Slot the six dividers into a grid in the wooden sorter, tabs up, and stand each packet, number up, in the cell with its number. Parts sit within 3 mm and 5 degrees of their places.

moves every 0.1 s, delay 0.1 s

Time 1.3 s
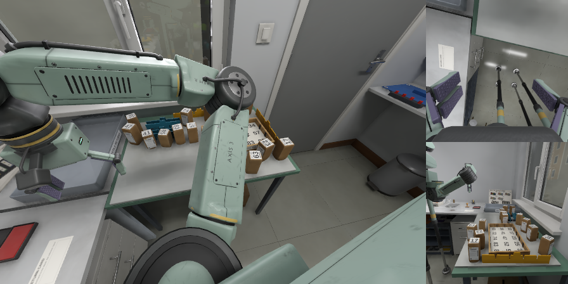C546 R429577288500600500591500541120e508541323

hold
B505500496
B518499486
B534498474
B545497464
B551496460
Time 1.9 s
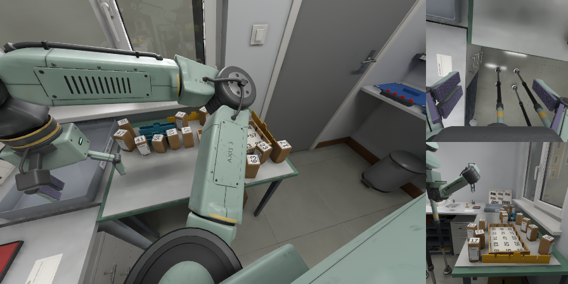C546 R429577288500600500591500541120e508541324

B549497461
B541497467
B526498479
B510499492
hold
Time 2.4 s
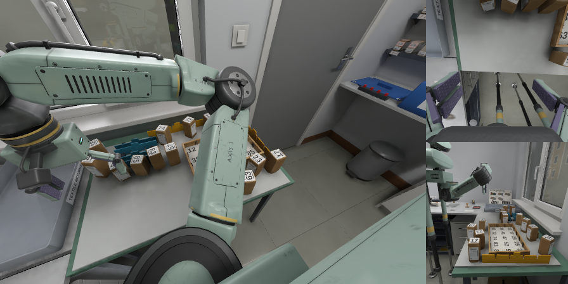C547 R429577288500600499591500540120e508541322

hold
hold
hold
hold
R500500501500500500460
R500502507500500500460
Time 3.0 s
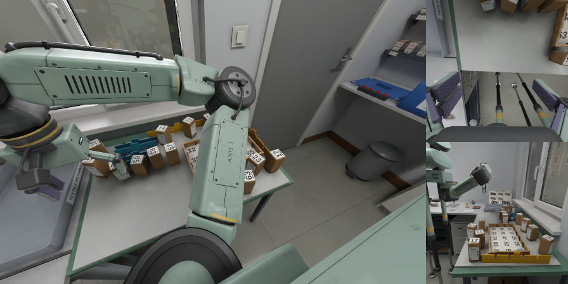C546 R429577288500600500591500541120e508541323

R501504517500501500460
R502508531500504500460
R503512544500508500460
R504514553500514501460
R504514557500521501460e519510499
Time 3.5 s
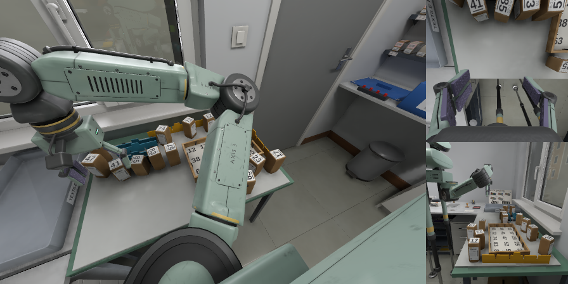C546 R429581301500600499594500535090e513546324

R504514558500526501460e516505497
R503515558501530502460e512503497
R503515559502531502460
R504514558502531502461
R503514557502531502500
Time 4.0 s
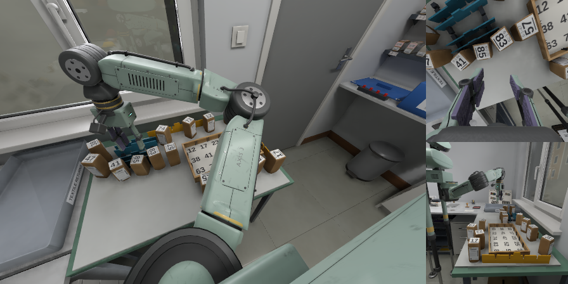C546 R431589332497600500599503487044e520550324

R503515559502532502500e496502502
R503515559502532502500e492501503
R503514558502531501500e489503504
R503514559502531501500e484505506
R503514558503530501500e481506507
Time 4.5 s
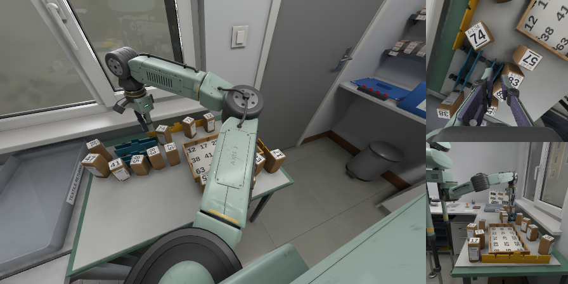C546 R433597364496600503575505434015e516552326

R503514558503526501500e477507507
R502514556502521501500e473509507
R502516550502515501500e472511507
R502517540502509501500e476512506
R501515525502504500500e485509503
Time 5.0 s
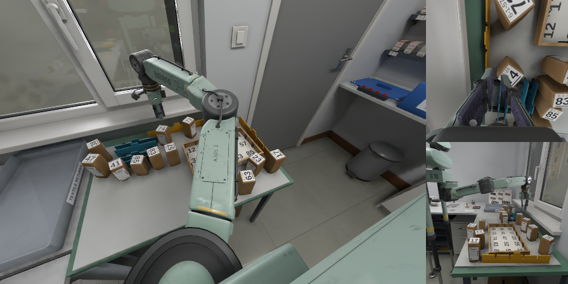C546 R434604392497600506542507409015e503557330

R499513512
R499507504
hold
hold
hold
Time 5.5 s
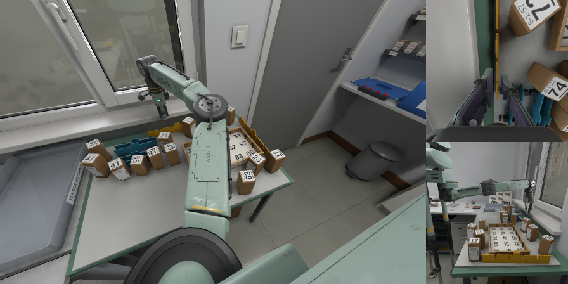C546 R435611401497600508537508407015e498560331

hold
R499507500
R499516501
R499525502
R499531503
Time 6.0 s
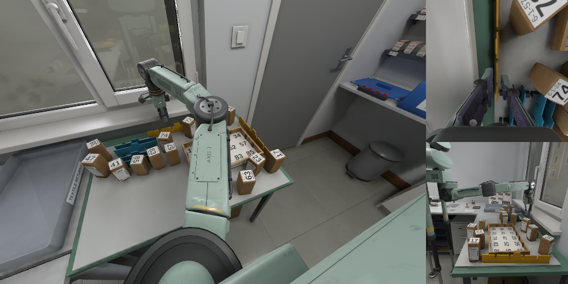C546 R435615401497600508537509407015e498562331

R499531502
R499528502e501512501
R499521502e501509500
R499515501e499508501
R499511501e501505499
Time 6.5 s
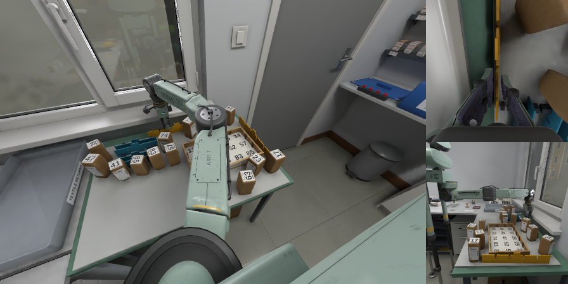C546 R434630402497600508537509407015e498570332

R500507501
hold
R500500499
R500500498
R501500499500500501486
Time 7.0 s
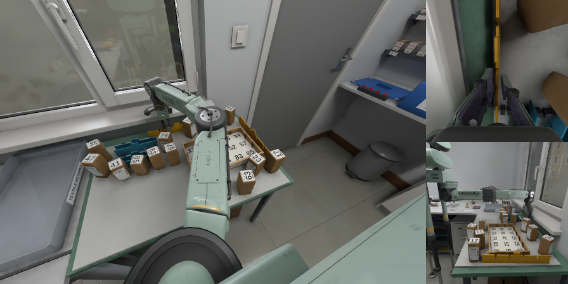C546 R434632402497600508537509408015e498571332

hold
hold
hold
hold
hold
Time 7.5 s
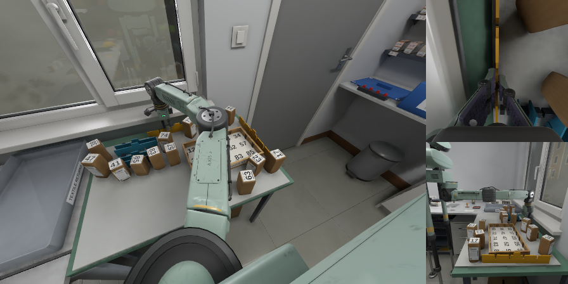C546 R434632402496600508537509408004e499571332

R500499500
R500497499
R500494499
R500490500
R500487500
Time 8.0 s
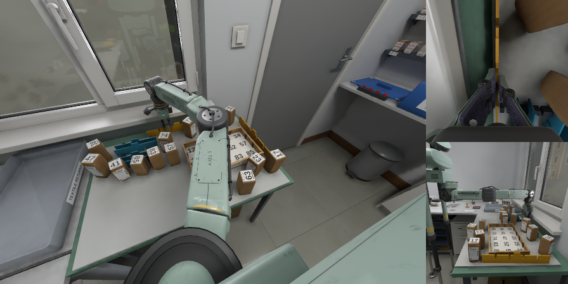C546 R434630402496600508537509407003e499571332

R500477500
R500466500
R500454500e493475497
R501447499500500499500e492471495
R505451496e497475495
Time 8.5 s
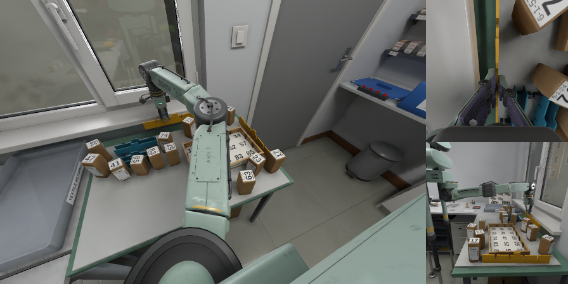C546 R434612402496600508537509407003e498563331

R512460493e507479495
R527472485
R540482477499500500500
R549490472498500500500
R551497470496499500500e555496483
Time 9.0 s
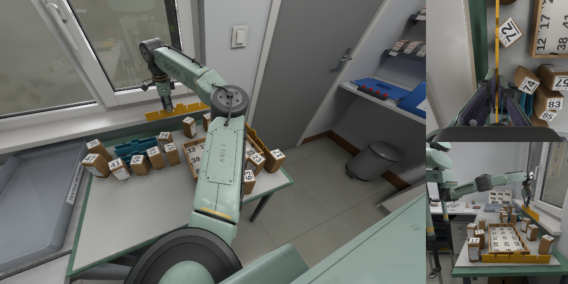C546 R445596396497600509537509408003e510553327

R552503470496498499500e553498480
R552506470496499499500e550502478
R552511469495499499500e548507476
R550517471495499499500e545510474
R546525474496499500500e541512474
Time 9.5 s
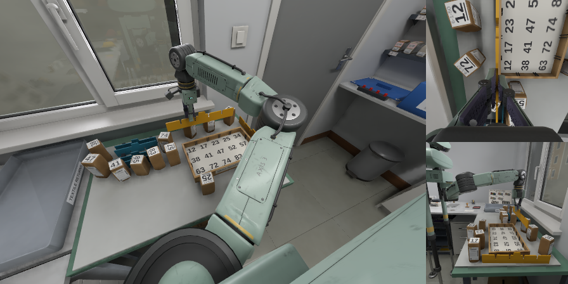C546 R476598378498600503539503408003e539553316

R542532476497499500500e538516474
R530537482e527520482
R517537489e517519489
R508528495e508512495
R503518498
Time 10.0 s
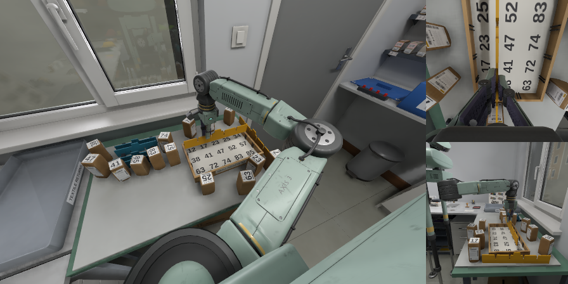C546 R492616368498600499540500408003e556562305

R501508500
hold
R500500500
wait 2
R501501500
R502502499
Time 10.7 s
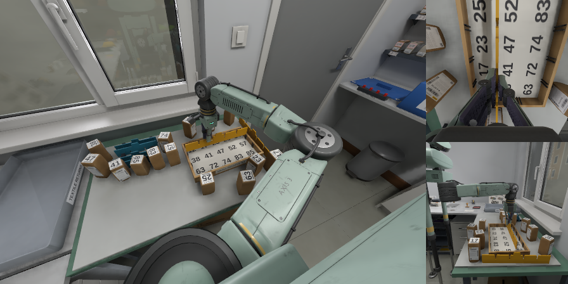C546 R493619368498600499540500408003e557564304

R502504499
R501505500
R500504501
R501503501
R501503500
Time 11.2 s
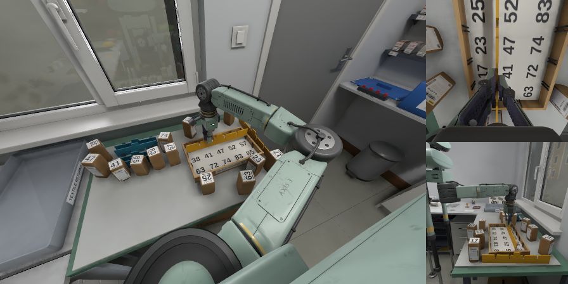C546 R494622368498600499540500408003e558565304

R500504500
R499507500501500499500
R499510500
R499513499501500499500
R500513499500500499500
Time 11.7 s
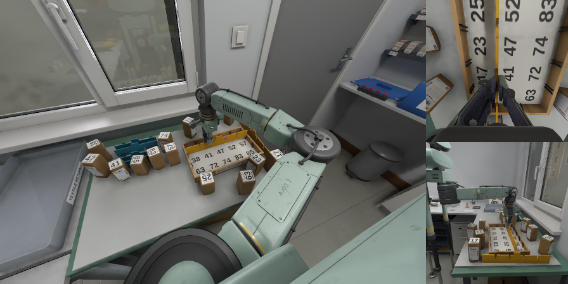C546 R494625368499600500540501408003e558567304

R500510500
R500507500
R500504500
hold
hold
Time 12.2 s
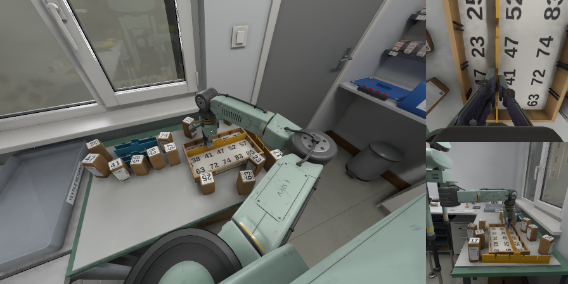C546 R494630368499600500540500408003e558569304

R500500500500500500510
hold
hold
hold
R500499500
R500492500
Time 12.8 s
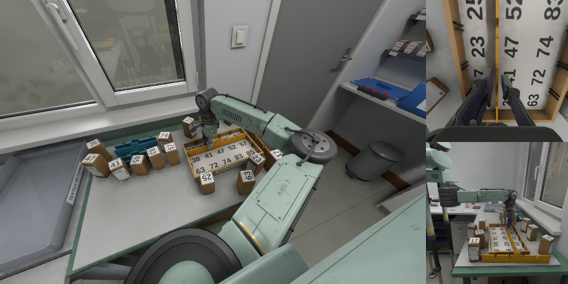C546 R494630368499600500540500408016e558569304

R500484500e499488499
R502474501
R506467503500503500503
R520470508500510500500
R534478513500519500500e506488490
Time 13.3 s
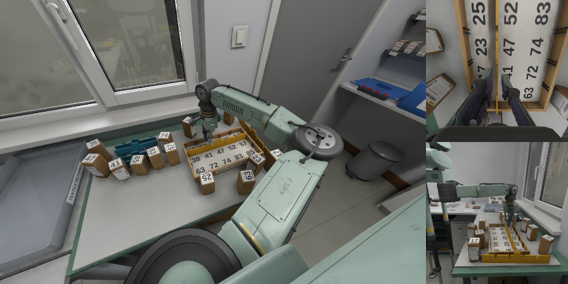C546 R494621368499600500540501408016e558564304

R544489516500531500500e508490488
R546496518500539500500e507494490
R548501519500544500500e506497492
R547503518500545499500e504500495
R548503518500545499500e502499497
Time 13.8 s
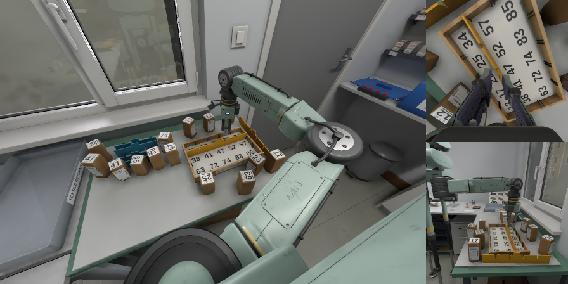C546 R517613378499600500481500402019e561560299

R548503518500544499500e500499499
R548503519501544499500e498499503
R547504519501541500500e497502505
R544506517500531500500e495504507
R537510514500520499500
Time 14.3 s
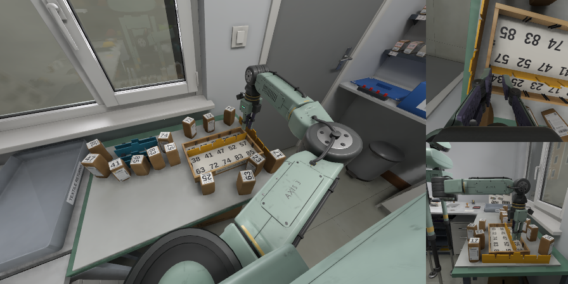C546 R540615387500600500418500442019e561560299

R523511509501510499500
R511512505
hold
R500502501
hold
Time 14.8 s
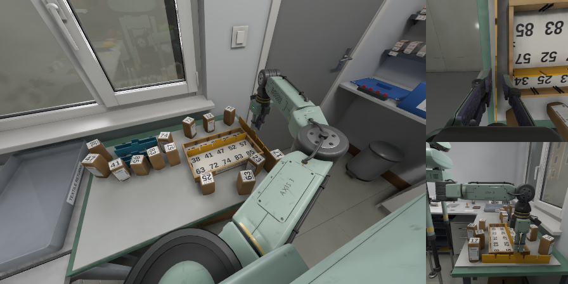C546 R554620392499600500406500466019e559564302

hold
R499507501
R500513501
R500517501
R500518501
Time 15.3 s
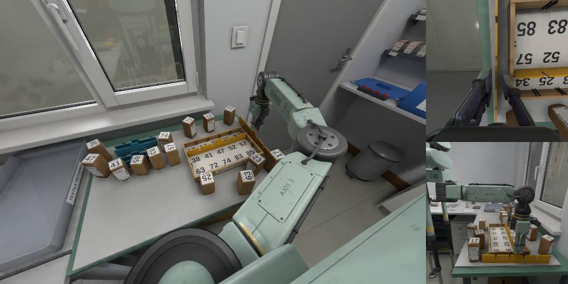C546 R554623393500600500406500466019e560565302

R499515500
R500509500500501500481
R500504500
hold
hold
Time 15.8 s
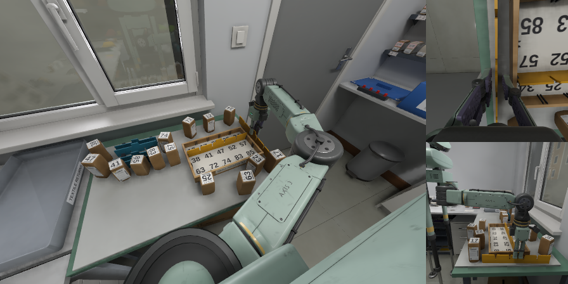C546 R554629393500600500406500466019e560569302

hold
hold
hold
hold
hold
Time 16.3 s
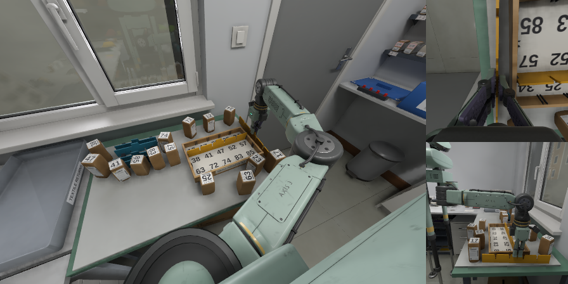C546 R554629393500600500406500466004e560569302

hold
R500499500
R500494500
R500487500
R500475500e497485501
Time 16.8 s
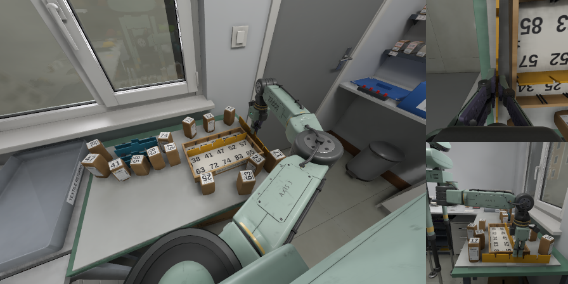C546 R554629393500600500406500466003e560568302

R500463500e495479501
R500451500e492476503
R499443499500498500500e490473503
R495443495500492500500e492474500
R488450490500485500500e496477495
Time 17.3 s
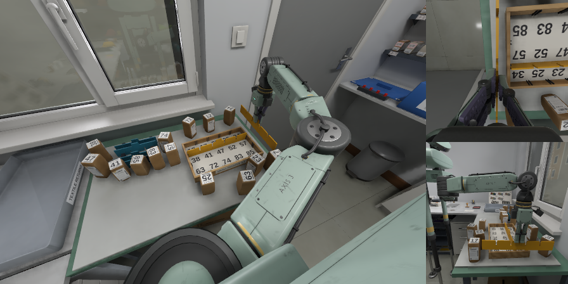C546 R554606393500600500406500465003e557557303

R477467482500475500500e505483487
R469485474500465500500e513491481
R464503470499459500500e517500479
R462514468499455501500e518509481
R461522468499453501500e517514484
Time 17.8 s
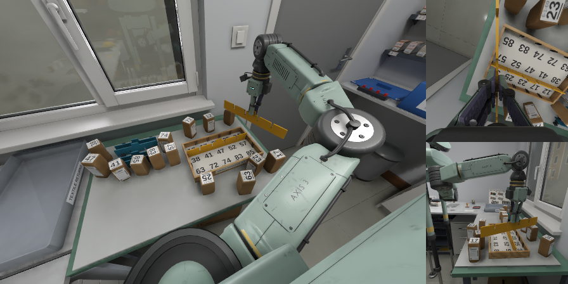C546 R543591384500600501430501428003e561549295

R462525469499453501500e514517488
R462527469499454502500e511519492
R463529470499456502500e510520493
R468531473499465501500
R474532478499476501500
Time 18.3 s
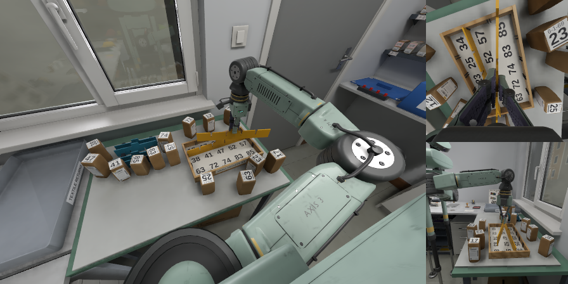C546 R521605364499600500518501402003e568558288

R483527487499488501500
R493517495499496501500
R498509498
R499503500500500500500
hold
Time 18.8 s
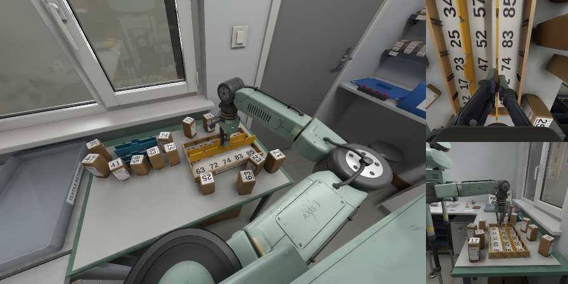C546 R513617358498600499540500408003e570565288

R500500500
hold
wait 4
R500501500
R500502501
R500504501499500500500
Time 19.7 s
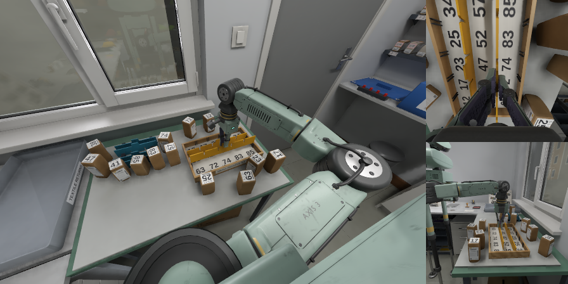C546 R513617358498600499540500408003e570565288

R500505500
R501504500
R502503501
R501503501
R500504500501500499500
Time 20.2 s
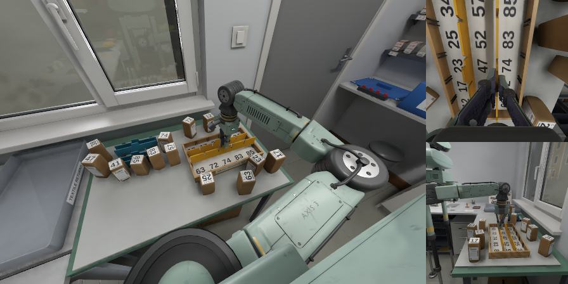C546 R513619358498600498540499408003e570567289

R499507499
R499510499501500499500e500501500
R499512500500500499500e501501499
R500512500
R500510500
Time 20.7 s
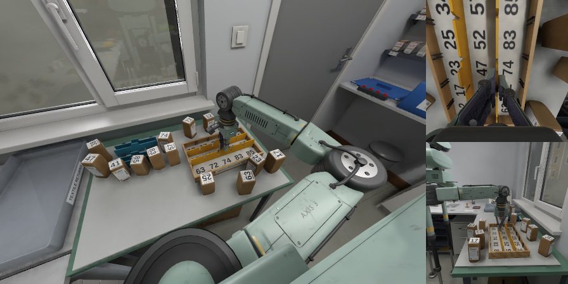C546 R513623358500600499540499408003e570567289

R500507500
hold
R500501500
hold
hold
R500500500500500500510
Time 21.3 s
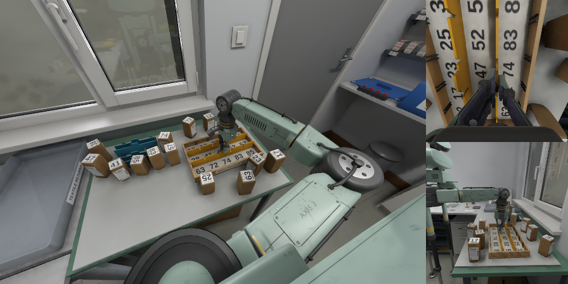C546 R513627358500600499540499408003e570569289

hold
hold
hold
hold
hold
R500496500
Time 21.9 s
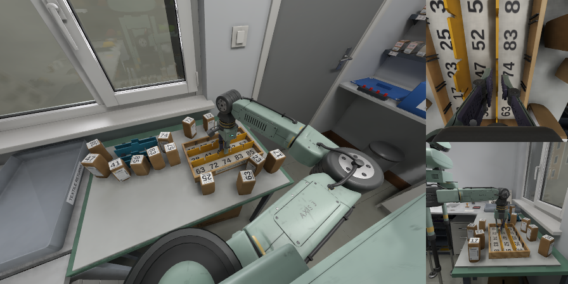C546 R513627358500600499540499408016e570569289

R500488500
R496478499500499500500
R490469498500496500500
R477469495500488500540e491481509
R460475492500476500540
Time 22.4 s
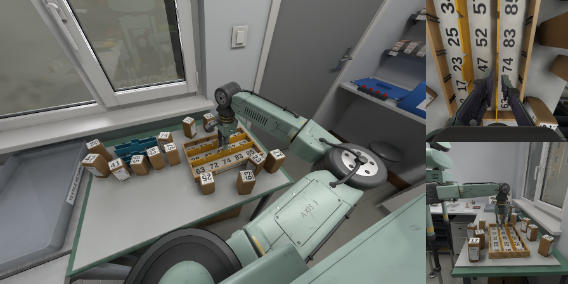C546 R512620358500600499541499409016e569565290

R451483490500466500540
R452491490500459500540
R455497491500455500540e480502525
R458499492500455500540e479502524
R458500491500454500540e478505524
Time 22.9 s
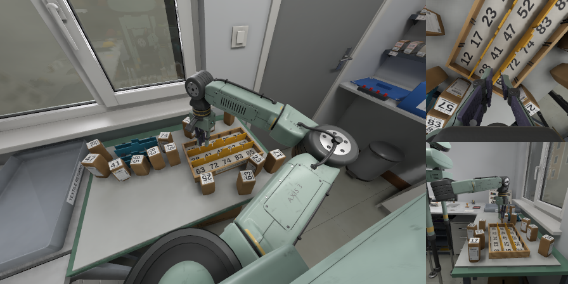C546 R487610353501600500589499454018e560562301

R459501492499455500540e477507524
R458501492499455500537e475506524
R458500492500455501500e472504523
R457500491500454501500e472493519
R459500492500455501500e472488516
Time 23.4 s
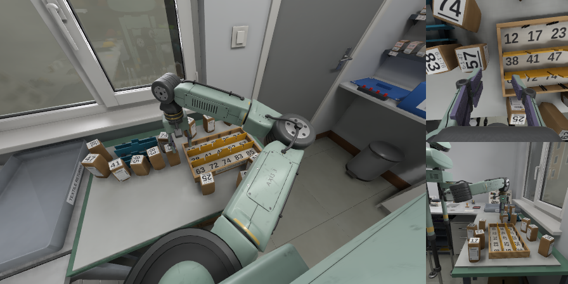C546 R466610348501600500595499530055e546565314

R458500491500454500500e469495518
R458501491500455500500e467503519
R455501491500455501500e463506519
R451500490500456501500e457507519
R449502490500463500500e455505517
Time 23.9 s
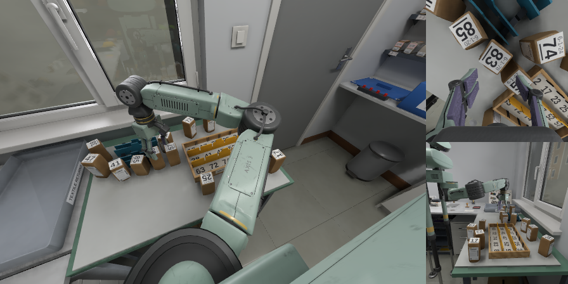C546 R441610343500600500532500595070e528563324

R454506491500476500500e457504513
R465509493500486501500e469504508
R481511496500494501500
R493509499
hold
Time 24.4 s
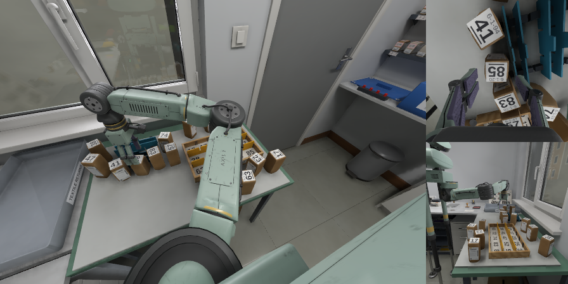C546 R420613338501600500489500599070e509565330

R500501500
hold
hold
R500505500
R499511499
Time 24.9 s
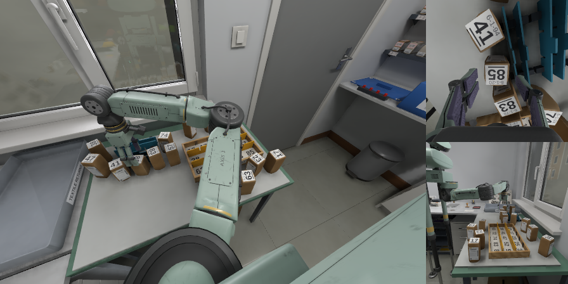C546 R419615338500600500490500599070e508566330

R500515499
R500516500
R500513501
R500508500500500500480
hold
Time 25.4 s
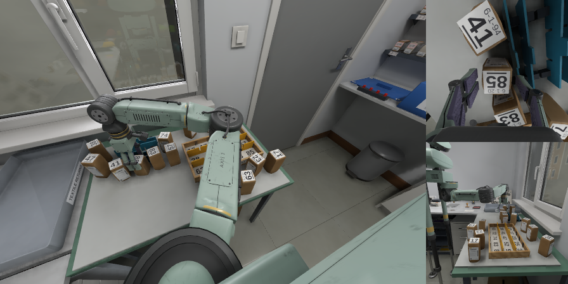C546 R419622338500600500490500599070e509570331

hold
hold
hold
hold
hold
R500495500
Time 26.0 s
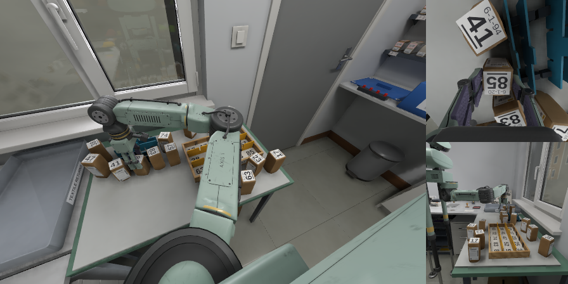C546 R419622338500600500490500599052e509571331

R500488500e501491499
R500476500e500483498
R500465498
R500464490
R501470481500499500500
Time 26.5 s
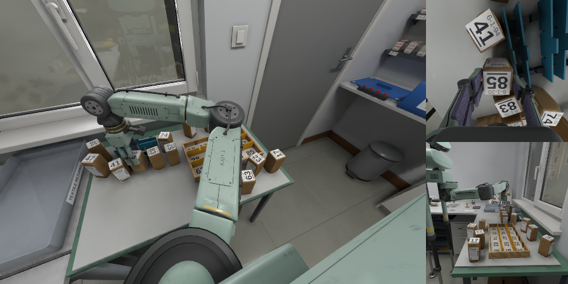C546 R419613338500600500490500599051e508565330

R503487470500496500500
R504502463500491500500e505499499
R504515461500483500500
R503521466500478499500
R502521477499483499500
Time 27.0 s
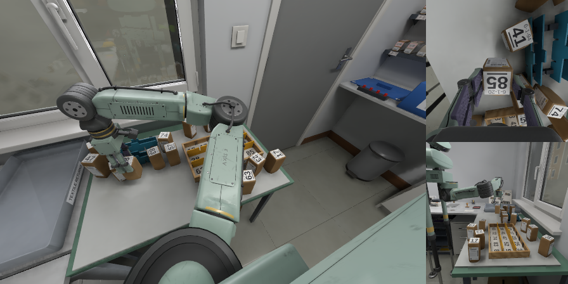C546 R421607324500600501480499598051e510562330

R501515489499492500500
R500508496499497500500
hold
hold
hold
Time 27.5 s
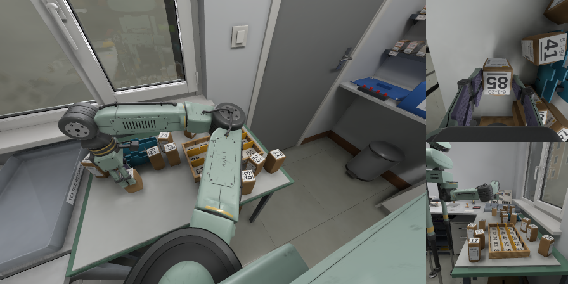C546 R421615315500600500460500592051e509567330

R500506501
R499512501
R499515500e502506501
R500514499e501503500
R500511500
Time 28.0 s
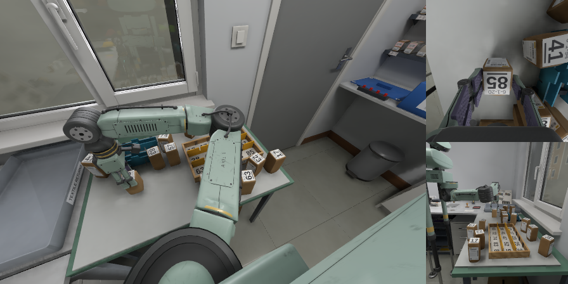C546 R421619315500600500460500592051e509569331

R500507500
hold
hold
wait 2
R500501500500500500511
hold
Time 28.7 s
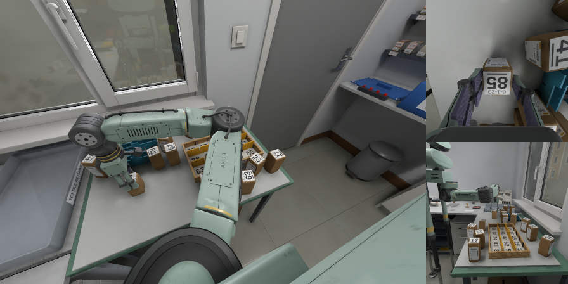C546 R421622315500600500460500592051e510570331

hold
hold
R500498500
R500492500
R500483500
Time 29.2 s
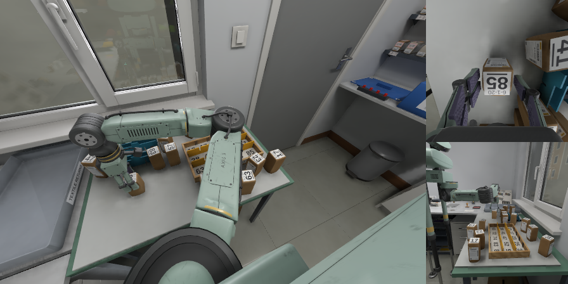C546 R421622315500600500460500592063e510570331

R499471501
R498464504500500500460
R495469515500500500460e495482498
R491480528500501500460e495477497
R486492543500502500460e490481498
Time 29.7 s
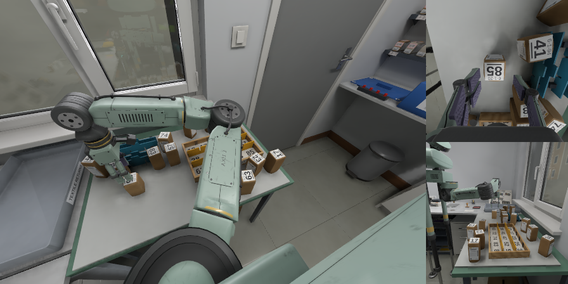C546 R420609317500600500460500592061e508563330

R483502551500502500500e484493501
R483509552500502500500e482503503
R485514545501502501500e484507503
R490523531
R495530516
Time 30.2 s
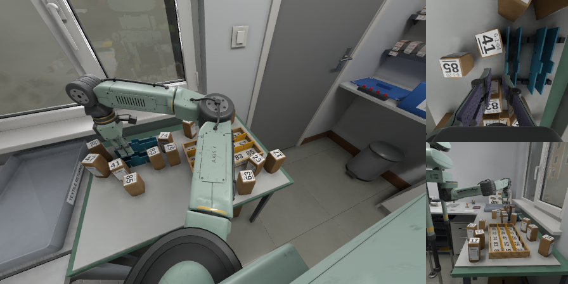C546 R412609343500600499463501593018e500560330

R498527506501500500500
R499518501
R500508499
hold
hold
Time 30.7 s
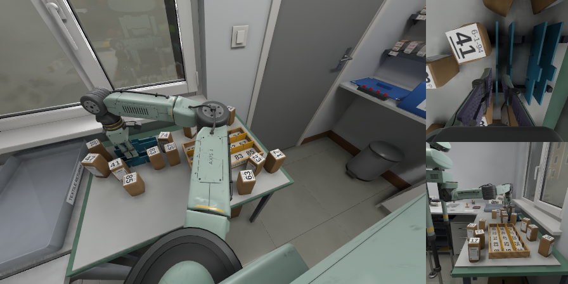C546 R410620347500600500463500593018e499567332

hold
R500506501
R500512501
R500517500e500506501
R500517500e500506501
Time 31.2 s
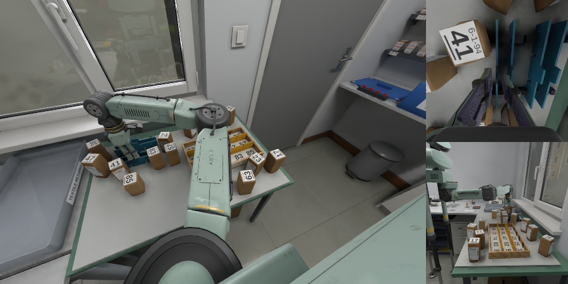C546 R410624347500600500463500593018e499568332

R500514500e502504500
R500509500500499500482e500502500
Re501502500
R500500500500500500500
hold
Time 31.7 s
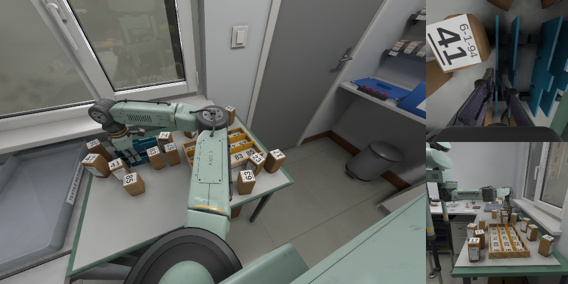C546 R410629347500600500463500593009e499570332

hold
hold
hold
hold
R500499500
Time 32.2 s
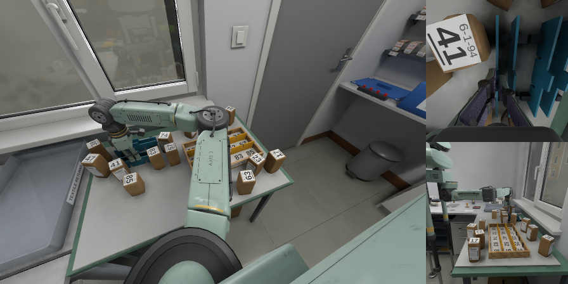C546 R410629347500600500463500593004e499570332

R500494500
R500487500
R500474500
R500462500e497482498
R500449500e497473496
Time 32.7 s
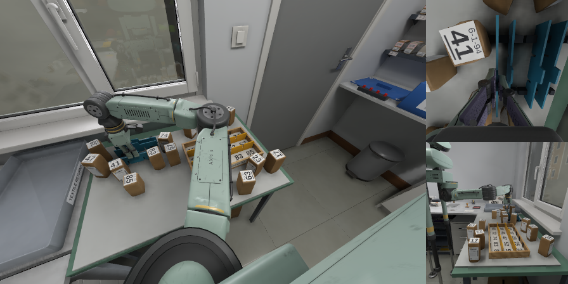C546 R410621347500600500463500593003e499568332

R501442499e495471495
R508442500e501473494
R519447502e511473492
R535460504500503500500
R549477505500508500500
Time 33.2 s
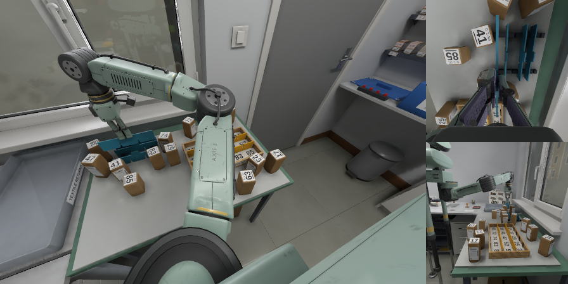C546 R416591348500600500463499593003e500553329

R558493507499519499500e549497489
R562505507499532499500e552498485
R561512506499541499500e552499481
R560515506499545498500e549499478
R561516507499548498500e547499475
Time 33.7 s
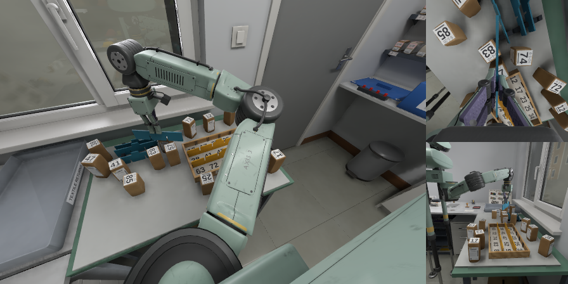C546 R448591351501600500516500599003e527551322

R560517507499547499500e544501473
R559520506499547499500e541503472
R556525505499545499500e536505473
R544530505500533499500e529509478
R534533504500522499500e521513485
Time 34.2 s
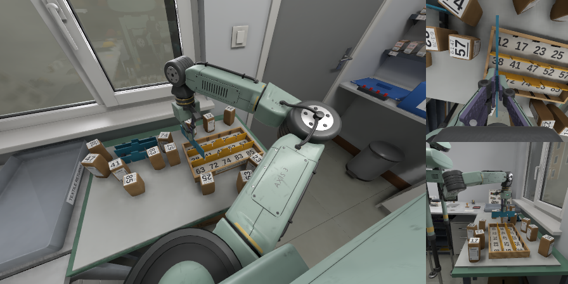C546 R479603355501600497585500553003e550552307

R519526502500511499500e512511492
R507518501e505507497
R501509500
R500502500500500500500
hold
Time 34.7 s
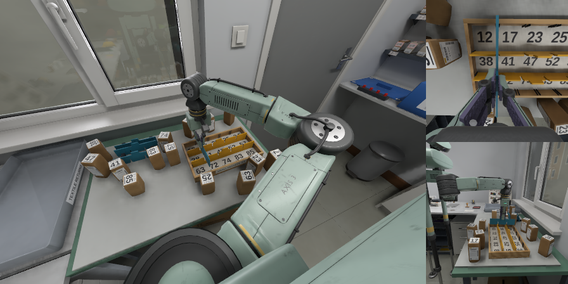C546 R486613356502600497592500540003e557557303

hold
R500504500
R501508501
R501510501
R500510500
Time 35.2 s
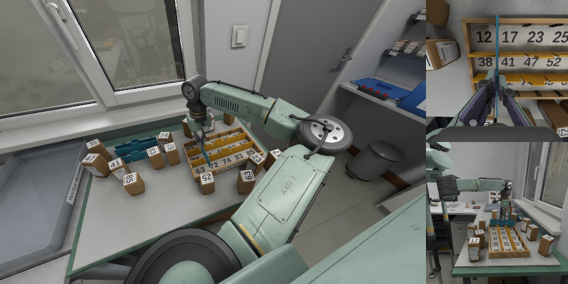C546 R486615356501600497592500540003e557558303

R500508499
R500506500
R500504501
R500503501
R500503500
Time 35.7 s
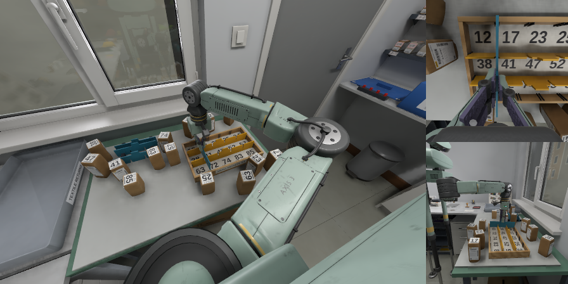C546 R486618356501600497592500540003e557560303

R500504500
R500507499502500501500
R500510498
R500512499502500501500
R501512500e502504499
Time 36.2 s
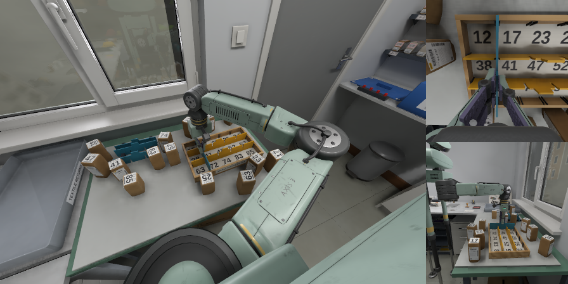C546 R486622356500600499592500540003e558562303

R501510500e501500499
R500508500e501503500
Re500504501
hold
hold
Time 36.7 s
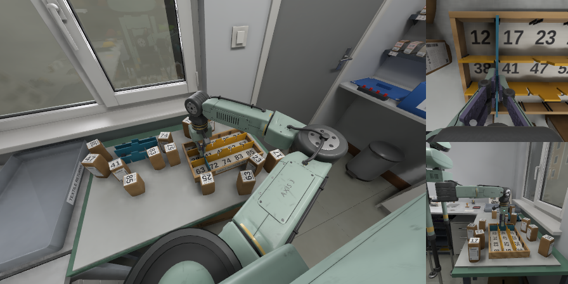C546 R486627356500600500592500540003e559564302

hold
R500500500500500500510
hold
hold
hold
hold
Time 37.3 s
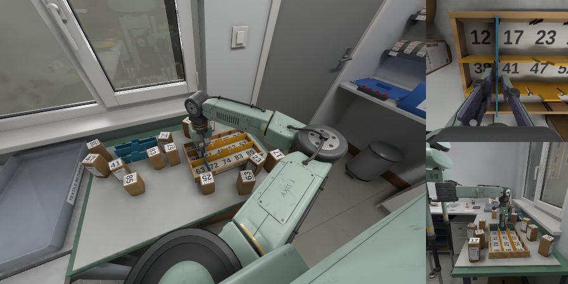C546 R486627356500600500592500540016e559564302

hold
R500496500
R500489500
R500477500
R498463500500499500500e496479498
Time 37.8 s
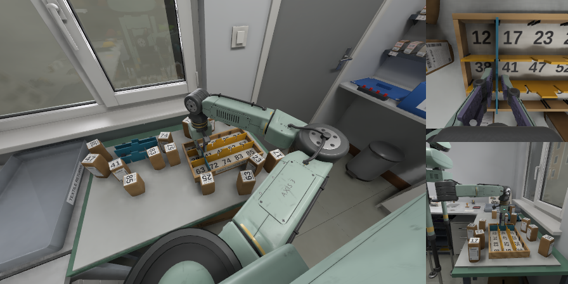C546 R486624356500600500592500540016e559563302

R490459500500495500503
R477464499500491500500
R463476499500483500500
R450488500500473499500e466495529
R443498500500467499500e461500532
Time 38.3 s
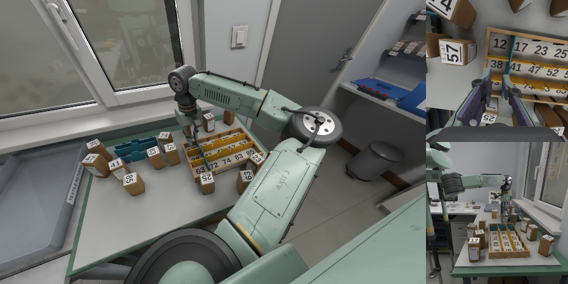C546 R474606355500600500581500558019e552555306

R442503499500465500500e459505531
R442504499500463501500e457506528
R440505499500462501500e454507526
R441505500500463500500e452508523
R442505500500463500500e450508520
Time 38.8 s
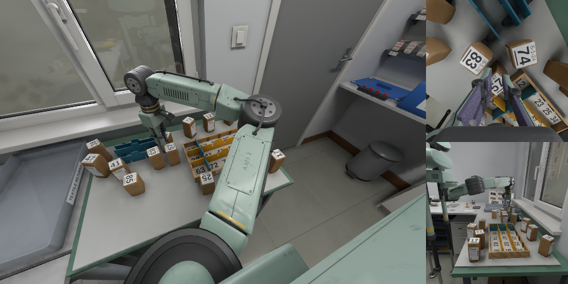C546 R442607355501600500526500597019e529557322

R442506499500464501500e451509516
R443509499501467501500e449509513
R448515499501474501500e454510509
R462522500500484501500e465512506
R475524500500491501500
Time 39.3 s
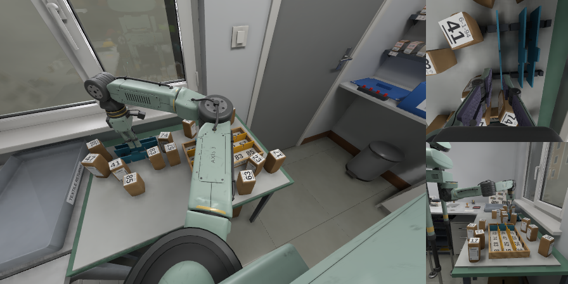C546 R412613354501600500468501595019e501561331

R489519501
R497512500
hold
R501501500
hold
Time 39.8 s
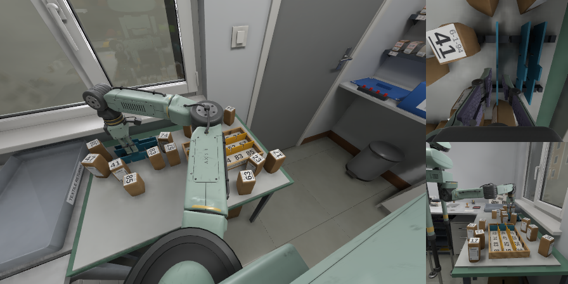C546 R407620354500600500464500593019e495566332

hold
R500506501
R499513501
R499517500
R500518500
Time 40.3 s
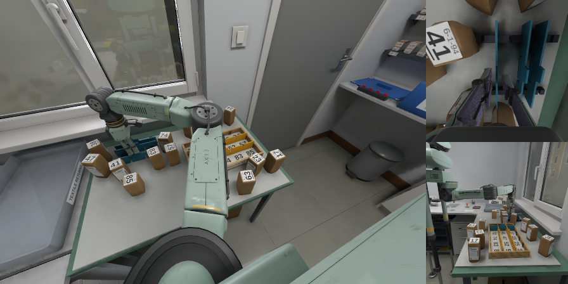C546 R407624354500600500464500593019e495568332

R501514500
R500509500500500500481e501501500
R500503500
hold
hold
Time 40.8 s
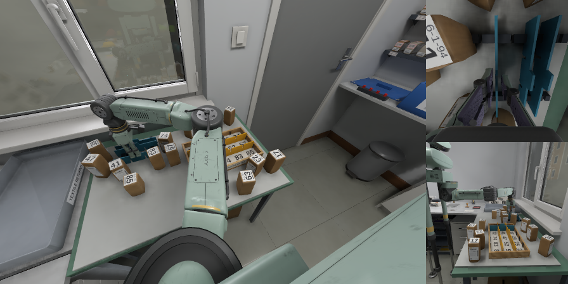C546 R407629354500600500464500593011e495570332

R500500500
hold
hold
hold
hold
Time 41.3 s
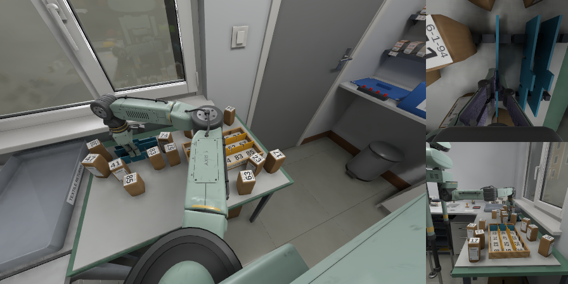C546 R407629354500600500464500593004e495570332

R500495500
R500487500
R500475500
R500463500
R500450500e496473496
R502442500500501500500e496468494
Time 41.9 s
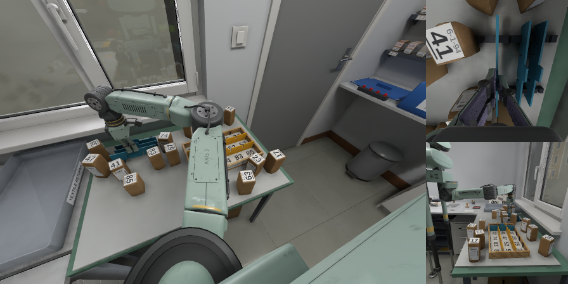C546 R407619354500600500464500593003e495566332

R511444500500507500500e502471494
R522452502500515499500e513475493
R538467504500525499500e529480492
R551482505500533499500e542486491
R558497505499537499500e550494489
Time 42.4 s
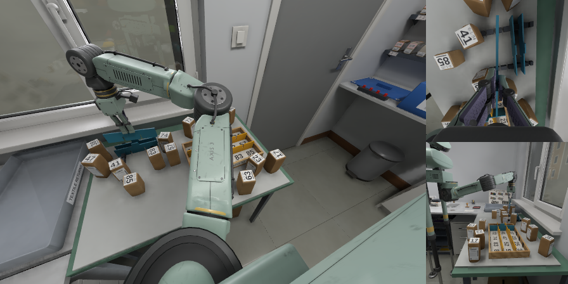C546 R417592355500600501486499599003e501551328

R559507505499540499500e550497487
R561513505499542499500e551500484
R561515505499541499500e549501481
R560516505499541499500e546500478
R560516505499540499500e543500476
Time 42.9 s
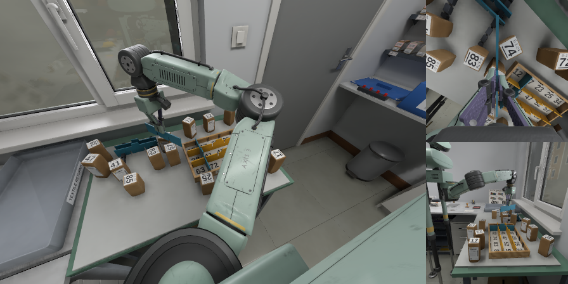C546 R449595358501600499557500582003e529549320

R560515505499533499500e541503475
R559514505499524499500e537506475
R560515505499514499500e535509474
R559515505500506500500e533511474
R551516505e527511477
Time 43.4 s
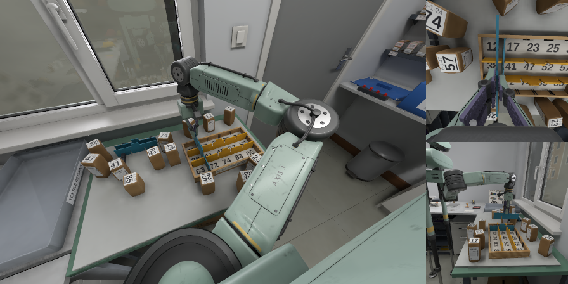C546 R482604361501600497591500541003e551552306

R541517504e520511482
R526517502e512511490
R513514501e506506495
R504508500e501501499
R501502500e500500500
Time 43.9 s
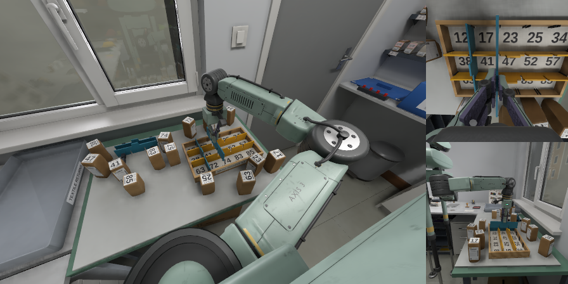C546 R501612363501600497592501540003e561558298

Re500502501
hold
hold
R500504500500500499500
R500507500
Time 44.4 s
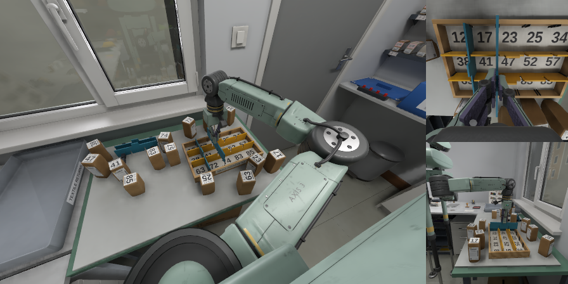C546 R502613363501600497592500540003e562558298

R500510500500499499500
R500510500
R500508500
R500506500
R500505500
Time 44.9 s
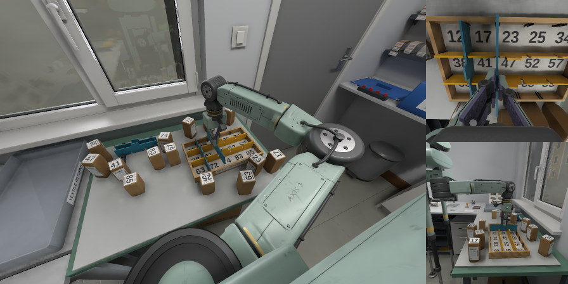C546 R502618363503600497591499541003e562561298

R500503501
R500503501
R500504500501500501500
R500507499502500501500
R500509498502500501500e505501494
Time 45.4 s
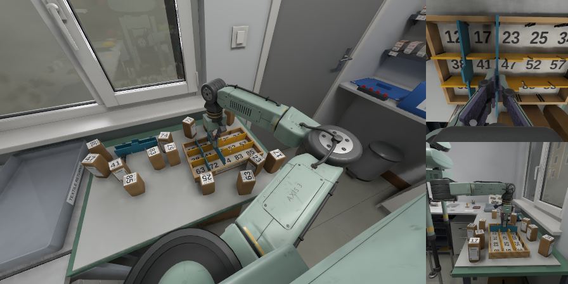C546 R502620363502600497591499541003e562562298

R500512499502500501500
R500513499
R500511500
R500507500
R500504500
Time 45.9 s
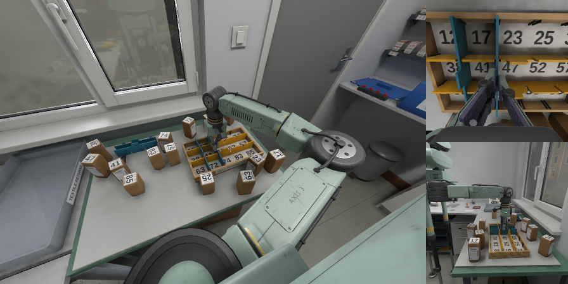C546 R502625362501600500591499540003e564564297

hold
hold
R500500500500500500510
hold
hold
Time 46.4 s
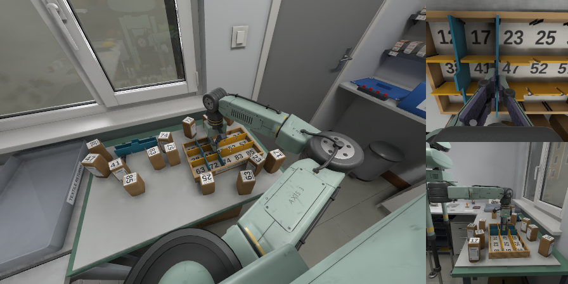C546 R502627362501600500591499540006e564565297

hold
R501498500
R501491500
R500482500
R498466500e496482500
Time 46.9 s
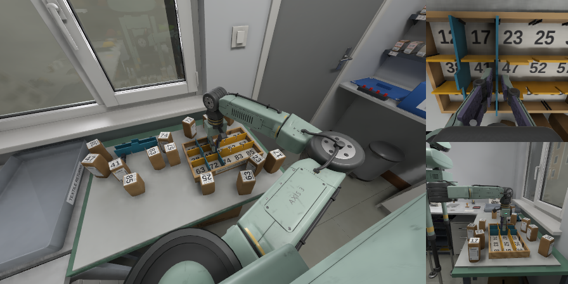C546 R502625362501600500591499541016e564564297

R495454500500499500500e493476501
R484455501500496500500e488478507
R470466502499491500503e481483516
R454482503499484500503e474492526
R443495504500477500500e468498532
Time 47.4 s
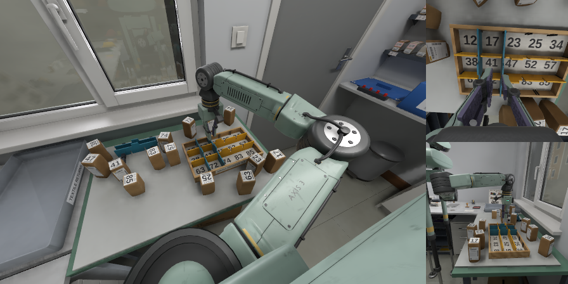C546 R495605363501600500588499547017e559554300

R438503504500471500500e464504534
R439507504500469500500e461506533
R437508504500467500500e457507532
R437508504500466500500e455507529
R438508504500467501500e453509526
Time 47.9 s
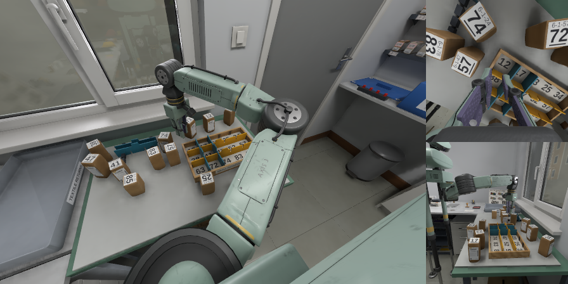C546 R462606365501600500552500585019e538556318

R437507504500467501500e450508523
R438508504501467501500e449507519
R437508504501467501500e446508516
R437508505500470501500e443508512
R441510505500475500500e445508507
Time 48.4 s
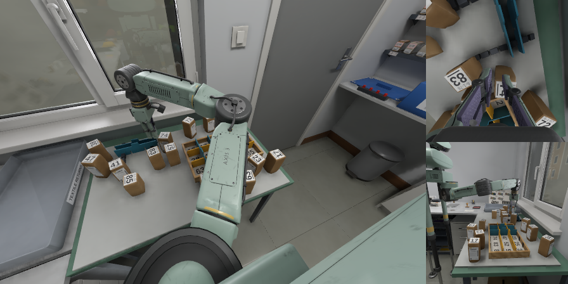C546 R428610366500600500492500600019e509560329

R447515504501482500500e449510504
R458519503501490501500e462510501
R474519502e476510501
R490515502501499501500
R498509502
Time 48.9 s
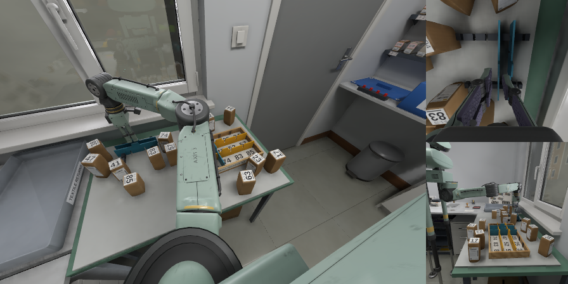C546 R403618368501600499463501593019e485565331

hold
hold
hold
R500506500
R500512500
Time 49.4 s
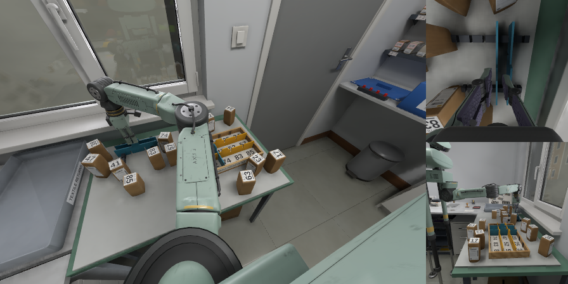C546 R402621368500600500463500593019e484566331

R500517500
R500517500
R501514500
R500509500500500500481
R500504500
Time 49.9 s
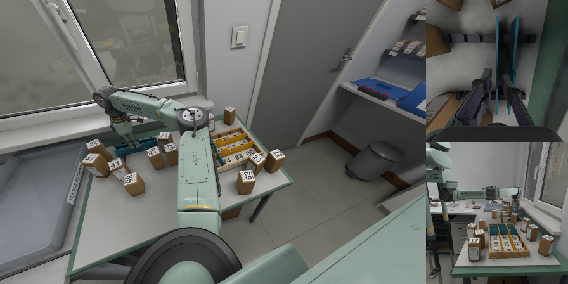C546 R402629368500600500463500593019e485571332

hold
hold
hold
hold
hold
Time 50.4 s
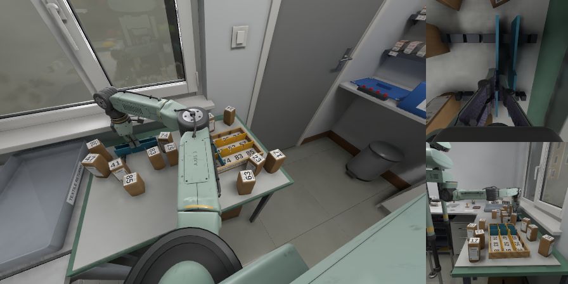C546 R402629368500600500463500593004e485571332

hold
R500499500
R500494500
R500488500
R500477500e499484498
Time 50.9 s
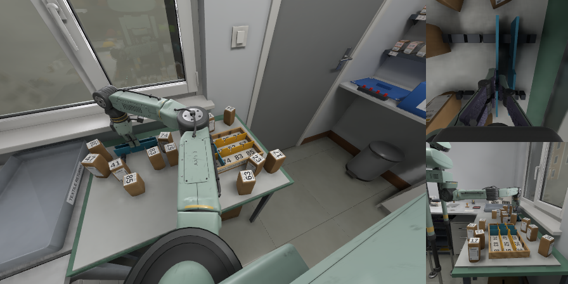C546 R402627368500600500463500593003e485571332

R501466500
R503453500500503500500
R507446500500506500500
R518445500500512499500e509470494
R529449500500518499500e519471494
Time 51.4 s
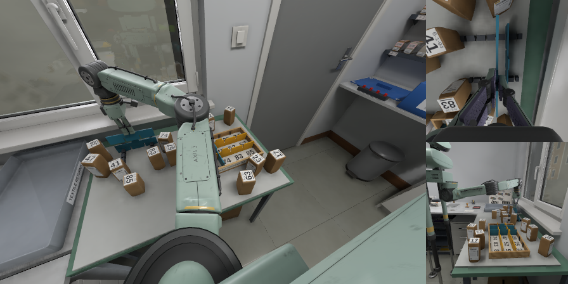C546 R404608368500600500467500594003e485560330

R540460500500524499500e531478494
R549472500499528499500e539483494
R555482501499530499500e547487492
R559489501499531499500e550491490
R560497500499531499500e550495488
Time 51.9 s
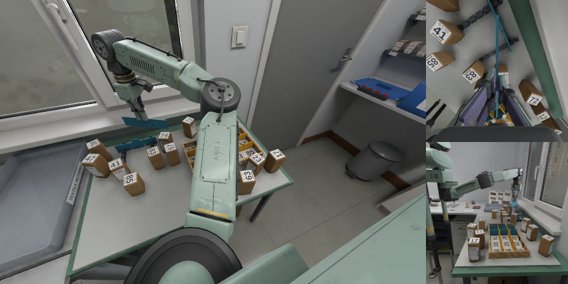C546 R429587368501600500518499598003e503548327

R561502500499531499500e550497485
R562506501499531499500e549499482
R560507501499531499500e545500480
R559507501499531499500e542500479
R559507500499529499500e540500477
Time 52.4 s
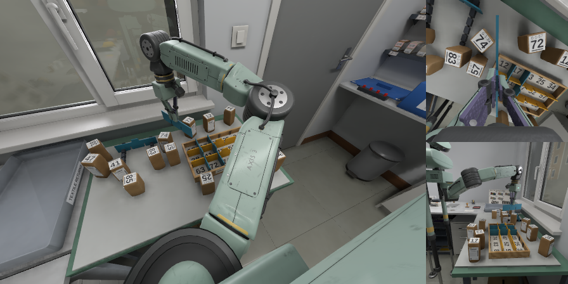C546 R462588369502600499570500572003e530546318

R560508500499525500500e538502476
R560510500499520500500e536505475
R559513501499513499500e533507475
R558516501500506499500e530509476
R555521501e528513477
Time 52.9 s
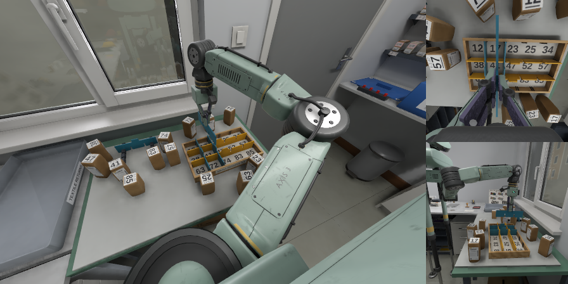C546 R495594369501600497591500541003e551549305

R552527500e525517480
R540531500e520518484
R527533500e513517491
R514527500e508512494
R505517500500501500500
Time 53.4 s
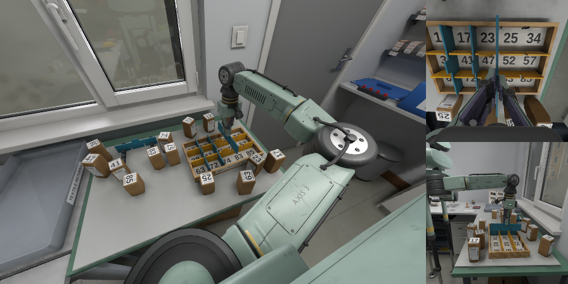C546 R516608369501600497591500541003e563557296

R501508500
hold
hold
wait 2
R501504500500499499500
R501507500
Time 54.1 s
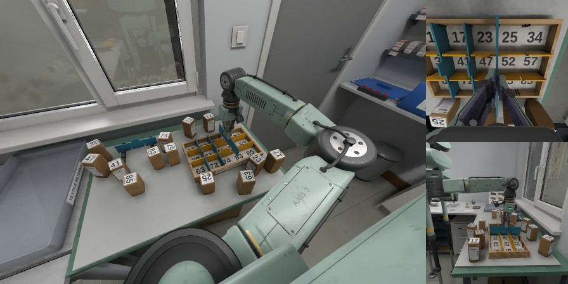C546 R517613370501600497592500540003e564559295

R500510500
R500510500
R500508500
R500506500
R500504500
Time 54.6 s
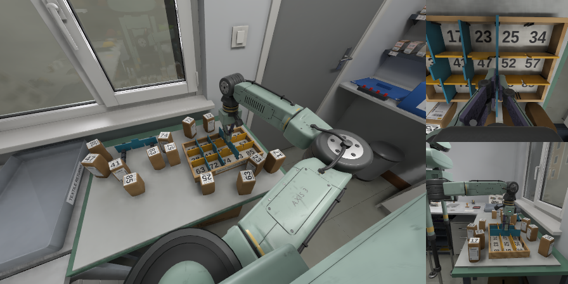C546 R517618369502600497591499541003e564562295

R500503501
R500503501
R500504500501500500500
R501507499502500501500
R501510498503500501500
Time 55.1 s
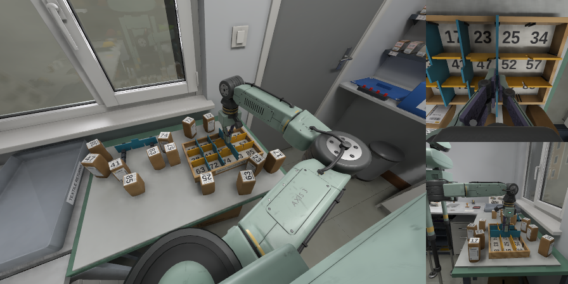C546 R517620370502600498591499541003e565563295

R500512499502500501500
R501513499
R500510500e501502499
R500507500
R500504500
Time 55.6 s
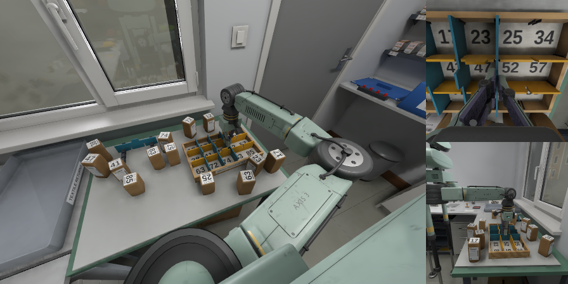C546 R517626369501600500591499540003e567566293

hold
R500500500
hold
R500500500500500500510
hold
hold
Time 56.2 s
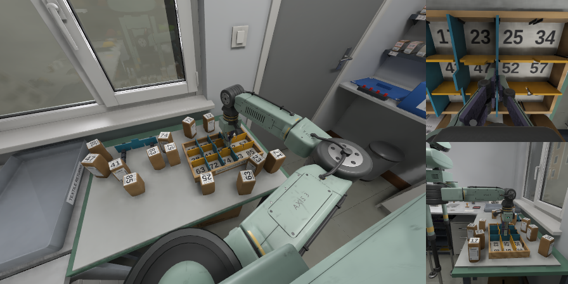C546 R518627369501600500591499540006e567567293

hold
R500499500
R500492500
R499483500
R498468500
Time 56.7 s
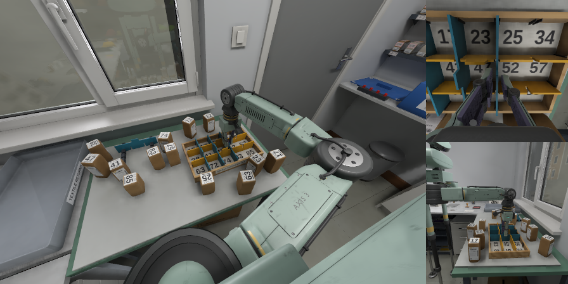C546 R518625369501600500591499540016e567566293

R495455500e494476501
R484451501e488472507
R472457502500500500503e483476513
R457470503500500500503e478482520
R447484503e474488525
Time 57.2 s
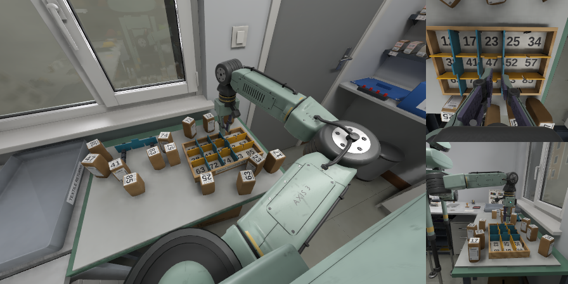C546 R512606369500600500591499541016e562555296

R442496503e471493528
R442503503e470498528
R441507504e468501528
R441509504500499500500e464501528
R441509503500495500500e462503527
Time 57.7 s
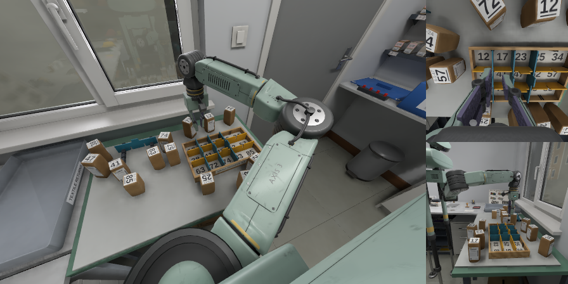C546 R480601371501600500591499540019e546551311

R441509503500489501500e461505525
R441509504500477501500e458508524
R443509504501465501500e458510521
R443508503501459501500e456511519
R444508503500456501500e454510516
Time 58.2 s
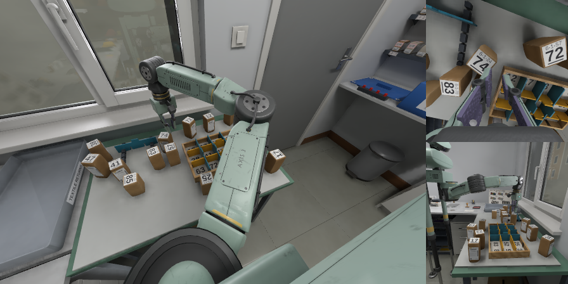C546 R447606373501600500572500569019e522555324

R445508503500455500500e452510513
R444508504501455500500e449510510
R443510504501455501500e448511507
R445512503500458501500e448511503
R453516503500469500500e452511500
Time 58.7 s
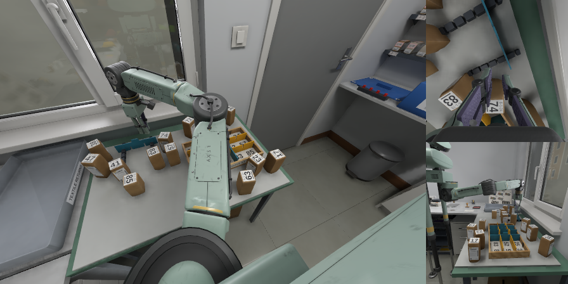C546 R419610374501600500506500600019e494560331

R462520502501480500500e463512498
R478519502501490501500
R491515502501496501500
R498507502
hold
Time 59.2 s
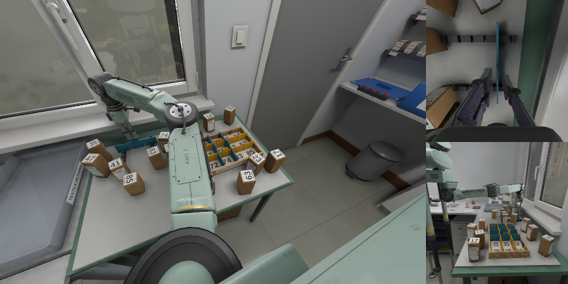C546 R400619375501600499464501593019e478566330

hold
hold
R500506500
R499513499
R500518499
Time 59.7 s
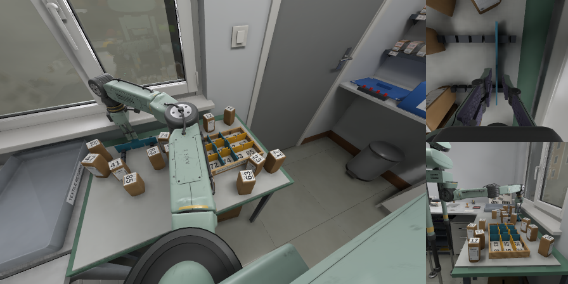C546 R399621375500600500464500593019e478567331

R500518500
R500513500
R500508500500500500481
R500504500
hold
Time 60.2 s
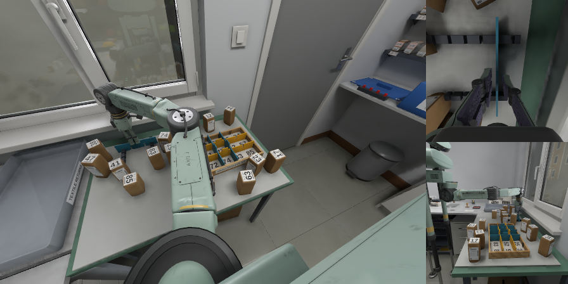C546 R399629375500600500464500593019e478571331

hold
hold
hold
hold
hold
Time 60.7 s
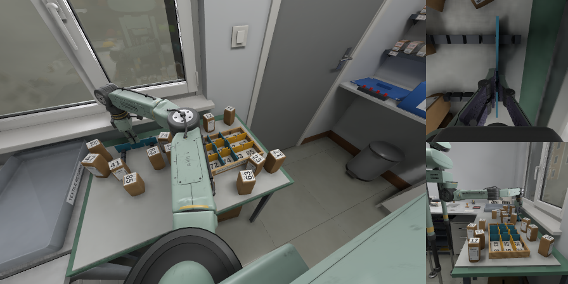C546 R399629375500600500464500593004e478571331

R500499500
R500494500
R500487500e499490499
R501475500e497484499
R503463500e499481498
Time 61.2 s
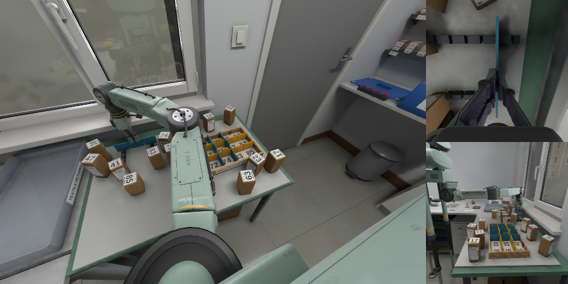C546 R399627375500600500464500593003e478569331

R509453500e505477497
R518447500e511474497
R531451500e524476498
R544458501e537479498
R553474500e547487498
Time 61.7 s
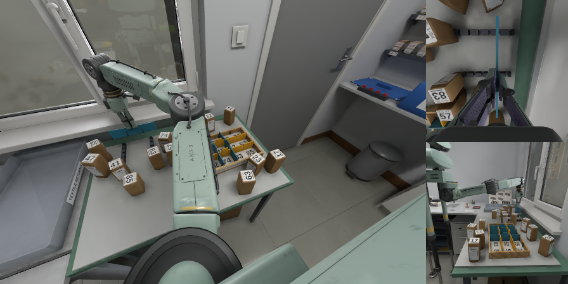C546 R407602375500600501464499593003e484557330

R559485500e553492496
R562494500e555497494
R562501501e554502491
R562507501e551505489
R561509500499502499500e549506486
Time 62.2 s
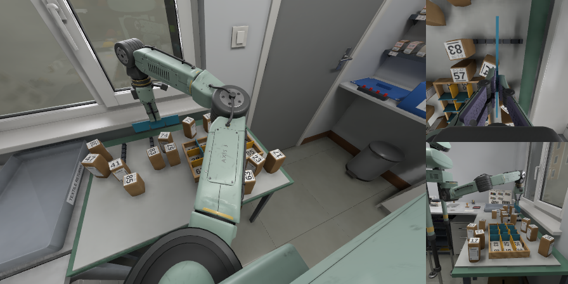C546 R435594375500600501464499593003e513553327

R563510500499510499500e548506483
R562511500499518499500e546506480
R561510501499529499500e540502479
R561509501500537499500e538499476
R561509500500541499500e536501475
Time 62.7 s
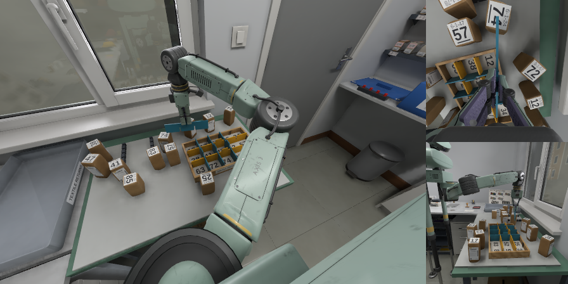C546 R472599376501600500490500599003e538556317

R561509500499542499500e531501476
R561510500499543499500e528501476
R560509500499542499500e525500476
R562509500499541499500e523501476
R560509500500537499500e520502478
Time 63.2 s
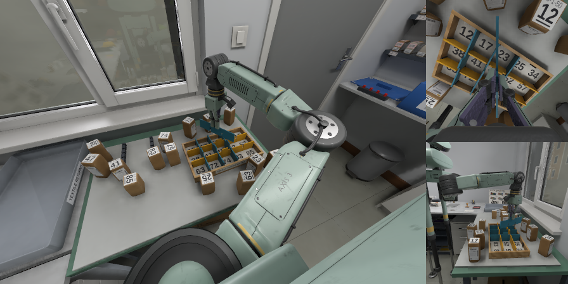C546 R506604376501600498564501577003e556556304

R555512500500528499500e517504481
R544514501500517499500e512505487
R528515501500509499500
R513513500
R504507500
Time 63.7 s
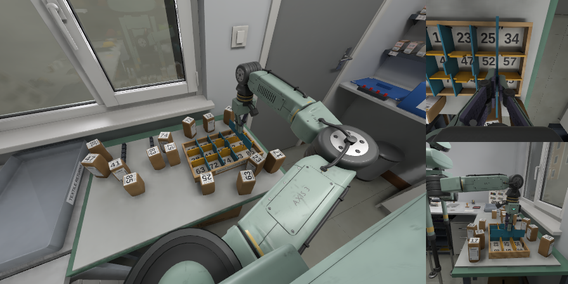C546 R531610376501600497591500541003e564559295

R501502500
hold
hold
R499504500499500500500
R499508501
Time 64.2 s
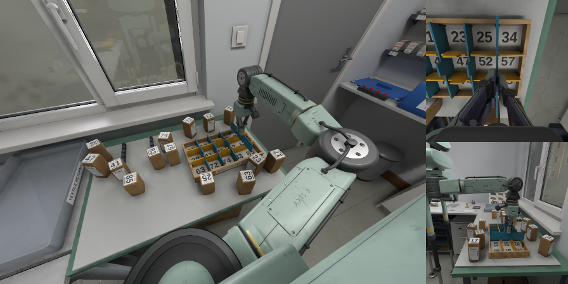C546 R533613376501600497591500540003e565560294

R500510501
R500510500
R500509500
R500506500
R500504501
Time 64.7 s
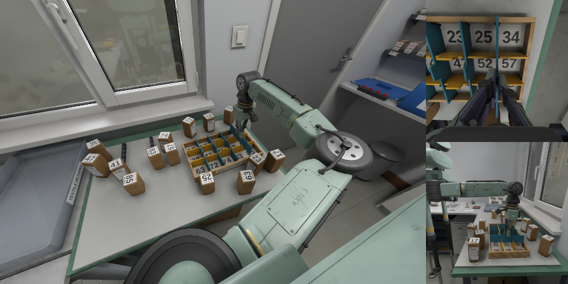C546 R533618377502600496591500540003e565563295

R499503501
R499503500
R500504500501501500500
R501507499502500501500
R501510498502500501500
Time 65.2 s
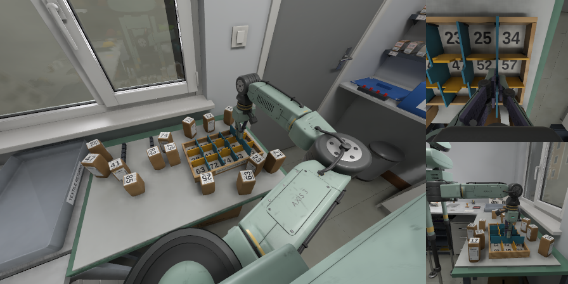C546 R533620377501600497592500540003e565564295

R500512499502500501500
R500512500e502503498
R500510499
R500507500
R500504500
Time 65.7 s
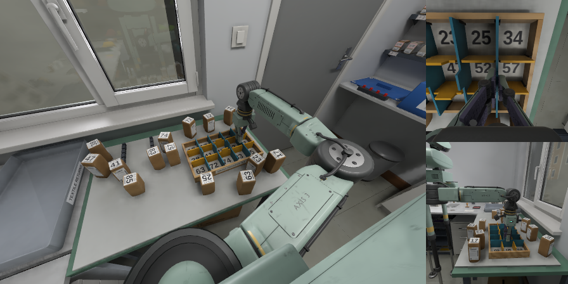C546 R533626376500600500592500540003e567567293

hold
hold
R500500500500500500510
hold
hold
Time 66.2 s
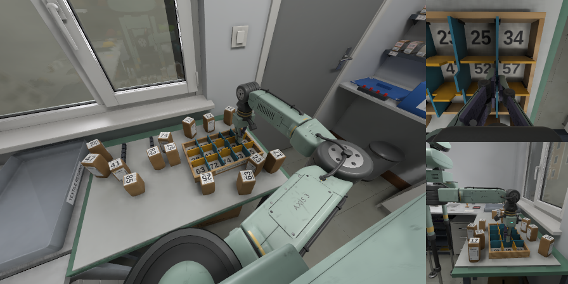C546 R533627376500600500592500540004e567567293

hold
R500498500
R500491500
R500482498
R500474489500497500500
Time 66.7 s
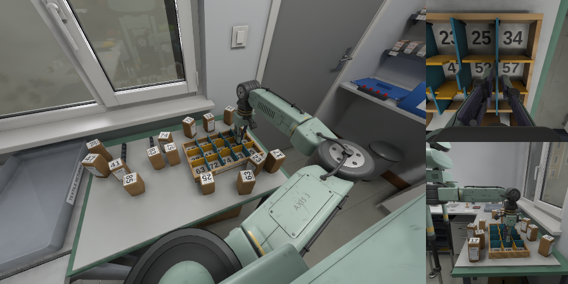C546 R533624376500600500592500540016e567567293

R500471478500491500540e508485483
R500475460500477500540e515485469
R498483445499464500540
R498487437499455500540
R499489438499452501540e519506452
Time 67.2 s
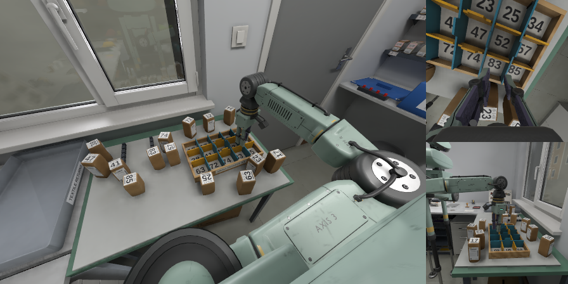C546 R532612356501600500568499573030e574561280

R499490436499450501535e516506450
R498491438499453500500e511496448
R498494442499463500500e507494449
R499498450498474501500e505502456
R499505467498486501500
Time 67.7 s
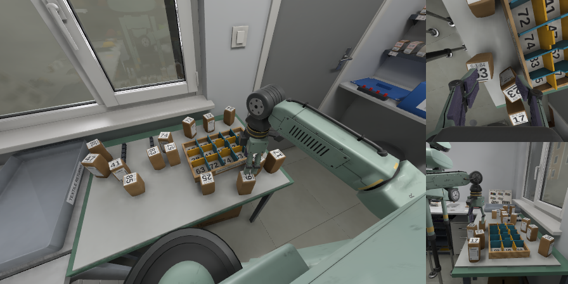C546 R532607324501600502494498600070e581561251

R499510482498494500500
R500508494
hold
R500500500
hold
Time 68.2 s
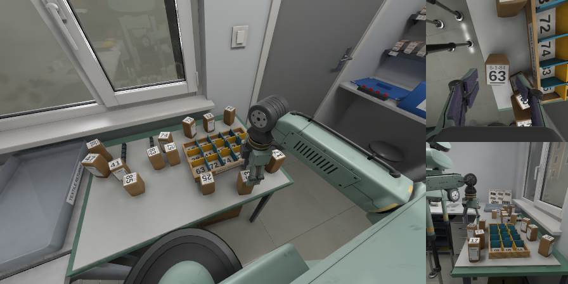C546 R532610317500600500485500599070e582564243

R500501500
R499505500
R499511500
R499515501
R500516501
R500513500
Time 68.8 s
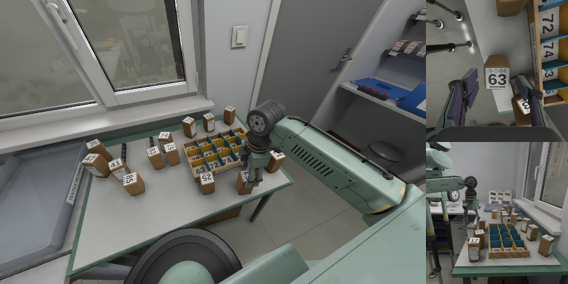C546 R532614317500600500485500599070e583566244

R500508500500500501480
R500503500
hold
hold
hold
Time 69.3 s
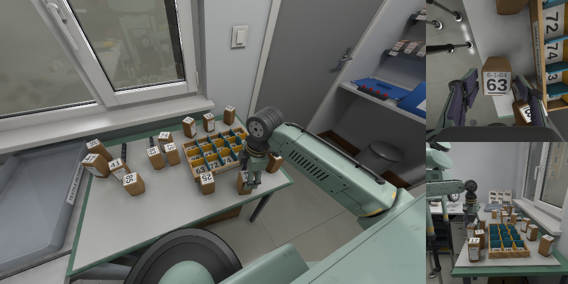C546 R531618317499600500485500599070e583569244

hold
hold
hold
hold
hold
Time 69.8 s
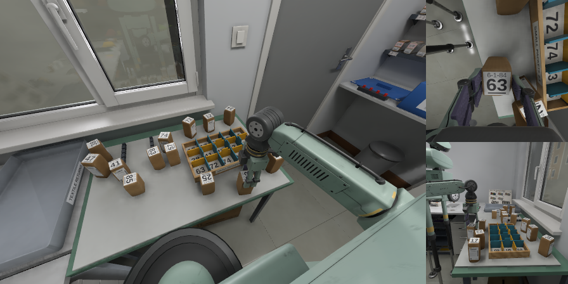C546 R531618317500600500485500599052e583569244

hold
R500495500e500494498
R500489500
R500478500
R498467501500502500500
R492458504500510500500e495472508
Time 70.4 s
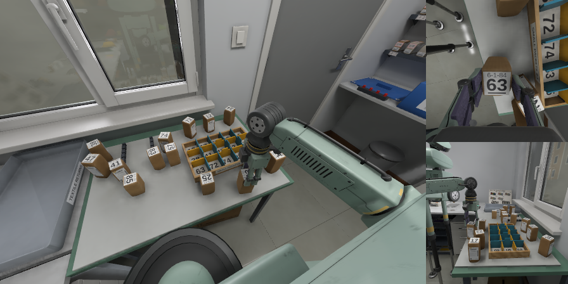C546 R532612317500600500485500599051e583566244

R483453507500520500500e491461514
R470460513500531499500e486453523
R459472518500540500500
R452485522500544500500e484475545
R450495523501544500500e485493555
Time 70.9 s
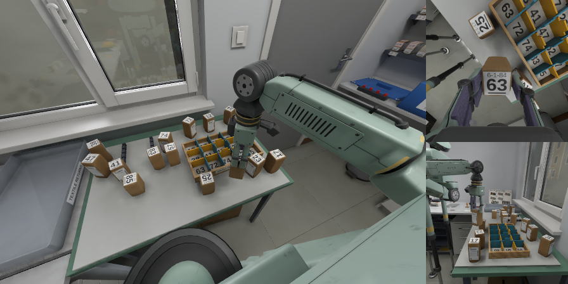C546 R519591322500600500531500595051e576545254

R447502524501544500500e482499558
R448506522501542501500e479502555
R453509520500533501500e478500547
R462512517500521501500e480503539
R478513510501510500500e490511525
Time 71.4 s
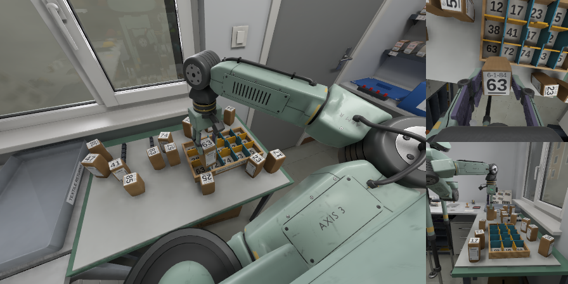C546 R492592334500600499587500548051e565542283

R490512505e498515514
R498507501
R500503500500500501500
R500500500
hold
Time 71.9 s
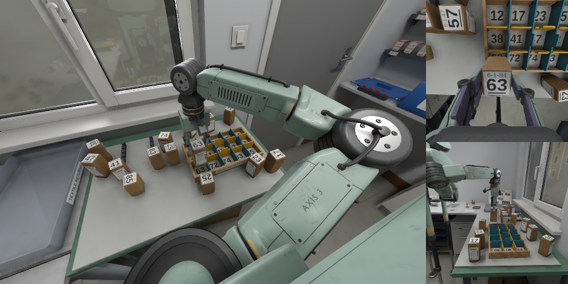C546 R485597337500600500592500540051e562546291

R500501500
R500508500
R501517501
R500527501
R500534501
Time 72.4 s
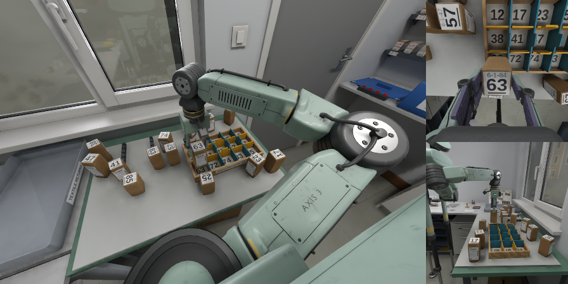C546 R485600337500600500592500540051e563548291

R500530500e503510502
R500521500
R500513500
R500508500
hold
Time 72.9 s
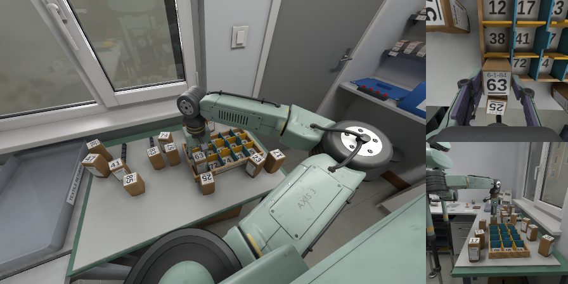C546 R485615337500600500592500540051e564554293

hold
R500501500500500500511
hold
hold
hold
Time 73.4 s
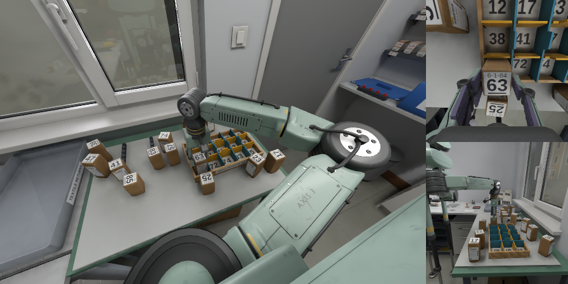C546 R485616337500600500592500540055e564555293

R500498500
R500492500
R500483500
R499469500
R496459498500500500508e493479498
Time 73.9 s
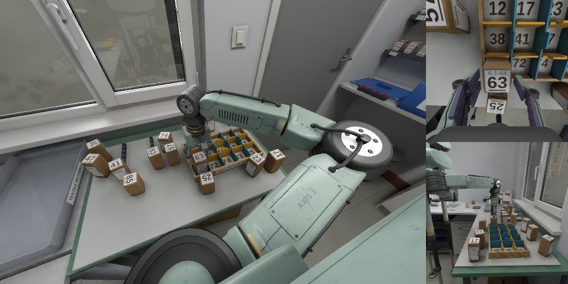C546 R485613337500600500592500540063e564554293

R485463494e488477503
R473475491e482482512
R459490487e476492524
R449502484e470504536
R446511482
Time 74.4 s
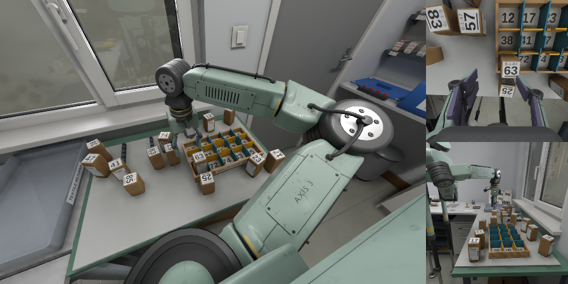C546 R477596334500600500592500540071e556545297

R445515482
R445515482e456510537
R444515482e453513536
R445516482e450503528
R446515482
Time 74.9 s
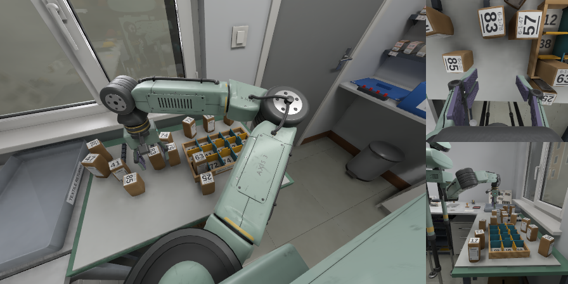C546 R447603324500600500592500540071e534548317

R453516484
R462518488
R476517493
R490513497
R497507499
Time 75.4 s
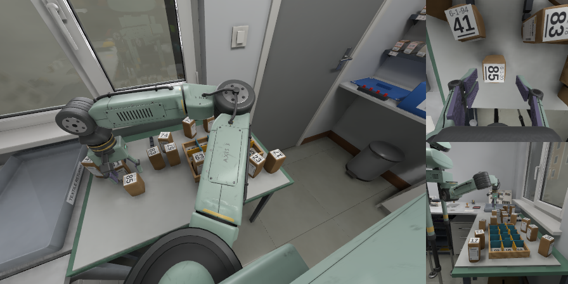C546 R422612315501600500592500540071e511549326

hold
hold
hold
R500506500
R500512500e500500500
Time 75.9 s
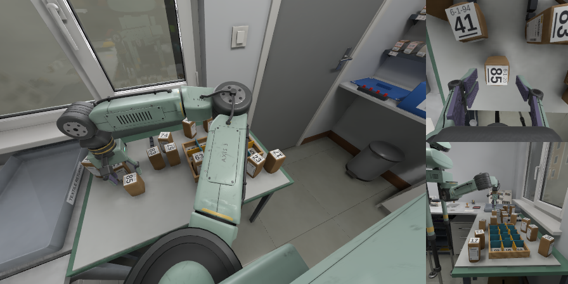C546 R421614315500600500592500540071e511550326

R500516500e499503501
R501516500
R500513500
R500507500500500500479
R500503500
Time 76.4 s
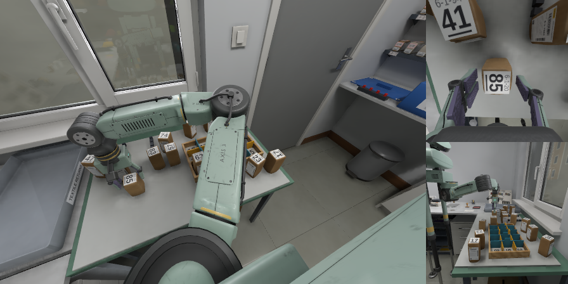C546 R421622315500600500592500540071e510553327

hold
hold
hold
hold
R500499500
R500494500
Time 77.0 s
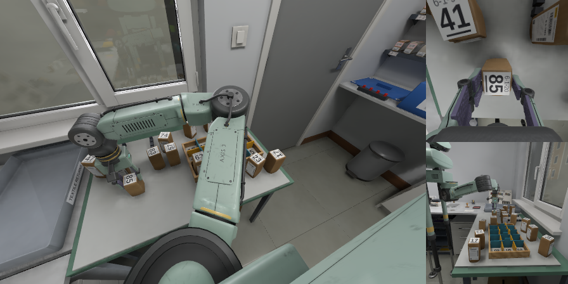C546 R421622315500600500592500540051e510553327

R500487500
R501474500
R503462501500499500500e504482493
R509450504500497500500e510478490
R517446506500493500500e517481488
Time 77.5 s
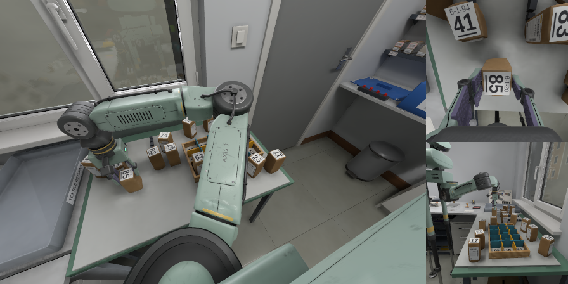C546 R421614315500600500591500541051e512548326

R529451511500489500500
R541459516500485499500
R550471519500481499500
R556482521500478499500e545516486
R558492522500477499500e547514480
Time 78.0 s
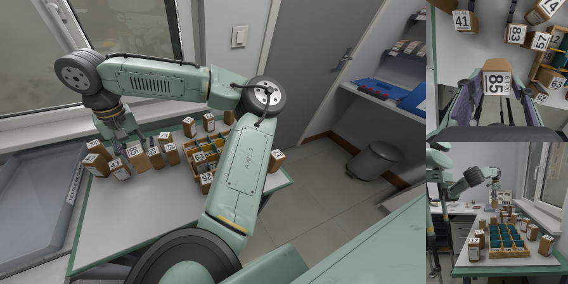C546 R439587322499600500579500561051e528545319

R561498523500475499500e548507472
R560503522500475499500e545501466
R559506522499476499500e541499464
R560507523500476499500e537499463
R559507523500476499500e532501465
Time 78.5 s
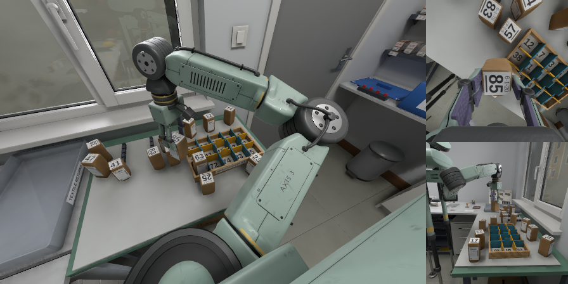C546 R471586334499600500545500590051e553549304

R560507523500476499500e527504468
R560507523500476500500e523505470
R560507523500475500500e519499470
R560506523500475499500e515501476
R558506522501477499500e511504482
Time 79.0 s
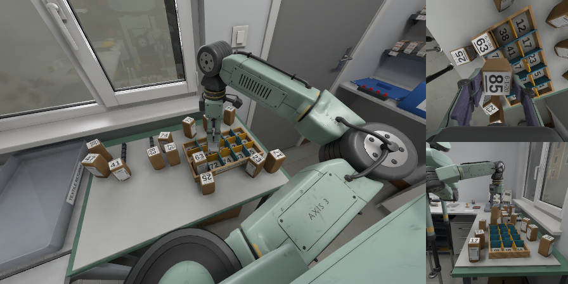C546 R503590347499600499500501600051e567551286

R558507522501479499500e509500482
R560507523501482499500e507503488
R557508522500486499500e505509496
R549514519500491499500e504513500
R541519516500495499500e504513499
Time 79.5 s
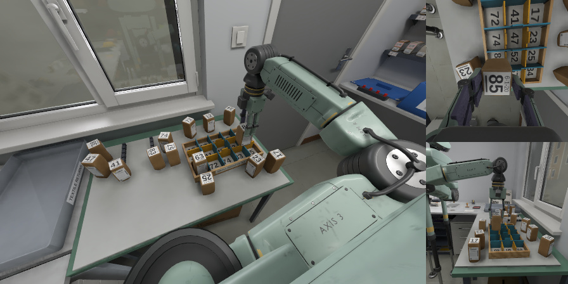C546 R535594359499600500465500594051e572553279

R526519510501497500500
R511515505
R502509502
R500503501500500499500
hold
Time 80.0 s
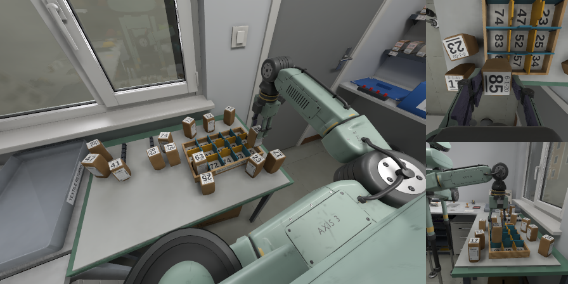C546 R548602364499600500460500592051e573559279

hold
hold
hold
R499500501
hold
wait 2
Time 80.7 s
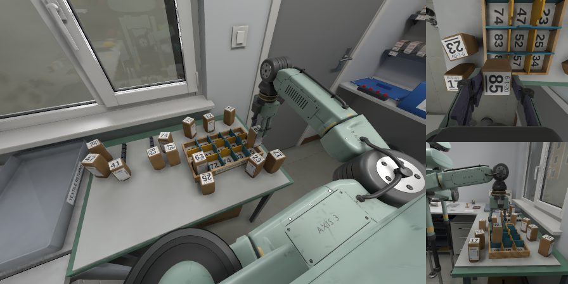C546 R547602364500600500460500592051e573559279

R500508500
R500517500
R500528500e504512496
R500534499e504514497
R500530500e503515499
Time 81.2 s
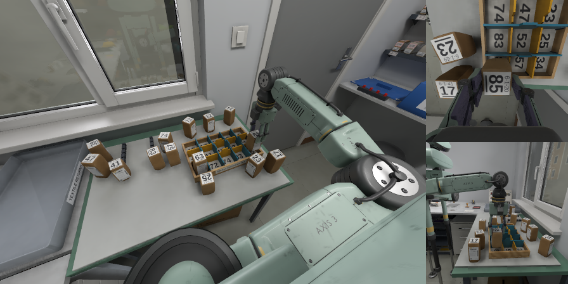C546 R547609364500600500460500592051e574562279

R500522500e502513500
R500513500e501507500
R500508500e501502498
R500503500e500500500
hold
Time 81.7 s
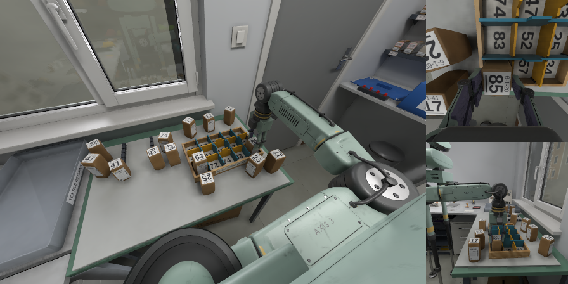C546 R547620364500600500460500592051e575568279

hold
R500500500
R500500500500500500511
hold
hold
hold
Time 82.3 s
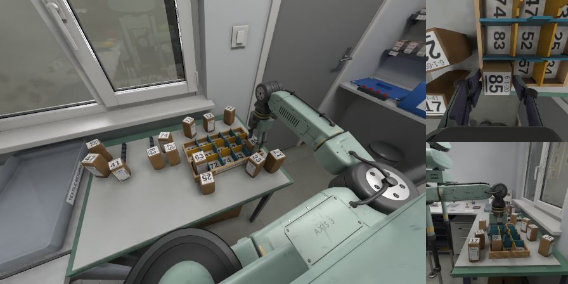C546 R547620364500600500460500592062e575568279

R500499500
R500493500
R500483500
R500469499
R503460496500500500508e497479499
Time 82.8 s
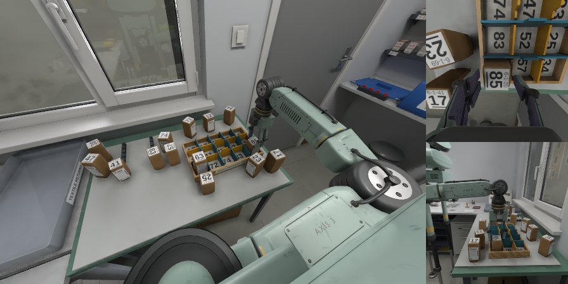C546 R547615364500600500460500592063e575566279

R510463489e501480489
R518473480e505487481
R527490470500501500500e511498468
R533503463e512496457
R532512464e510494455
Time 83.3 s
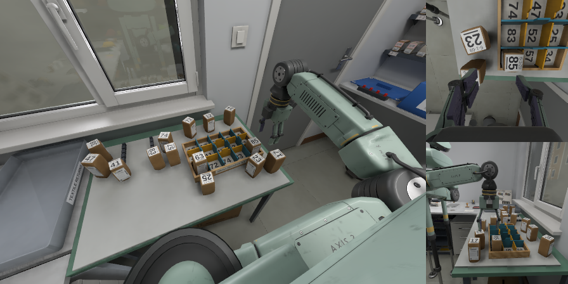C546 R555601356500600500460500592071e577559270

R525517470499501500500e507499465
R516517482e505506478
R507514492e503508490
R502507498e501503497
hold
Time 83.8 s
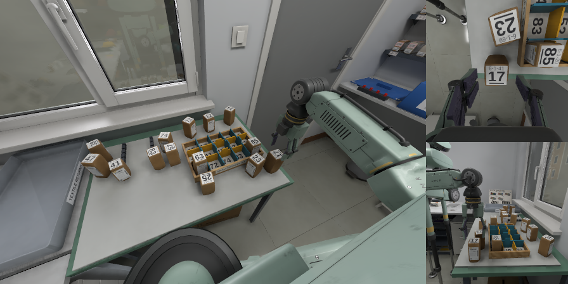C546 R566609343500600500461500592071e581560254

R500500500
hold
R500501500
R500506500
R500511500
R500515500
R501516500
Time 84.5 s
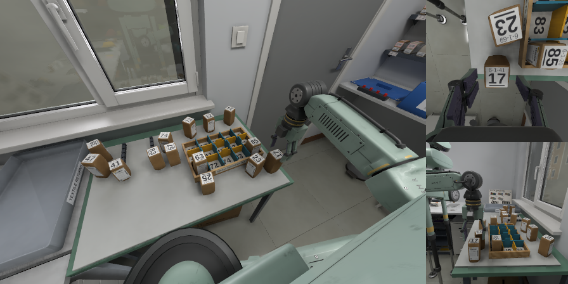C546 R567612343500600500461500592070e581561254

R500513500
R500508500500500500479
R500503500
hold
hold
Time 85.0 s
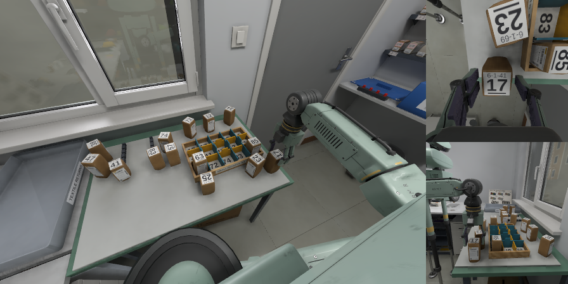C546 R567618343500600500461500592063e582565254

hold
hold
R500499500
R500495500e499494500
R500488500
R500477500
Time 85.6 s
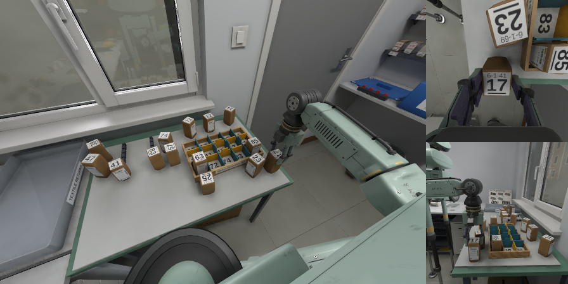C546 R567617343500600500461500592051e582564254

R500466500
R497454502e494476504
R491448504e491470508
R479452509e490474515
R466462514500502500500e489479521
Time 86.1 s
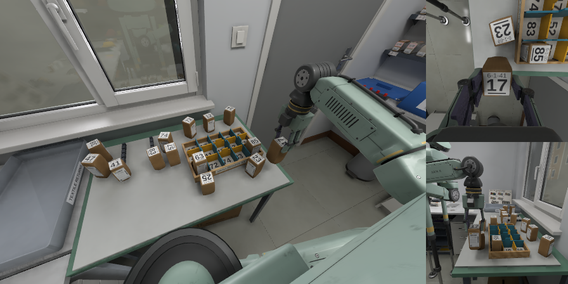C546 R565596343500600500461500592051e579553256

R455477518500509500500e488482525
R448489521500517500500e486483529
R447499523500528500500e486490532
R447505523500538501500e486498535
R445507523501543501500e483496535
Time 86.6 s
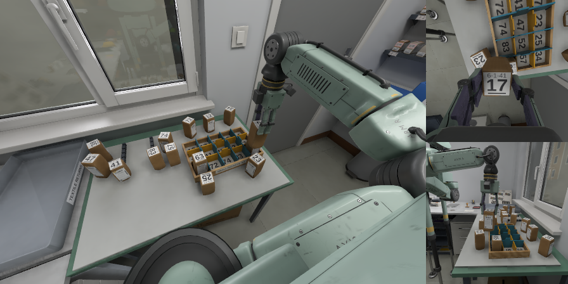C546 R541585353501600500486500599051e572544271

R446507522501544500500e482501537
R445507522500545500500
R445508523500545501500
R447507522501542500500e474502537
R448507521501538500500
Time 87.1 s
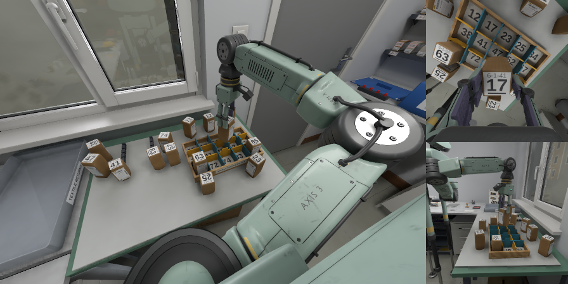C546 R513589364500600499557500582051e560542291

R453511520501529501500
R462513516501518500500
R477513510501509500500
R489511505
R497507501
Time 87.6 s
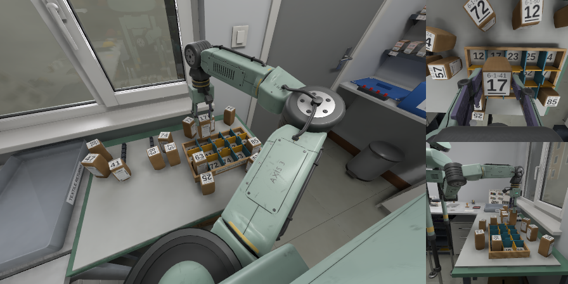C546 R488595374501600500591499541051e547544307

hold
hold
R501499500
hold
hold
hold
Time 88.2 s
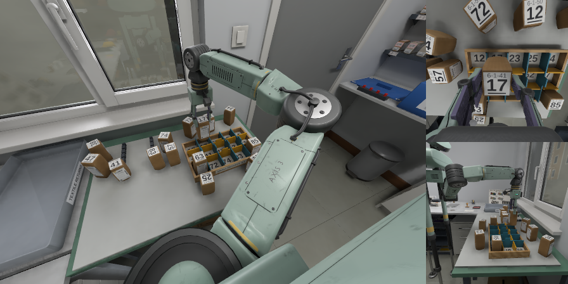C546 R487597375500600500591500540051e547545307

R501500500
hold
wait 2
R500508500e500500500
R500517501e502505501
R500528501e504512503
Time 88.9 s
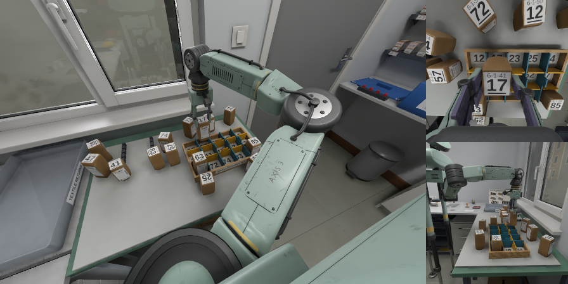C546 R487598375500600500591500540051e547545307

R500535500e504515504
R500531500e504514503
R500522500e502509502
R500513500
R500508500
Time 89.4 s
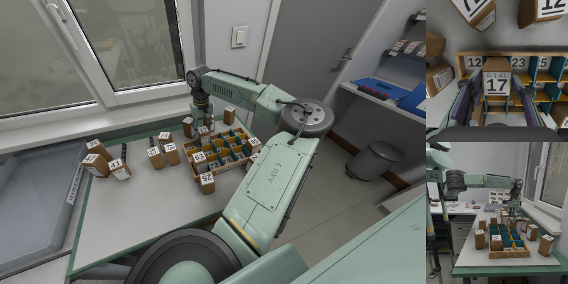C546 R487613375500600500591500540051e549552308

R500503500
hold
hold
R500502499499500500511
hold
hold
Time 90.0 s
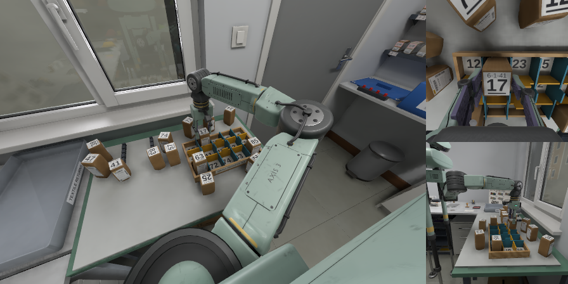C546 R487615375500600500591500540052e549553309

hold
hold
hold
R500496501
R500489501
R500477500
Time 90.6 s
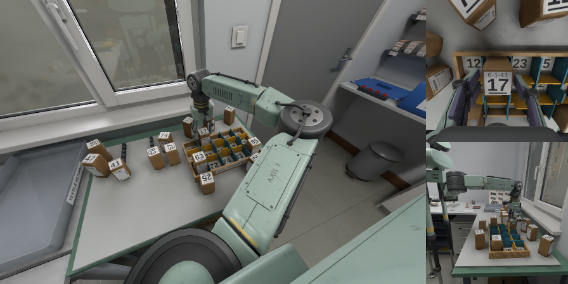C546 R487615375500600500591500540063e549553309

R500464500e496483496
R496459499500497500508e492479497
R488462499500492500500
R475474499500483500500
R462489498500473500500
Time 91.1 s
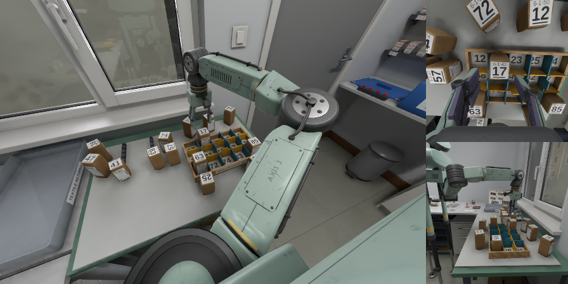C546 R485597375500600500589500545068e545545308

R453504497500465500500e475506520
R448513497500460500500e472510522
R447517497500458500500e469515524
R447518497500458500500e468516522
R452519497500464500500e468514519
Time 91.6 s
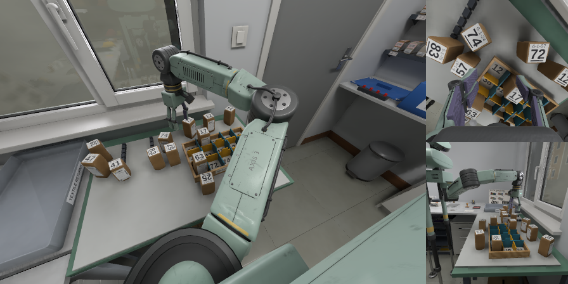C546 R460599373500600500542500591071e531549319

R460520497500475500500e474513514
R473519498501486501500e483512510
R485516499501494501500e492508505
R495510500
hold
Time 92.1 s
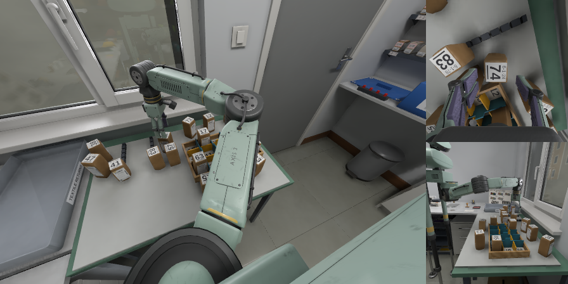C546 R441609372500600500502500600071e519555326

hold
hold
R500505499500501500500
R499511499500502500500
R499516499
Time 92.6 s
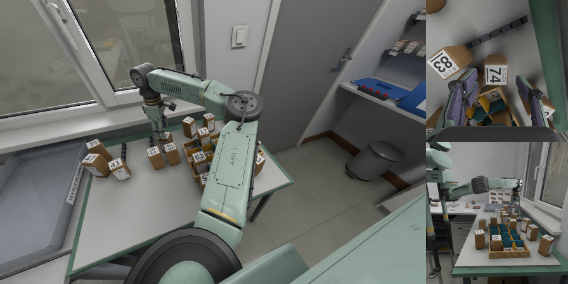C546 R441611372500600500502500600071e519556326

R500517500
R500513500
R500508500500500500479
hold
R500501500
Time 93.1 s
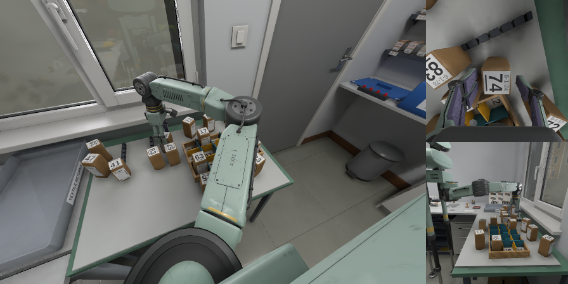C546 R441618371500600500504500600071e519560327

hold
hold
hold
R500499500
R500494500
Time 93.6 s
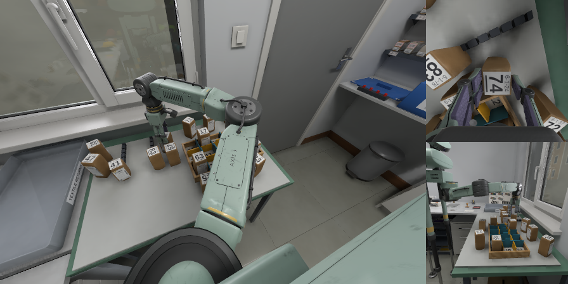C546 R441618371500600500504500600051e520560327

R500486500
R501473500e498485497
R502461499e498478495
R507450497500498500500e500475493
R514444496499496500500e505475490
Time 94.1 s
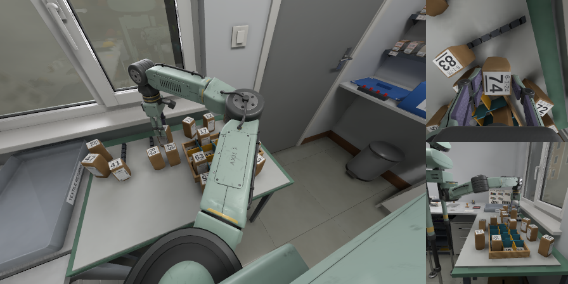C546 R441605371500600500503500600051e519554325

R528448492499494500500e517478486
R540459489500492500500e529484482
R552472486500490500500e540491478
R557486484500489500500e545498475
R561496483499488499500e549506472
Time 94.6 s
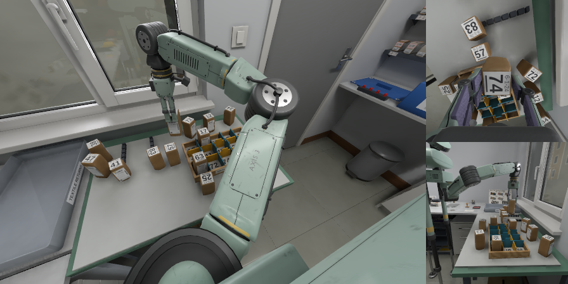C546 R462582366499600500489500599051e531544317

R560504482499489499500e546510471
R561510483499489499500e546515468
R562513483499489500500e544509461
R561515483499490500500e540503456
R557516483499491499500e534507459
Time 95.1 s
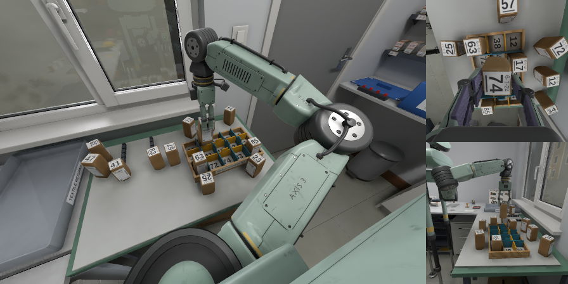C546 R495585356499600500468499595051e557549299

R550520485499493499500e529514465
R541523488500496500500e521505467
R524521493e512499477
R511515497e505501490
R503508500
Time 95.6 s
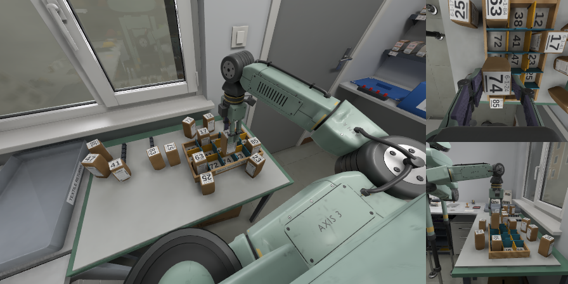C546 R516596350500600500460499592051e571552281

hold
hold
hold
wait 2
R500508500
R500518500
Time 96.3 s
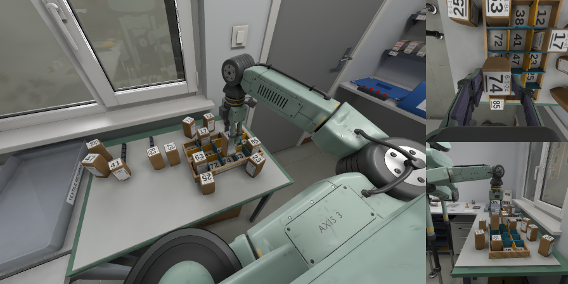C546 R516597350500600500460500592051e571552280

R501528500
R500534500e504515500
R500530501e503512500
R500522500e502508500
R500514500e501507501
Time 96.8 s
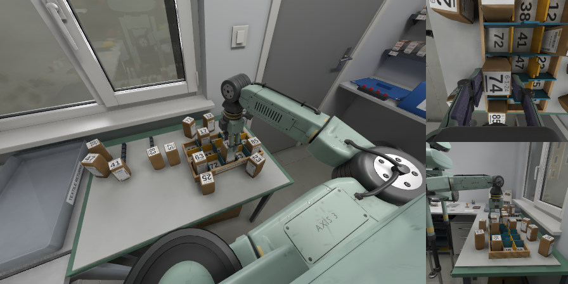C546 R516612351500600500460500592051e573559280

R500507500e501504500
R500503500
hold
hold
R500501500500500500511
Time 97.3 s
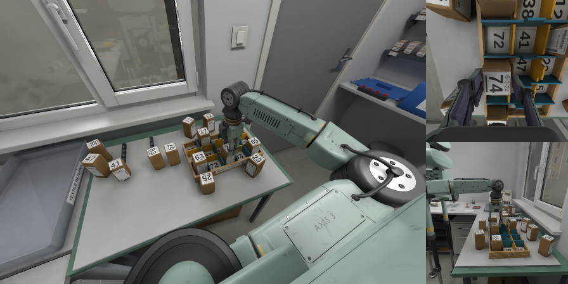C546 R517616351500600500460500592051e573561280

hold
hold
hold
R500494500
R500486500
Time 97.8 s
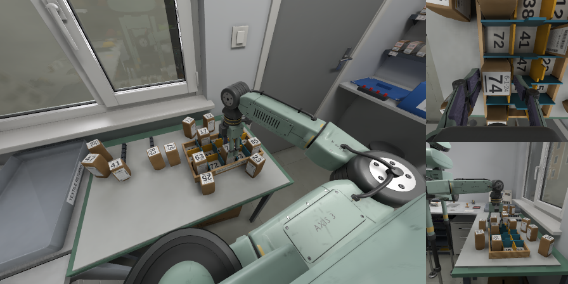C546 R517616350500600500460500592063e573562280

R498473497500497500508
R495458493500490500500e496481498
R489455483499478500500e496481497
R480466471499465500500e499491496
R473480461500456500500e500489491
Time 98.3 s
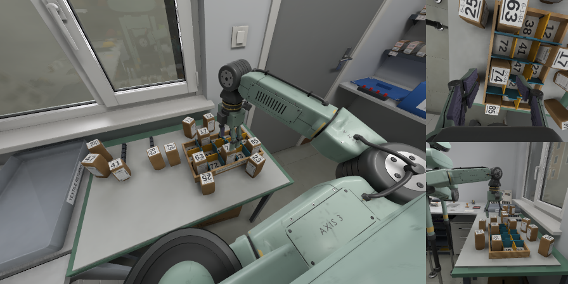C546 R513598345500600500440500580071e572555279

R469494455500451500500e502493490
R469507454499450500500e503507498
R470518456499450500500e503510500
R475529464499455500500e503511501
R482539473499464500500e503518504
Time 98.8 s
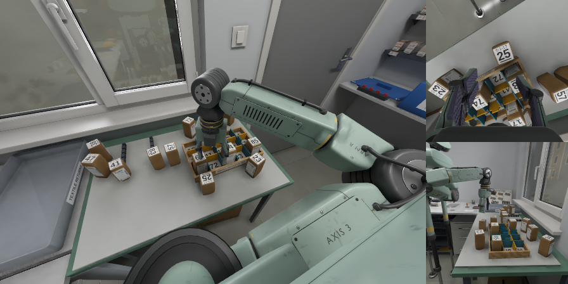C546 R499598324500600501401500512071e573554276

R489538484499477501500e503523505
R495528492499489501500e503519503
R498515498e501509502
hold
R500501500500500500500
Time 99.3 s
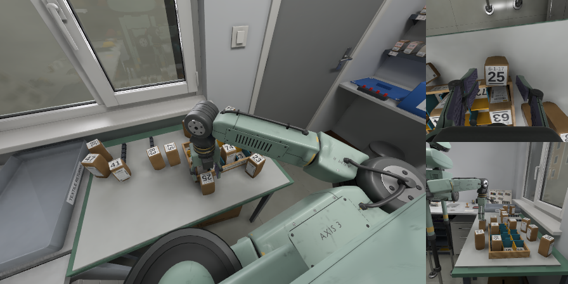C546 R493614316500600500403500474071e575562278

hold
hold
R501506501
R501512501
R500516501
R500516501
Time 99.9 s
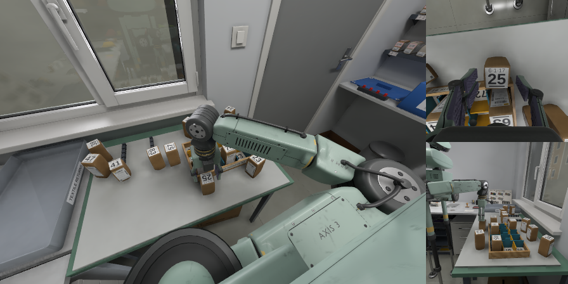C546 R494617317500600500403500474071e575564278

R500513500
R500508500500499500479
hold
R500501500
hold
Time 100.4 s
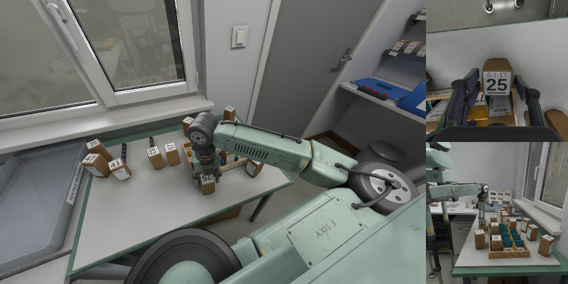C546 R494622317500600500404500473060e575567279

hold
hold
R500499500
R500494500e500495499
R500488500e499491499
R500476500e498486499
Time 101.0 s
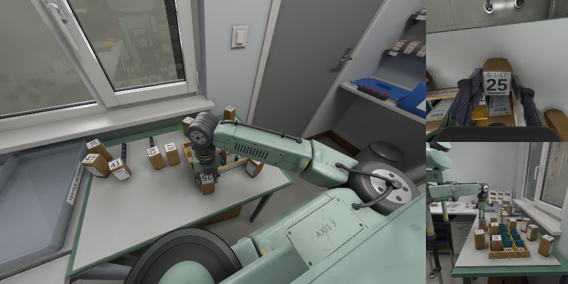C546 R494621317500600500404500473051e575567278

R500464500500501500500e497482499
R500452502500505500500e496475498
R502445506500511500500e493469497
R505446513499524500500e491463495
R507451521499537500500e489460493
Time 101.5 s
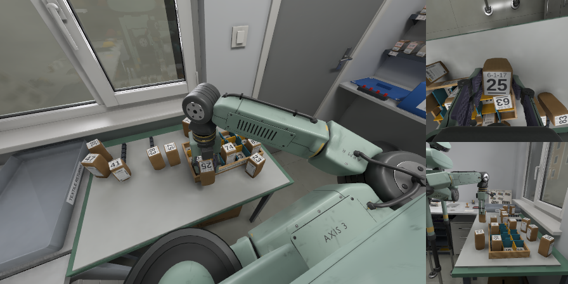C546 R494604317500600501402500478051e573555277

R509464528500544500500e489468496
R511477532501546500500e491484505
R512488534500545500500e493494511
R513495536500546500500e493499513
R513499537501546499500e493501514
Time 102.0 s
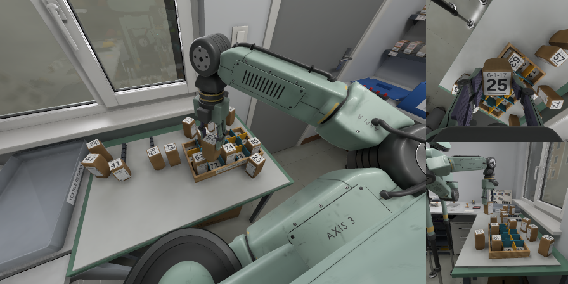C546 R499583333500600499417500556051e568542278

R513503536501546499500e494504515
R513506536501546500500e493499513
R513509536501546500500e493502514
R513510536501547499500e493507517
R512512535501546499500e491503516
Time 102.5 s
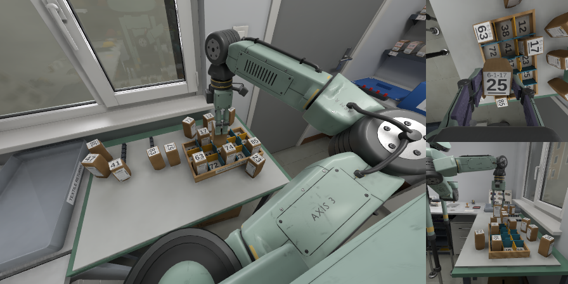C546 R506585353500600499490501599051e564543286

R512512534501545500500e489497514
R513511535501545500500e488496513
R514513539501546500500e486498517
R514515542501543500500e484502521
R514518541501534499500e484507523
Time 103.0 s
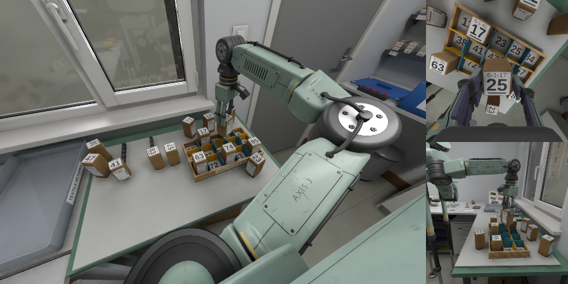C546 R513591372499600499570501572051e557543295

R513520536501522499500e486511521
R509518524501512500500
R504515511501504500500
R501508504
hold
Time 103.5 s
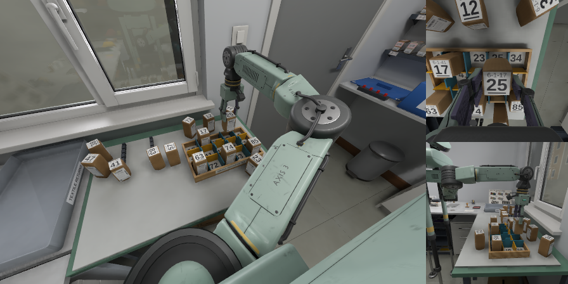C546 R518601388500600499592501540051e551548304

R500500500
hold
R500501500
R500508500
R500517500
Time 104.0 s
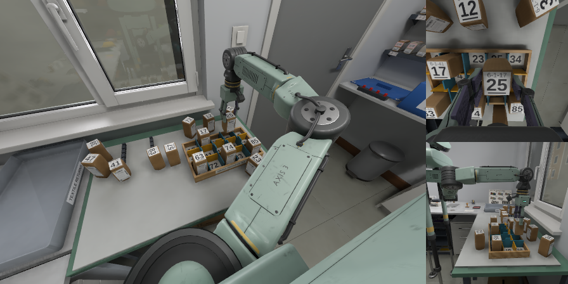C546 R518602388500600500591500541051e551548305

R500528500e504511501
R500535500e505513501
R500531499e505513501
R500522499e503509501
R500514500
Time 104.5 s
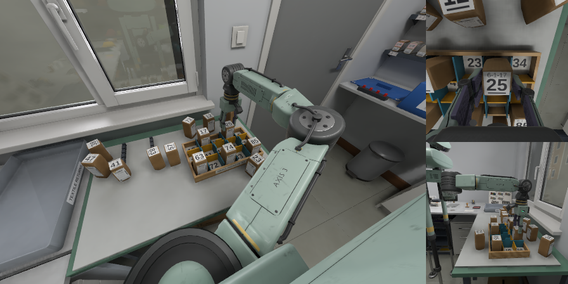C546 R518616388500600500591500541051e554554305

R500508500
hold
hold
hold
R500500500500500500511
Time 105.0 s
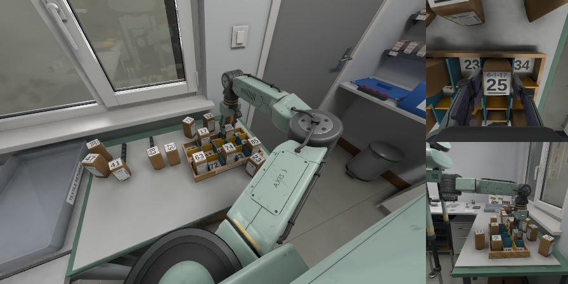C546 R518620388500600500591500541051e554556305

hold
hold
hold
R500496500
R500490500
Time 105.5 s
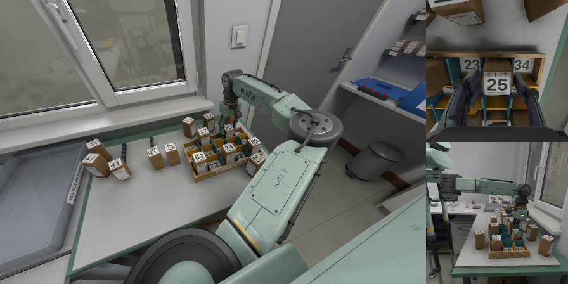C546 R518620388500600500591500541062e554556305

R500481500
R500471500
R500469500e495485499
R500477500e495487499
R500487500
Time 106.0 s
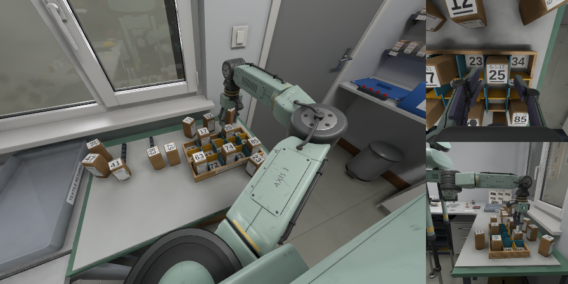C546 R518610388500600500591500541062e553551305

hold
hold
hold
hold
hold
B508495500
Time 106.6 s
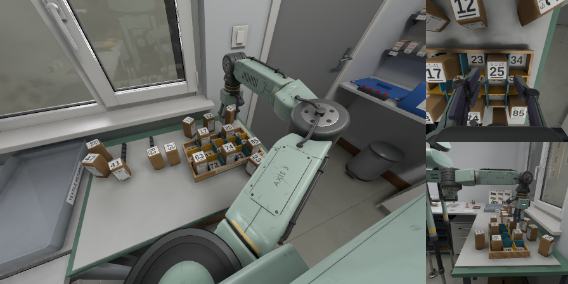C546 R518605388500600500591500541062e552549304

B521487500
B533480500
R500503503 B537478500
B531481500
B518488500
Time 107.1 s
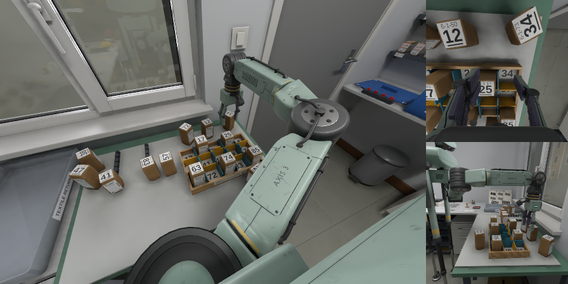C547 R518606388500600500591500541062e552549304

hold
hold
hold
hold
hold
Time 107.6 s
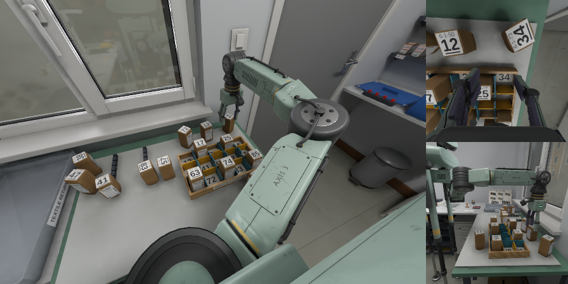C546 R518605388500600500591500541062e552549305

hold
hold
hold
R501500507500498500508
R502500515500495500500
R503501527500484500500
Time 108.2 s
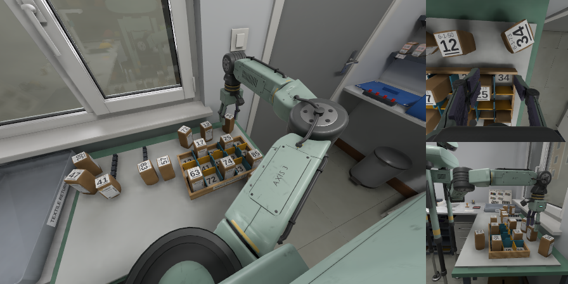C546 R518605389500600500591500541062e551550305

R504502537500472500500
R504506539500469500500
R504509535500473500500
R503511523501483499500
R501510510501493499500e491503505
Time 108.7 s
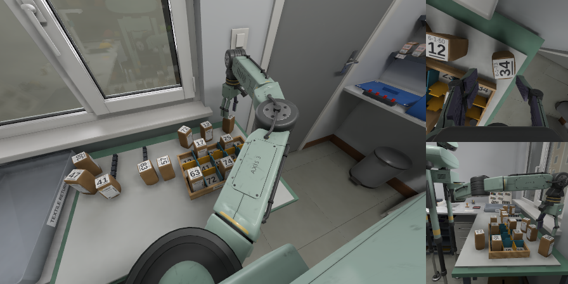C546 R520607405499600499568501573070e536558319

R501506503501498499500
hold
hold
hold
R500505500
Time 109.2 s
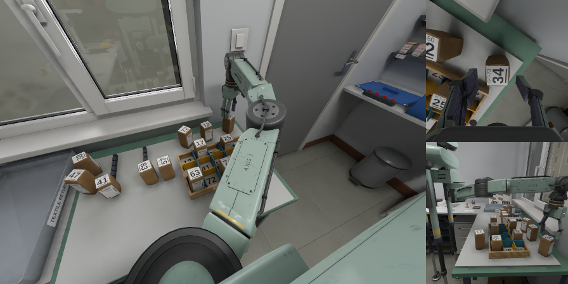C546 R521611410500600500560500580070e533559321

R500511500
R500517500
R500518500
R500513500
R501508500500500500480
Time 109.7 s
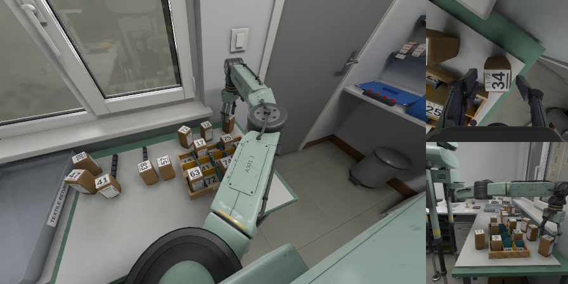C546 R521617410500600500560500580070e535562321

hold
R500501500
hold
hold
hold
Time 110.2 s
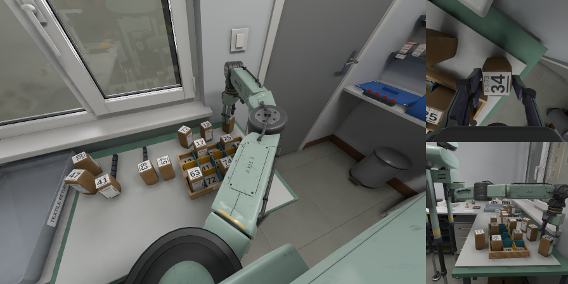C546 R521619410500600500560500580055e535563321

R500500500500500500497
hold
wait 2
R500499500
R500494500
R500486500
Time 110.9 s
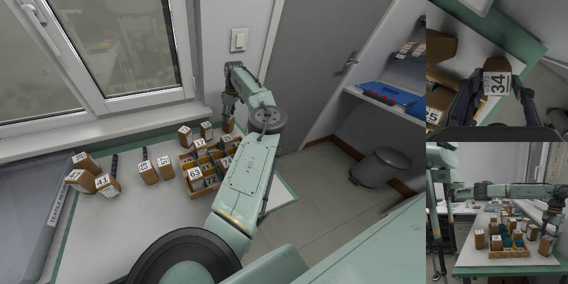C546 R521619410500600500560500580051e535563321

R500473500
R500463499500503500500e491481500
R501457496500516500500e493477496
R502457492500529500500e497477494
R503465488500539500500e505481490
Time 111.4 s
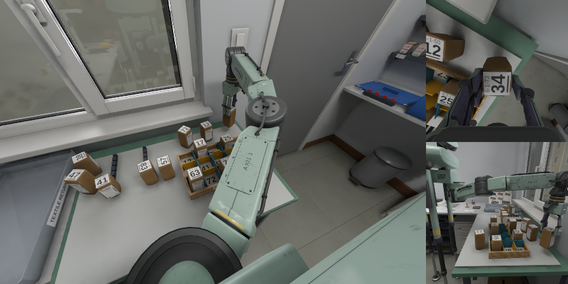C546 R521606409500600500564500577051e532555320

R505472483500547500500e513481486
R507480479500548500500e520484481
R508483476500550500500e522482478
R508488474500549501500e523483476
R508492471500550501500e524484474
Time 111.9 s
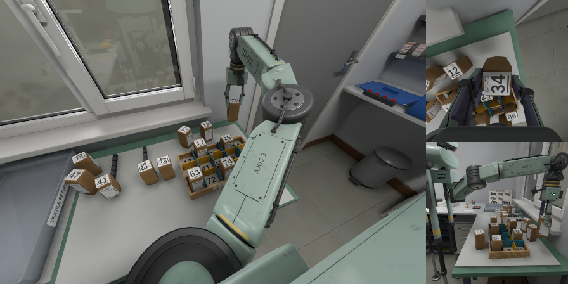C546 R524589400500600500600500499051e540545312

R508496470499549501500e525493475
R509498470499548500500e525499475
R510503468499545500500e527504474
R510507467500540501500
R507510476500524501500
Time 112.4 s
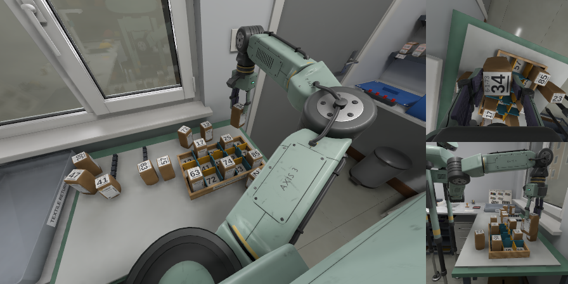C546 R529587385501600500567500426051e554541297

R504511487499511500500
R501508496499503500500
hold
hold
hold
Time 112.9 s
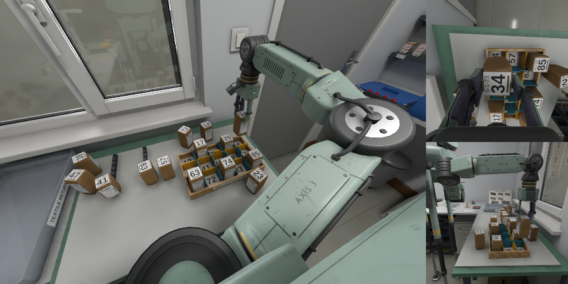C546 R531591376500600500540500409051e560542291

R500507500
R500516500
R500529500
R500537500e507515500
R500538500e506514500
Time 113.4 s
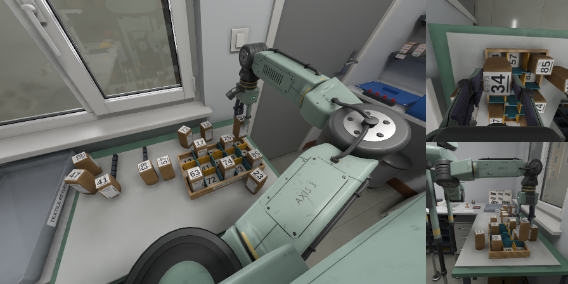C546 R531598376500600500541500409051e562545291

R500533500e505514501
R500526500e504512501
R500518500e503509501
R500512500e502505500
R500507500
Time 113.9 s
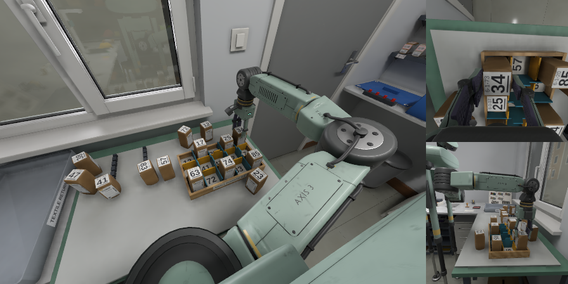C546 R531615376500600500541500409051e564552292

hold
hold
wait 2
R500500500500500500511
hold
hold
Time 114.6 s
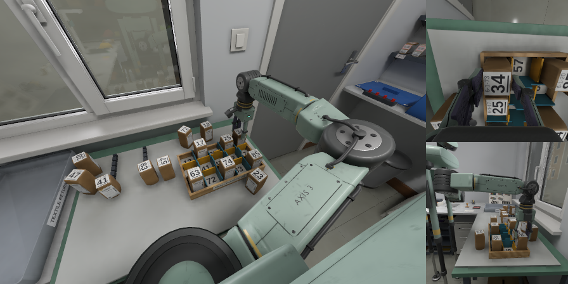C546 R531616376500600500541500409053e564553292

hold
hold
hold
R500496500
R500490500
R498478500
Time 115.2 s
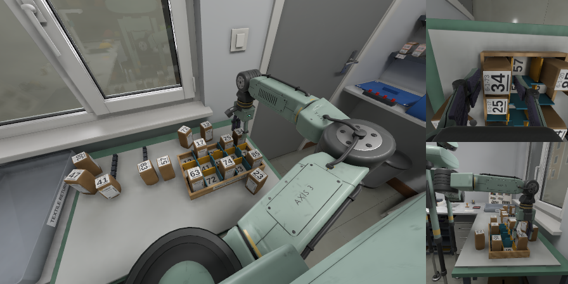C546 R531616376500600500541500409062e564553292

R495465500
R486461501500500500508e489480503
R472468502e486483509
R459479503500497500500e486499518
R449491504500493500500
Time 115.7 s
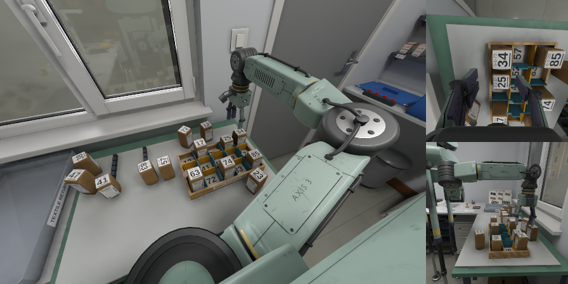C546 R522598377500600500541500409070e560545293

R443499504500487500500
R441501504500481500500
R442503504500478500500e474503526
R443503504500478500500e472502525
R443504504500478501500e470504525
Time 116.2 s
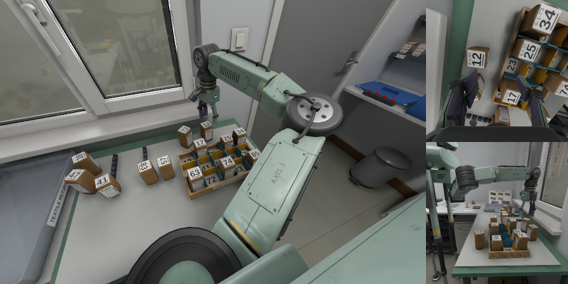C546 R491597378501600500567500426070e548547307

R442507504500478501500e468506525
R449513503500482500500e470508522
R461520503500487500500e478510516
R476523502500493501500
R489519501
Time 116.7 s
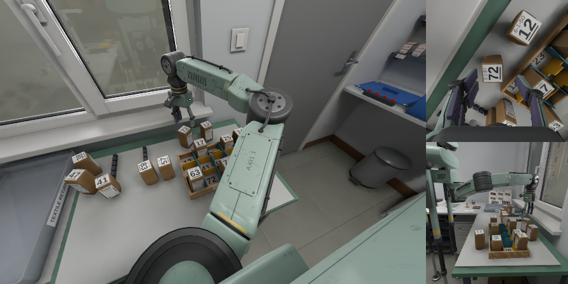C546 R465605380500600499588499452070e532551319

R496511500
hold
R501501500500499500500
R501500500
hold
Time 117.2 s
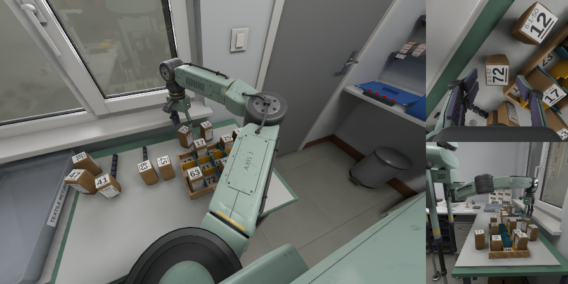C546 R463609380500600500588500453070e531554321

R501503500
R501508500
R501514500
R500517500
R500516500
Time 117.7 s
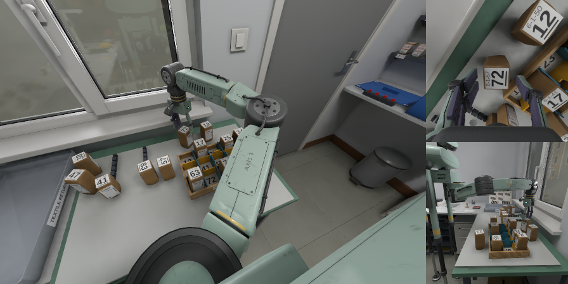C546 R464613380500600500588500453070e532556321

R500511500
R500505500501500500480
hold
hold
hold
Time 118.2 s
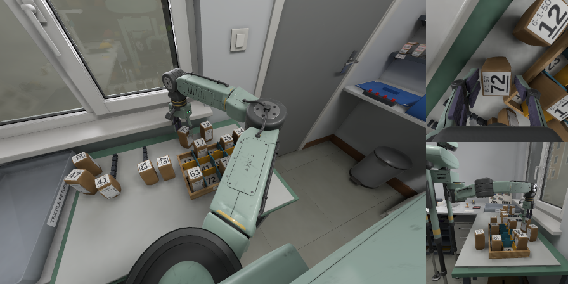C546 R464617380500600500588500453061e533558321

hold
R500501500500500500497
hold
hold
R500498500
R500492500e499494499
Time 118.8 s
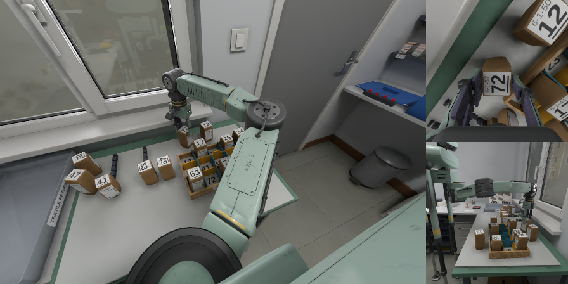C546 R464617380500600500588500453051e532558321

R500481499e498488498
R500469499500501500500e497482496
R503456496500503500500
R506446490500507500500
R512446480500511500500e510472483
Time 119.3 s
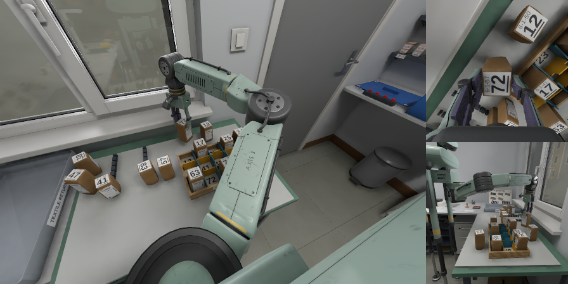C546 R464604379500600500587500451051e532551319

R519452469500515500500e519470476
R525462460499518500500e528474469
R529473453499519500500e535491470
R531484450499518500500e539501468
R532492448499518500500e539498461
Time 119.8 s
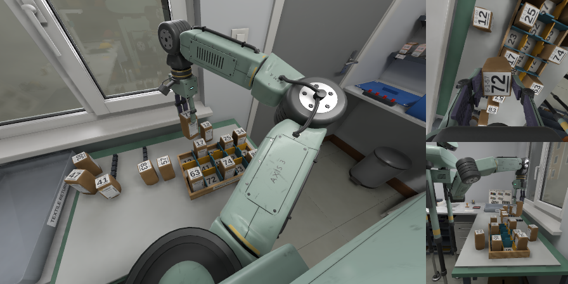C546 R477580359500600501568501426051e544539306

R533498447499518500500e537502460
R532502447499517500500e536507458
R531506450499514500500e533508457
R527509456498510500500e527508460
R520512467498506500500e520509469
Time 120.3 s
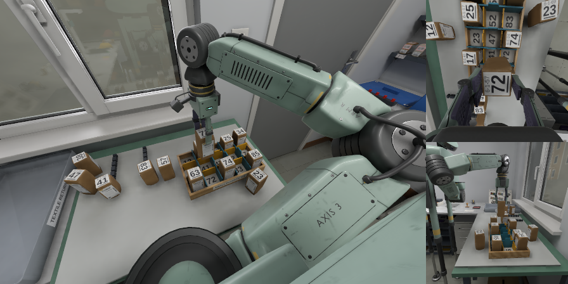C546 R494580331500600501543501410051e565541283

R511514482
R504511493
R501505498
hold
hold
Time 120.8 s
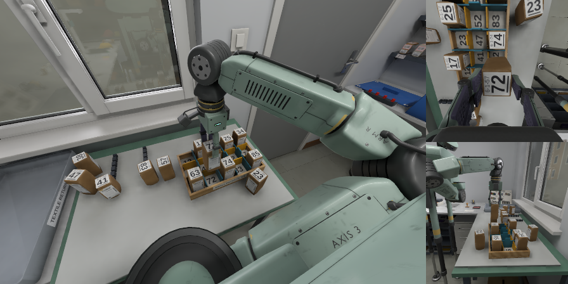C546 R498585324500600500540500408051e571545274

hold
R500509500
R500519500
R500532501
R500541501
R500543500e506517500
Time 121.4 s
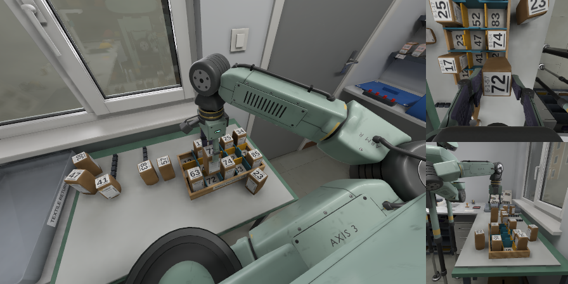C546 R498593324500600500540500408051e572549275

R500540499
R500531499
R500523500
R500513500
R500508500
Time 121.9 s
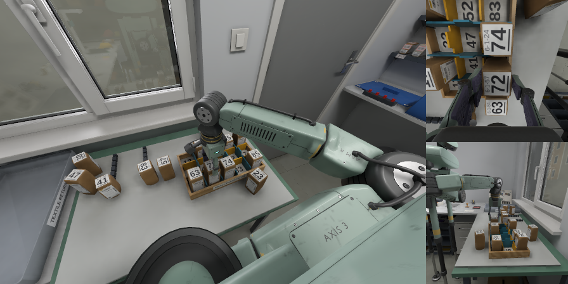C546 R498613324500600500540500408051e574557276

hold
hold
hold
R500500500500499500511
hold
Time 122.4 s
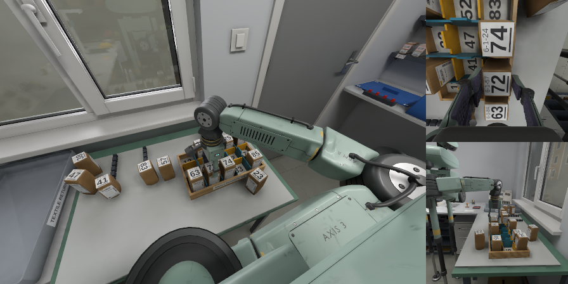C546 R498615324500600500541500409052e575558276

hold
hold
R500496500
R500488500
R498476500
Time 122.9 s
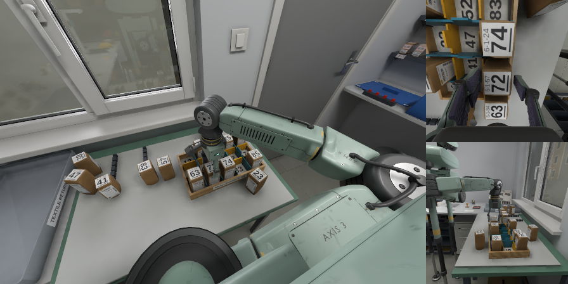C546 R498613324500600500541500409063e575558276

R494465500e494480501
R483464498500500500508
R468471496
R455485495500499500500
R445497494500496500500
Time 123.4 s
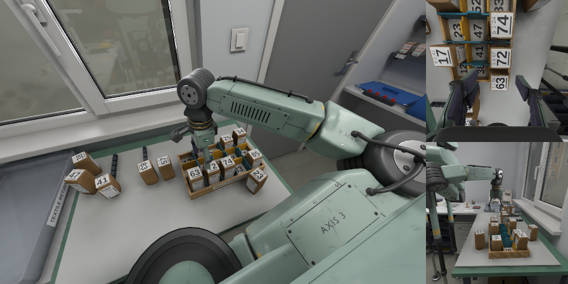C546 R488597323500600500541500409071e569548280

R441505493500487500500
R440508493500475500500e459511557
R438509493500465500500e453519559
R438510493500458501500e448516551
R439509493500454501500e445513543
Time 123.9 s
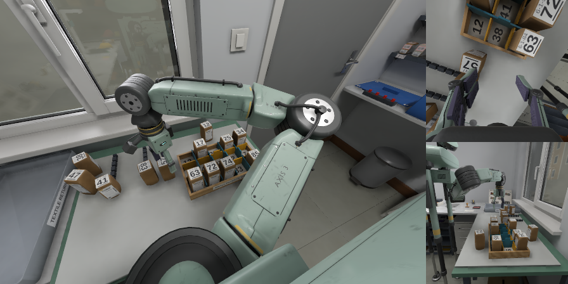C546 R459600320501600500569500428070e548548307

R440508493500453501500e442512537
R441509494500454501500e441504528
R440509494500453501500e440505523
R440508494500455501500e439510519
R439509494500457501500e437511514
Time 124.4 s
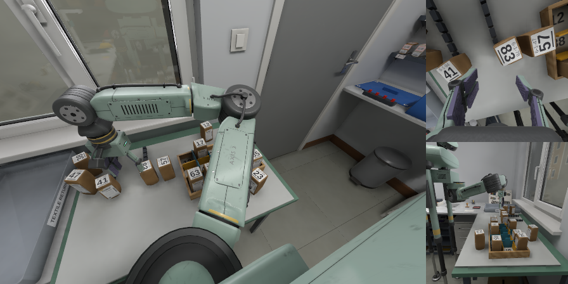C546 R423605315500600500599500515070e516552326

R443510494501465501500
R451512495501476501500
R464514497500487501500
R481514500500495501500
R493511501
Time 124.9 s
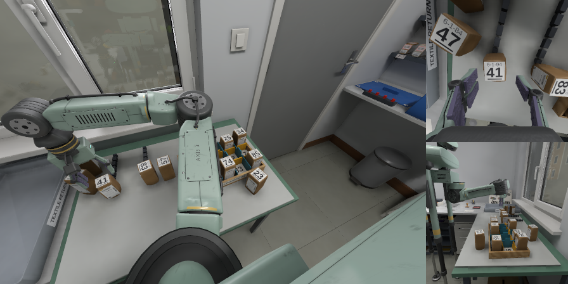C546 R398611312501600499581500558070e487558330

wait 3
R500500500
hold
hold
R499500500
hold
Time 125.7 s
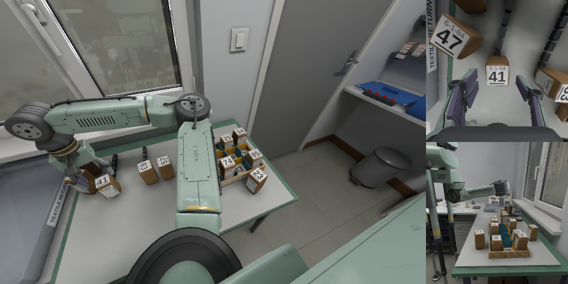C546 R397613312500600500581500559070e485559330

hold
hold
R501506500
R501512500
R501516500e501504501
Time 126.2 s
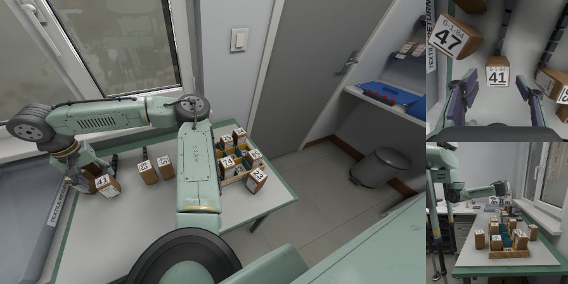C546 R397615312500600500581500559070e485560330

R501517500
R500513500
R500508500500500500479
R500503500
hold
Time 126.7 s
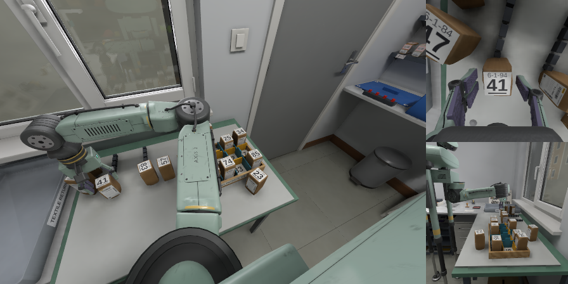C546 R397622312500600500581500559069e485563331

hold
hold
hold
R500499500
R500494500
R500487500
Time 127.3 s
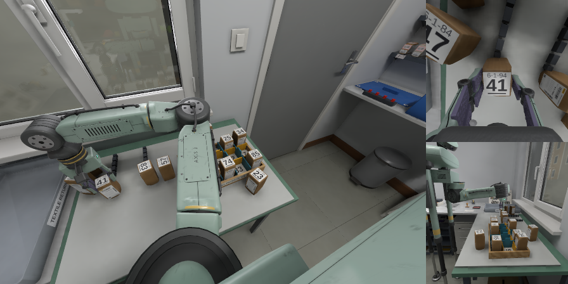C546 R397622312500600500581500559051e485563331

R501475500
R503463501e502481496
R511452504e511476495
R522448506500501500500e520475494
R536455510500503500500e533481495
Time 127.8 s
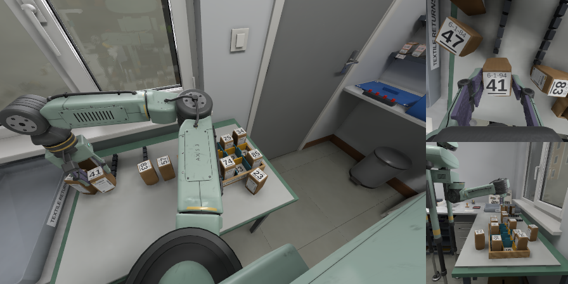C546 R399606313500600500581500558051e488555330

R547467513500504499500e544488495
R556479516500504499500e553495493
R560488517500504499500e557502491
R560493518500505500500e558505487
R561495518500505499500e561494478
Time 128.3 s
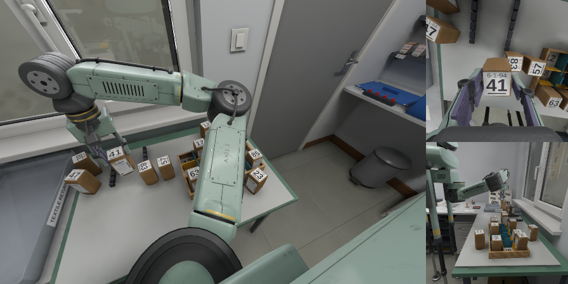C546 R424589320499600500585500553051e512550326

R560496517499504499500e557493473
R561496517499504499500e553502473
R561497518500505499500e551498467
R561496518500505499500e547496464
R561496517500504499500e542496462
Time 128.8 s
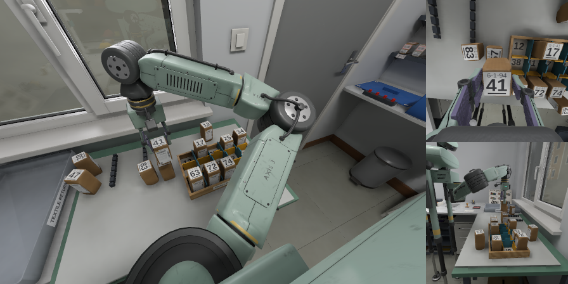C546 R457586330499600500589500546051e543549312

R558496517500503500500e536494461
R553499516e529499467
R545503513500502499500e521507477
R529508508e513509487
R513511504e507501491
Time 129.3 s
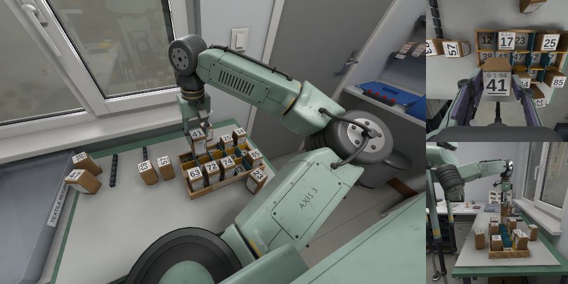C546 R488586339499600500591501541051e562550293

R504508502e502496495
R501502501e500496498
hold
hold
R500509500
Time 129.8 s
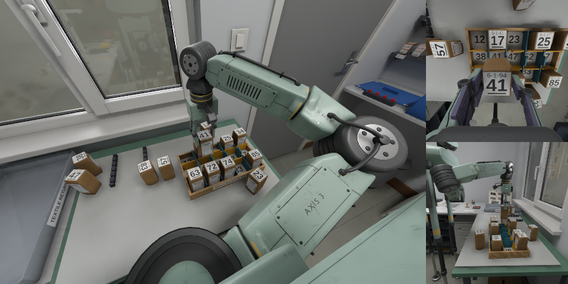C546 R491589340500600500592500540051e564550291

R500519500
R500532500
R500543500e506519500
R500546500e506520500
R500543500e505521501
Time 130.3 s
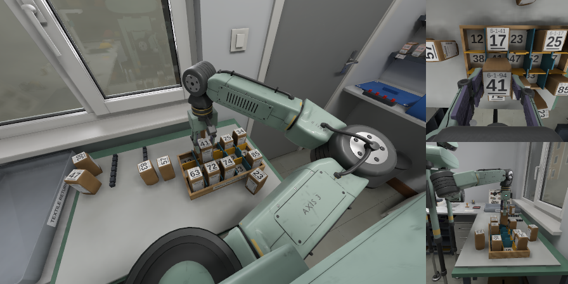C546 R491602340500600500592500540051e566556291

R500533499e504516500
R500523499
R501514500
R500508500
hold
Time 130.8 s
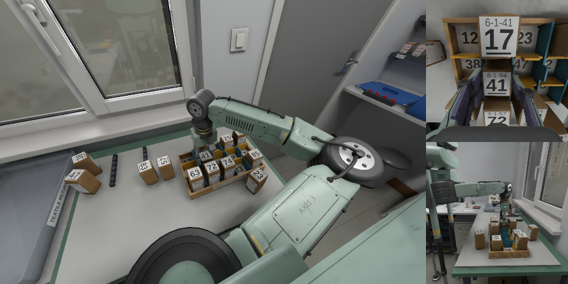C546 R491618340500600500592500540051e568564292

R500500500
hold
hold
R500500500500500500511
hold
hold
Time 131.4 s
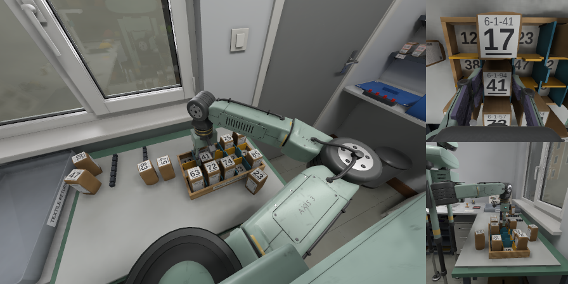C546 R491619340500600500592500540052e568564292

hold
R500496500
R500488500
R499476500500499500500
R498463500500497500500e496482500
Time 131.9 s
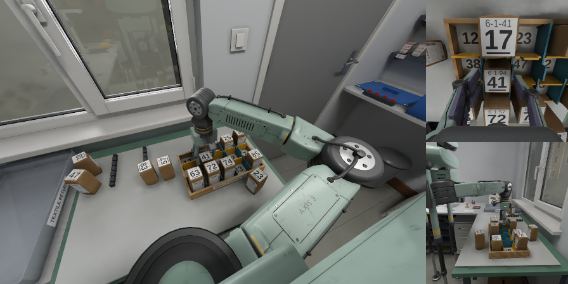C546 R491617340500600500592500540063e567563292

R491460499500488500508e491479505
R479467496499475500500
R469481495499465500500
R463493495500458500500e478490523
R462502494500456500500e477490522
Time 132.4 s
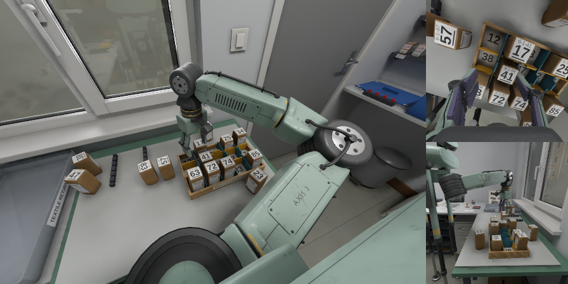C546 R481599338500600500567500574070e561557297

R461506493500454500500e475503527
R462509494500455500500e475511528
R461510495500454500500e472513529
R461511494500458500500e471513527
R462514494500464501500e471513524
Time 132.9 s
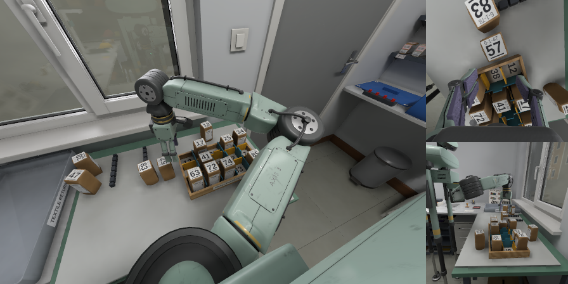C546 R462603335500600500496500600070e547558311

R470516495500475501500
R484514497500489500500
R493510499500497500500
R498504500
R500501500
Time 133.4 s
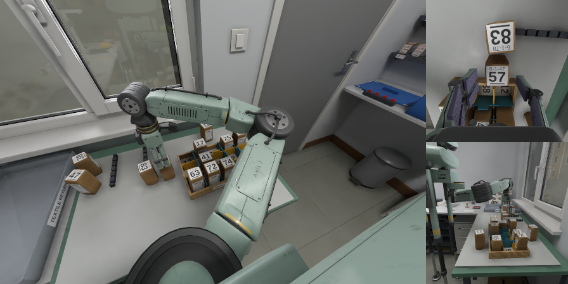C546 R449610333501600500458500591071e537563320

hold
hold
R501506500
R501512500
R500516501
R500516501
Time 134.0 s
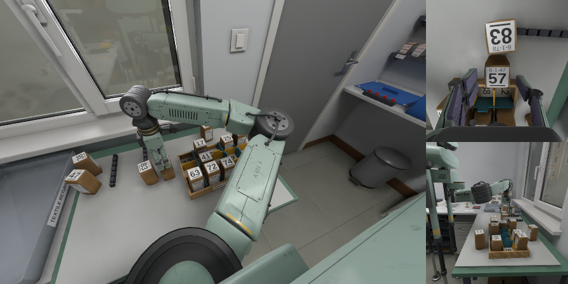C546 R449612333500600500458500591070e537565320

R500513500
R500508500500500500479
Re501498499
R500501500
hold
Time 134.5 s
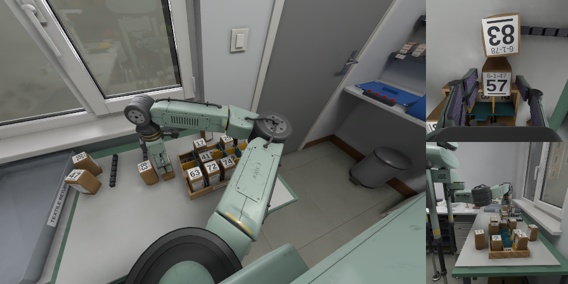C546 R449618333500600500458500591067e538567320

hold
hold
R500499500
R500494500
R500487500
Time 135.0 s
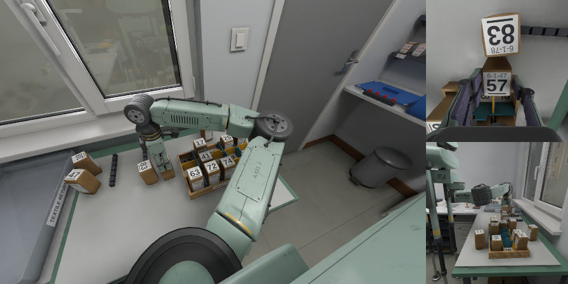C546 R449618333500600500458500591051e538567320

R500476499
R501464500
R507453502500504500500e504462489
R516447505500509500500e510453481
R529453508500516500500e519467476
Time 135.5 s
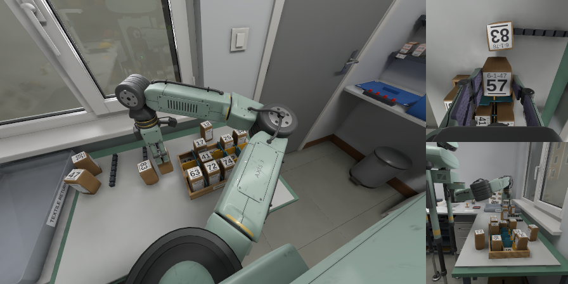C546 R450605333500600500459500591051e538557318

R541464512500523500500e526481473
R552475516500530500500e532488469
R557485517500534500500e533492467
R558493518500535500500e531496466
R558497518500534500500e527497467
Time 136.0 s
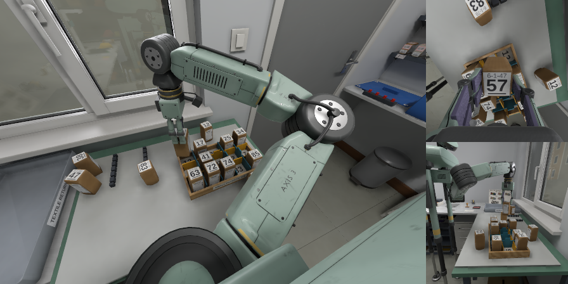C546 R474585340500600500506500600051e553546302

R559498518500534499500e523497469
R559498517500534499500e519497472
R560499518500535499500e516497473
R557499518500533500500e512496477
R557498517500530500500e509497481
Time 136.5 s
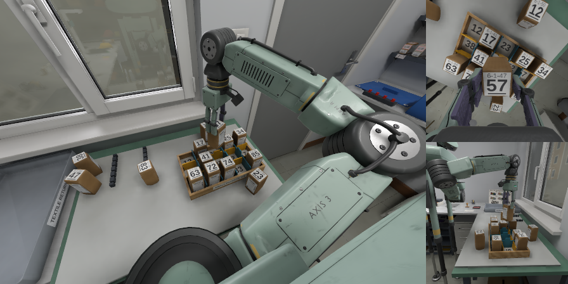C546 R506583350500600500566500575051e565545286

R556498517500526499500e507499486
R553501516500519499500e506502490
R544505514500511499500e505505494
R527509508501504499500e504506497
R512511504501501499500e503505498
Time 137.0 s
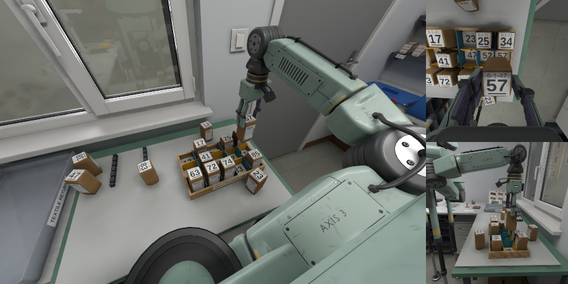C546 R535584359499600499591501541051e569546279

R503507502
hold
hold
hold
R499508500
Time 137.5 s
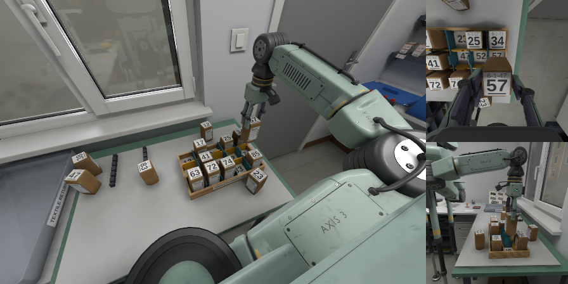C546 R538587360500600500592500540051e570547278

R500519500
R500532501
R500542501e507519499
R500544500e506518499
R500540500e505518500
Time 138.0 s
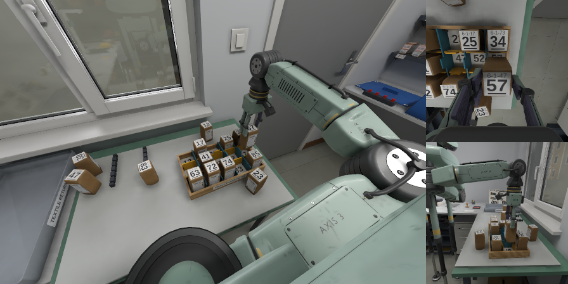C546 R538597361500600500592500540051e572553278

R500532500e504516500
R500523500e503512500
R500513500e502506499
R500507500
R500504500
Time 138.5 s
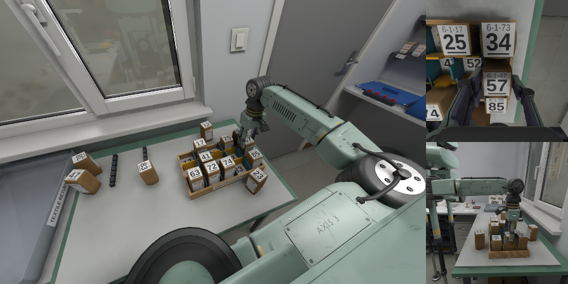C546 R538615361500600500592500540051e574560278

R500501500
hold
hold
R500500500500500500511
hold
hold
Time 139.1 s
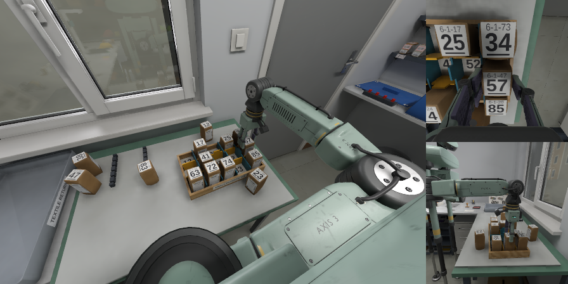C546 R538616361500600500592500540053e574561278

hold
R500497500
R500490500
R500479498
R500469495500499500500
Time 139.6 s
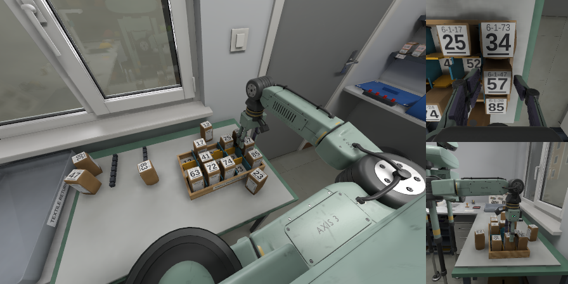C546 R538614361500600500592500540063e574560278

R501471494
R501486497e501503499
Re502517505
R500500498499499500508e503519503
R501492484500497500500e506509490
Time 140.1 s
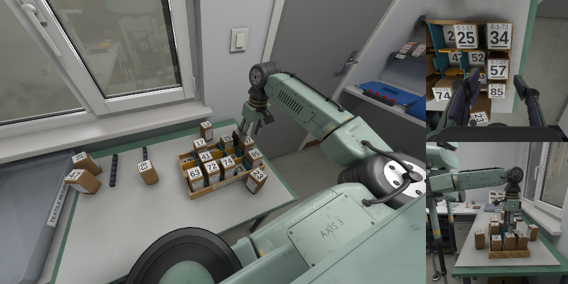C546 R538604359500600500591500541063e574560278

R503485467500494500500e510500474
R505490453500492500500e513501462
R504501448499490500500e514508456
R505509445499490500500e513513451
R505512447499490501500e510516451
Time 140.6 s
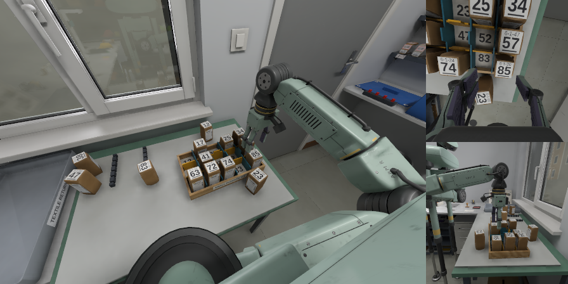C546 R540600343500600501587499550071e580563263

R504516453499492501500e507518455
R503518465499495500500
R502517480
R500513491499499501500e501517494
R500508497e500512501
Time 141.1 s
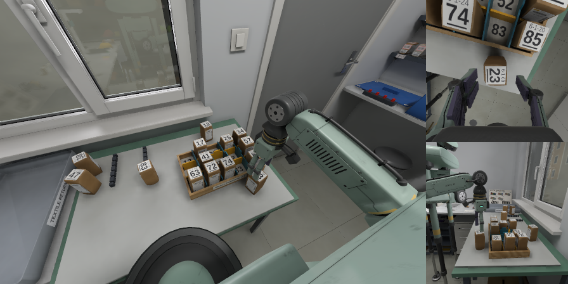C546 R542608319500600501579499562071e583572242

Re500504501
R500500500
hold
R500501500
R500506500
R500511500
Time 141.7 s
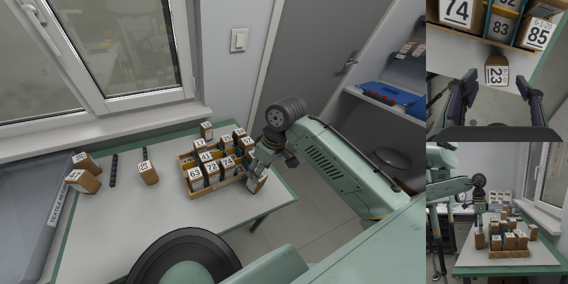C546 R542611318500600500578500562071e584576242

R500515500
R500516500e500518500
R500513500e499517503
R500508500500500500479
hold
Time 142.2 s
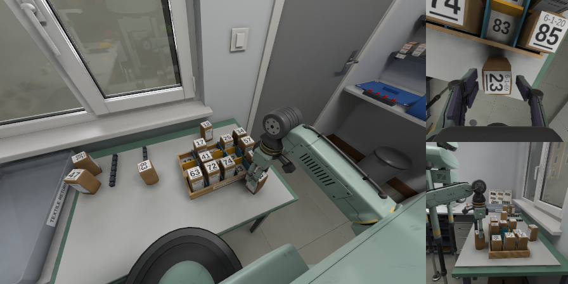C546 R542617318499600500578500562071e583582242

hold
R500500500
hold
hold
hold
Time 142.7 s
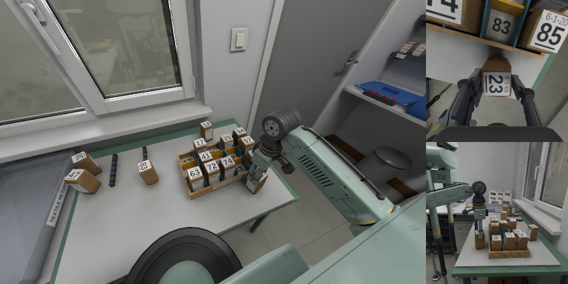C546 R542618318500600500578500562052e583582242

R500495500e500492500
R500488500e500483500
R500477500e499473501
R499466501e498464502
R495455505500500500500e494443501
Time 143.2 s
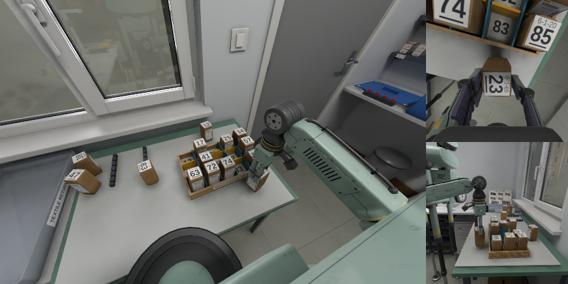C546 R542611318500600500579500562051e583576241

R490448511500499500500e489434507
R482450520500491500500e488451524
R474455528500481500500e489470541
R468467534500469500500e489486553
R463477539500459500500e487495559
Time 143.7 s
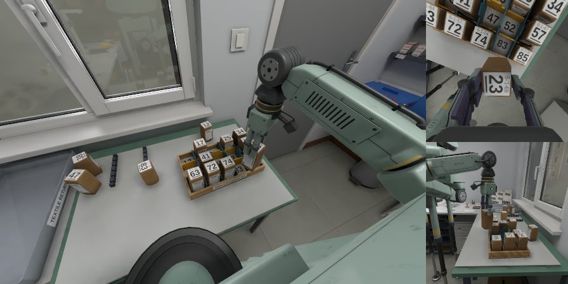C546 R533586328500600500565500576051e579550251

R460487541500455500500e481490557
R460494542500455500500e478489552
R461499542501456500500e477499552
R461503542501458500500e475507552
R465508537501468500500e476509544
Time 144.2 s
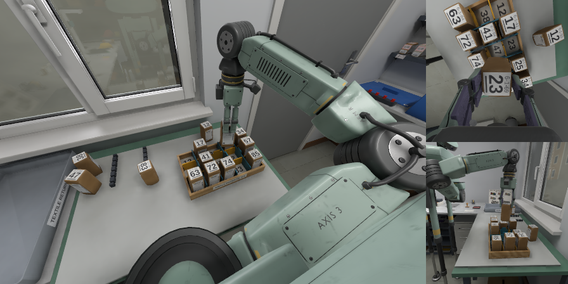C546 R511581351500600499487501599051e568546282

R471511531501479500500e479508534
R483513519501490501500e488508520
R493513509501497501500
R499508503501499500500
hold
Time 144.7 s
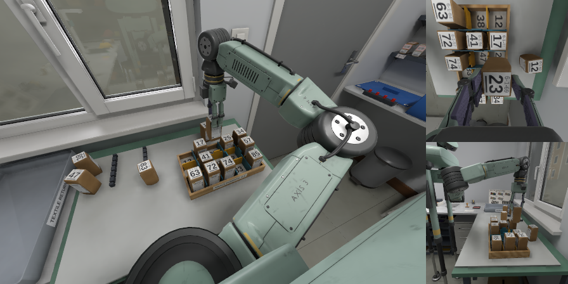C546 R500586362500600500460500591051e558550298

R500501500
hold
hold
hold
R500508500500501500500
R501519500
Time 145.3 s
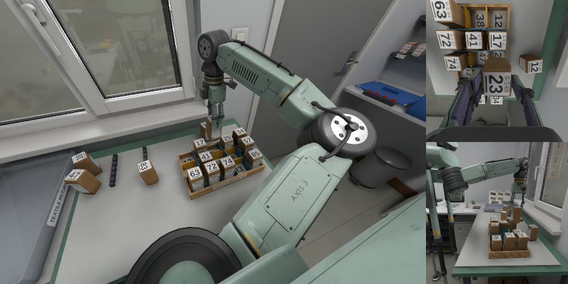C546 R500587362500600500459500591051e558550298

R501532501e506515500
R501542500e507520500
R500546500e508523499
R500542500e506519499
R500532500
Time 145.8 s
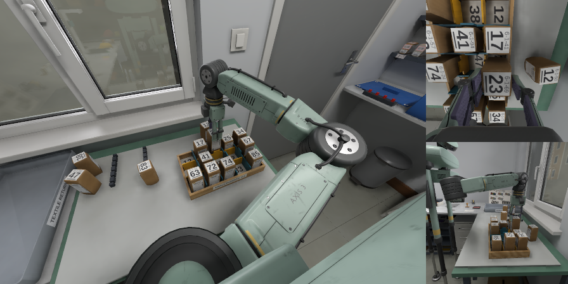C546 R500607362500600500460500592051e562559298

R500522500
R500514500
R501508500
R500503500
hold
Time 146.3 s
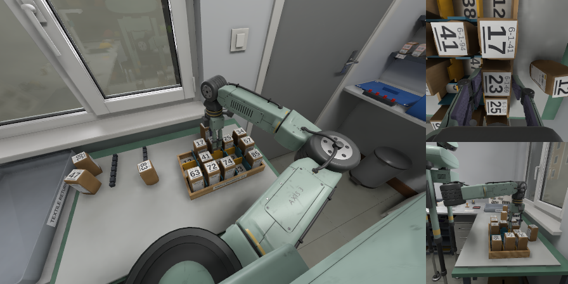C546 R500616363500600500460500592051e563565298

hold
R500501500500500500511
hold
hold
hold
hold
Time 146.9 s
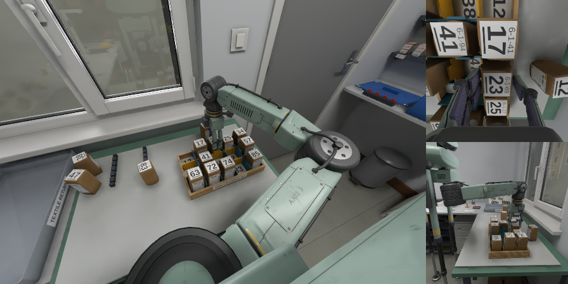C546 R500617362500600500460500592062e563565298

hold
R500495500
R500487500
R500477501e497486500
R499466502e495481501
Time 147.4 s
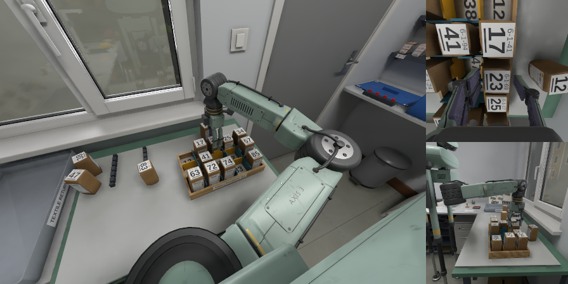C546 R500613362500600500460500592063e563564298

R496466509500499500508e490483507
R493478521500497500500e483489516
R488493536499494500500e475498526
R484506548500492500500e467505534
R482514551500492500500e464506533
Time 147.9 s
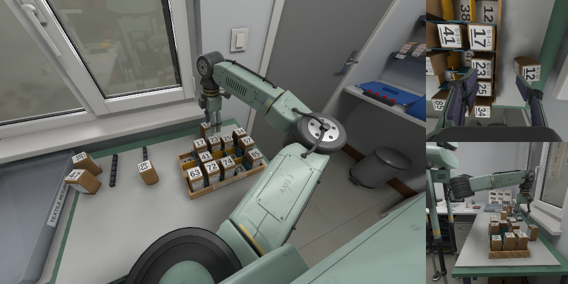C546 R496602374500600499454500589071e555558305

R484517545501493500500
R489517533
R494516519501498500500
R498512507
hold
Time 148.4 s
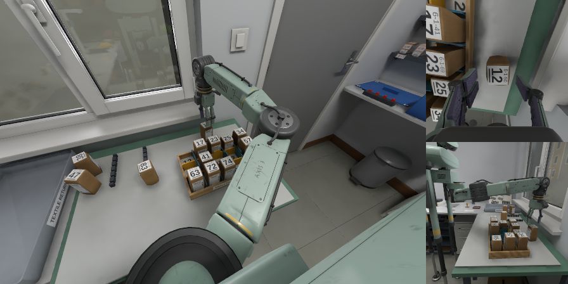C546 R490610392500600499447501585071e540562318

hold
hold
R500506501
R501513501
R501517500
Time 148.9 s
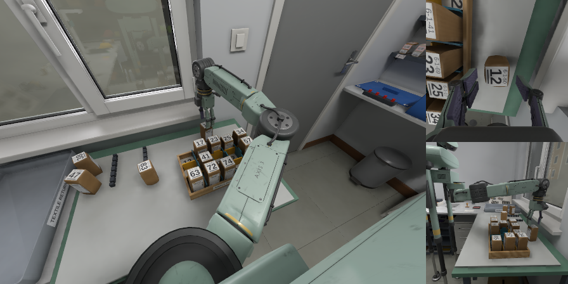C546 R490612392500600500447500585071e540564318

R500517500
R500513500e502503499
R500508500500500500479
R500503500
hold
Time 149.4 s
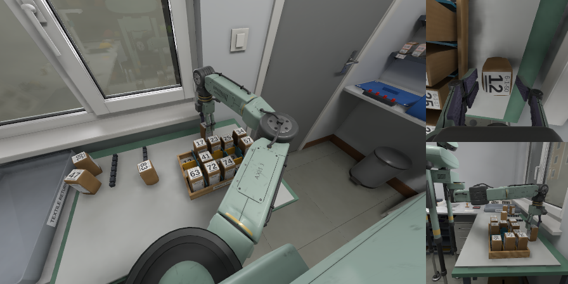C546 R490619392500600500447500585068e541567318

hold
hold
hold
R500499500
R500495500
R500488500
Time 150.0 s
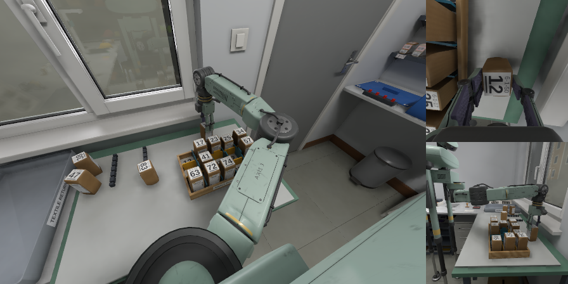C546 R490619392500600500447500585051e541567318

R500478500
R499467499
R496456493500501499500e496476497
R493450485500502500500e498473495
R488454474500504500500e503475491
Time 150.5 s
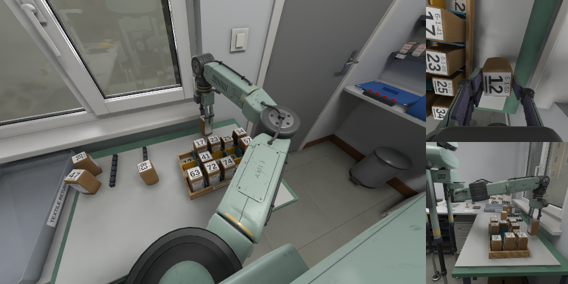C546 R489605391500600500447500585051e539560318

R482462465500505500500e507478488
R479472457500505500500e509483488
R477480453500505500500e510486487
R475487449499505500500e509488488
R475492450499505500500e507490490
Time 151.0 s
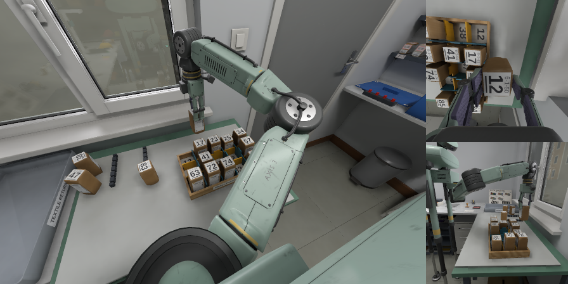C546 R480586371500600501455499589051e543549311

R478497454499504500500e506493492
R482502463e504497495
R488507476e503501498
R494509489e502503500
R498507496
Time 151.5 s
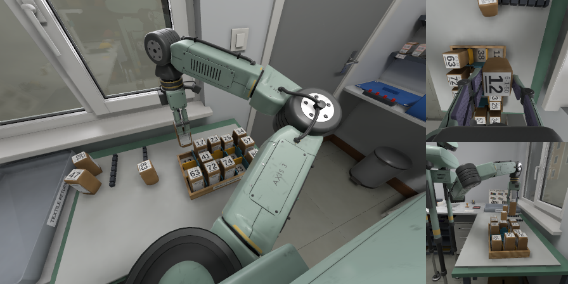C546 R470584350501600501459499591051e546545307

hold
hold
R500500500
R500502500
R500509500500501500500
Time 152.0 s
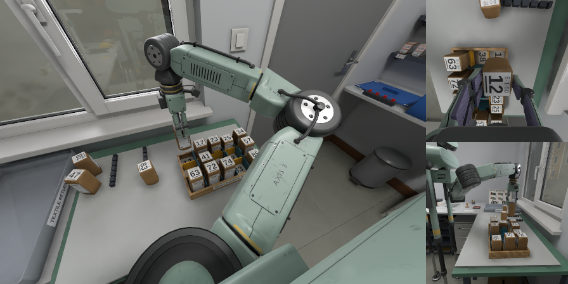C546 R469587349500600500459500591051e547546308

R500518501
R500531501
R500543500e507519502
R500546500e507520502
R500541500e504518503
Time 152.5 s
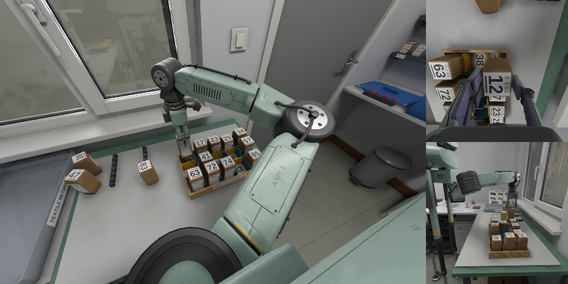C546 R469600349500600500460500592051e549552309

R500532500e503514502
R501523500
R500513499
R500508500
R500503500
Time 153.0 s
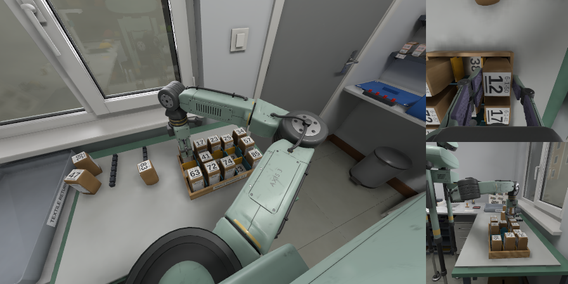C546 R469616349500600500460500592051e550560310

hold
hold
R500500500500500500511
hold
hold
hold
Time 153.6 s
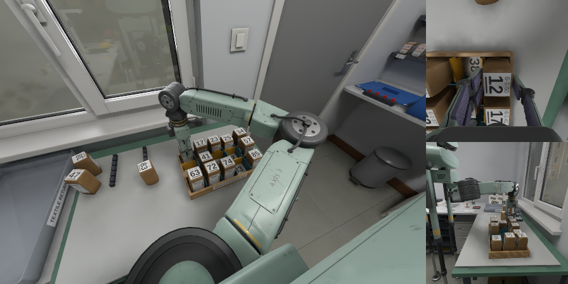C546 R469617349500600500460500592055e550560310

hold
hold
R500496500
R500487500
R498473500
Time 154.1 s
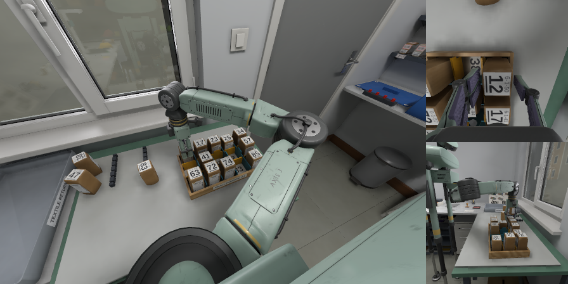C546 R469615349500600500460500592063e550560310

R496459500e493478499
R485456498500499500500e486475503
R469465496500498500500e474479512
R453479495500497500500e463484520
R443494494499495500500e455491525
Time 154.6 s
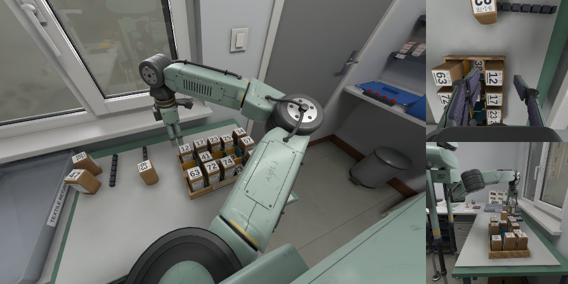C546 R462597348500600500459499591063e544550312

R437503493500493500500e450497526
R435506493500492500500e446499524
R437506493500493500500e446500519
R438506493501493501500e446501515
R437506494501492501500e444504512
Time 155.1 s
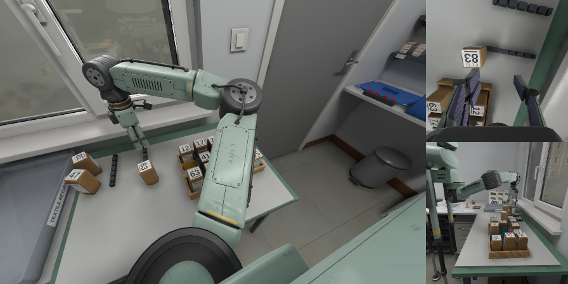C546 R425598343501600499447501585063e516548324

R436506494500492501500e441505509
R435507493500492501500e439505504
R436507493501492501500e440506499
R436507493501493501500e438509495
R435507494501494501500e437510490
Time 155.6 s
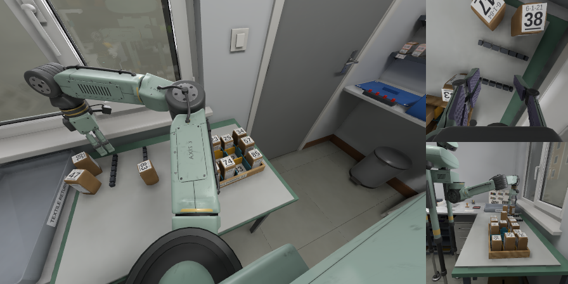C546 R394601340501600499436501577063e483550327

R440508495501495501500e442508485
R447510495501496501500
R461513496
R478515499
R491511501
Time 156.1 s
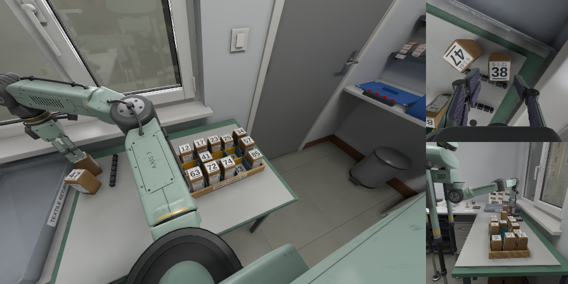C546 R365606336501600499430501572063e452556320

R498505501
hold
hold
R501506500
R502512500
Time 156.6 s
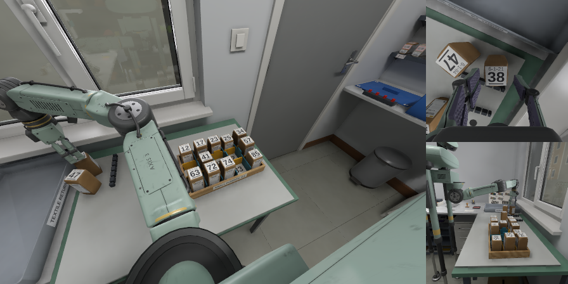C546 R362609336500600500430500572063e450557319

R501517501
R501518501e502507503
R501514500e502504502
R500509500500500500487e501503501
Re500501500
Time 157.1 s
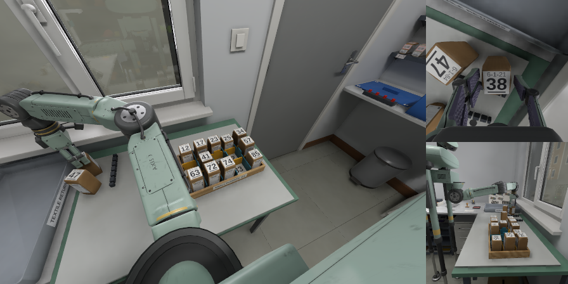C546 R363617336500600500430500572063e451561321

hold
hold
R500499500
R500494500
R500487500
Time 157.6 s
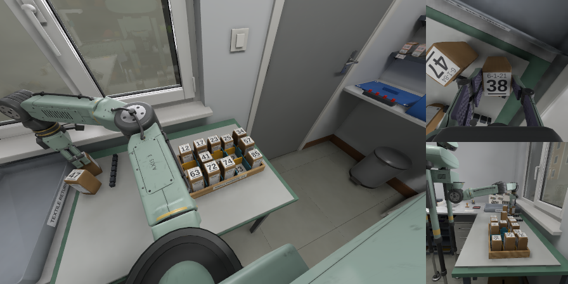C546 R363617336500600500430500572051e451561321

R501474500
R504463500500501500500
R515458499500505500500e513478500
R528458499500510500500e527473504
R544467499500517500500e544476510
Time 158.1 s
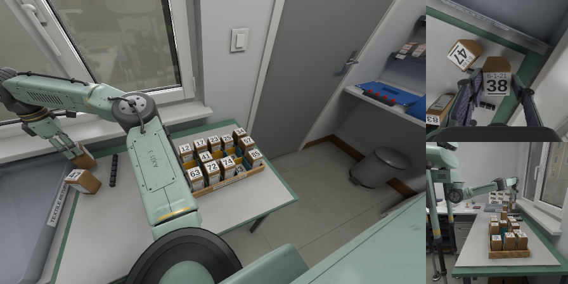C546 R367600336500600500434500575051e454554320

R555478498499524500500e557481513
R561486498499531500500e564482510
R562489498499535500500e563483505
R563491497499537499500e560495504
R563491498499537499500e558499501
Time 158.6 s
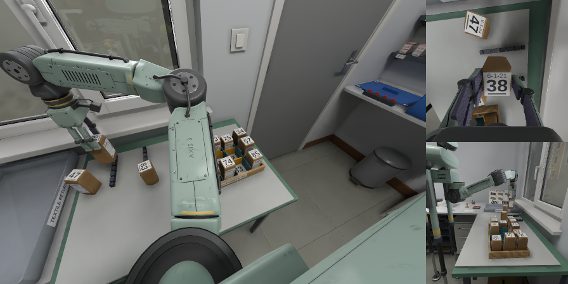C546 R398590335499600501481499598051e484543325

R562491499499537499500e558493493
R563491498499538499500e558496490
R563491497499537500500e557502488
R561491498499536500500
R562491498499537499500
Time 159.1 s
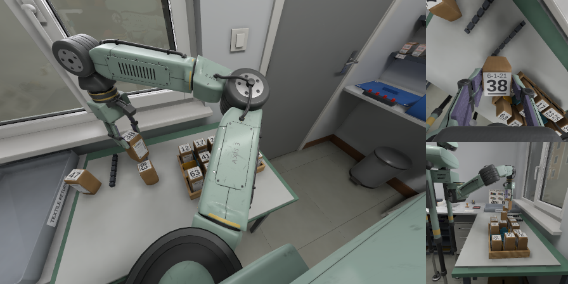C546 R431584334499600501548500587051e516541321

R562490497499536499500e553490468
R562491497499531500500e551492464
R562493498499527500500e549497463
R555499498499518499500e541504468
R547507498499511499500e533509473
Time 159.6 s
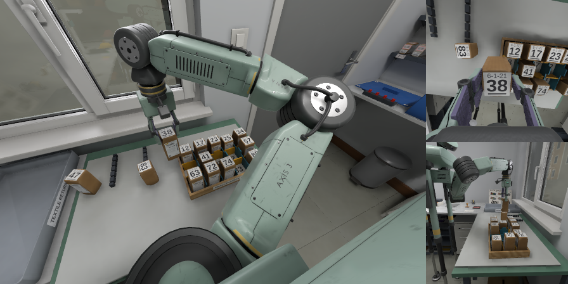C546 R464580333499600501588500547051e545539304

R530512499499506499500
R514513500
R504508500
R501503500500500500500
hold
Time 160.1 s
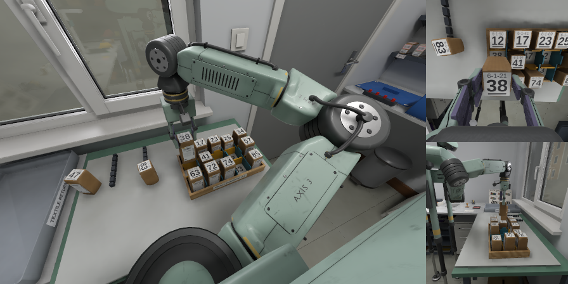C546 R476585333500600500592500540051e556542296

hold
R500507500
R500515500
R500527501
R500538501e505514503
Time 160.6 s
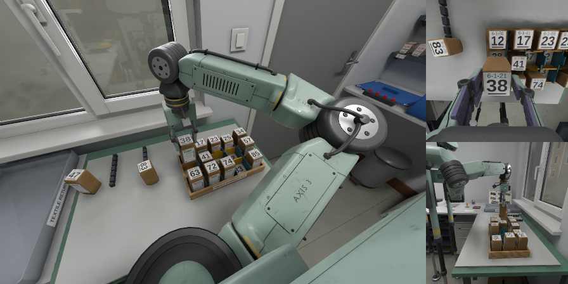C546 R476588333500600500592500540051e557544297

R500542500e504515503
R500541500e505517503
R500533500
R500525500
R500517500
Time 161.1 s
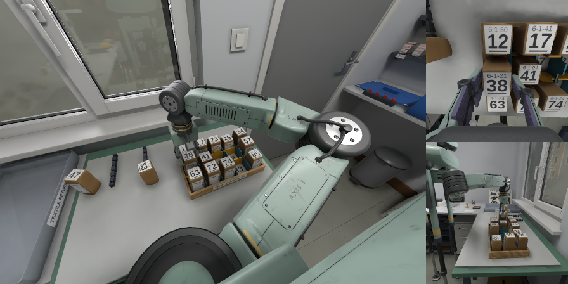C546 R475609333500600500592500540051e559553299

R500512499
R500508500
R500505500
R500502500
hold
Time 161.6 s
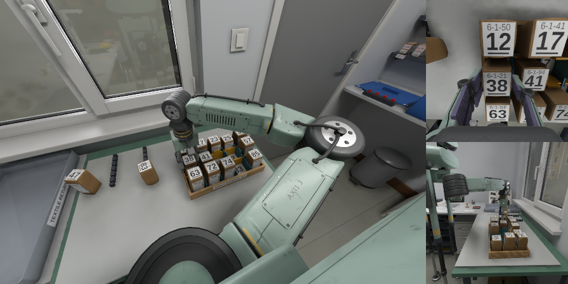C546 R475615333500600500592500540052e559556300

hold
R501502500500500500504
hold
hold
hold
R500494500
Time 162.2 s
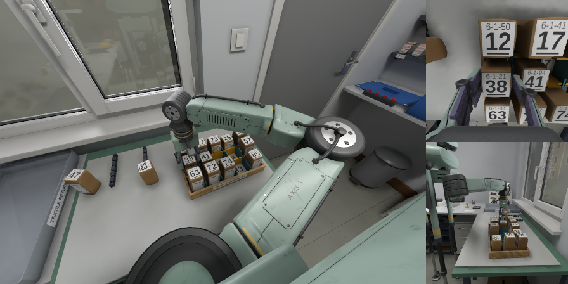C546 R475616333500600500592500540056e560556299

R500486500
R499473500e497485497
R498456500e494477496
R490452498500501500503e487475502
R476462496500502500503e478476511
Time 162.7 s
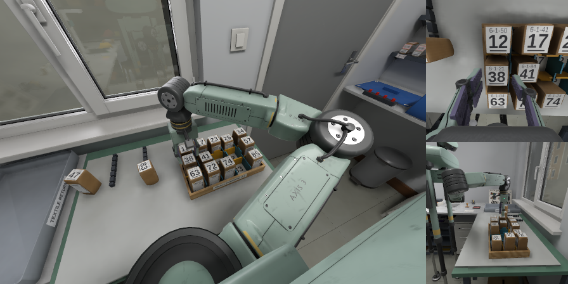C546 R475603333500600500592500540056e558550298

R460477494500503500513e469479520
R445491492500506500500e458493534
R438502490499508500500e451500539
R438508490500509500500e448508539
R436509489500510500500e445506534
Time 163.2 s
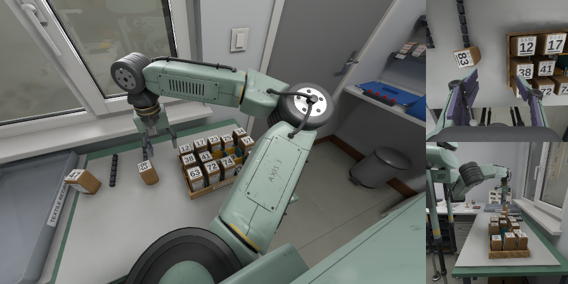C546 R452593329500600500595500532070e540543311

R435510489500510501500
R436509490501510501500e441507523
R436508490501510501500e438511520
R437509491500510501500e439506512
R436510490500510501500e439502506
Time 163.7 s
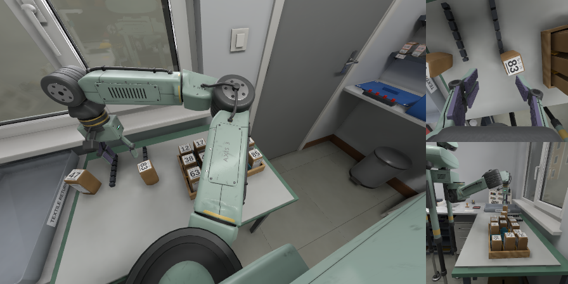C546 R418597323501600500599499514070e507546326

R436510490501509501500e439502501
R436510490501508501500e439503496
R441510491500506501500e445506493
R446512492500504501500e449508491
R460515495501503501500
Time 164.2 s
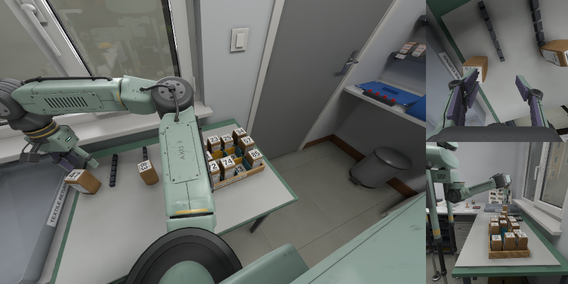C546 R384603317501600499600499498070e473548325

R477515498
R491511500
R498506501
R500502501
hold
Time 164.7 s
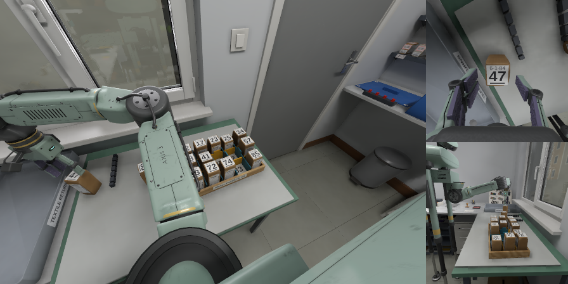C546 R372609315501600500600499495070e461552323

hold
hold
R500506500
R501512499
R501517500
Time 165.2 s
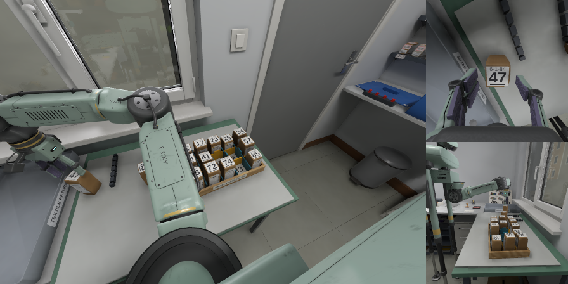C546 R372611316500600500600500495070e462552323

R500517500
R500513500
R500508500500500501480e501502501
Re501499500
hold
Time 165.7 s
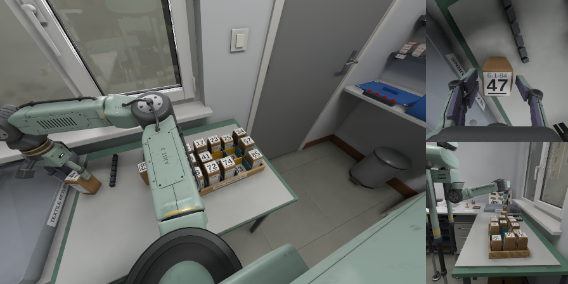C546 R372617316500600500600500495069e462556324

hold
hold
hold
R500499500
R500494500
R500487500
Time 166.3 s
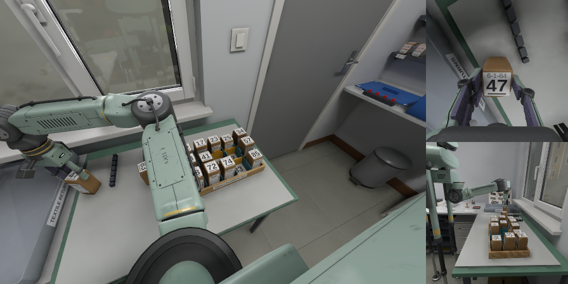C546 R372617316500600500600500495052e462555324

R501475500
R503463500e501482495
R511452502500499500500e509476495
R522448505500498499500e519475497
R537456509500497499500e533479501
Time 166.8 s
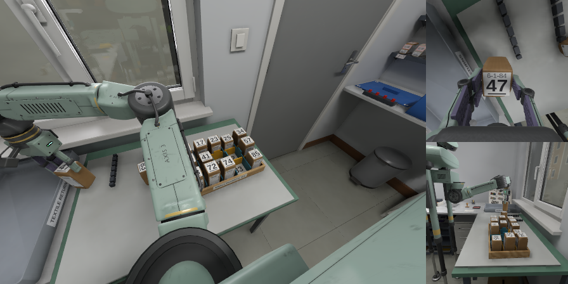C546 R373604316499600500600501495052e465548322

R548468511500496500500e546484504
R556480513499495500500e554491506
R559489513499494499500e556497505
R560495513500493499500e557502502
R560497514500493499500e557506499
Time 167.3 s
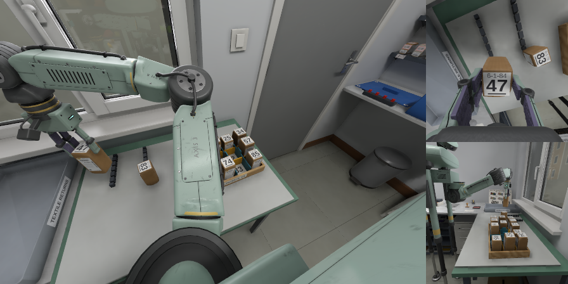C546 R397586321499600500600501503052e490541324

R561498514499493499500e557508496
R563498514499492499500e557510493
R562498514499492499500e555510489
R560498514500493499500
R562497514500493499500
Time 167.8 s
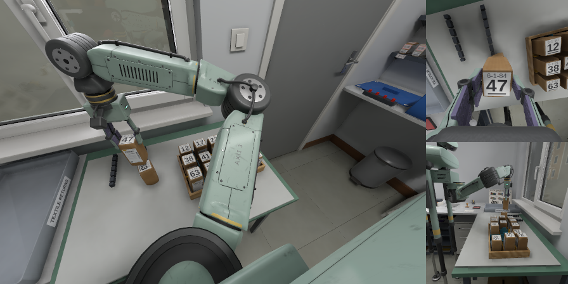C546 R430583329499600500599501517052e521545321

R562497514499493499500e551503474
R562498514499493499500e548499469
R562497514500493499500e546498465
R560497514500493500500e540499465
R560497514500494500500e535496463
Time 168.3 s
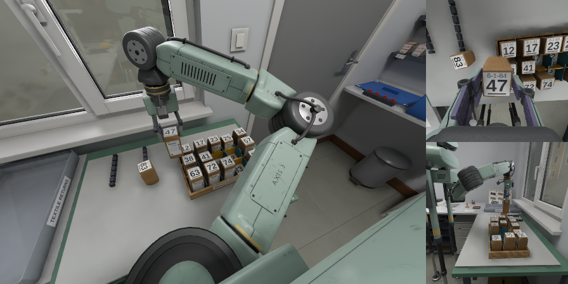C546 R467582337499600500595500531052e548548307

R561497514500495499500e531496463
R560498513500496499500e526503469
R554501512500497499500e521501471
R545504510e515496474
R529508507e510498483
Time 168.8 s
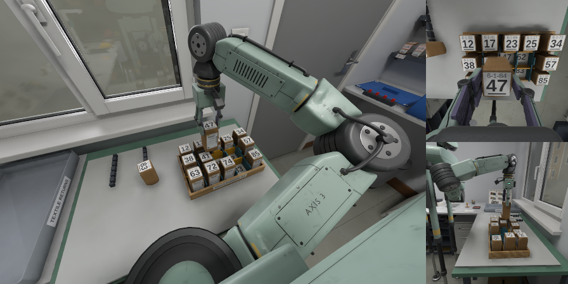C546 R499581345499600500592501540052e564548289

R514510503500500500500e506504493
R505507501
R501502501
R499500500500500499500
hold
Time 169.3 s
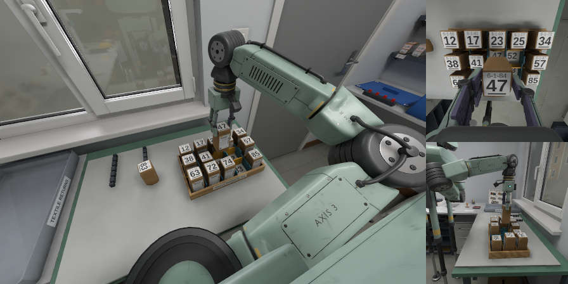C546 R507584347499600500592501540052e567548284

R500501500
R500506500
R500514500
R500527500
R500538500e507518499
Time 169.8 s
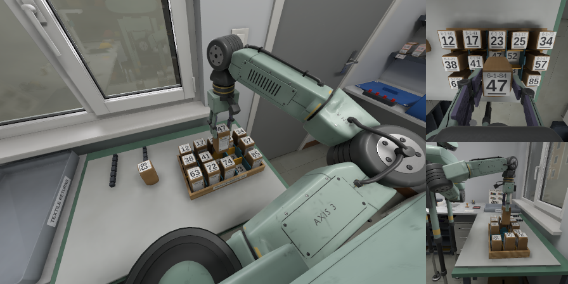C546 R507588347500600500592500540052e568550285

R500542501e507519498
R500541500e506519499
R500533500e505516499
R500524500e503512500
R500517500e502509500
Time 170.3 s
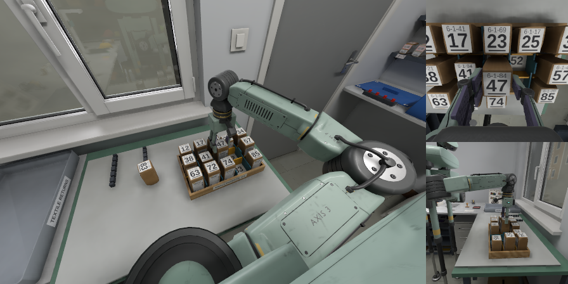C546 R507608347500600500592500540052e571560284

R500512500e502506499
R500508500e501505500
R500505500e501504500
Re501500499
hold
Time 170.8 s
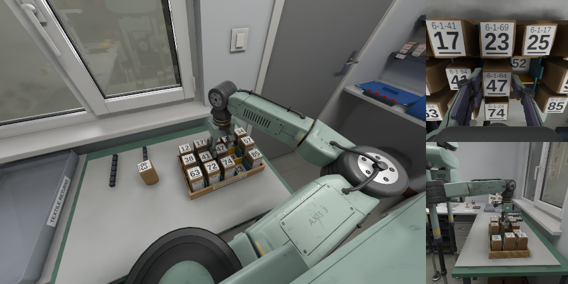C546 R507615347500600500592500540052e572563285

hold
R500501500500500500504
hold
hold
hold
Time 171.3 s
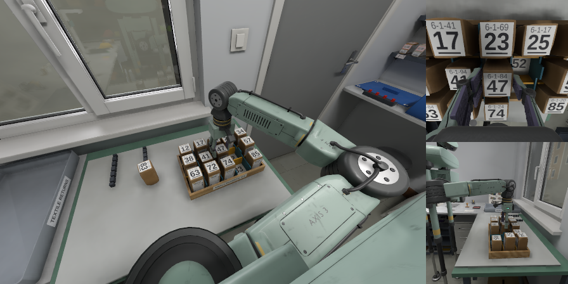C546 R507615347500600500592500540056e572563284

R500496499
R500489500
R499477500
R498463500
R491459497500500500514e492477503
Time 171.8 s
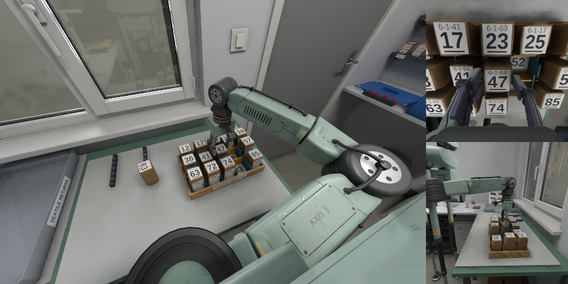C546 R507610347500600500592500540056e571561284

R479464494e489476507
R465475491500499500500e485481515
R453489489500498500500e481486522
R446499486500497500500e477488526
R444505485499497500500e474490529
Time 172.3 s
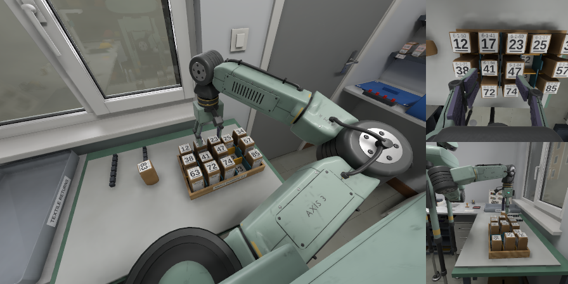C546 R493594343500600500591500541070e564550291

R445506486499497500500e473492529
R443507485500496501500e468492530
R444507485500496501500e465493529
R444506485500496501500e462496530
R443508485500497501500e458510535
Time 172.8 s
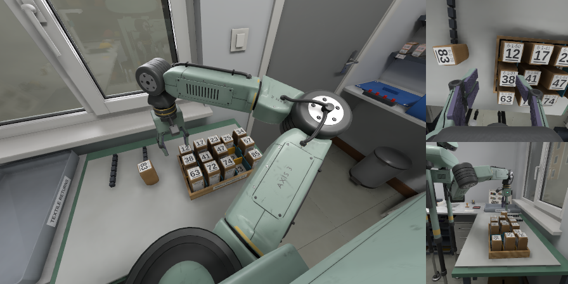C546 R462597335501600500588500547070e547545307

R444511486500497501500e455513533
R452517488
R464522491
R477523494
R489520497
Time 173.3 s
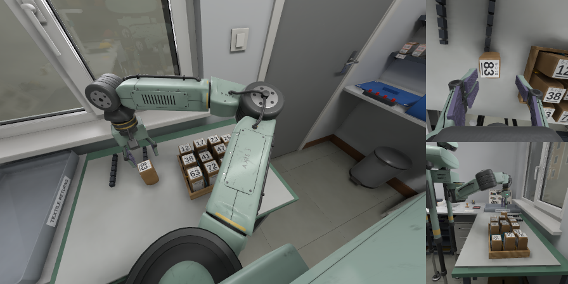C546 R435604327500600500586500551070e525548322

R498512499
R500504500
hold
hold
hold
hold
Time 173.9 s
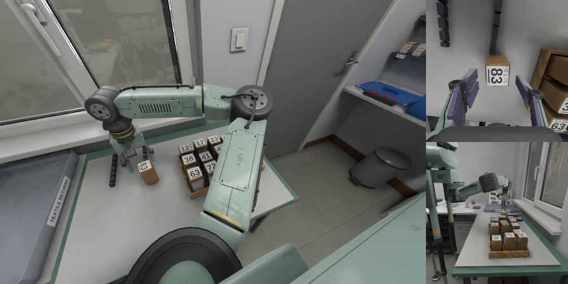C546 R432610327500600500586500551070e522551323

R501506500
R501512500e499503501
R501516500e500503501
R500516500
R500513500
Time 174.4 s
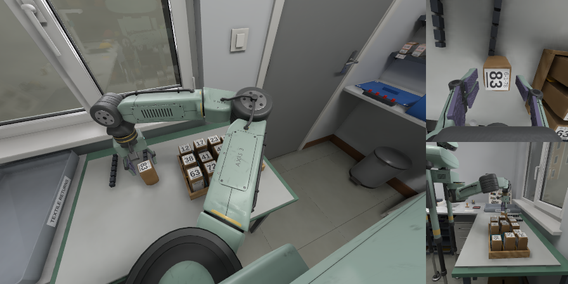C546 R432616327500600500586500551070e523553324

R500508500500500500480
hold
hold
hold
hold
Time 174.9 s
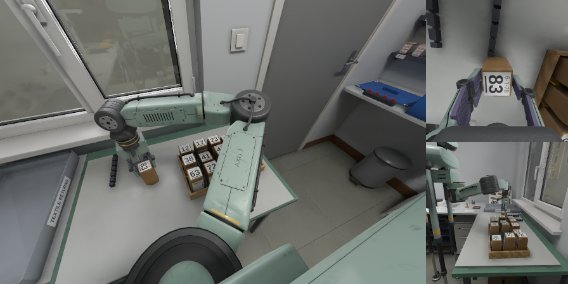C546 R432619327500600500586500551052e523554324

R500500500
R500499500
R500494500
R500487500
R500474500
R502461500500499500500e500483494
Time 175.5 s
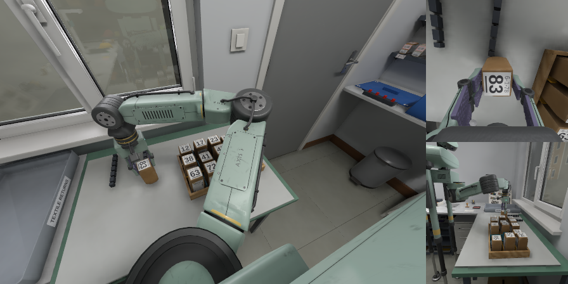C546 R432615326500600500586500551051e523553324

R509451501500496500500e506479490
R518446502500491500500e513481487
R533452503500484500500e525491485
R547464505500478499500e536503483
R557477507500473499500e542513481
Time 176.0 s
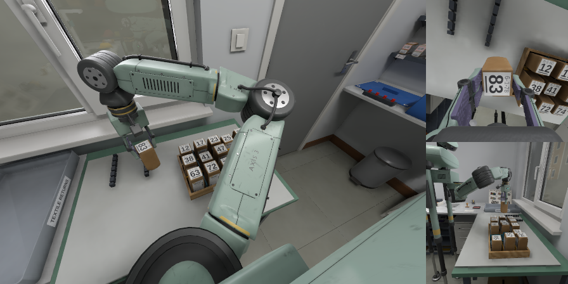C546 R443589328499600500575500566051e530545318

R561487507499470499500e547508472
R563494507499469499500e548499462
R564496507500468499500e547497456
R563497507500468499500e541499456
R563498507500469499500e536499455
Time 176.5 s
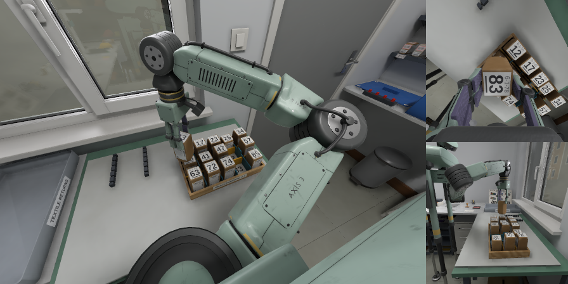C546 R477583332499600500528500596051e555548301

R563498507500469499500e531499454
R563497507500469500500e525498455
R564497507499472500500e521500458
R562498507500476499500e516501464
R556501506500483499500e512498467
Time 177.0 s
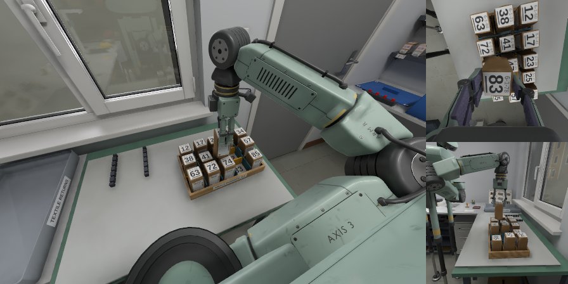C546 R511581336499600500473500596051e571548277

R549504505500490499500e508496472
R532508504500495499500e505500483
R515511503e504505492
R505508502
hold
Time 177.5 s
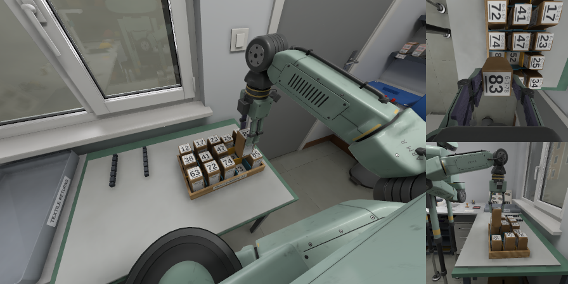C546 R529585338500600500460500592051e576549265

hold
hold
R500508500
R500519500
R500533500e506516498
R500543500e506518497
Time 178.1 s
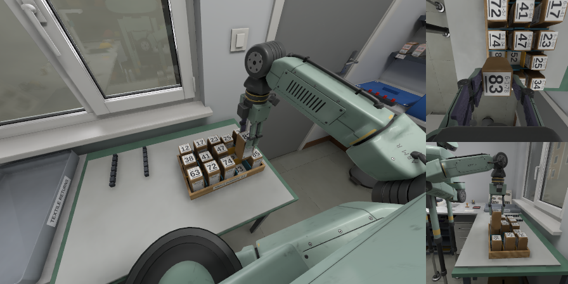C546 R529589338500600500460500592051e576551265

R499546500500499500500e506521498
R499542500e505520499
R500533500
R500523499
R500514499
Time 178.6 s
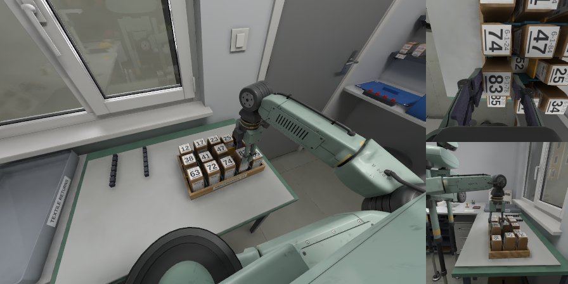C546 R529612338500600500459500591051e579562264

R500508500
hold
hold
hold
R500500500500500500511
hold
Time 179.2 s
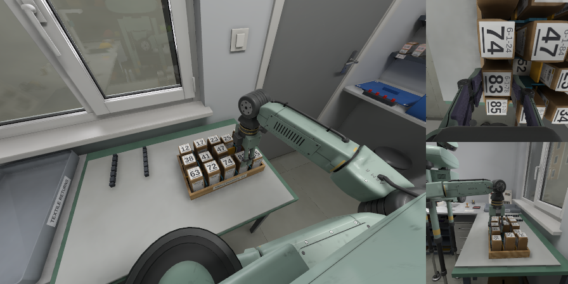C546 R529616338500600500459500591051e580564264

hold
hold
hold
hold
R500496500
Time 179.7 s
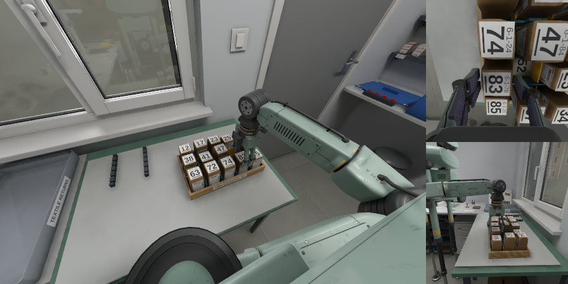C546 R529616338500600500459500591063e580564264

R500490500
R500478499500500500540
R499465497500500500540e497480497
R496456490500500500540e496475494
R492454480500500500540e497477488
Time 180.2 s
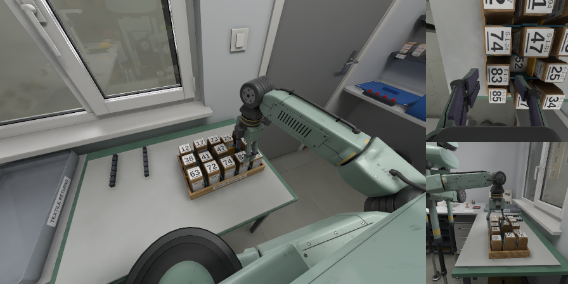C546 R529604337500600500459500591070e579560263

R489459471500500500540e498481483
R486468465500500500538e499485480
R487479468e500490482
R492489477e500495488
R495495487e500497493
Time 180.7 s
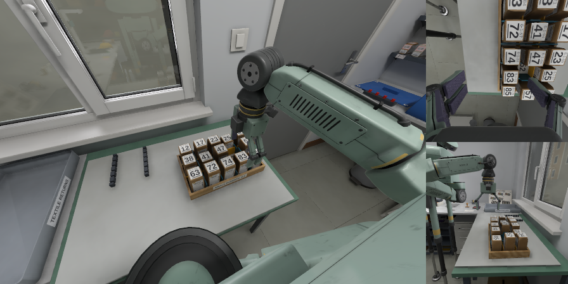C546 R523587322501600501460499591112e578550255

R498499495
hold
R500501500
hold
hold
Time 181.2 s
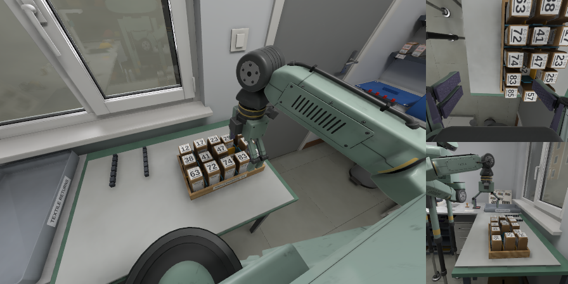C546 R522586319500600501460500591120e578549253

hold
hold
hold
hold
hold
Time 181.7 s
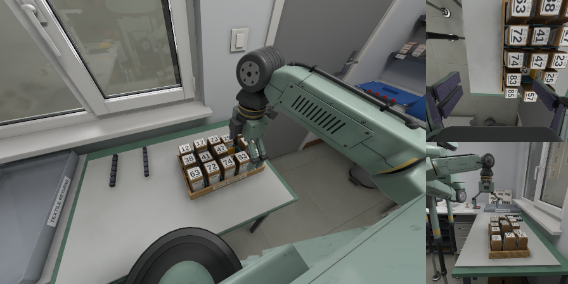C546 R522586319500600500460500591120e578550253

done
